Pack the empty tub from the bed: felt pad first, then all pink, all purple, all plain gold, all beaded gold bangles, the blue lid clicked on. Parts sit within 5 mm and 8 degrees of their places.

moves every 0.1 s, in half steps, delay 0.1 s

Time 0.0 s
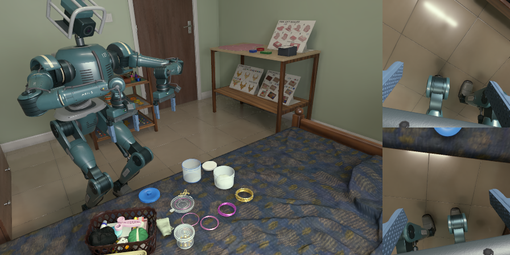C525 R430619501500600500439500421110e357571483 L464628577500600500439500421110e477581650

hold
B503501502
B511504505
B521507511
B532511516
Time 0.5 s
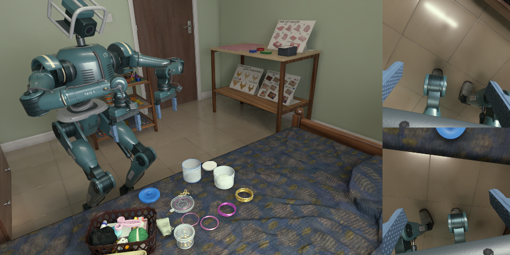C525 R435619501500600500440500420110e363571481 L469628577500600500440500420110e481581650

B542514521
B549517525
B555519529
B559521531
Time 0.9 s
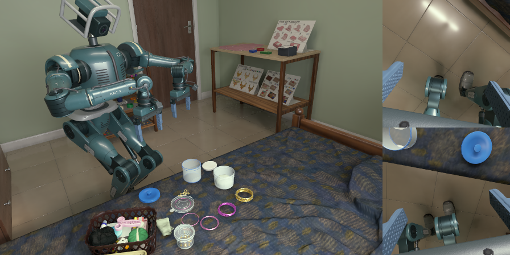C525 R464619500500600500446500416110e394571475 L492628578500600500447500415110e498581652

B561522531
B562523532
B561522532
B557520530
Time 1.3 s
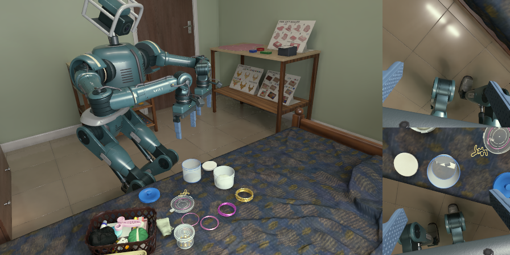C525 R502619503500600500455500411110e434571471 L522628584500600500455500411110e520581658

B551518526
B545516523
B537513519
B527509514
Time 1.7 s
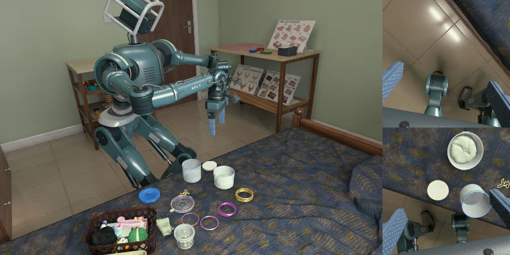C525 R530619507500600500461500408110e464571471 L544628589500600500462500408110e537581663

B517506509
hold
hold
hold
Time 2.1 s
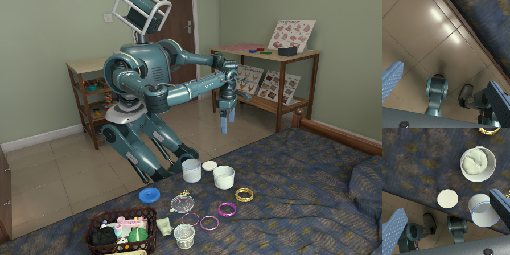C525 R535619508500600500462500407110e470571471 L548628591500600500463500407110e540581664

hold
hold
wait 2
R500508500e500508500 L500508500e500508500
R500522500e500522500 L500522500e500522500
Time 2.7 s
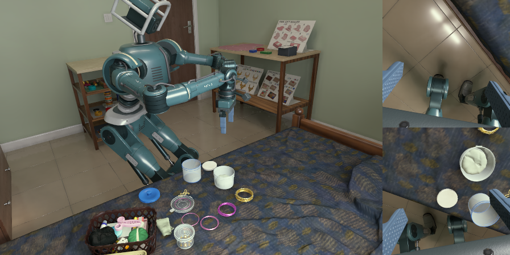C525 R535619508500600500462500407110e470572471 L548628590500600500463500407110e540582664

R500536500e500536500 L500536500e500536500
R500546500e500544500 L500546500e500544500
R500554500e500550500 L500554500e497550501
R500550500e500546500 L500550500e497546501
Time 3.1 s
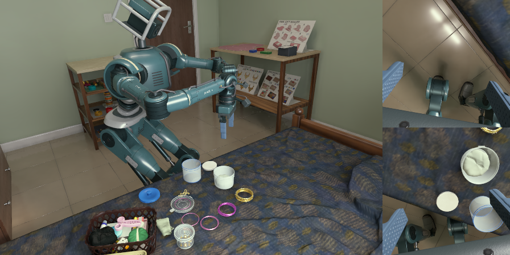C525 R535628508500600500462500407110e470581471 L548637590500600500463500407110e540591664

R500538500e500538500 L500538500e500536500
R500536500e500536500 L500536500e500536500
R500534500e500534500 L500534500e500536500
R500534500e500534500 L500534500e500536500
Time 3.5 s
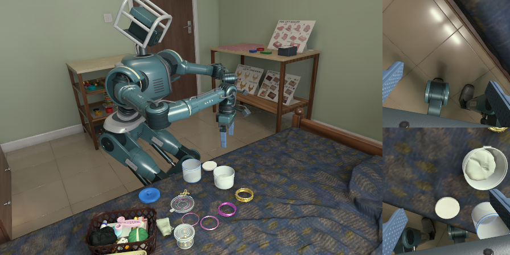C525 R535637508500600500462500407110e470589471 L548646590500600500463500407110e540599664

R500536500e500536500 L500536500e500536500
R500536500e500536500 L500536500e500534500
R500534500e500534500 L500534500e500534500
R500532500e500532500 L500532500e500534500
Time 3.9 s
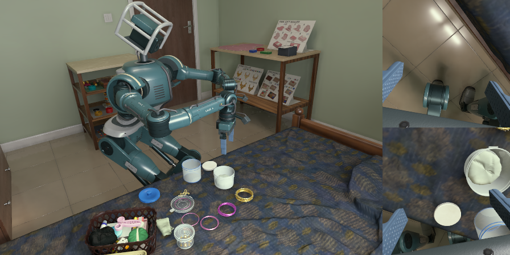C525 R535645508500600500462500407110e470597471 L548653590500600500463500407110e540607664

R500526500e502530501 L500526500e502530501
Re502520501 L500512500e503518499
R500502500
hold
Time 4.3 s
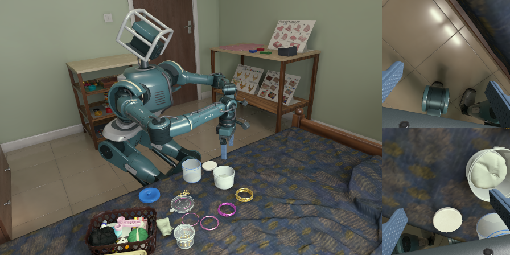C525 R535649508500600500462500407110e470601471 L548658590500600500463500407110e540611664

hold
L500502500
R500500500500500500485 L500500500500500500460
R497500503500494500500 L496494492495500503460
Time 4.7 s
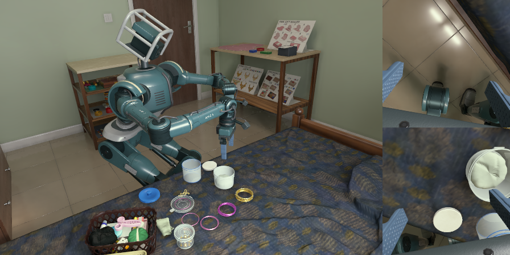C525 R535649508500600500462500407105e470601471 L548658591500600500463500407108e540611664

R494502504500488500500 L491486484490502505460
R487502506500480500500 L486476474482504509460
R484502509500472500500 L478466465477504511460
R482502511500466500500 L474460459472504514460
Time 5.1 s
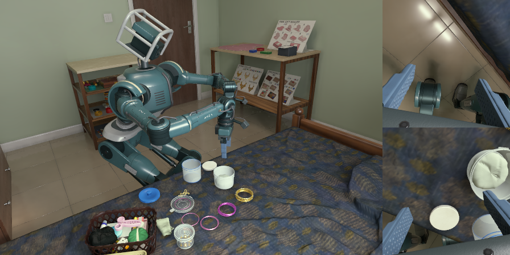C525 R533649510500600500477500403095e469602470 L545652585494599488462486409072e540611665

R482504511500464500500 L473456455470504515463
R481504513500464500500 L473454455470504515500
R481504513500464500500 L473454455470506515500
R479502512499466502500 L473456455470506515500
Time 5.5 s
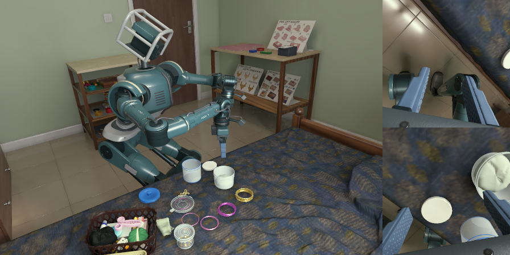C525 R529650512501600500504500400095e467602469 L539642575482592466461462416036e540612665

R482502511499466502500 L473454455470504515500
R482504511500464500500 L473452455470504515500
R482504511500464500500e495494496 L473452455470504515500
R484506511500464500500 L474452458470504515500
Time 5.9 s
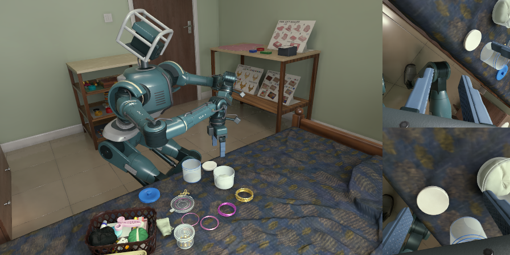C525 R525651515500600500530500405095e466602468 L533632565471580447464440428035e539615664

R484506511500464500500 L474452458468506514500
R484508509500466500500 L475456460470506513500
R487508508500466500500 L477458463475504513500
R487508508500466500500 L482466473480502510500
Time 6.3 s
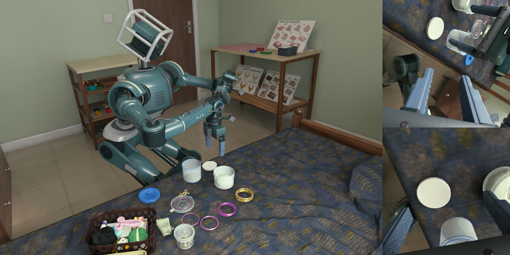C525 R521652517500600500555500416095e465602468 L528622557462563433469423445035e539619661

R487510508499464502500 L489478482485502508500
R487516508499464502500 L494490492e500500500
R484524509500464500500 L497498497
R484536509500466500500
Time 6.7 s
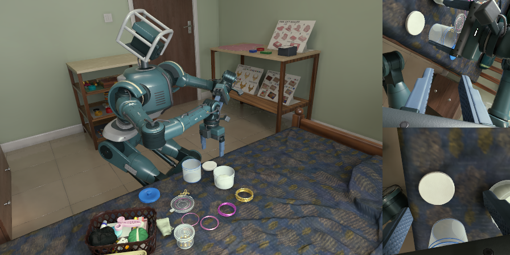C525 R518656519500600500575500434095e464604467 L526619554459558429471418450035e539619660

R487548508500470500500 L500500500
R492546506500476500500
R497536503500484500500
R500518500500492500500
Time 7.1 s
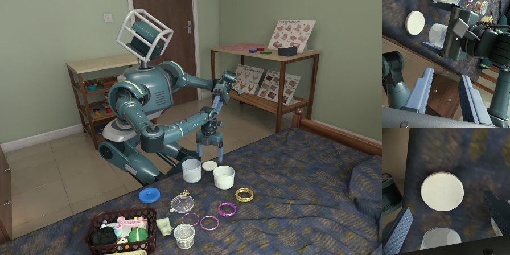C525 R516665520500600499586500449095e463608468 L526619554459558429471418450035e539619660

hold
R500500500
hold
R499500502501500498487
R497506503503500492500
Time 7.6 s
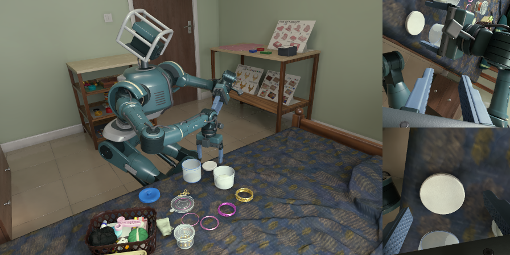C525 R516665520501600500587499450095e462608468 L526619554459558429471418450035e539619660

R496516505503500484500
R496530505501500485500
R497542503
R497538501501500498500e496510501
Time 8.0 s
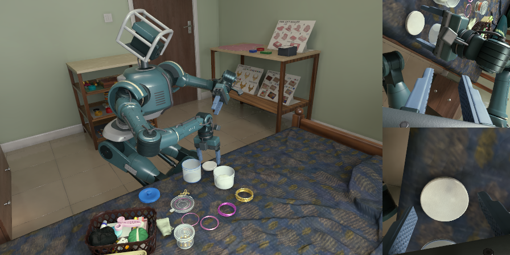C525 R515672521509600501587493450082e459611467 L526619554459558429471418450035e539619660

R500526500
R501512498
R500506500
hold
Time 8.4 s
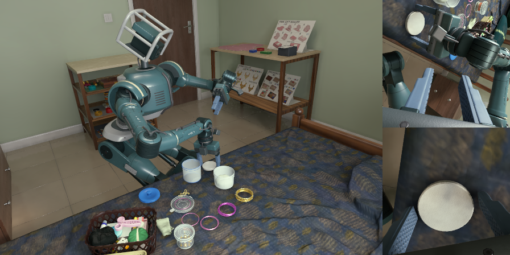C525 R515675521509600501587493450082e459612467 L526619554459558429471418450035e539619660

hold
R500502500500500500483
hold
hold
R500500500
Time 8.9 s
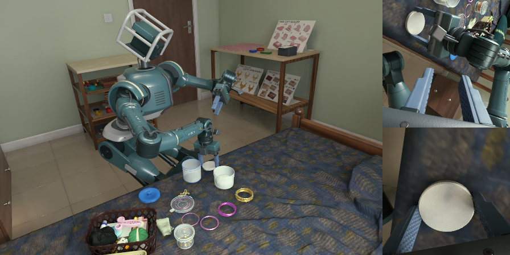C525 R515675521509600501587493450069e459612467 L526619554459558429471418450035e539619660

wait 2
R500492500
R500476500
R500452500
R500428500
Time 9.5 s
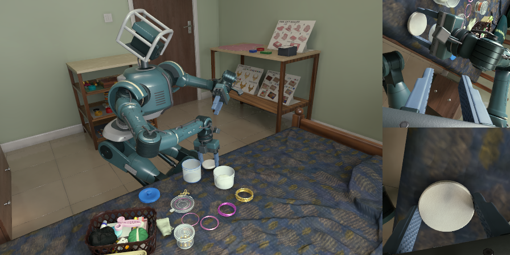C525 R515670521509600501587492450069e459610466 L526619554459558429471418450035e539619660

R495412496
R489404490
R481416481505500497500 L496502492
R474442477517500493500 L488508479
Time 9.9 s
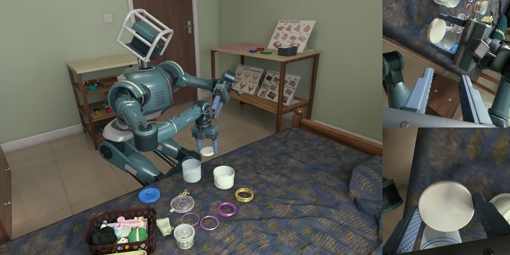C525 R513650519510599502586492450069e456602463 L526619554459558429471418450035e539620659

R469468473528498491500 L475516460
R466484470532498487500 L463524441
R463490464532498486500 L455528426
R458494463534498486500 L450530418
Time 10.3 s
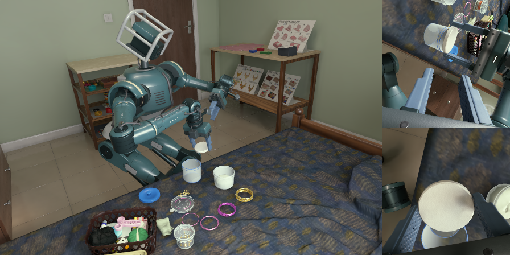C525 R506645513519595524586495450069e433601457 L519624542459558429471418450035e540622649

R456496460534498488500 L448532417
R458496461531498489500 L450532418
R465496467527500490500 L450532418
R474498477520500492500 L453532421
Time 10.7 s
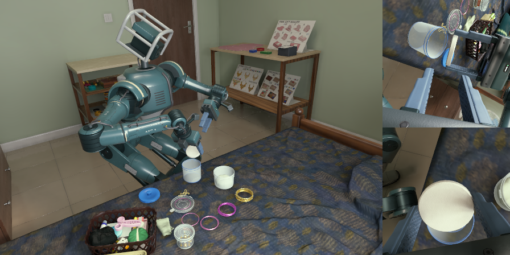C525 R497644504527585545587499450069e410596458 L507631523459558429471418450035e538625632

R484498484512498496500 L459526433
L470518452
R500500500500500500500 L482512471
hold
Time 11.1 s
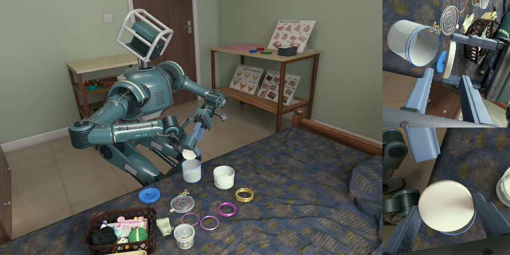C525 R495644502528582550587500450069e406595459 L500635512459558429471418450035e535627621

R500500500
hold
hold
hold
L496510488500500500493
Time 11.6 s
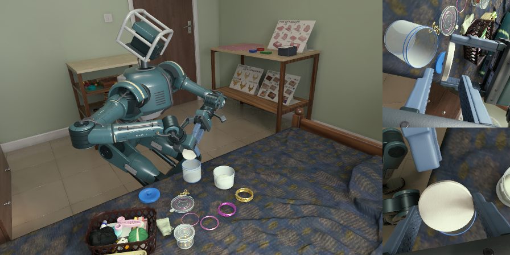C525 R495644502528582550587500450069e406595459 L500636512459558429471418450035e535627621

L491518476e494502481
L489522471e492502478
L489518475
L494510485
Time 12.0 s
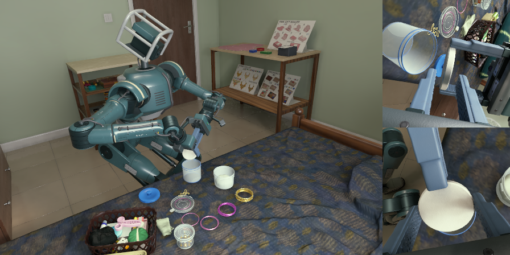C525 R495644502528582550587500450069e406595459 L498640507459558429471418450028e533628616

L499504496
hold
L500500500500500500480
hold
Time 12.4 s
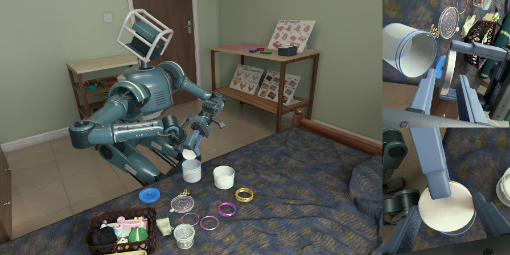C525 R495644502528582550587500450069e406595459 L498640506459558429471418450023e533628616

hold
hold
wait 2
R500500500500500500516 L500500500500500500497
hold
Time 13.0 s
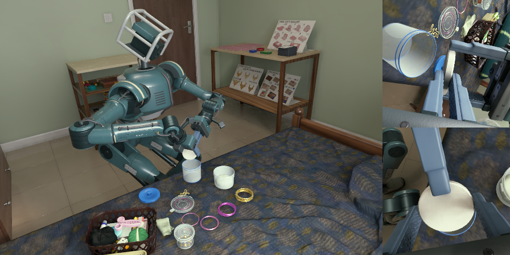C525 R495644502528582550587500450069e406595459 L498640506459558429471418450009e533628616

hold
hold
R498498499
R496488492
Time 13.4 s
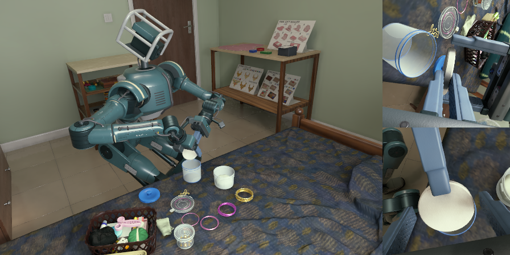C525 R495644502528582550587500450085e406595459 L498640506459558429471418450009e533628616

R491474484
R478466471497504503500
R467466461491508508500
R455476457485514512500 L499502497508500494500
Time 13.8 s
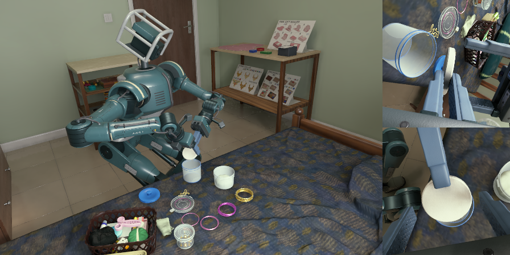C525 R491638498528583548586501448085e400592461 L498640506459557429471418450009e533628616

R450488456482518515500 L499504496516500491500
R446494452480518516500 L498504493523498487500
R446494452479518518500 L498506493526498486500
R446492454479520518500e465494516 L496504494527500484500
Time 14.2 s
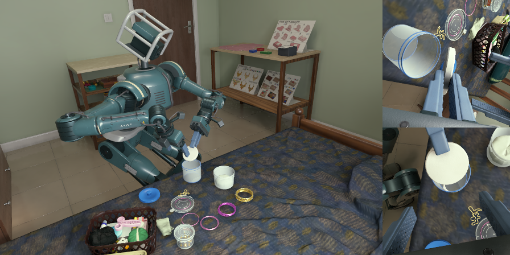C525 R480635488523592532578502438085e392588465 L498641505464569437466428440009e534621608

R446492454480520516500 L496502494529500484500
R447492457480518516500 L496502492529500484500
R454494461482516515500 L498502493527500484500
R465496471487512513500 L499502496523500487500
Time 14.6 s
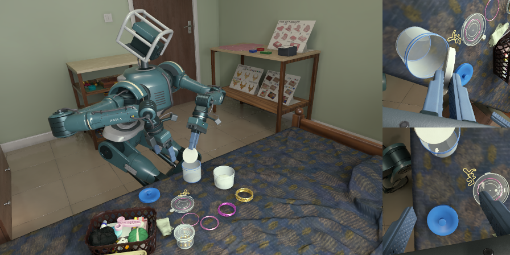C525 R469634478515598515568501427085e385586468 L497642503473584453458446427009e531611598

R475498481491508508500 L497502495518500489500
R488498492 L499502497511500493500
hold
R502500501499500502500
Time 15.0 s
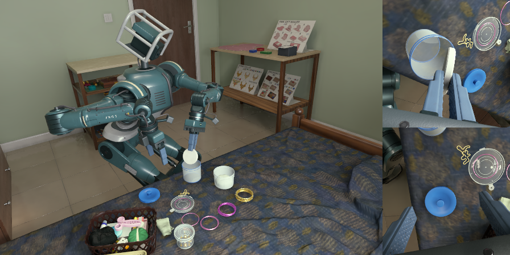C525 R464633475511599509565500424085e383585470 L496642503479591464455458421009e529607593

hold
hold
R499500496500506500460 L501514498
R501502490499512502460 L501530498
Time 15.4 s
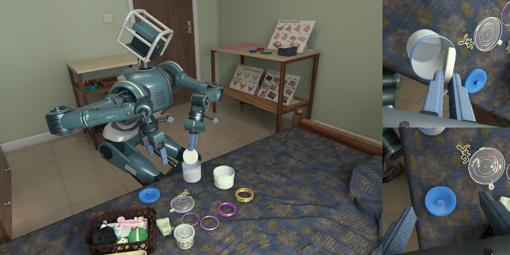C525 R464633475510599509564500423085e384586469 L497642503479591463455458421009e528607593

R505504485498522506460 L501544498
R506504481498530506460 L501548498
R506506477497534508460 L500550500e498520506
R506506475497534508468 L500548500
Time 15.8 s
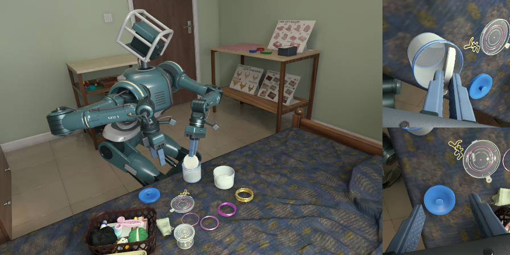C525 R465634471508600506549501413051e386586468 L497652502479591464455458421009e528612594

R506506475496534507500 L500538500
R506504477496534507500 L500528500
R506504477496534507500 L500520500
R504504480497530508500 L500518500
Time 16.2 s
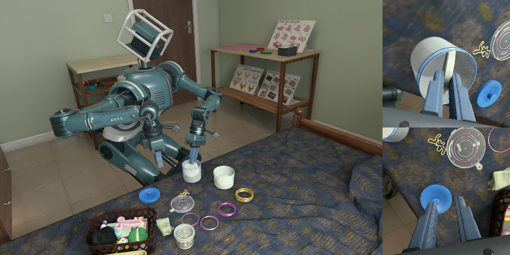C525 R467635466504600502525501403023e390587465 L496659502479591464455458421009e527615594

R503504484498524506500
R503502491499516504500
L502500501
R501500498
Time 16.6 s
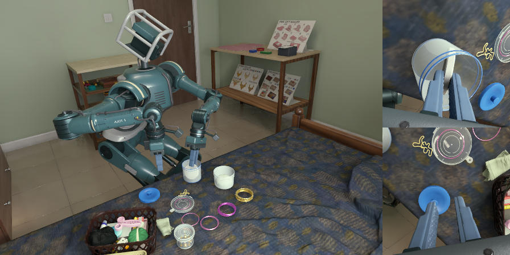C525 R467636463500600500509500400023e393588464 L496661502479591464455458421009e527616594

L500500500
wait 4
R497500501
hold
R500500500
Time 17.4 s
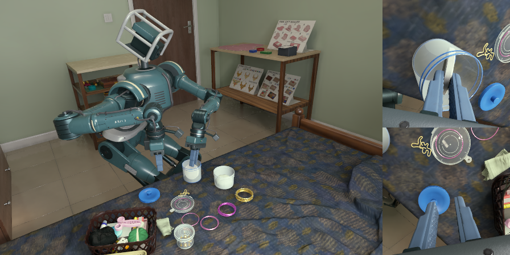C525 R467636463500600500509500400023e392588464 L497661502479591464455458421009e527616594

hold
hold
R507506498500508500500 L499498497500500500509
R514514496500514500500 L497498495
R523524495500522500500
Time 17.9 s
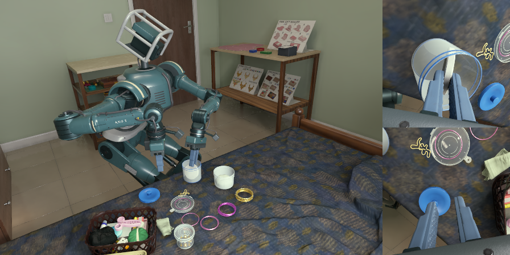C525 R469637462500600500504500400023e394589463 L496661502479591464455458421017e526616594

R529530495500530500500 L498498499
R534534494500536500500 L501490503
R536536493498536499500 L504484506
R534538493498536499500 L506482508
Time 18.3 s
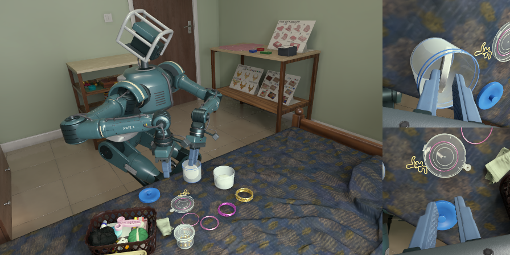C525 R475644461500600500480500402023e401592461 L497659502479591464455458421018e527615594

R530540493500538500500 L505480510
R525542494500536500500 L506470513
R525548496500534500500 L511458518
R522564497501528498500 L518444534
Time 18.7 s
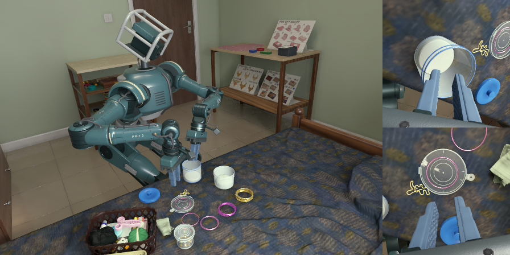C525 R482654460499600500454500411023e407596459 L498652505479591463455458421018e530612597

R518580496501520498500 L529438552e536472544
R513570498498514499500 L540452570e542478563
R506546500498510499500 L547476581e541494579
R500522500 L550490589e536506588
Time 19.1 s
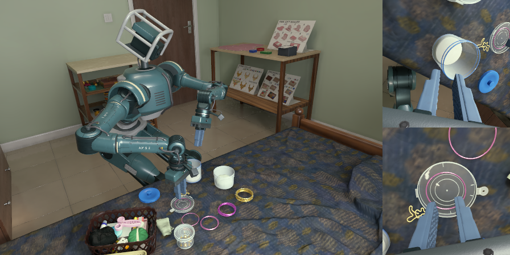C525 R484668459500600500443500418023e411600458 L506642519479591463455458421018e538609609

L552494591e531506595
L553496592
L552496591
L550498589
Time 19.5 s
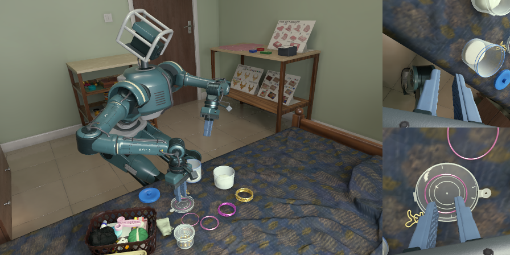C525 R484669459500600500443500418023e410600458 L518641539479591463455458421018e544610630

L545498579
L533498558
L523500539
L510502520
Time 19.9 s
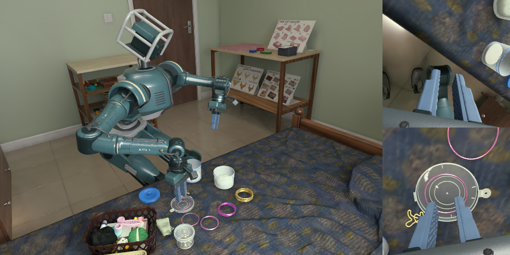C525 R484669459500600500443500418023e410600458 L525640552479591463455458421018e544610644

hold
hold
hold
R503510497
R506520496
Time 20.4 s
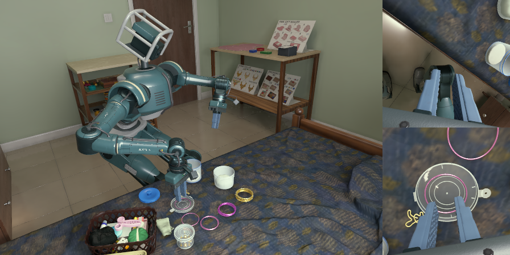C525 R484670459500600500443500418023e411600458 L526641553479591464455458421018e544610645

R503526497
R503526499
R500522500
R500516500
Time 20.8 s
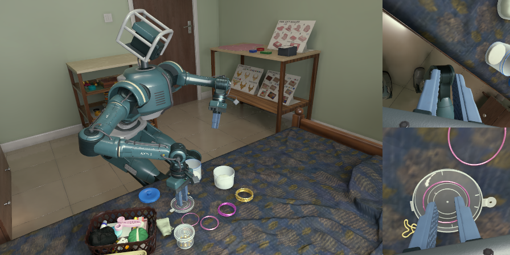C525 R485675459500600500443500418023e412602458 L526641553479591464455458421018e544610645

R500508500
hold
hold
R500504500500500500515
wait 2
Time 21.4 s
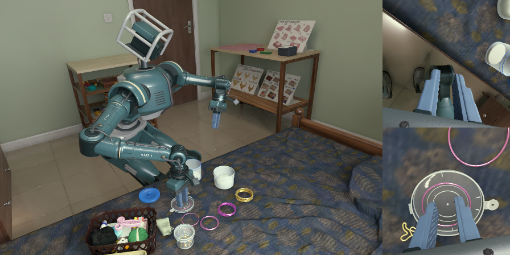C525 R485676458500600500443500418028e412602458 L526641553479591464455458421018e544610645

hold
hold
hold
R499494502
R499478502
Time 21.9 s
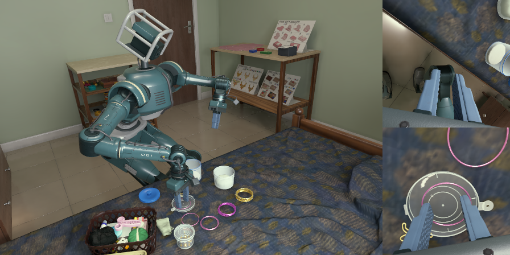C525 R485675459500600500443500418037e412602458 L526641553479591464455458421018e544610645

R499452502
R501426504
R504412518
R510416539
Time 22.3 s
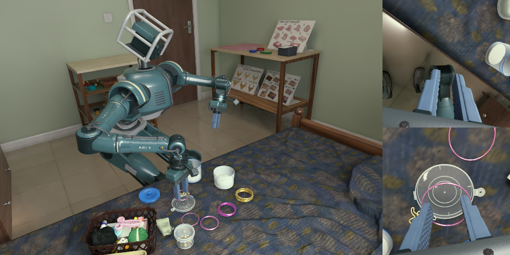C525 R485661460500600500443500418037e410599458 L526641553479591464455458421018e544610645

R517434563e523494495
R522464584e538500494
R524486597e548514495
R524500599e556526498
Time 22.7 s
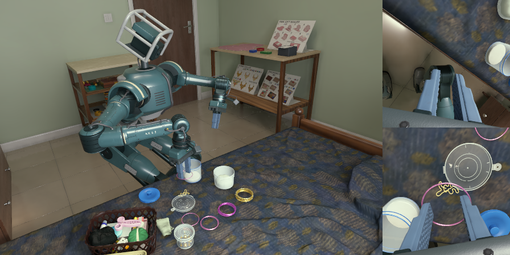C525 R490651477500600499443500418037e417599457 L526641553479591464455458421018e544610645

R524506597e563526500
R524506592e565520501
R518506578e559522505
R514504553e546516507
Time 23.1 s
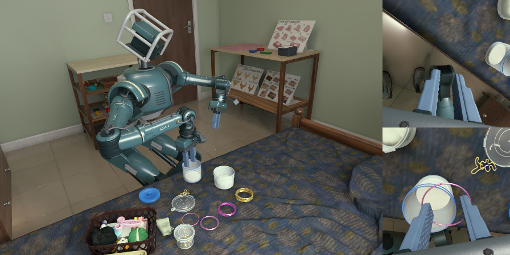C525 R494652497500600500443500418037e431605458 L526641553479591464455458421018e544610645

R509502530 L500498500
R504500512
hold
R500500500
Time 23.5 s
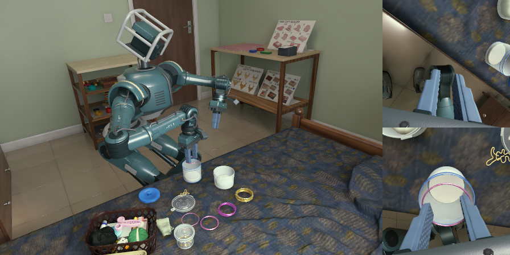C525 R496652501500600500443500418037e434606458 L526640553479591464455458421018e544610645

hold
R497508501
R495520503
R495536503
R497550501
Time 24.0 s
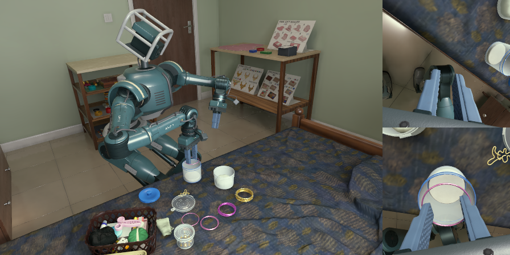C525 R495656501500600500443500418037e434607458 L526640553479591464455458421018e544610645

R500556500
R500556500
R500548500
R500536500
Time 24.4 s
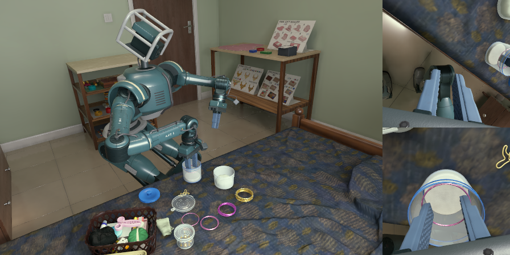C525 R495667502500600500443500418037e433611459 L526640553479591464455458421018e544610645

R500524500
R500520500
R500514500
R500506500
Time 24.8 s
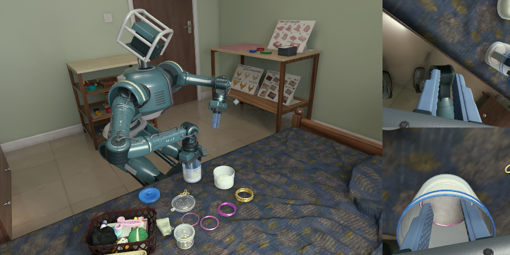C525 R495673501500600500443500418037e433612459 L526640553479591464455458421018e544610645

hold
hold
R500506500500500500497
hold
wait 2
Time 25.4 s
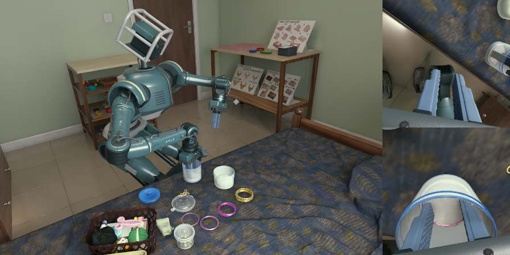C525 R495673502500600500443500418035e433612459 L526640553479591464455458421018e544610645

R500496500499500502488
R500480500
R500454500
R500428500
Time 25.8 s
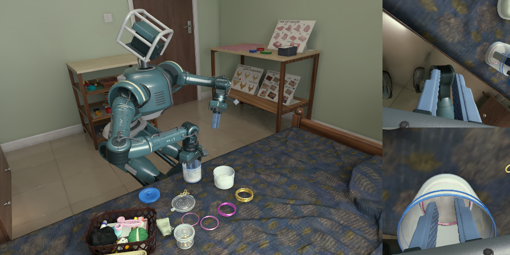C525 R495670502499600500443500418023e433611459 L526641553479591464455458421018e544610645

R499416489
R498418470
R496440444500500500500
R496472418
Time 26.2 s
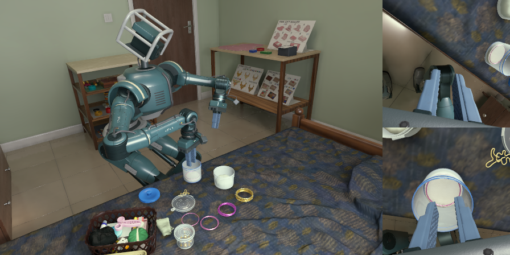C525 R495652497500600500443500418023e430605458 L526640553479591464455458421018e544610645

R497496402
R497504398
R497504398500500500500
R495504397
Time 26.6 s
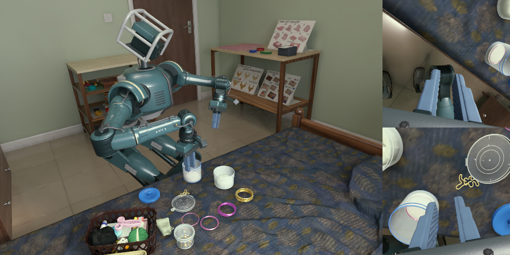C525 R494651476500600500443500418023e421601457 L526640553479591464455458421018e544610645

R494504399
R496504399
R497514404
R497528408e504500499
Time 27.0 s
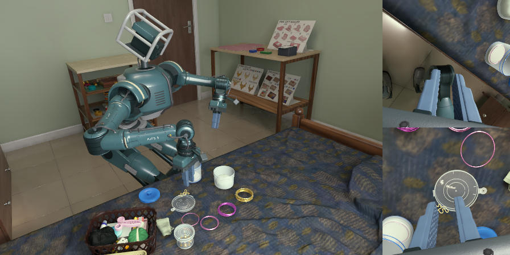C525 R493652454500600500443500418023e418600457 L526640553479591464455458421018e544610645

R497548421e506504500
R500566445e508512501
R499568470e508512501
R500552487e508512501
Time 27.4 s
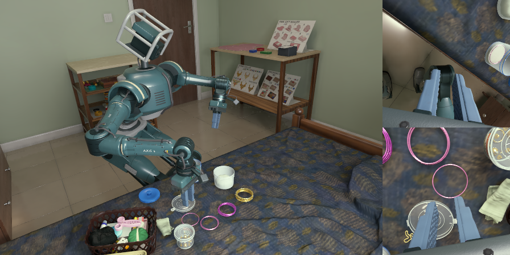C525 R492664439499600500443500418023e420602457 L526641553479591464455458421018e544610645

R501530496
hold
hold
hold
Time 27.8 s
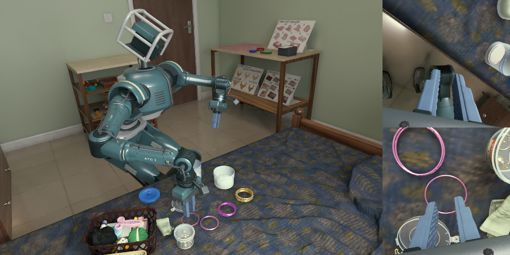C525 R492669438500600500443500418023e420603457 L526640553479591464455458421018e544610645

R501510498
R503522497
R503528499
R500528500
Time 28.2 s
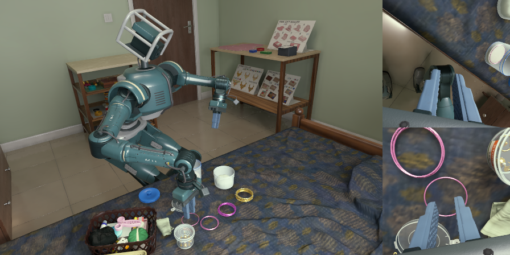C525 R492672438500600500443500418023e421605458 L526640553479591464455458421018e544610645

R500522500
R500516500
R500508500
R500504500
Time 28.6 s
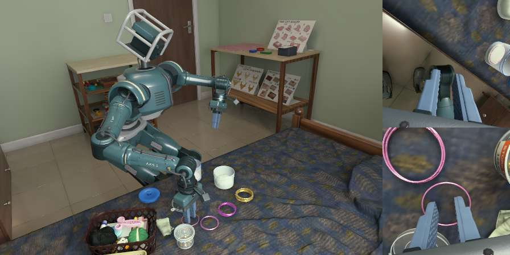C525 R492676438500600500443500418023e422606458 L526640553479591464455458421018e544610645

hold
hold
R500504500500500500516
hold
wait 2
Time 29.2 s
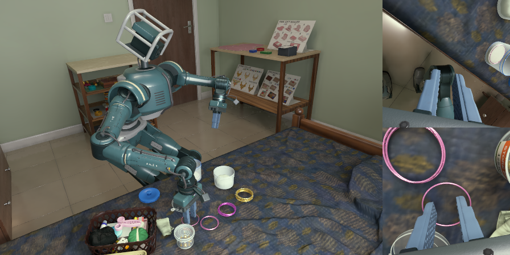C525 R492676438500600500443500418036e422606458 L526640553479591463455458421018e544610645

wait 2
R500494500
R500478500
R500452500
R499428502
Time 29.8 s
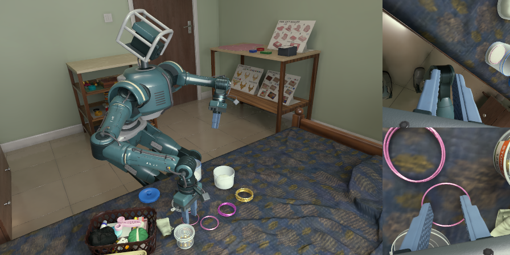C525 R492673438500600500443500418037e421604458 L526641553479591464455458421018e544610645

R499416515
R501414536
R501428559
R502456581
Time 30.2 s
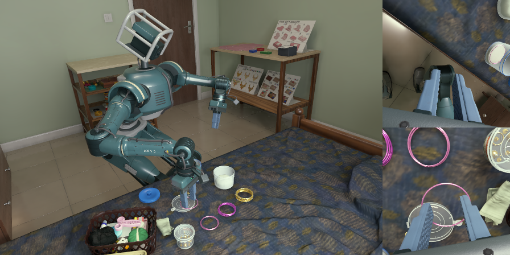C525 R492655443500600499443500418037e418600457 L526640553479591464455458421018e544610645

R503478596
R504494601
R503504602
R503508602e522502499
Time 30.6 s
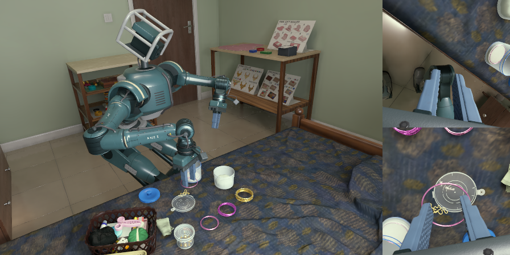C525 R493651464500600499443499418037e419601457 L526640553479591464455458421018e544610645

R503506602
R505504603
R504504601
R503504592
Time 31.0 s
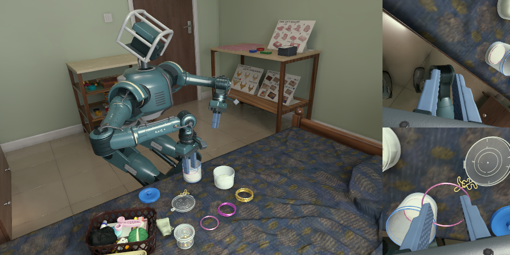C525 R494652486500600500443500418037e426603457 L526640553479591464455458421018e544610645

R502504575
R503504554
R502502532
hold
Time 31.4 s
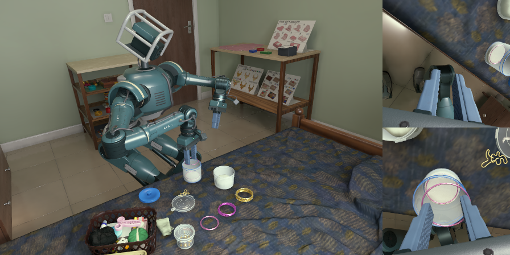C525 R495653501500600500443500418037e434606458 L526640553479591464455458421018e544610645

hold
R500500500
hold
R500508500
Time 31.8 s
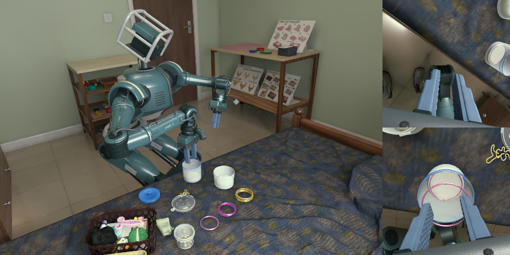C525 R495653502500600500443500418037e434606458 L526640553479591464455458421018e544610645

R500520500
R500534500
R500546500
R500552500
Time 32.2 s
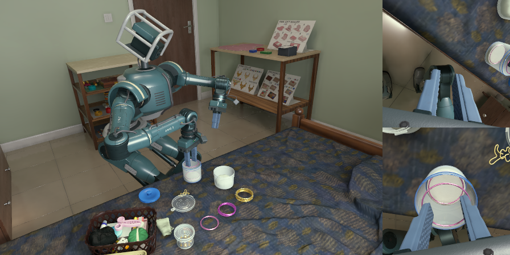C525 R495660502500600500443500418037e433608458 L526640553479591464455458421018e544610645

R500554500
R500546500
R500532500
R500522500
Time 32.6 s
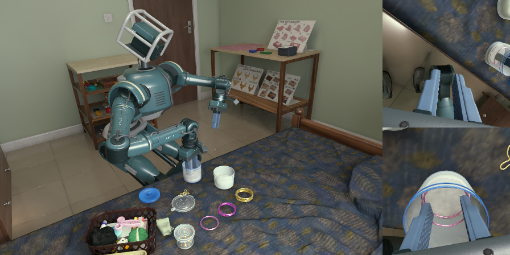C525 R495669502500600500443500418037e433611459 L526640553479591464455458421018e544610645

R500520500
R502514501
hold
hold
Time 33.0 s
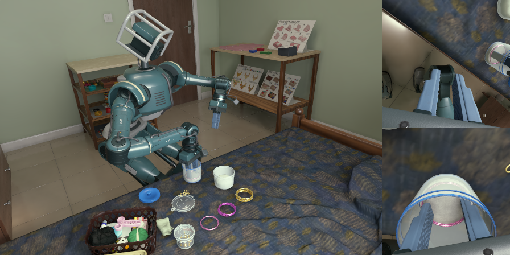C525 R495672502500600500443500418037e433612459 L526640553479591464455458421018e544610645

R500500500500500500497
hold
hold
hold
R500498500500500500489
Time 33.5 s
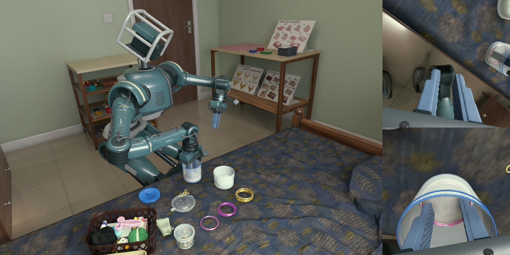C525 R495672502500600500443500418034e433612459 L526640553479591464455458421018e544611645

R500482500
R500462500
R500434500
R500416494
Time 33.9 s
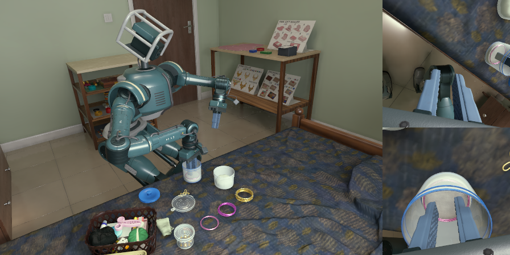C525 R495666502500600500443500418023e433610459 L526640553479591464455458421018e544610645

R506420468
R512440439
R516468415e475470494
R519492401e478478497
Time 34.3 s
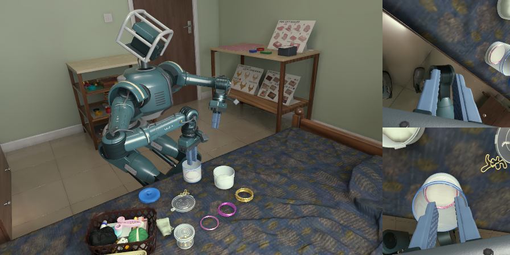C525 R497651492500600500443500418023e430603457 L526640553479591464455458421018e544610645

R522502398
R523504394
R521504395
R521506393
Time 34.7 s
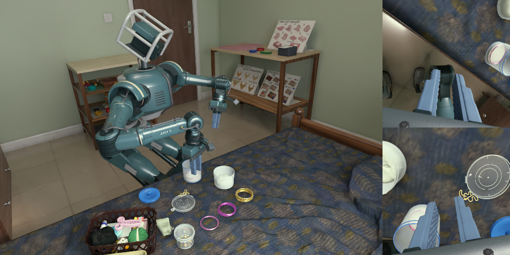C525 R501651469500600500443500418023e428602457 L526640553479591464455458421018e544610645

R522504398
R522506396
R522518398
R522534404
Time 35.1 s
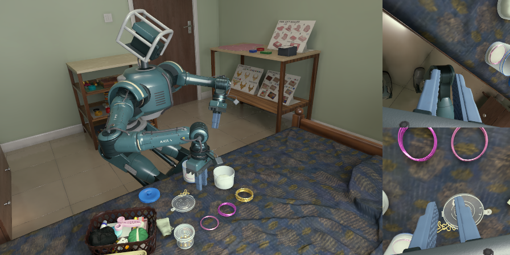C525 R506653447500600501443500418023e433603458 L526640553479591464455458421018e544610645

R517556425
R512570451
R506564475
R503546491
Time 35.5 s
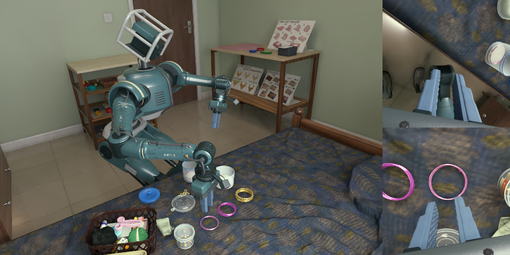C525 R509665432499600500443500418023e439608459 L526640553479591464455458421018e544610645

R501522498
R502508501500500500500
hold
hold
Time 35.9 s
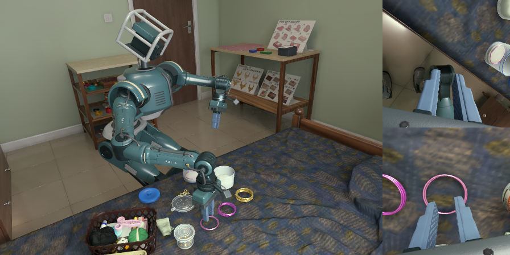C525 R509669432500600500443500418023e439609459 L526640553479591464455458421018e544610645

R503510499
R505522497
R504528499
R501528498e504502501
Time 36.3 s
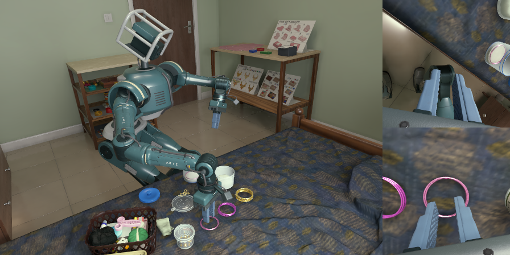C525 R510672431500600500443500418023e441610460 L526640553479591464455458421018e544610645

R500524500
R500516500
hold
R500504500
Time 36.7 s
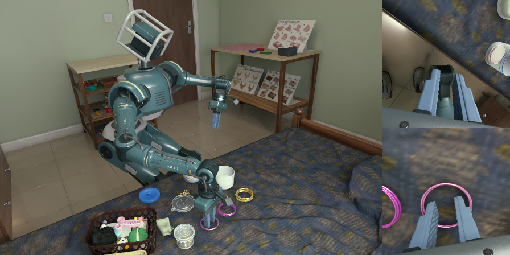C525 R509676431500600500443500418023e441610460 L526640553479591464455458421018e544610645

hold
hold
R500504500500500500516
hold
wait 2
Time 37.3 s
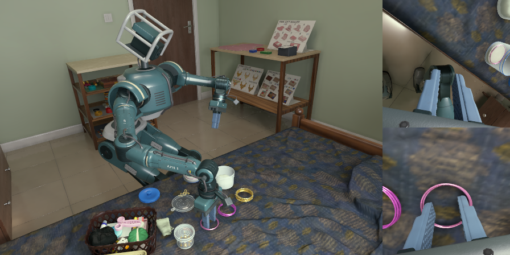C525 R509676431500600500443500418036e441610460 L526640553479591464455458421018e544610645

hold
hold
R501494503
R501476503
R499446502
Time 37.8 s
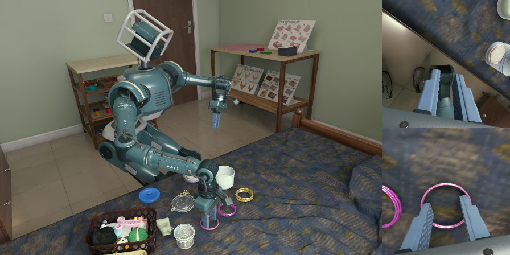C525 R510674432500600500443500418037e441610460 L526641553479591464455458421018e544610645

R499418504
R494408519
R489410545
R485432571
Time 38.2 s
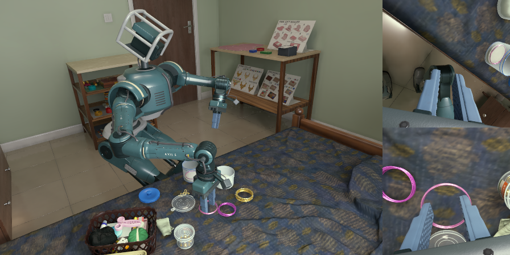C525 R508656437500600500443500418037e436604458 L526640553479591464455458421018e544610645

R479466592
R478490602
R477500606e473492497
R476504608
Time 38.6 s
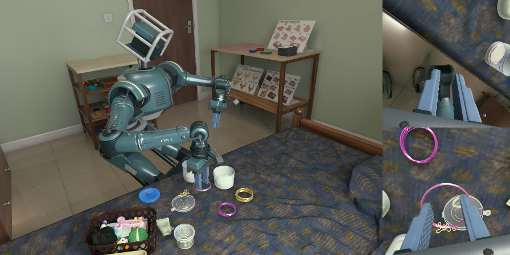C525 R504651458500600499443499418037e429602457 L526640553479591464455458421018e544610645

R476506608
R477508611
R478506609
R476506608
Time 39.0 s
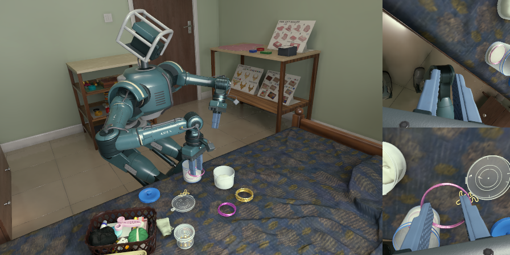C525 R499652481500600500443500418037e428603457 L526640553479591464455458421018e544610645

R478506602500500500500
R483506583
R487504563
R492502537
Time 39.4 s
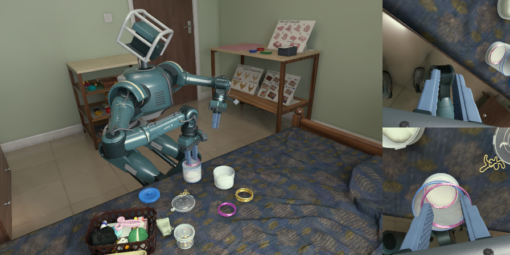C525 R495652500500600499443500418037e433606458 L526640553479591464455458421018e544610645

hold
hold
hold
hold
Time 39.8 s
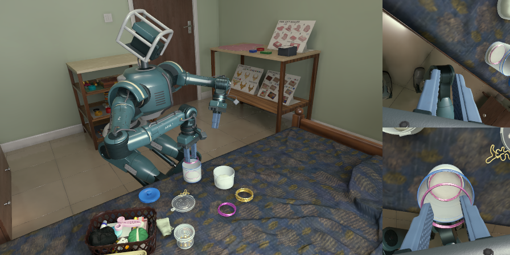C525 R495653502500600500443500418037e434606458 L526640553479591464455458421018e544610645

R502520501
R502540501
R500554500
R500562500
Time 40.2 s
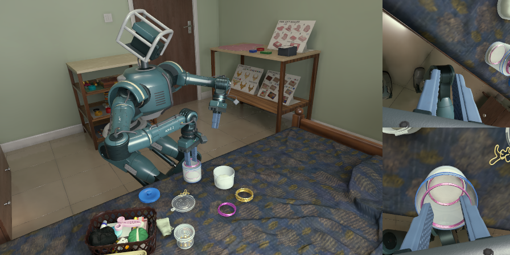C525 R495660502500600500443500418037e433609459 L526640553479591464455458421018e544610645

R500556500
R500542500
R501532498
R500524500
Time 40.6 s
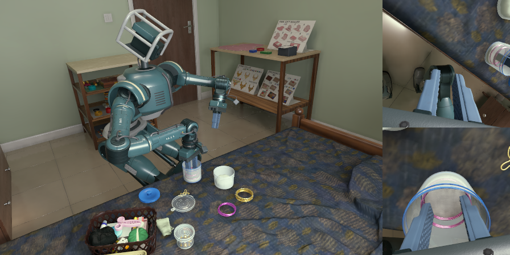C525 R495670501500600500443500418037e433612459 L526640553479591464455458421018e544610645

R500512500
hold
hold
R500500500500500500496
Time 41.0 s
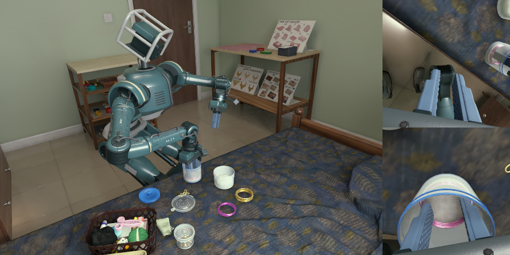C525 R495672502500600500443500418037e433613459 L526640553479591464455458421018e544610645

hold
hold
hold
R500490500500500500490
R500472500e503484497
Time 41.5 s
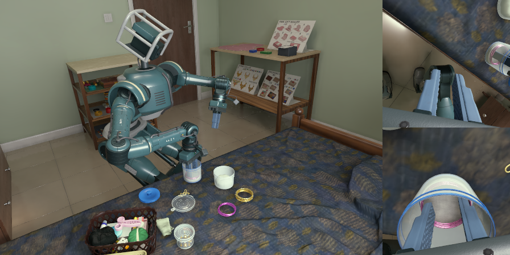C525 R495671502500600500443500418029e433612459 L526640553479591464455458421018e544610645

R500448500
R500420500
R510416482
R526432454
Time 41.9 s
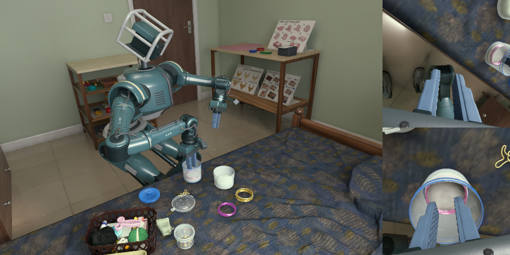C525 R495658501500600500443500418023e433607458 L526640553479591464455458421018e544610645

R541458427
R550484414
R555500407
R555504405500500500500
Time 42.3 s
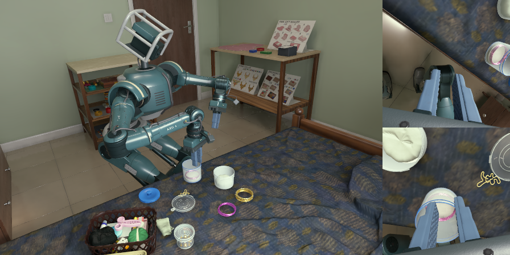C525 R504651485500600500443500418023e435605458 L526640553479591464455458421018e544610645

R555506407
R555506407
R557510407e544496508
R556516409e547496512
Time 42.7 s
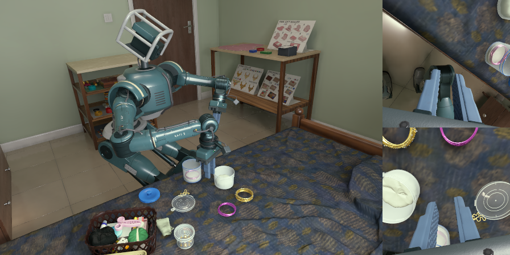C525 R516652464500600501443500418023e443605460 L526640553479591464455458421018e544610645

R548534419
R539556435
R525566456
R511556480
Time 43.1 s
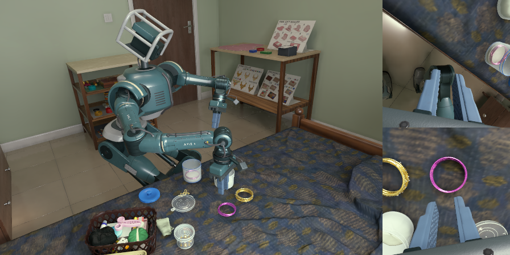C525 R526661448500600501443500418023e453607463 L526640553479591464455458421018e544610645

R504536495
R503516499
hold
R500502500500500500500
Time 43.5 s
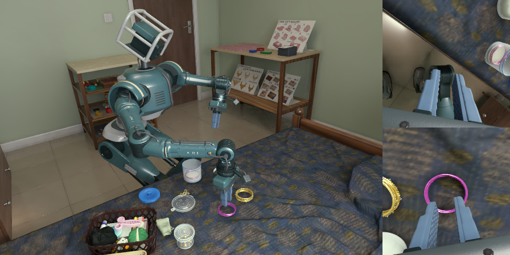C525 R526667447500600500443500418023e453609463 L526640553479591464455458421018e544610645

hold
hold
R500514500
R501528498
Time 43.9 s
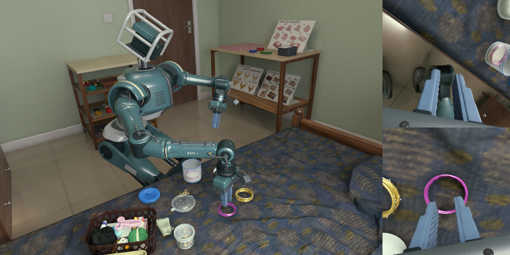C525 R526667447500600500443500418023e453610464 L526640553479591464455458421018e544610645

R501536498
R502536501
R500530500
R500520500
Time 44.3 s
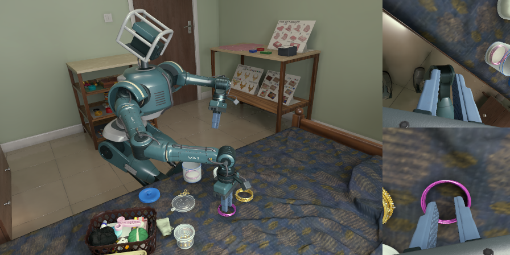C525 R527675447500600500443500418023e454613465 L526640553479591464455458421018e544610645

R500510500
hold
hold
R500504500500500500516
hold
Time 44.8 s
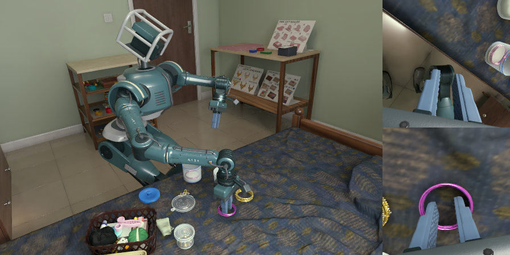C525 R527676447500600500443500418023e454613465 L526640553479591464455458421018e544610645

hold
hold
hold
hold
R498496499500500500507
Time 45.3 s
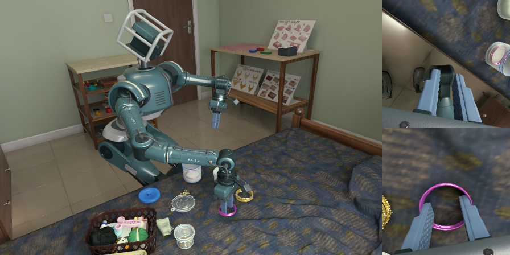C525 R527676447500600500443500418036e454613465 L526640553479591464455458421018e544610645

R498480499
R500452500
R499426502
R492412512e488462485
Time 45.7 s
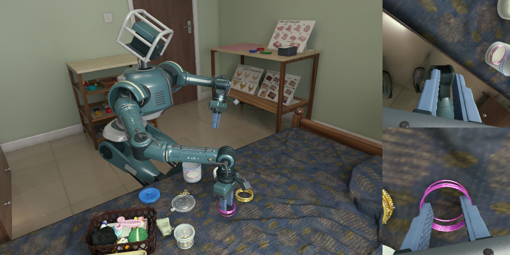C525 R527669447500600500443500418037e453610464 L526640553479591464455458421018e544610645

R482412530
R469428549
R460456569
R454480581
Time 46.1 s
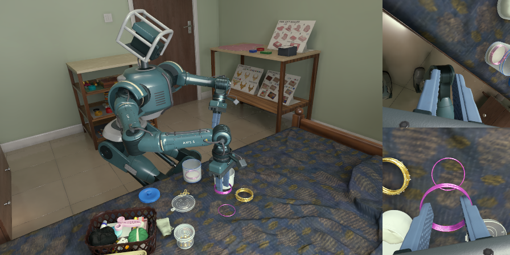C525 R522652455501600499443500418037e446604460 L526640553479591464455458421018e544610645

R447496588
R447504590
R449506588
R448506590
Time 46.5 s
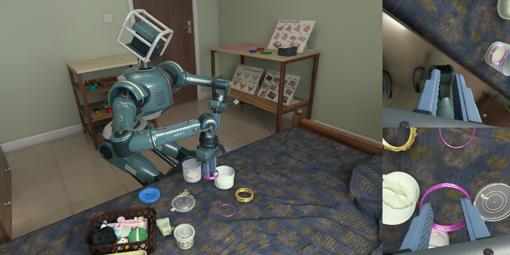C525 R511651474501600499443500418037e437605458 L526640553479591464455458421018e544610645

R449506588e482498498
R449506588e486496497
R454506581
R461506567
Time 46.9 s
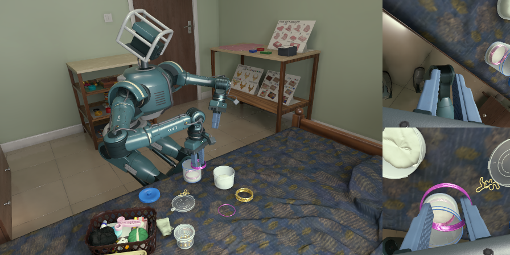C525 R500652493501600500443500418037e433605458 L526641553479591464455458421018e544610645

R473504548
R486502529
hold
hold
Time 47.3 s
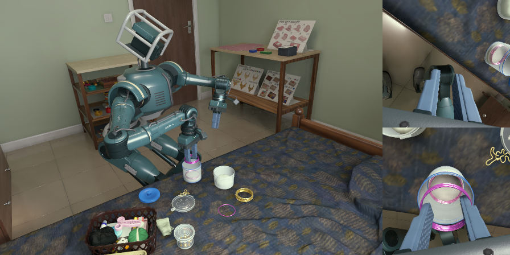C525 R495653502500600500443500418037e434606458 L526640553479591464455458421018e544610645

R500500500
hold
hold
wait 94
R500518500
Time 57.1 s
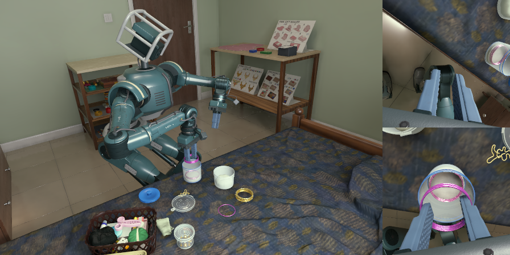C525 R495653502500600500443500418037e434606458 L526640553479591464455458421018e544610645

R500536500
R501552498
R500558500
R500550500
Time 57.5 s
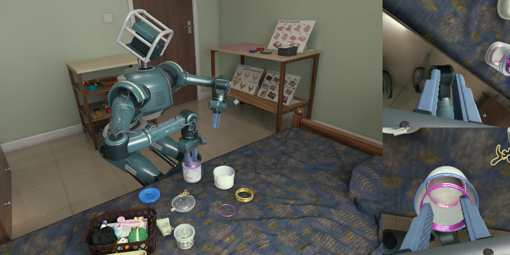C525 R495661501500600501443500418037e433609459 L526640553479591464455458421018e544610645

R500538500
R500528500
R500522500
R500512500
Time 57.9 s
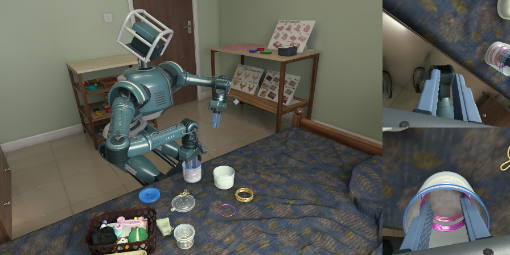C525 R495669501500600501443500418037e433612459 L526640553479591464455458421018e544610645

hold
hold
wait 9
R500500500500500500496
hold
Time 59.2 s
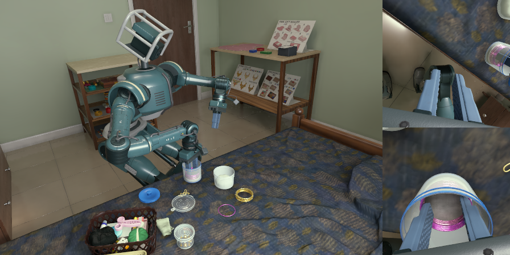C525 R495670501500600500443500418037e433612459 L526640553479591464455458421018e544610645

hold
hold
R500500500500500500490
R500486500
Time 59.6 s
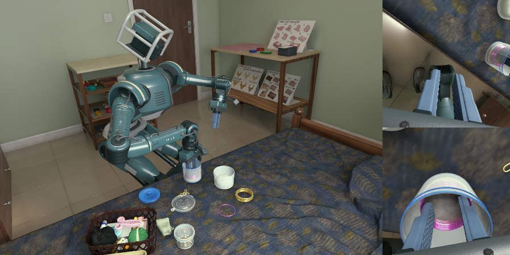C525 R495670501500600500443500418029e433612459 L526640553479591464455458421018e544610645

R500466500
R500438500
R502416494
R517424470
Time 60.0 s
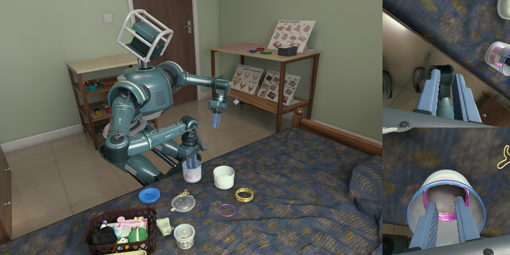C525 R495660501500600500443501418023e433608458 L526640553479591464455458421018e544610645

R536450438
R547476417
R552494410e513488500
R555502407
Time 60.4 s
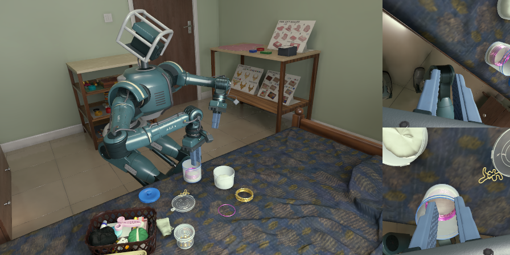C525 R503651487500600501443501418023e435605458 L526640553479591464455458421018e544610645

R555506405
R555506405
R555506405
R555516407
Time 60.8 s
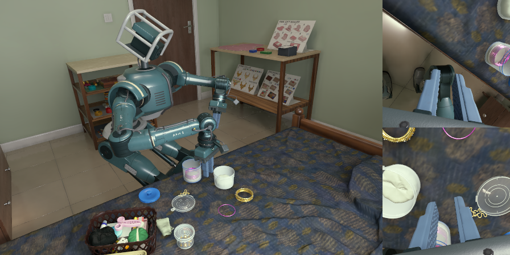C525 R515652466500600501443500418023e442605459 L526640553479591464455458421018e544610645

R551530412
R543552428
R530572449498500499500
R517570470
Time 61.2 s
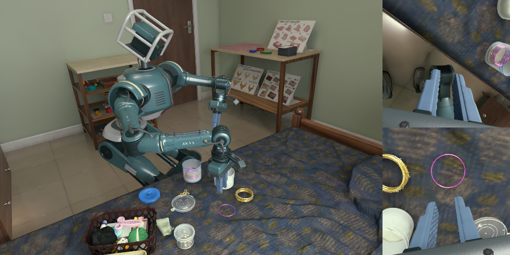C525 R525659449500600501443500418023e452608463 L526640553479591464455458421018e544610645

R506554487
R503530497
R502512501
hold
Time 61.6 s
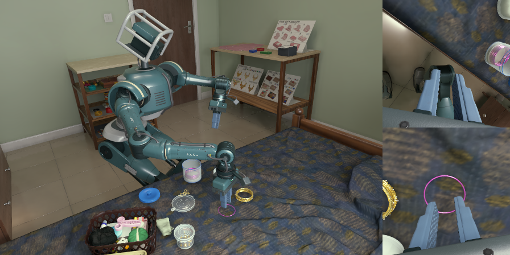C525 R526669446500600500443500418023e453611464 L526640553479591464455458421018e544610645

hold
R500512500
R502522501
R504528501
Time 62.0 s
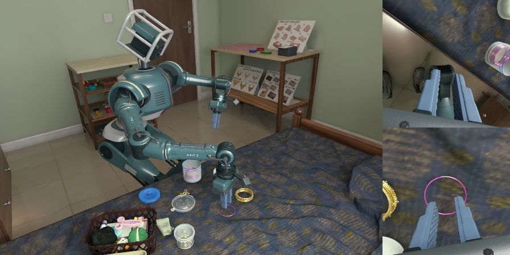C525 R526671447500600500443500418023e453612464 L526640553479591464455458421018e544610645

R502528501
R501522498e504500501
R501516498
R500506500
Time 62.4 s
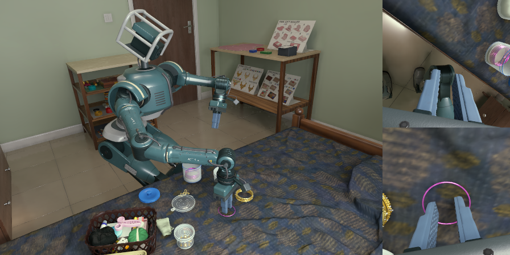C525 R527676447500600500443500418023e454612465 L526640553479591464455458421018e544610645

hold
hold
R500504500500500500516
hold
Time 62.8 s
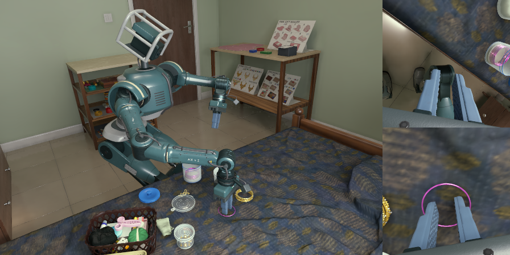C525 R527676447500600500443500418028e454612465 L526640553479591464455458421018e544610645

hold
hold
R498494499
R498480499
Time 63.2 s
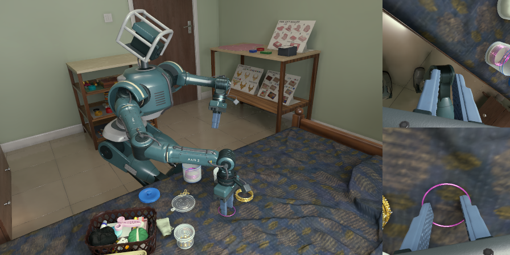C525 R526676447500600500443500418037e454612465 L526641553479591464455458421018e544610645

R500452500
R499426502
R494414513
R483414530
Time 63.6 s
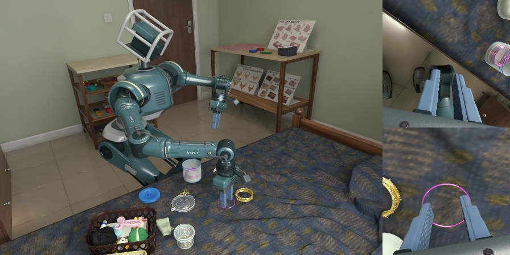C525 R526662448500600500443500418037e452607463 L526640553479591464455458421018e544610645

R469430549
R458456568
R451478583
R450496586e457496490
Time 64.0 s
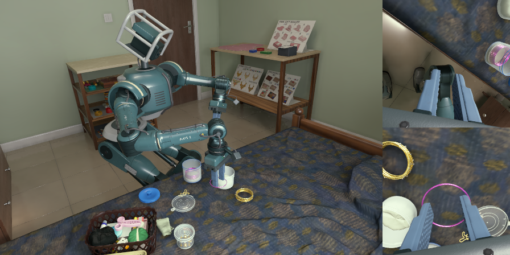C525 R518651462501600499443500418037e443605459 L526640553479591464455458421018e544610645

R449504588e463494492
R449506588
R448508590
R449506588
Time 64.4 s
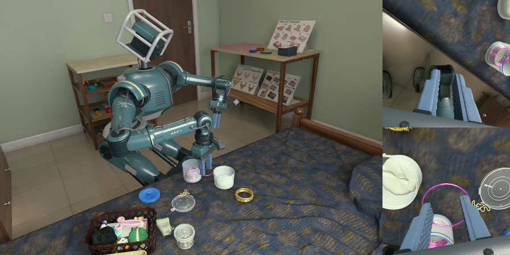C525 R507652481501600499443500418037e435604458 L526640553479591464455458421018e544610645

R450506586
R454506581
R461506567
R473504548
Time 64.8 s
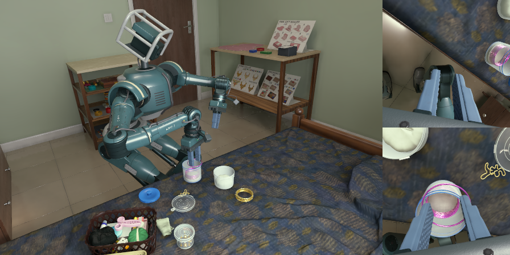C525 R497652498501600500443500418037e434606458 L526640553479591464455458421018e544610645

R484502528
hold
hold
hold
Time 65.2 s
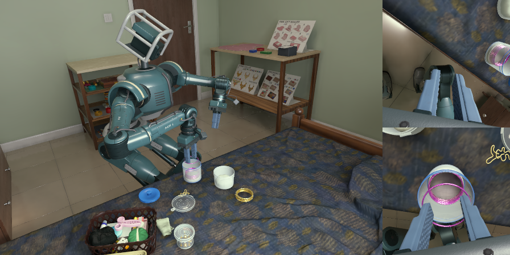C525 R495653501500600500443500418037e434606458 L526640553479591464455458421018e544610645

hold
R499516502
R499530502
R500544500
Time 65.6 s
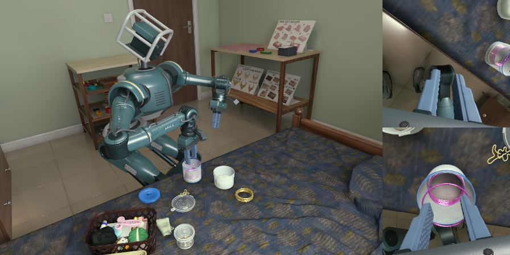C525 R495656502500600500443500418037e434607458 L526640553479591464455458421018e544610645

R502550501
R500546500
R500534500
R500524500
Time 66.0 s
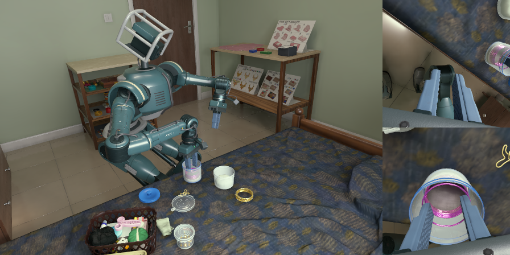C525 R495665502500600500443500418037e433610459 L526640553479591464455458421018e544610645

R500518500
hold
R500504500
hold
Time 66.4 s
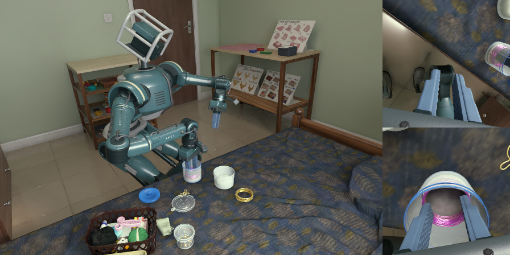C525 R495668502500600500443500418037e433611459 L526640553479591464455458421018e544610645

hold
R500502500500500500497
hold
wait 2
R500490500500500500489
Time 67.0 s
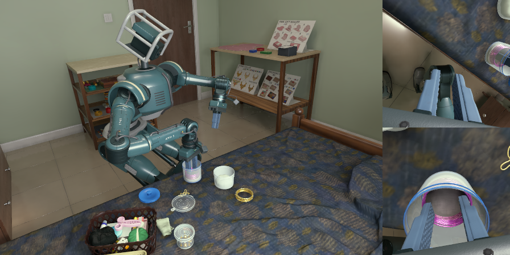C525 R495668502500600500443500418034e433611459 L526640553479591464455458421018e544610645

R500474500
R503450499
R506426496
R522428484
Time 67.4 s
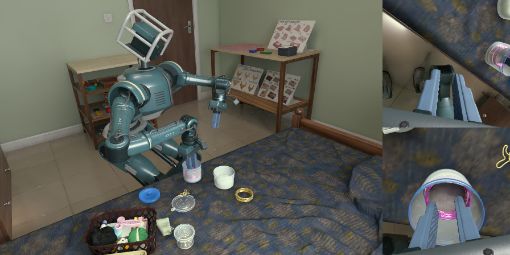C525 R495660501500600500443500418023e434608458 L526640553479591464455458421018e544610645

R550452464e535484503
R574476449e543488504
R582494443
R585504442
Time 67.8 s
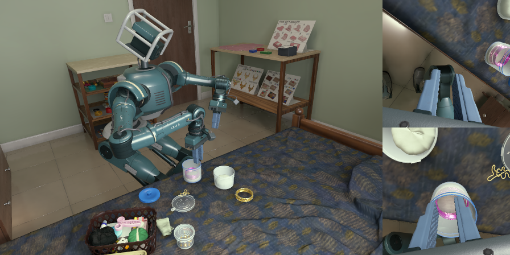C525 R507651493500600501443500418023e442606459 L526641553479591464455458421018e544611645

R586504440
R586504440
R586506440
R585510442
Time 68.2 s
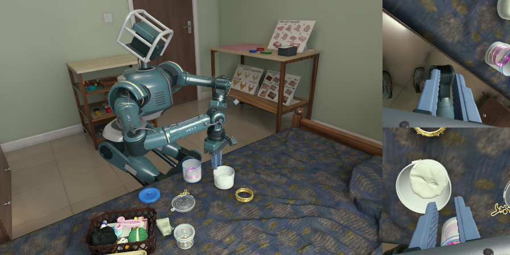C525 R526651480500600501443500418023e455606464 L526640553479591464455458421018e544610645

R585518442
R575534447
R558552458
R539558473498500499500
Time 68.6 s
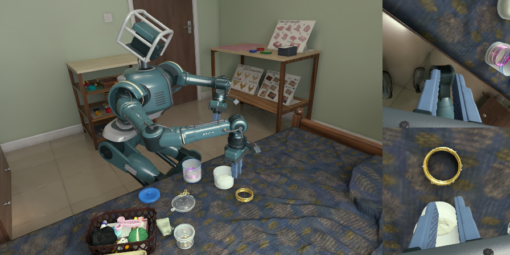C525 R542657468500600501443500418023e469607471 L526640553479591464455458421018e544610645

R519552487
R506534496
R501516498
hold
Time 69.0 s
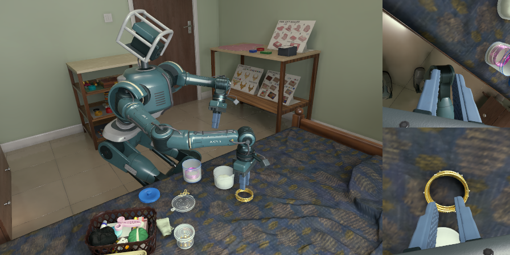C525 R546665466500600500443500418023e472610474 L526640553479591464455458421018e544610645

hold
hold
R501516498
R501532498e501508504
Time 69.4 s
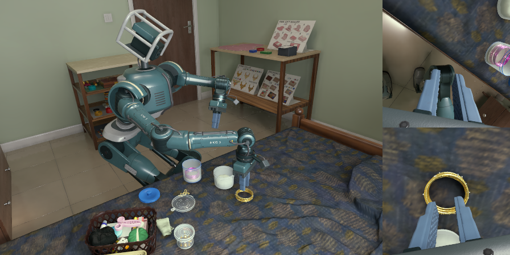C525 R546667466500600500443500418023e472610474 L526640553479591464455458421018e544610645

R501542498e503508505
R500540500
R500532500
R502522501
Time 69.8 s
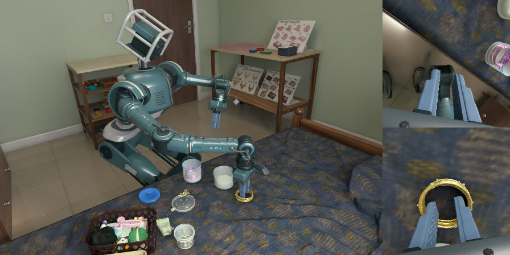C525 R546675465500600500443500418023e472613475 L526641553479591464455458421018e544610645

R502510501
R500504500
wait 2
R500496500
R500488500
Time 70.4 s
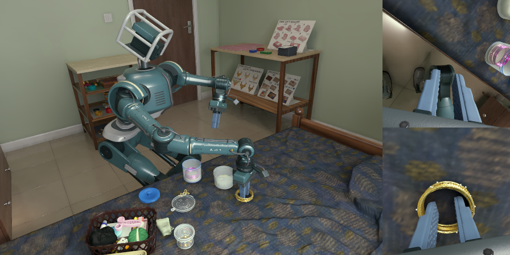C525 R546676465500600500443500418023e472613475 L526641553479591464455458421018e544610645

R500482500
R500482500
hold
hold
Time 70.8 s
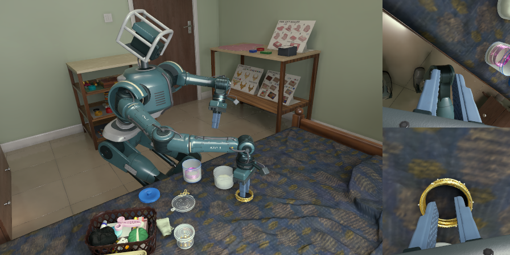C525 R546673465500600500443500418023e472612475 L526640553479591464455458421018e544610645

hold
R500500500500500500516
hold
hold
hold
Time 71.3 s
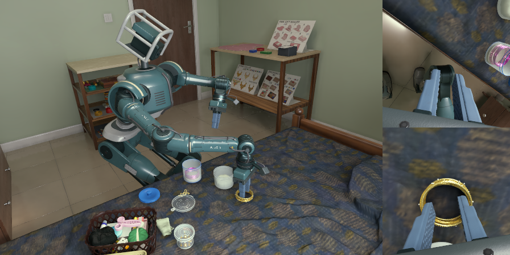C525 R546673465500600500443500418037e472612475 L526640553479591464455458421018e544610645

hold
hold
R500490500
R500472500
R495446503
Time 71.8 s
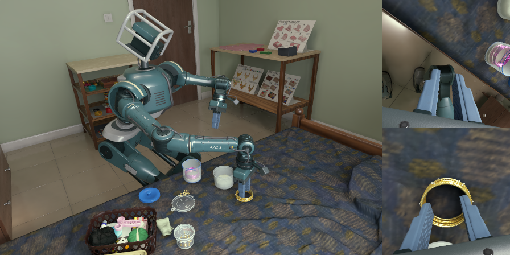C525 R546671465500600500443500418037e472611474 L526640553479591464455458421018e544610645

R489422507
R472416520
R448428535
R426452549e436488459
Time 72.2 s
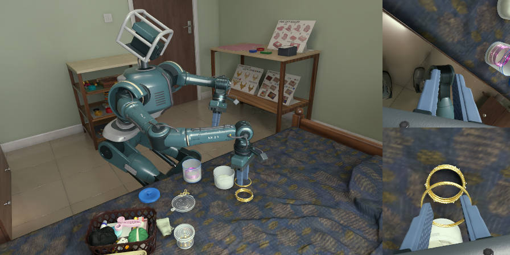C525 R542655469500600500443500418037e465606469 L526640553479591464455458421018e544610645

R415482558
R409498562
R409506562
R409508564
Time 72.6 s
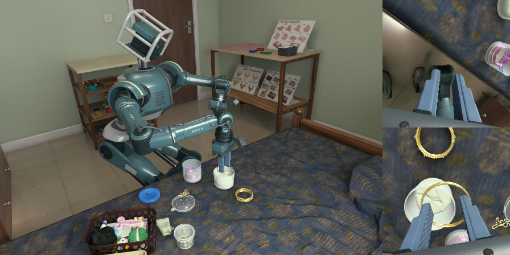C525 R524651481501600499443500418037e450607462 L526640553479591464455458421018e544610645

R411506563
R411506563
R416506560e454494491
R431506548e463490492
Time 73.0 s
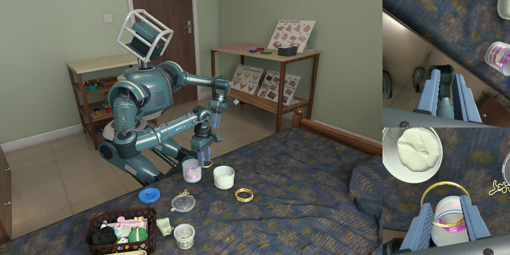C525 R504652495501600500443500418037e438607459 L526640553479591464455458421018e544610645

R448504535
R470504521
R489502509
hold
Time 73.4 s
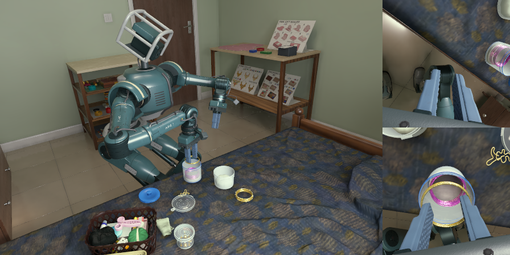C525 R495653502500600500443500418037e434606458 L526640553479591464455458421018e544610645

hold
R500514500
R500530500
R500544500
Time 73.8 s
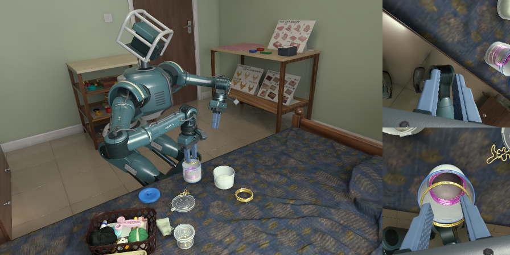C525 R495655502500600500443500418037e434607458 L526640553479591464455458421018e544610645

R500548500
R500542500498500499500
R500534500
R500524500
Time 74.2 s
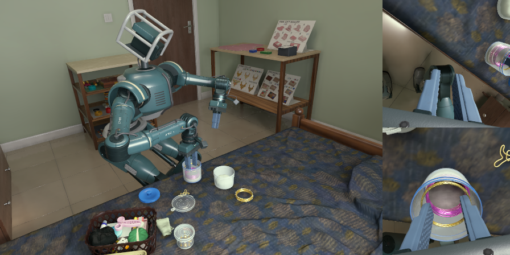C525 R495664502500600500443500418037e433610459 L526640553479591464455458421018e544610645

R500518500
hold
hold
hold
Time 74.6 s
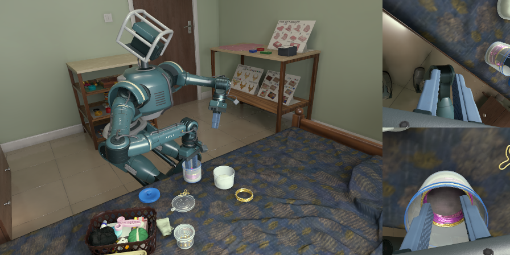C525 R495667502500600500443500418037e433611459 L526640553479591464455458421018e544610645

R500502500500500500497
hold
hold
hold
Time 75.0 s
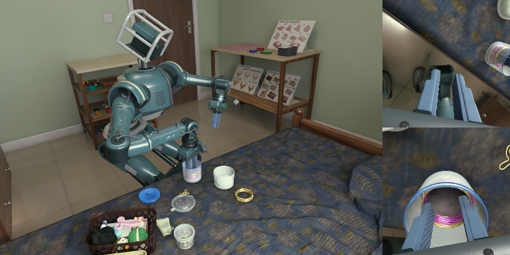C525 R495667502500600500443500418034e433611459 L526640553479591464455458421018e544610645

R502490501500500500489
R500474500
R503450499
R506428496
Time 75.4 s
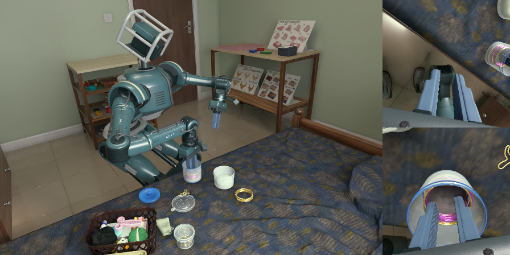C525 R495663501500600500443500418023e433609459 L526640553479591464455458421018e544610645

R525430483
R555454464
R577480448
R583494441
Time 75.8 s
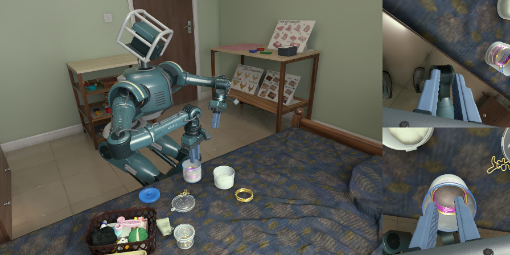C525 R503651496500600500443500418023e440607459 L526640553479591464455458421018e544610645

R586502440500500500500e552500513
R586504438e554494514
R586506440
R587506441
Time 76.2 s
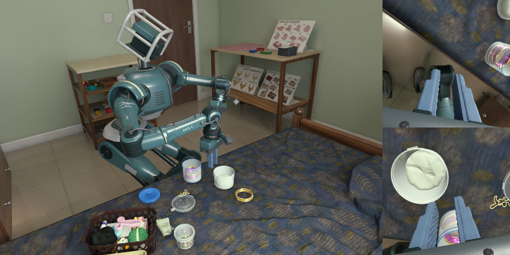C525 R522651483499600500443500418023e452606462 L526641553479591464455458421018e544611645

R585510442
R583520441501500498500
R575536447
R556558460
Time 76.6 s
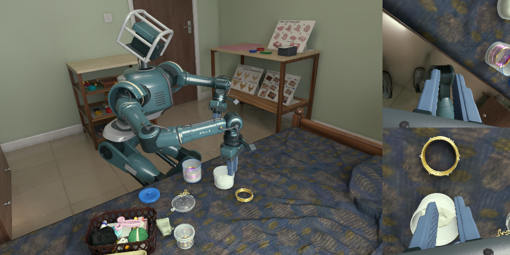C525 R540654470499600501443501418023e467606470 L526640553479591464455458421018e544610645

R536562474
R517554487
R506534496
R501516498
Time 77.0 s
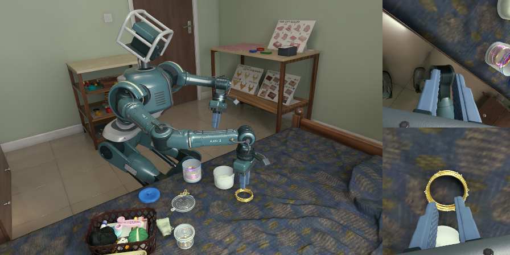C525 R546666465500600501443500418023e472610474 L526640553479591464455458421018e544610645

hold
hold
hold
R500516500
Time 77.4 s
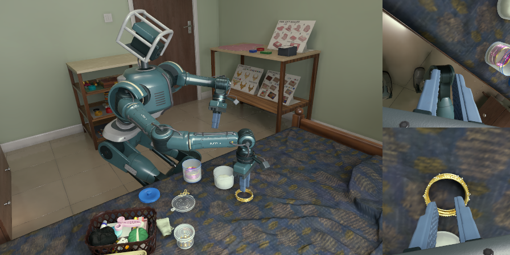C525 R546667465500600500443500418023e472610474 L526640553479591464455458421018e544611645

R500532500
R501534498
R501524498
R500514500
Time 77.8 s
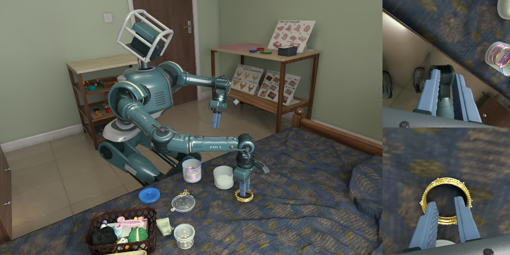C525 R546673465500600500443500418023e472613475 L526640553479591464455458421018e544611645

hold
hold
R500500500500500500516
hold
hold
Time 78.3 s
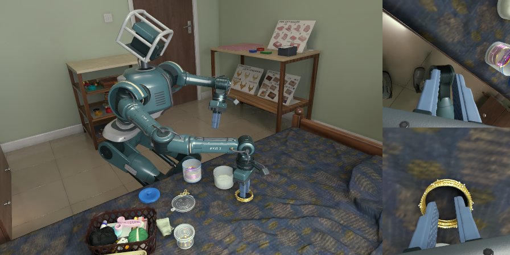C525 R546674465500600500443500418031e472613475 L526640553479591464455458421018e544611645

hold
R500498500
R500486500
R497470497e497478491
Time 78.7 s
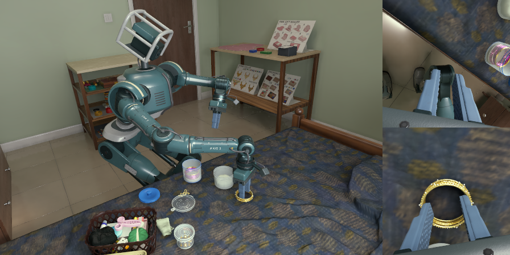C525 R546672465500600500443500418037e472613475 L526640553479591464455458421018e544611645

R482464483e479480480
R467468468e465484471
R450482454e452494467
R442492447e450496466
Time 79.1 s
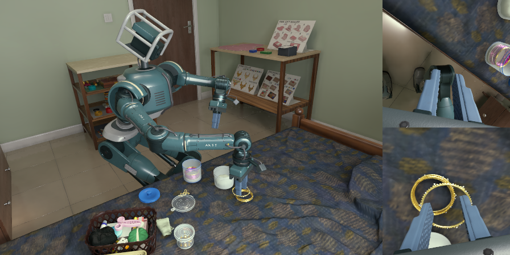C525 R540666459500600500443500418037e465609469 L526641553479591464455458421018e544610645

R441500444
R449500451
R458500461
R473500474
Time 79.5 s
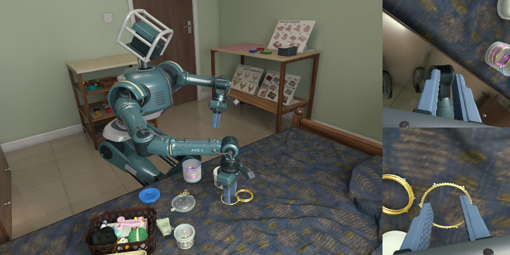C525 R528666448500600500443500418037e455609464 L526640553479591464455458421018e544610645

R487500487
hold
hold
R500514500
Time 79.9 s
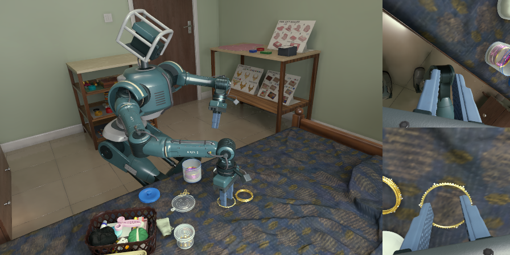C525 R527666447500600500443500418037e453609463 L526640553479591464455458421018e544610645

R500530500
R500540500
R502540501
R500530500
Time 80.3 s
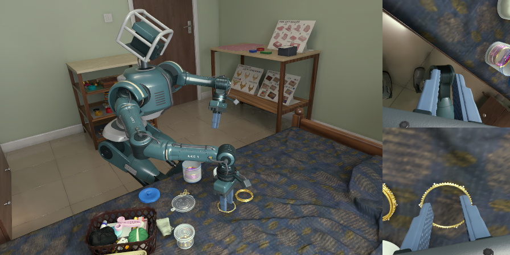C525 R527673447500600500443500418037e454612464 L526640553479591464455458421018e544610645

R500522500
hold
hold
hold
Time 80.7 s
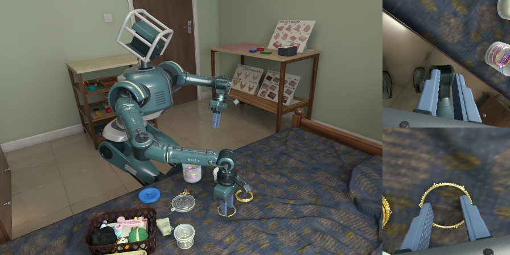C525 R527676447500600500443500418037e454613465 L526640553479591464455458421018e544610645

R500500500500500500497
hold
hold
hold
R500492500500500500489
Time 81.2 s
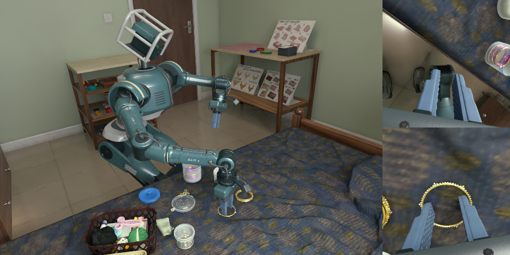C525 R527676447500600500443500418034e454613465 L526640553479591464455458421018e544610645

R500478500
R508464507
R523458520
R538466538
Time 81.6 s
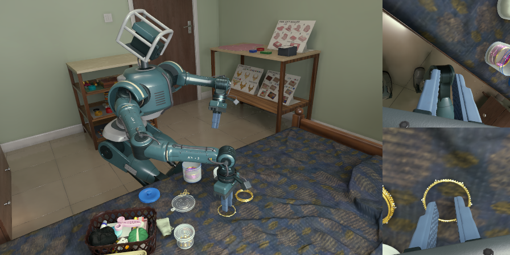C525 R528671448500600500443500418023e456611465 L526640553479591464455458421018e544610645

R554482552
R561496556
R559500556e557496532
R547500548e545496528
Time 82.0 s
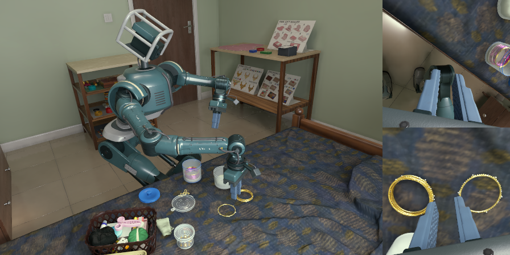C525 R540667459500600500443500418023e467610471 L526641553479591464455458421018e544610645

R537500536e535494522
R523500520e520498515
R508500507
hold
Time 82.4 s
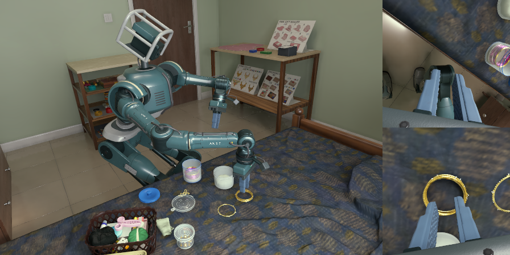C525 R546667465500600500443500418023e472610474 L526640553479591464455458421018e544610645

hold
hold
R500518500
R498534499
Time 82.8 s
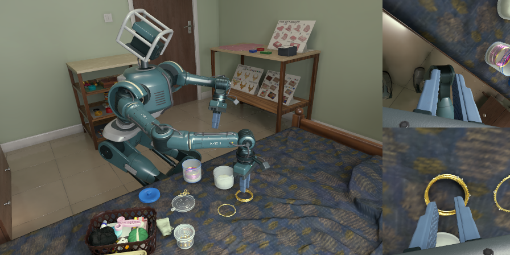C525 R546669465500600500443500418023e472610474 L526640553479591464455458421018e544610645

R498536499
R500526500
hold
R500504500
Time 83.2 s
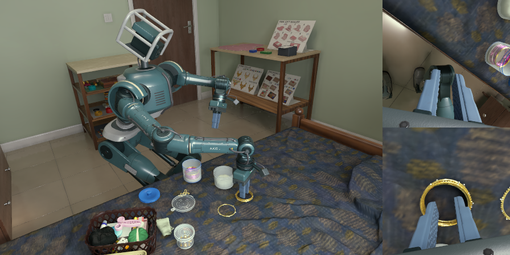C525 R546675465500600500443500418023e472613475 L526640553479591464455458421018e544610645

hold
R500500500
R500500500500500500517
hold
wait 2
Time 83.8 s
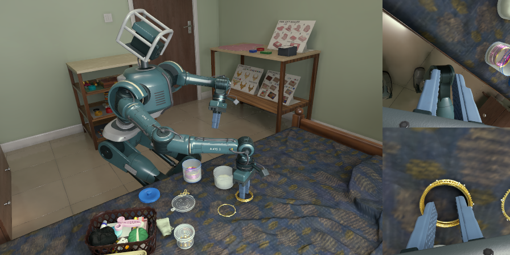C525 R546675465500600500443500418036e472613475 L526640553479591464455458421018e544610645

R502496501
R502480501
R499458502
R492432504
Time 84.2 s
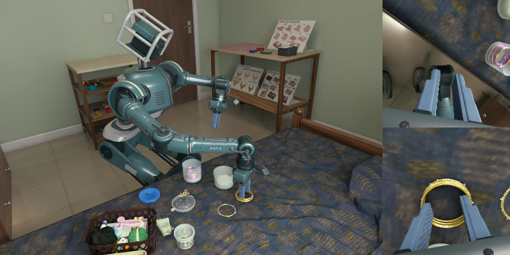C525 R546672465500600500443500418037e472611474 L526640553479591464455458421018e544610645

R485414508
R465414524e463468466
R440432541
R421462553
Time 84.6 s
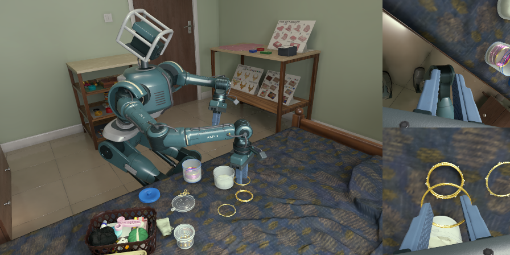C525 R541654469500600500443500418037e464605468 L526641553479591464455458421018e544611645

R412486561
R409502564
R409506564
R409506564
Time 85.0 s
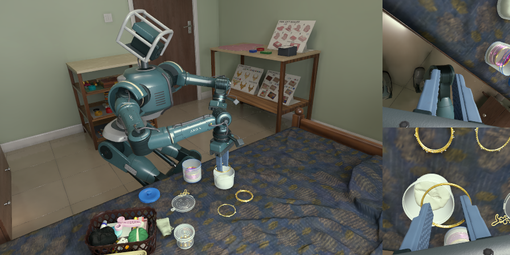C525 R522651483501600500443500418037e448607461 L526640553479591464455458421018e544610645

R409508564499500502500e444498485
R411508563e448492487
R419506559
R437506544
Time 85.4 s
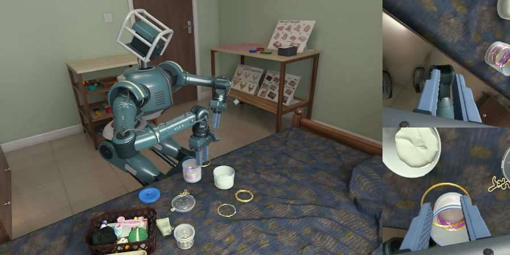C525 R503652496501600499443499418037e437606459 L526641553479591464455458421018e544610645

R458504530
R478502516
hold
hold
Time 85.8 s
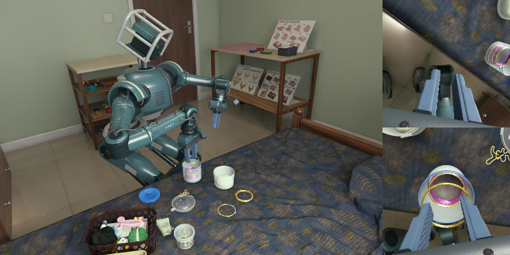C525 R495652502500600499443500418037e434606458 L526640553479591464455458421018e544610645

hold
hold
R500514500
R500528500
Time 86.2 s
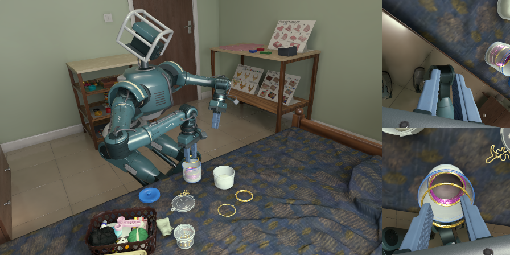C525 R495653502500600500443500418037e434606458 L526640553479591464455458421018e544610645

R500540500
R500546500
R500540500
R500530500
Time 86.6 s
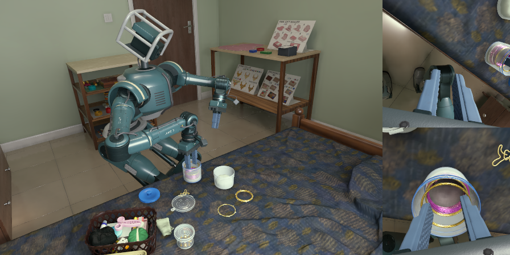C525 R495662502500600500443500418037e433609459 L526640553479591464455458421018e544610645

R502522501
R500518500
hold
hold
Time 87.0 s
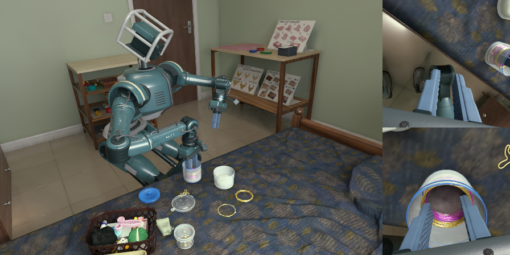C525 R495666502500600500443500418037e433611459 L526640553479591464455458421018e544610645

hold
R500500500500500500497
hold
hold
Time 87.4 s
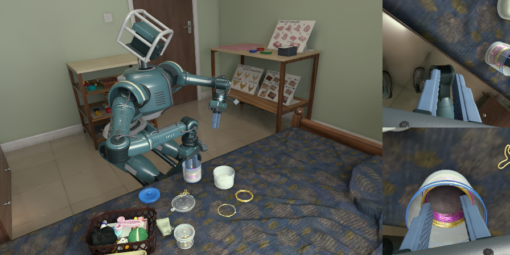C525 R495666502500600500443500418034e433611459 L526640553479591464455458421018e544610645

hold
R500490500500500500489
R500474500
R505452497
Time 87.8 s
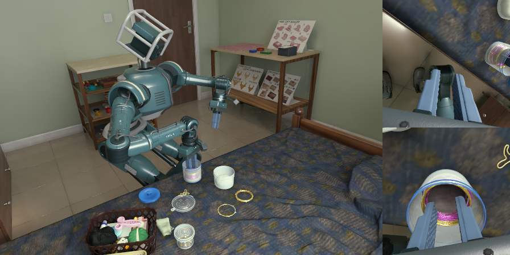C525 R495664502500600500443500418023e433610459 L526640553479591464455458421018e544610645

R511428493
R530432480
R558458460
R577486446
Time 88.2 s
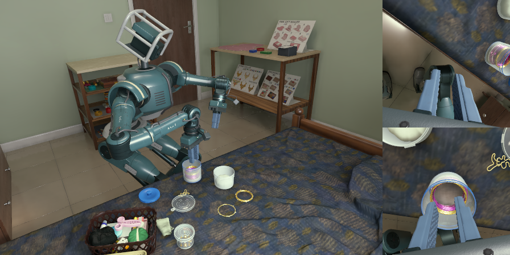C525 R502651497500600500443500418023e438607459 L526640553479591464455458421018e544610645

R586498440e551498511
R584504440e551498513
R586504440e554500516
R586506440e559498520
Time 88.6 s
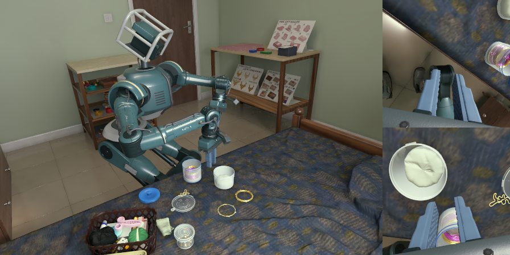C525 R520651484499600500443500418023e450607462 L526640553479591464455458421018e544610645

R586506440e562494523
R586512440501500498500
R585524442
R572544450
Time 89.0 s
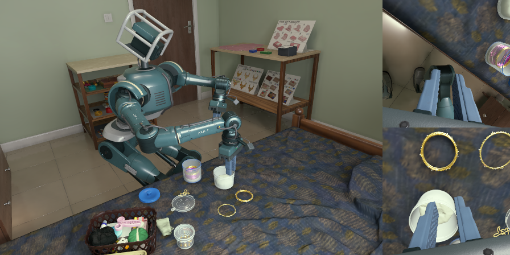C525 R538654471499600501443501418023e464606468 L526640553479591464455458421018e544610645

R553566463
R531568477
R514556490
R503534497
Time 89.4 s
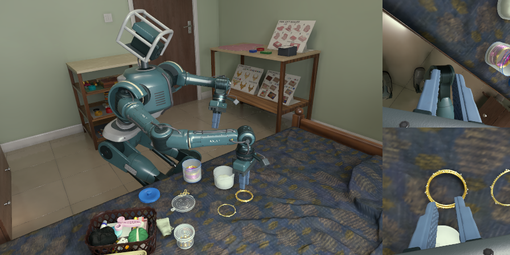C525 R546666465500600501443500418023e472610474 L526640553479591464455458421018e544610645

R499516497
R501504498
hold
hold
R500516500
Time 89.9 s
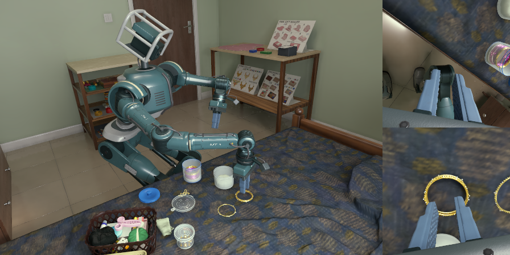C525 R546668465500600500443500418023e472611474 L526640553479591464455458421018e544610645

R500532500
R500534500
R499524502
R499514502
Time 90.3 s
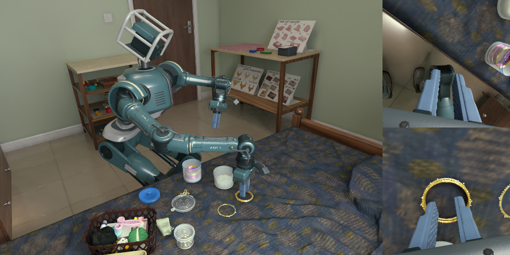C525 R546674465500600500443500418023e472613475 L526640553479591464455458421018e544610645

hold
hold
hold
R500500500500500500515
hold
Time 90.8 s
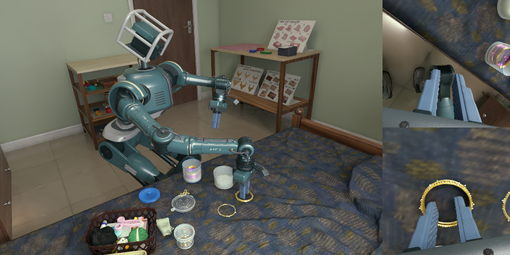C525 R546675465500600500443500418023e472614475 L526640553479591464455458421018e544610645

hold
hold
R500490500
R500476500
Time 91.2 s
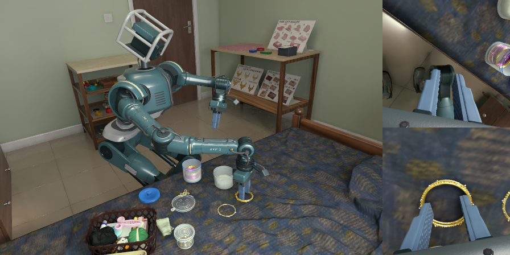C525 R546675465500600500443500418037e472613475 L526640553479591464455458421018e544610645

R494462494
R481454481
R464462463e464478469
R448482449
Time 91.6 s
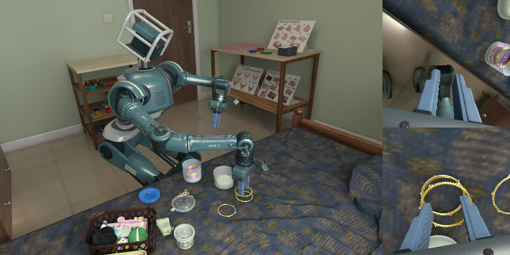C525 R543667463500600500443500418037e467610471 L526640553479591464455458421018e544610645

R439496442
R438502441
R451502452
R463500464
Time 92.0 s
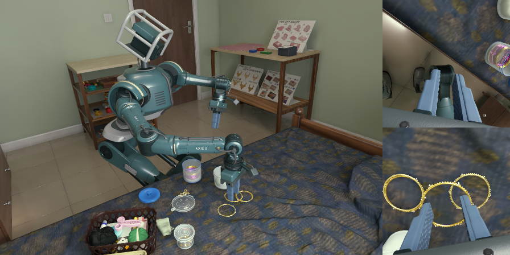C525 R531666450500600500443500418037e456609465 L526640553479591464455458421018e544610645

R479500480
hold
hold
hold
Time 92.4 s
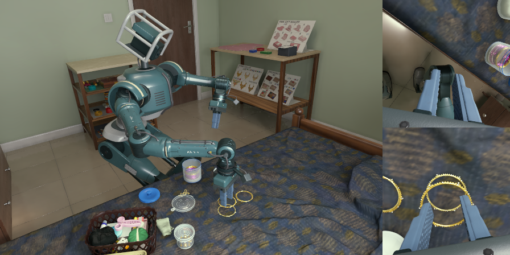C525 R527666447500600500443500418037e454609464 L526640553479591464455458421018e544610645

R500500500
R500506500
R500520500
R500534500
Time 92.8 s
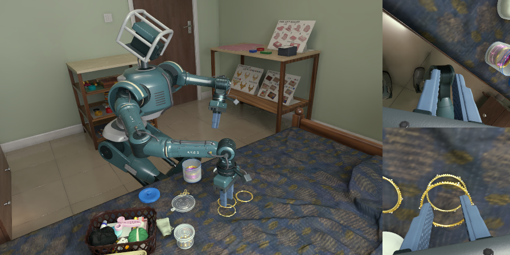C525 R527667447500600500443500418037e454610464 L526640553479591464455458421018e544610645

R500540500
R500534500
R498526499
R500514500
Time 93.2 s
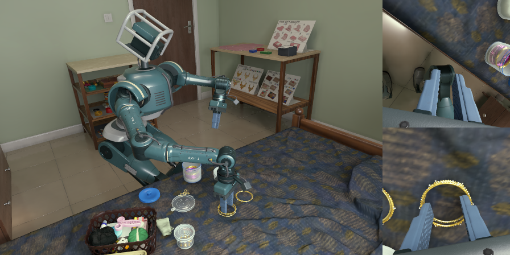C525 R527675447500600500443500418037e454613465 L526640553479591464455458421018e544610645

R500506500
hold
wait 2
R500500500500500500497
hold
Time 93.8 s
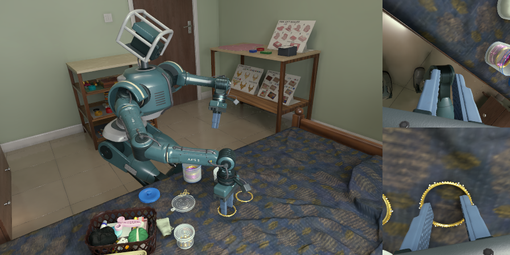C525 R527676447500600500443500418037e454613465 L526640553479591464455458421018e544610645

hold
hold
R500492500500500500489
R502480501
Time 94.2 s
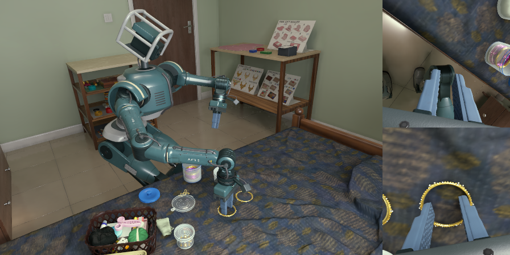C525 R527675447500600500443500418025e454613465 L526640553479591464455458421018e544610645

R511470510
R528470529
R544478544e537488515
R554490552
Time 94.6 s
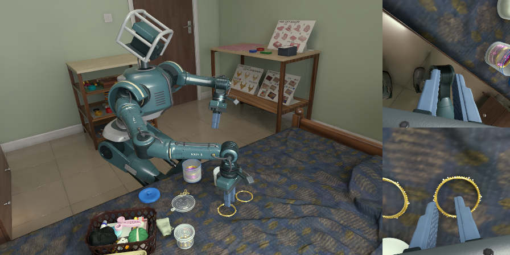C525 R532669452500600500443500418023e459611466 L526640553479591464455458421018e544610645

R558496553
R554500552
R544500544
R532500532
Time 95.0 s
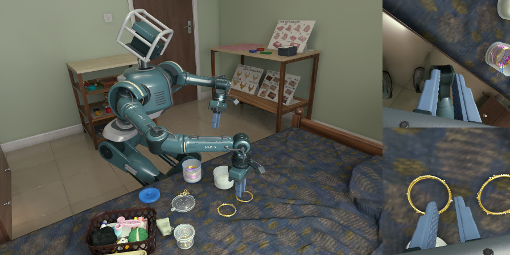C525 R544669463500600500443500418023e469611473 L526640553479591464455458421018e544610645

R519500519
R508500507
hold
hold
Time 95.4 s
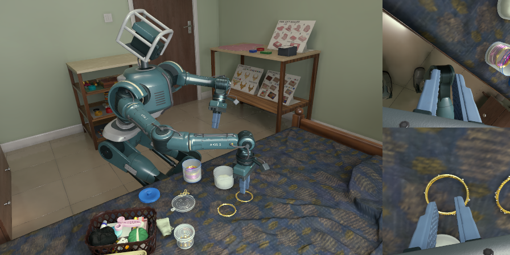C525 R546669465500600500443500418023e472611474 L526640553479591464455458421018e544610645

hold
R500516500
R500532500
R500534500
R500526500
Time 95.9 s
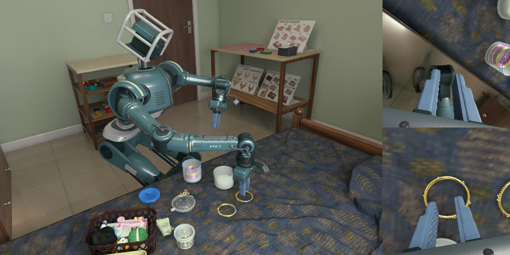C525 R546673465500600500443500418023e472613475 L526640553479591464455458421018e544610645

R500514500
hold
hold
R500500500500500500516
hold
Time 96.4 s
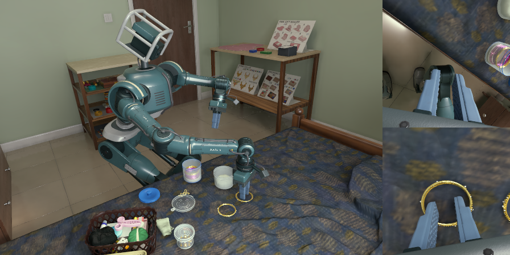C525 R546676465500600500443500418023e472614476 L526640553479591464455458421018e544610645

hold
hold
R500498500
R500484500
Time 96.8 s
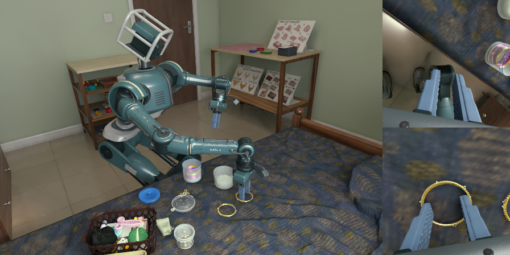C525 R546676465500600500443500418037e472614476 L526640553479591464455458421018e544610645

R500466500
R497440501
R494422504e491464482
R478416514
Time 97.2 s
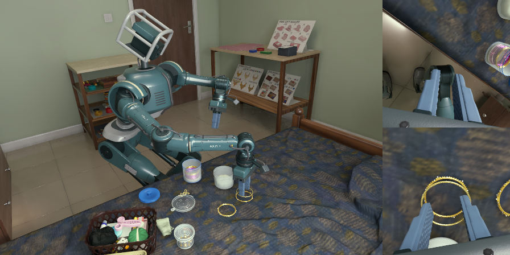C525 R546666466500600500443500418037e471609473 L526641553479591464455458421018e544610645

R461422527
R440442539
R428468552
R418490557
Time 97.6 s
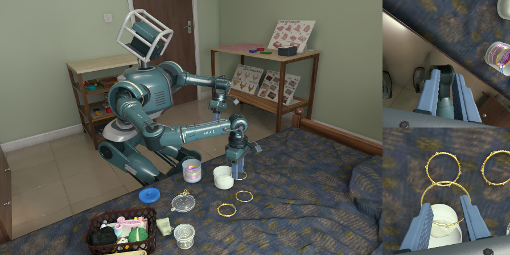C525 R536651472501600500443500418037e460606466 L526640553479591464455458421018e544610645

R417502559
R418506557e440500478
R418506557
R414506560
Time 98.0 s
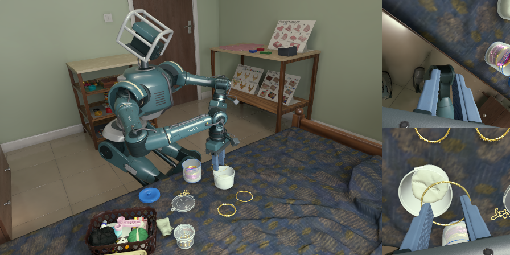C525 R518651485500600500443500418037e446607461 L526640553479591464455458421018e544610645

R417506559499500502500
R423506554
R430506550
R449504538
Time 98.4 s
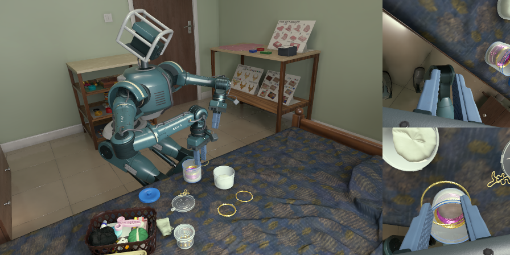C525 R501652497500600499443499418037e437607459 L526640553479591464455458421018e544610645

R466504525502500501500
R483502513
hold
R500500500
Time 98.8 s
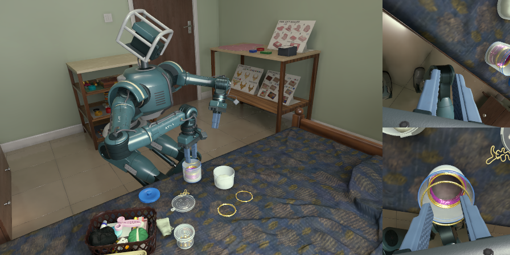C525 R495652502500600500443500418037e434607458 L526640553479591464455458421018e544610645

hold
R500504500
R500518500
R501536498
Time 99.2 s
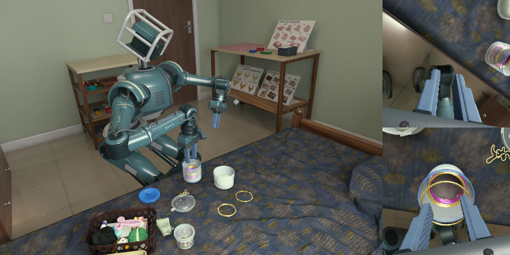C525 R495653502500600500443500418037e434607458 L526640553479591464455458421018e544610645

R501546498
R500548500
R502538501
R500526500
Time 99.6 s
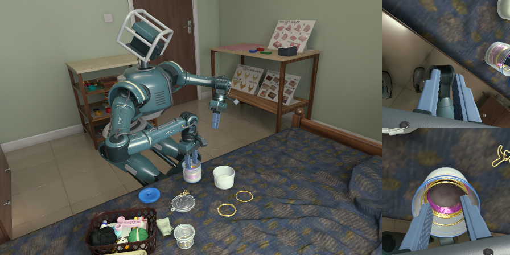C525 R495663501500600500443500418038e433610459 L526640553479591464455458421018e544610645

R500512500
hold
hold
R500500500500500500496
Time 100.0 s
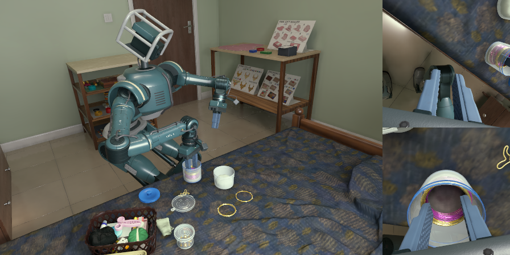C525 R495665501500600500443500418038e433611459 L526640553479591464455458421018e544610645

hold
hold
hold
R500490500500500500489
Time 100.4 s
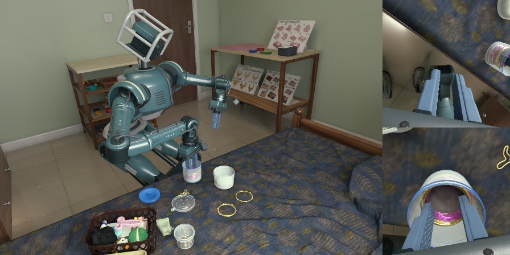C525 R495665501500600500443500418034e433611459 L526640553479591464455458421018e544610645

R500474500
R505454497
R513432492e516474497
R533436477e524474498
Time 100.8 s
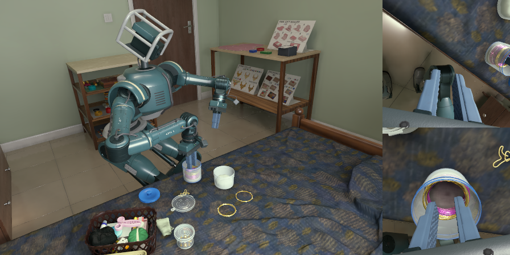C525 R496658501500600500443500418023e435608458 L526640553479591464455458421018e544610645

R561464457
R580490445
R586500440
R586504438
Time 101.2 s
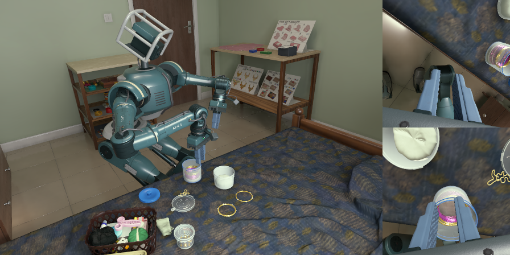C525 R509651491499600500443500418023e444607460 L526640553479591464455458421018e544610645

R586506438
R586506438
R586506440
R585516442501500498500
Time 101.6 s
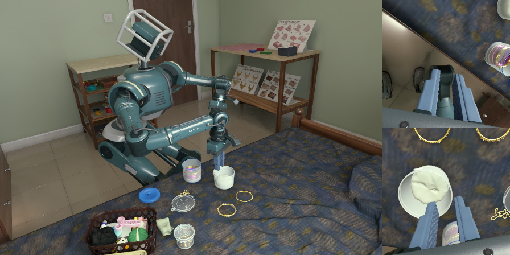C525 R528652478499600500443500418023e457607465 L526640553479591464455458421018e544610645

R580530445
R567548451
R548568465e542512531
R528570480e526518523
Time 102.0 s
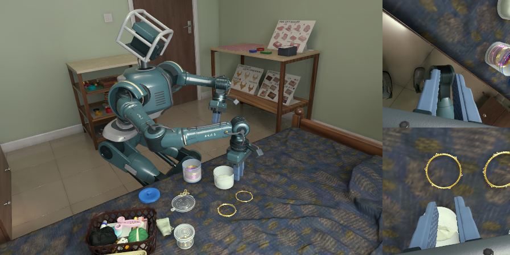C525 R544659467499600501443501418023e470608472 L526640553479591464455458421018e544610645

R514556490e512518515
R503536497
hold
hold
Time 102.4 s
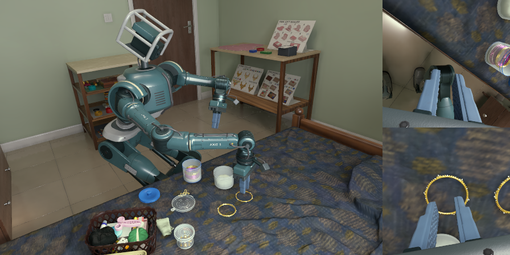C525 R546669465500600500443500418023e472611474 L526640553479591464455458421018e544610645

hold
R500518500
R500534500
R500536500
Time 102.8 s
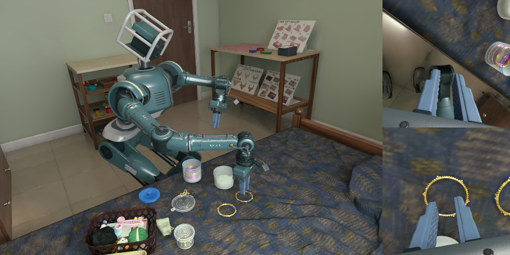C525 R546672465500600500443500418023e472612475 L526640553479591464455458421018e544610645

R500526500
R502514501
R500506500
hold
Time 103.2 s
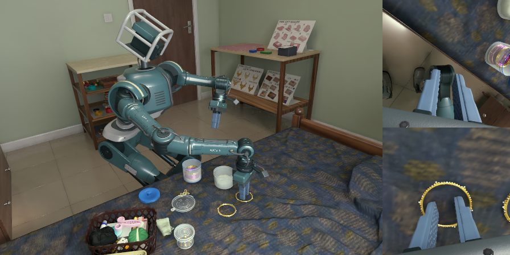C525 R546676465500600500443500418023e472614476 L526640553479591464455458421018e544610645

hold
R500504500500500500516
hold
hold
hold
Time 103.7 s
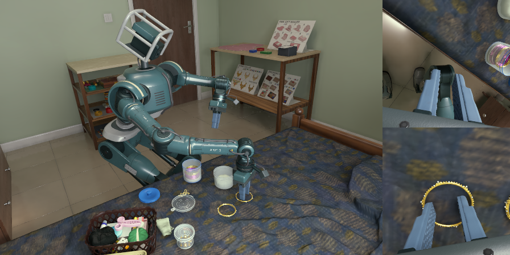C525 R546676466500600500443500418037e472614476 L526640553479591464455458421018e544610645

R497496497
R497480497
R498452499
R499428502
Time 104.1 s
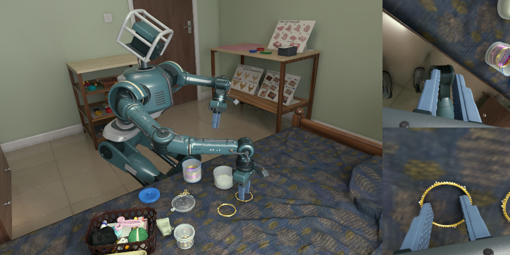C525 R546673465500600500443500418037e471612474 L526641553479591464455458421018e544610645

R489416507
R473412518e474468472
R453428533e457472464
R434452545
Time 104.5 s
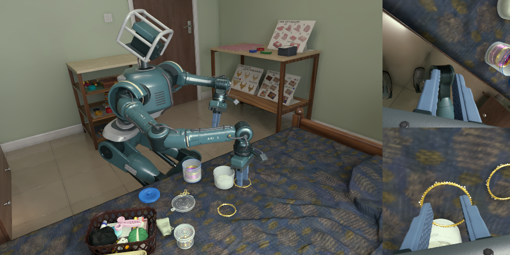C525 R542655468501600500443500418037e465606469 L526641553479591464455458421018e544610645

R423478554
R417496559
R417506559
R417506559
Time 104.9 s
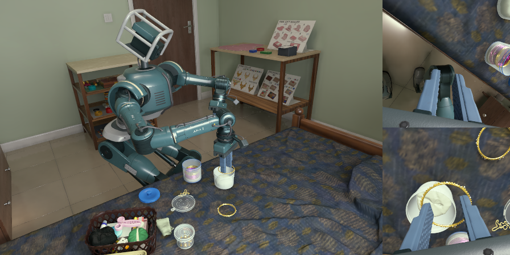C525 R525651480501600500443500418037e451607462 L526640553479591464455458421018e544610645

R417506559
R417506559
R419506557499500502500
R425506555e461492491
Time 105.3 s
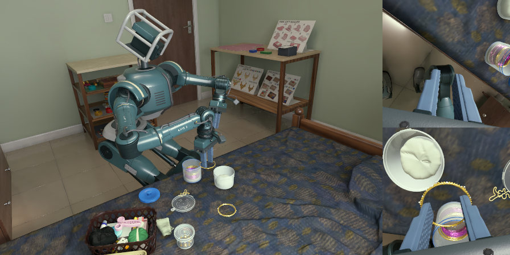C525 R508652492501600500443500418037e440607459 L526640553479591464455458421018e544610645

R438506545
R456504531
R475504519
R491502508
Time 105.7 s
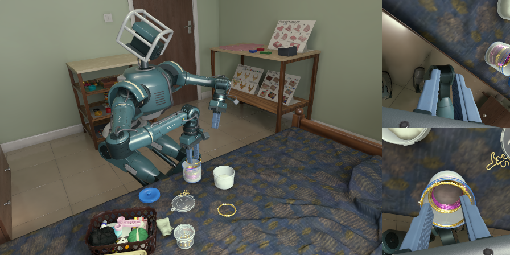C525 R496652501500600499443500418037e434606458 L526640553479591464455458421018e544610645

hold
R500500500
hold
R500510500
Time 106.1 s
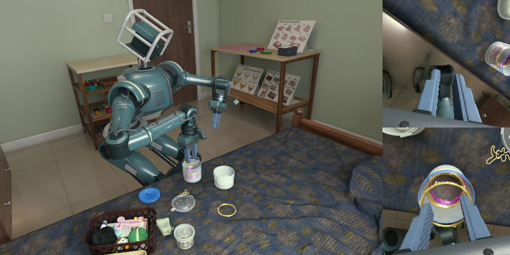C525 R495653501500600500443500418037e434606458 L526640553479591464455458421018e544610645

R500526500
R500540500
R499544502
R499540502
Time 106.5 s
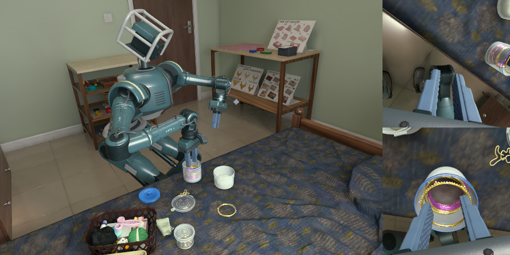C525 R495660502500600500443500418037e434609459 L526640553479591464455458421018e544610645

R500530500
R500518500
hold
hold
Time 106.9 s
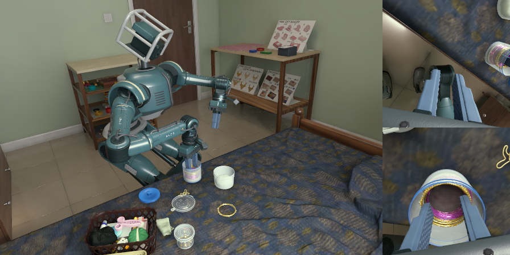C525 R495664502500600500443500418037e433610459 L526640553479591464455458421018e544610645

hold
hold
R500500500500500500497
hold
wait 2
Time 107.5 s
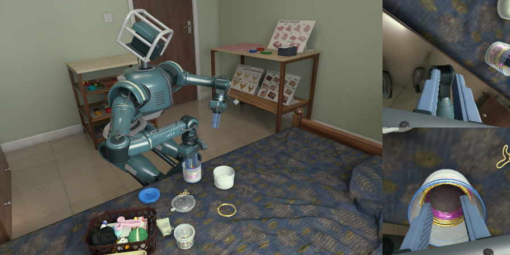C525 R495664502500600500443500418037e433610459 L526640553479591464455458421018e544610645

hold
hold
hold
hold
R500492500500500500489
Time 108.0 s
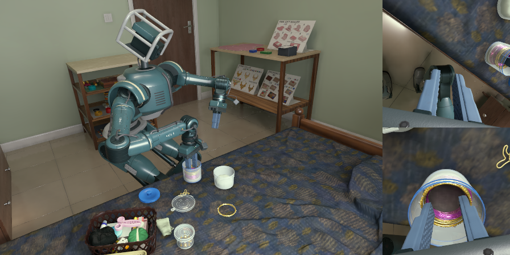C525 R495664502500600500443500418034e433610459 L526640553479591464455458421018e544610645

R500474500
R504452493
R510434482
R522440461
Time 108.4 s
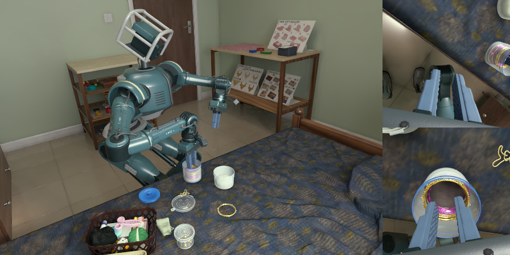C525 R496657501500600500443500418023e434607458 L526640553479591464455458421018e544610645

R537466434
R550490415
R552502410
R553504412500500500500
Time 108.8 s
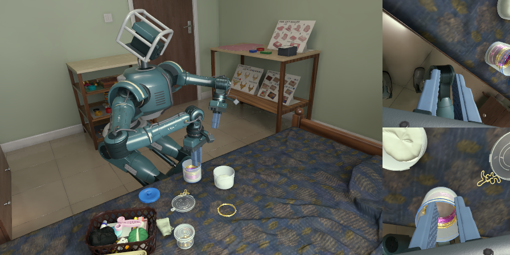C525 R504651486500600500443500418023e435606458 L526640553479591464455458421018e544610645

R553504410
R553504410e532494505
R554506408
R553512412
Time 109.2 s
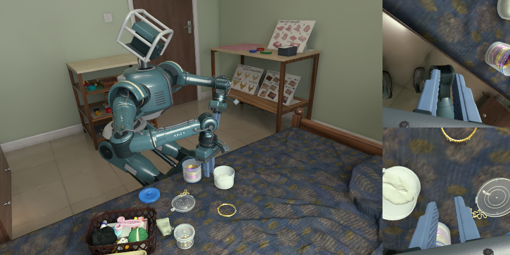C525 R515652466499600500443500418023e443605459 L526640553479591464455458421018e544610645

R550526414
R541546429
R531568447499500497500
R518570470
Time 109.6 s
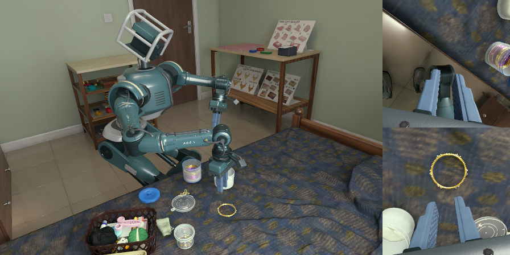C525 R525659449499600500443500418023e452608463 L526640553479591464455458421018e544610645

R509556486498500499500
R503534497
hold
hold
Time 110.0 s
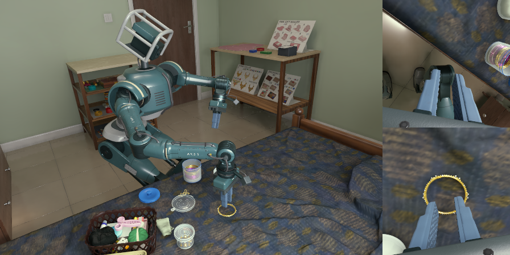C525 R527669447500600500443500418023e454611464 L526640553479591464455458421018e544610645

hold
hold
R500512500
R500524500
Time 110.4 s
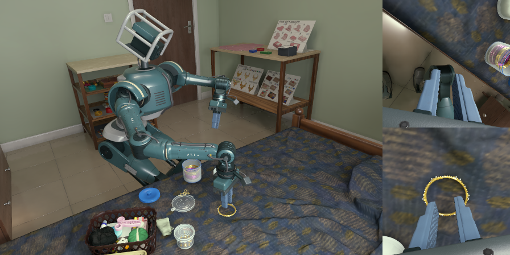C525 R527670447500600500443500418023e454611464 L526640553479591464455458421018e544610645

R502530501
R502528501
R500524500
R500518500
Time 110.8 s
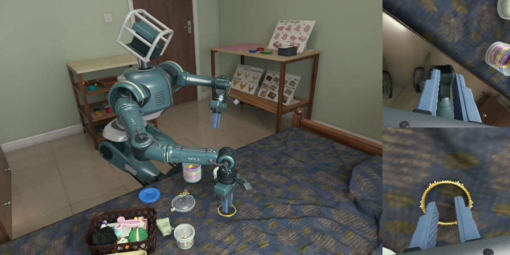C525 R527676447500600500443500418023e454613465 L526640553479591464455458421018e544610645

hold
R500504500
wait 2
R500504500500500500517
hold
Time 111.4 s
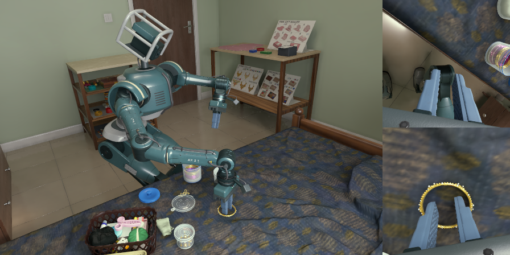C525 R527676447500600500443500418028e454614465 L526640553479591464455458421018e544610645

hold
hold
R500496500
R500480500
R500452500e499476491
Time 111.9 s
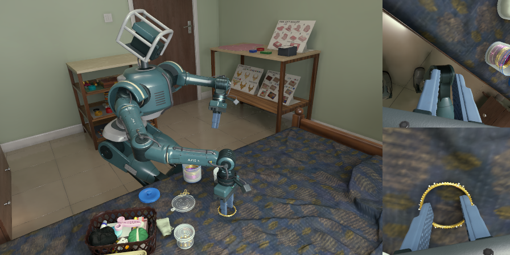C525 R527676447500600500443500418037e454613465 L526641553479591464455458421018e544610645

R499426502e493466489
R492414512e485466487
R482412530
R469430549
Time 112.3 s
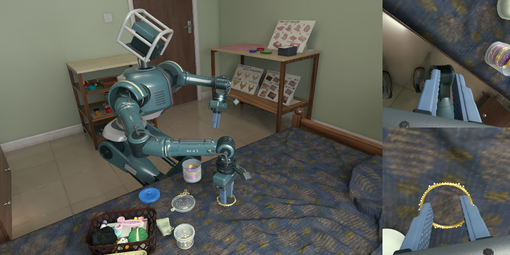C525 R526660449500600500443500418037e451606462 L526640553479591464455458421018e544610645

R460452569
R451478583
R450496586
R447504588
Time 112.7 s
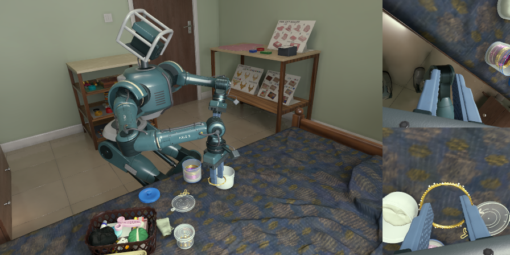C525 R517651464501600499443500418037e441605459 L526640553479591464455458421018e544610645

R447506590
R448506590
R449506588e482500498
R450506585e486496497
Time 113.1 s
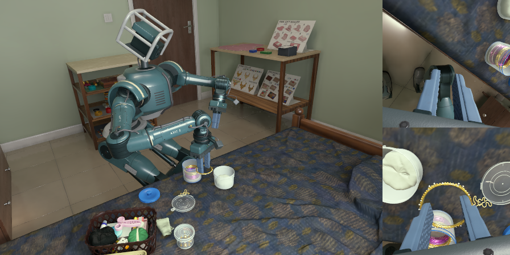C525 R506651483501600499443500418037e435606458 L526640553479591464455458421018e544610645

R454506581
R461506567
R471504547
R484502528
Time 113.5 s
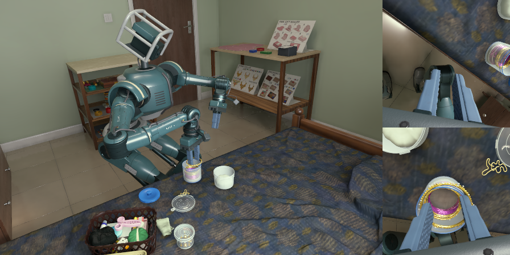C525 R496652499500600500443500418037e434606458 L526640553479591464455458421018e544610645

hold
R499500504
hold
hold
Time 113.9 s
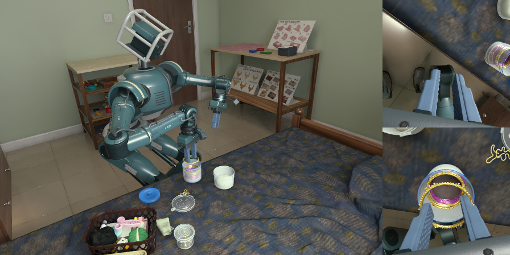C525 R495652502500600500443500418037e434606458 L526640553479591464455458421018e544610645

hold
R503518499
R503534499
R500542500
R500542500
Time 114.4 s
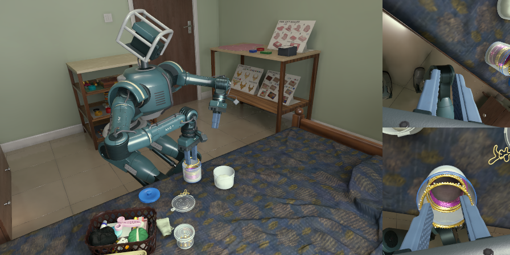C525 R495657501500600500443500418037e433608459 L526640553479591464455458421018e544610645

R500534500
R500524500
R500512500
hold
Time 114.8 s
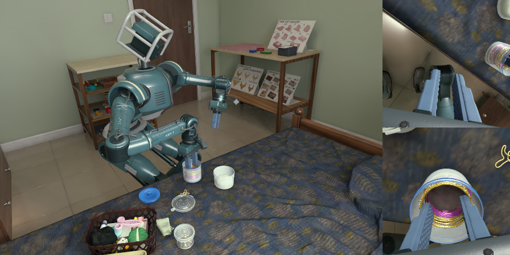C525 R495664501500600500443500418037e433610459 L526640553479591464455458421018e544610645

hold
hold
R500500500500500500497
hold
hold
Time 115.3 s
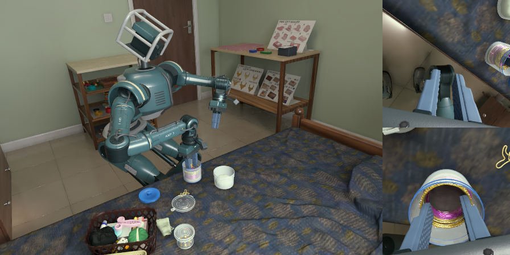C525 R495664501500600500443500418034e433610459 L526640553479591464455458421018e544610645

hold
R500492500500500500489
R500476500
R495454496500500500520
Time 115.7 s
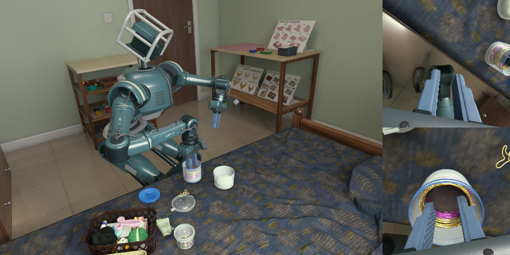C525 R495663502500600500443500418023e433610459 L526640553479591464455458421018e544610645

R482436490
R462442476
R437470462
R420492450
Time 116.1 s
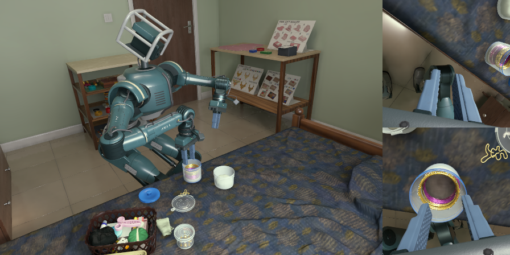C525 R489651498500600500443500418045e423603457 L526640553479591464455458421018e544610645

R414502448
R412504447
R414506448
R416510448
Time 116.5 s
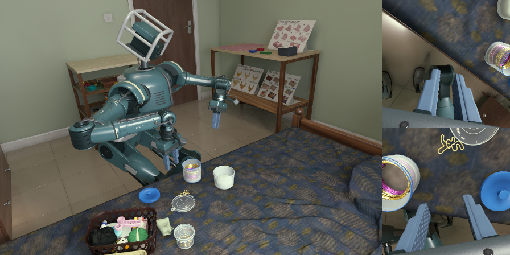C525 R470651486500600500443501418045e396590462 L526640553479591464455458421018e544610645

R416520448e406444553
R427534454
R444552464
R465558478
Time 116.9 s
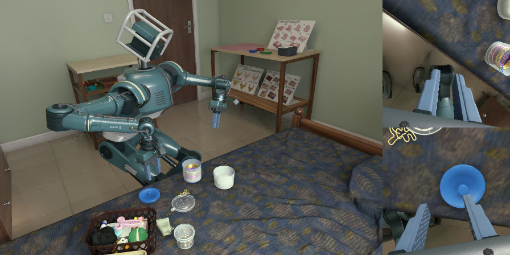C525 R454657476500600500443501418045e381580472 L526640553479591464455458421018e544610645

R483548488
R495528496
R500512500
hold
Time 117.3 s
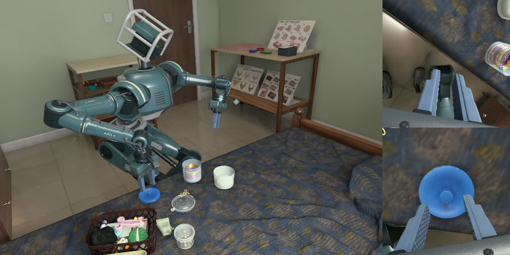C525 R450666474500600500443500418045e382579471 L526640553479591464455458421018e544610645

hold
hold
R502482501
R505464504500500500473
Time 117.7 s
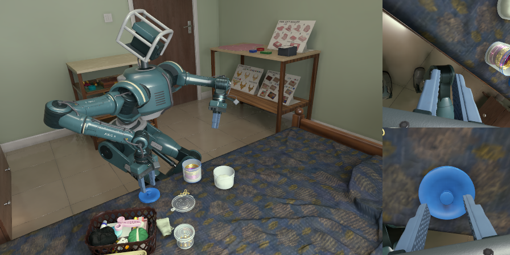C525 R450665474500600500443500418045e382579472 L526640553479591464455458421018e544610645

R517444512
R535436522500498500500
R558448534500496500500
R577468547500492500500
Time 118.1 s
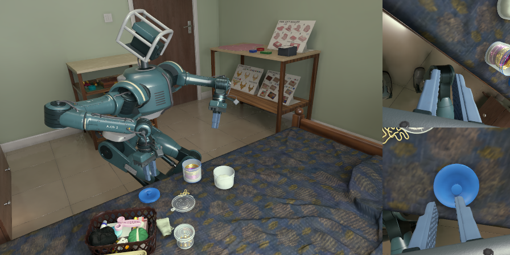C525 R458652479500600500444500417018e385582469 L526640553479591464455458421018e544610645

R587488555500492500500
R589500555500492500500
R588506553500494500500
R588506553500494500500e625562479
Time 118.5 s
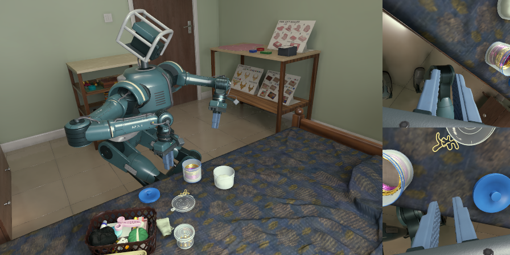C525 R477651490500600500449500414018e409597459 L526640553479591464455458421018e544610645

R584504552500494500500e620546490
R575504546500494500500e604536499
R556504536500494500500e578530507
R537502523
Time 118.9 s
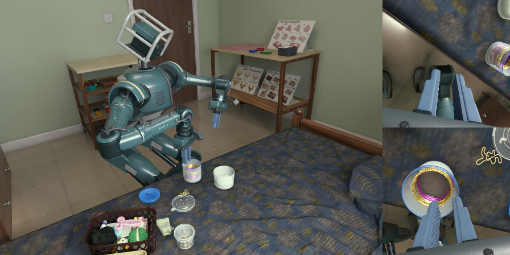C525 R493652500499600500453499412018e432606458 L526640553479591464455458421018e544610645

R517502512
R505500504
hold
hold
R500516500
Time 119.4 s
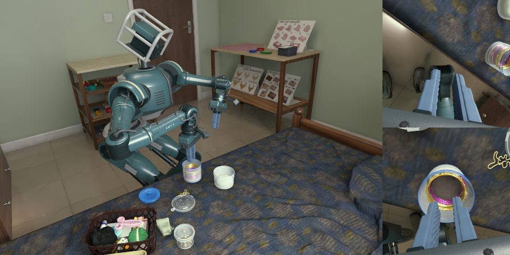C525 R495652501500600500453500412018e435607458 L526640553479591464455458421018e544610645

R500534500
R500550500
R500556500
R500550500
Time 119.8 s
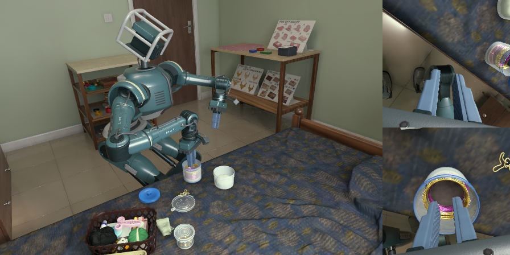C525 R495662502499600500453500412018e433610459 L526640553479591464455458421018e544610645

R500540500
R499530502
R499522502
R501512503
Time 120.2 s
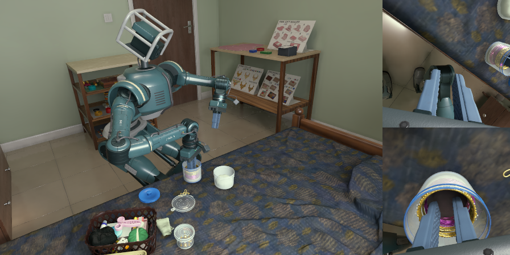C525 R495669502500600500453500412018e433613460 L526640553479591464455458421018e544610645

R504506506
R506502508
R506500508
R503500505
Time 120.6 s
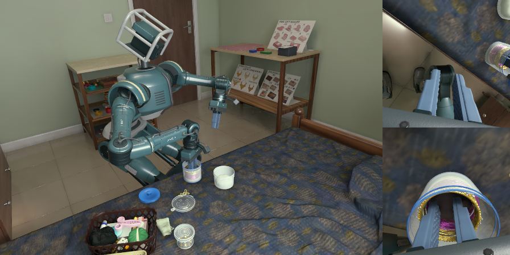C525 R496670503500600500453500412018e435614460 L526640553479591464455458421018e544610645

hold
hold
hold
R497498495
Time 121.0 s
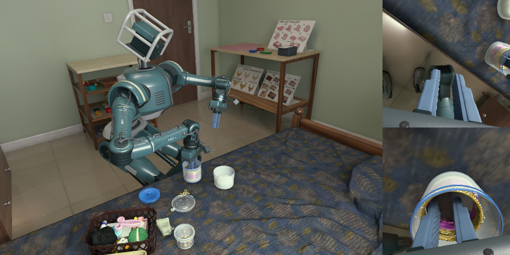C525 R496670503500600500453500412018e435614460 L526640553479591464455458421018e544610645

R495496490
R495494490
R496492494500500500519
R497492497
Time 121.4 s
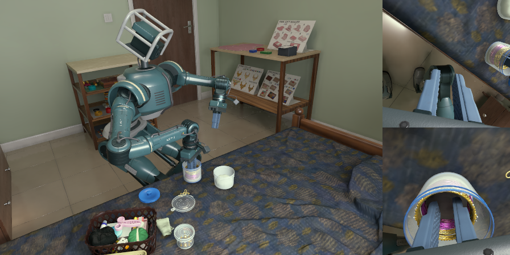C525 R495669502500600500453500412022e433613460 L526640553479591464455458421018e544610645

hold
hold
hold
hold
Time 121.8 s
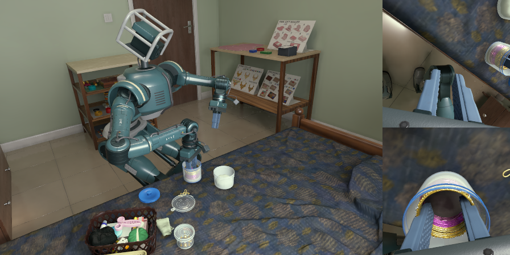C525 R495668502500600500453500412036e433613460 L526640553479591464455458421018e544610645

R500502500500500500497
hold
hold
hold
R500490500500500500490
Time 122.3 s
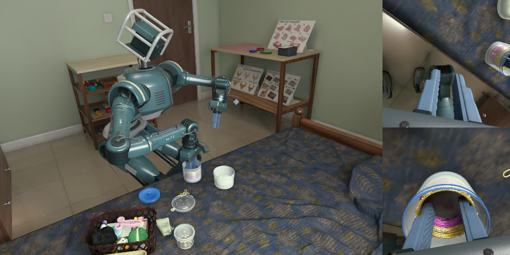C525 R495669502500600500453500412033e433613460 L526640553479591464455458421018e544610645

R500472500
R501448498
R496424499
R475424485500502500522
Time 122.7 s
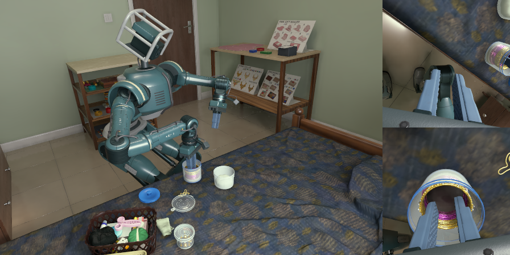C525 R495660501500600500453500412023e433609459 L526640553479591464455458421018e544610645

R444448466500504500500
R423476453500506500500
R415496446500506500500
R407504443502506501500
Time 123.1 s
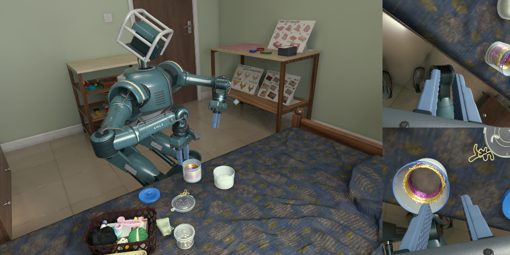C525 R482651494500600500450500413045e413599458 L526640553479591464455458421018e544610645

R409506444502508501500
R411508445499508502500e386432544
R411516445499508502500e395436553
R422532450500506500500e420448551
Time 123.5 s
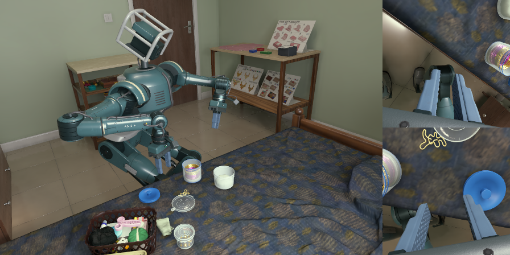C525 R462652481500600500446500416045e387584467 L526641553479591464455458421018e544610645

R438554460500504500500
R458560473
R479550487499502502500
R495532496
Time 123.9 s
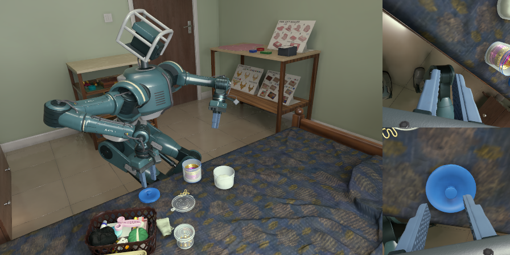C525 R450663474500600500443500418045e382579472 L526640553479591464455458421018e544610645

R500514500
hold
hold
hold
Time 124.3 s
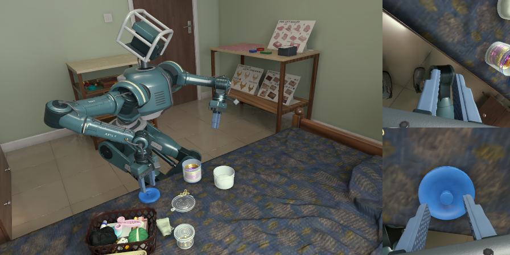C525 R450666474500600500443500418045e382579471 L526640553479591464455458421018e544610645

R500516500501500503488
R501532498504500506500
R501534498
R500526500
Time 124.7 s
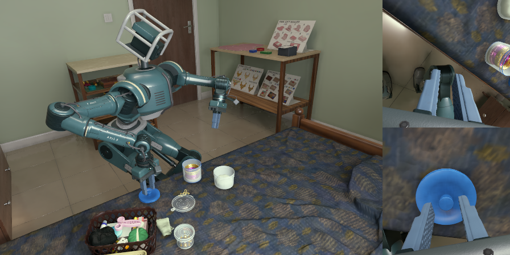C525 R450671474497600502443500418033e385581469 L526640553479591464455458421018e544610645

R500514500
hold
hold
hold
R500500500500500500480
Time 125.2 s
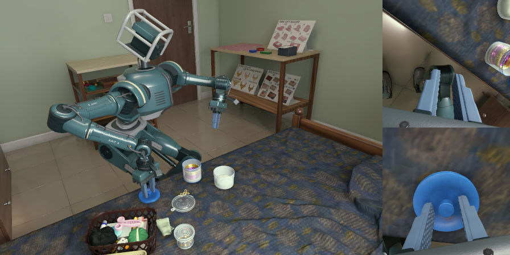C525 R450673474497600502443500418033e386582468 L526640553479591464455458421018e544610645

hold
hold
hold
hold
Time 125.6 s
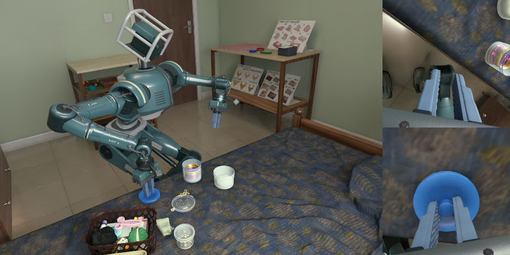C525 R450673474497600502443500418019e386582468 L526640553479591464455458421018e544610645

R500500500500500500493
R500490500500500500504
R500474500
R501452503
R503432503
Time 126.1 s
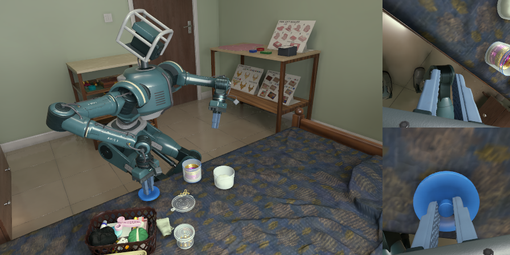C525 R450667474497600502443500418019e384580470 L526640553479591464455458421018e544610645

R514420509
R533418522
R554436533500500500500
R571462545
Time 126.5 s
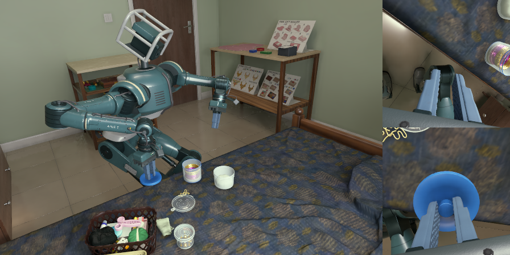C525 R457651478497600502443500418019e385582469 L526640553479591464455458421018e544610645

R582484551499500497500
R586498552
R587504555
R587506555499500497500e620562475
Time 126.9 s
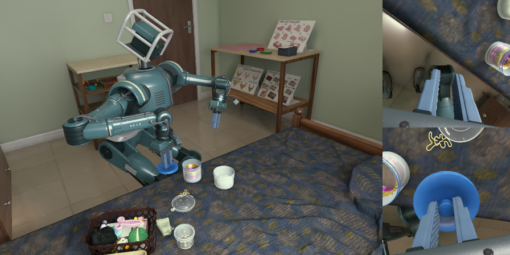C525 R475649489498600501443500418019e408596459 L526640553479591464455458421018e544610645

R582506551e614548488
R577504547499500497500e604540497
R564504541e589536507
R545502528
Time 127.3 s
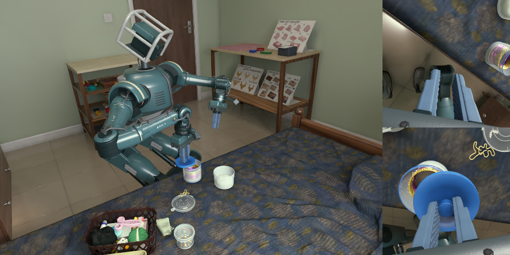C525 R492650499499600500443500418019e430606458 L526640553479591464455458421018e544610645

R524502517
R511500506
R502500501
hold
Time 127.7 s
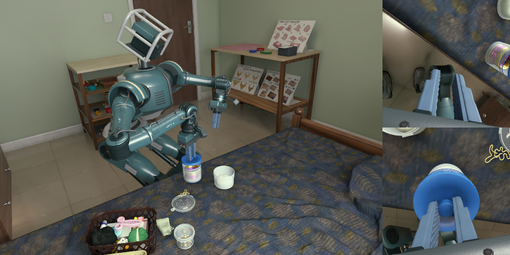C525 R495651501500600500443500418019e435607459 L526640553479591464455458421018e544610645

hold
R500516500
R500530500501500498500
R500530500
R498522499
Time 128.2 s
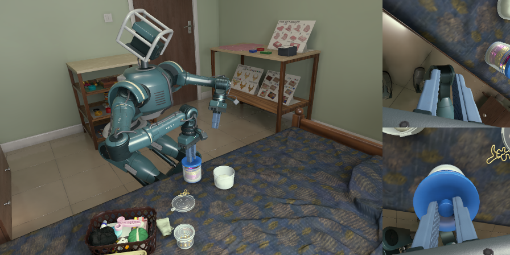C525 R495655501500600500443500418019e433609459 L526640553479591464455458421018e544610645

R500518500
R500518500
R500522500
R500526500
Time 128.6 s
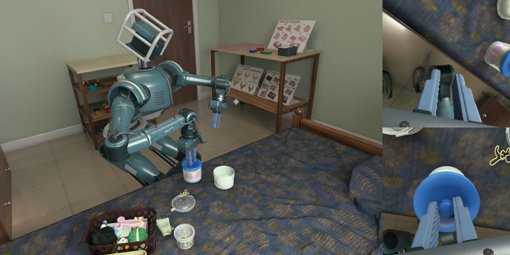C525 R495657501501600500443501418019e433609459 L526640553479591463455458421018e544610645

R500526500
hold
hold
R498518499
R498508499
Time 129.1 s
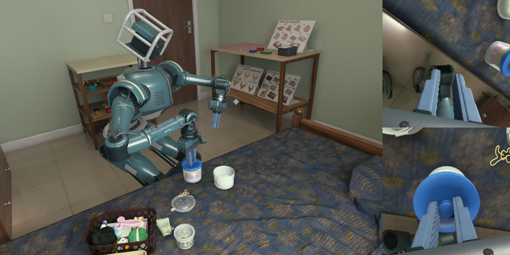C525 R495657501501600500443501418019e433610459 L526641553479591463455458421018e544610645

R498498499
R500492500
R500490500
hold
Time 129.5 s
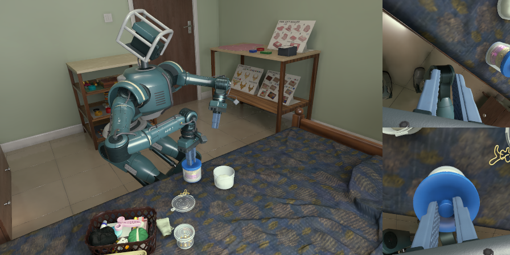C525 R495656501500600500443501418019e433609459 L526640553479591464455458421018e544610645

hold
hold
R500504500
R500510500
hold
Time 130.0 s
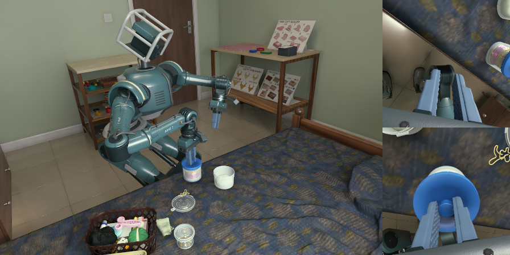C525 R495656501500600500443501418019e433609459 L526640553479591464455458421018e544610645

R500502500500500500526
hold
hold
hold
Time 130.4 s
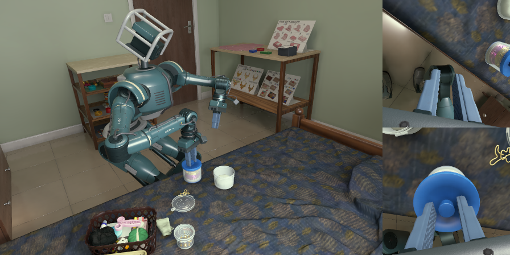C525 R495657501501600500443501418038e433610459 L526640553479591464455458421018e544610645

hold
hold
R500498500500500500515
R500488500
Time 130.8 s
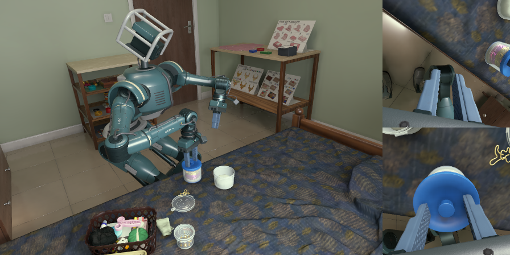C525 R495657501500600500443501418050e433609459 L526640553479591464455458421018e544610645

R500472500
R497452501
R493436502
R482426502
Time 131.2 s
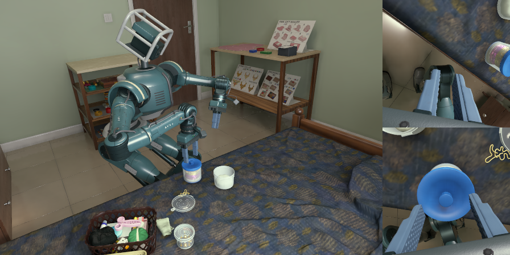C525 R494647502501600500443501418060e434607458 L526640553479591464455458421018e544610645

R467426504
R456436504
R454450506
R463466504
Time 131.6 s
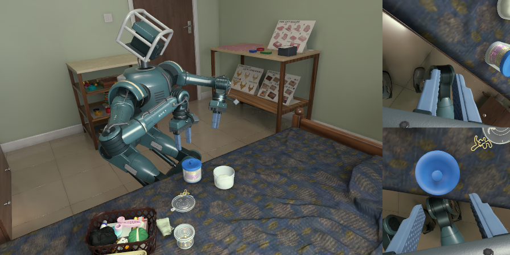C525 R486633503501600500443501418060e430601457 L526640553479591464455458421018e544610645

R476478502
R489488501
hold
hold
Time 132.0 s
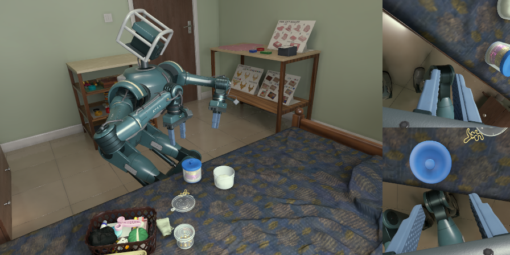C525 R483629503501600500443501418060e428599457 L526640553479591464455458421018e544610645

hold
hold
hold
hold
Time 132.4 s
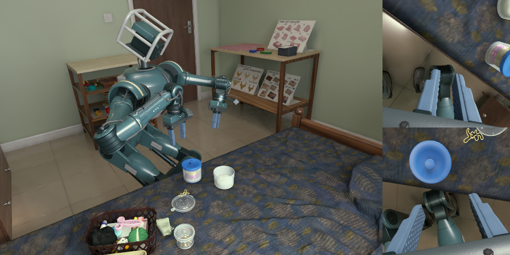C525 R483630503500600500443501418060e428599457 L526640553479591464455458421018e544610645

hold
hold
hold
hold
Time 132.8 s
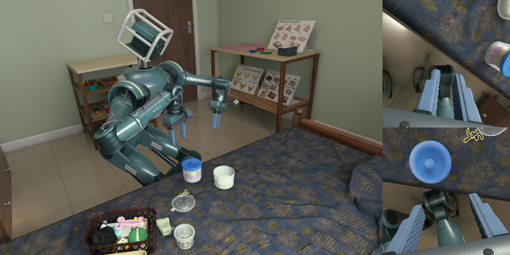C525 R483630503500600500443501418060e428599457 L526640553479591464455458421018e544610645

done
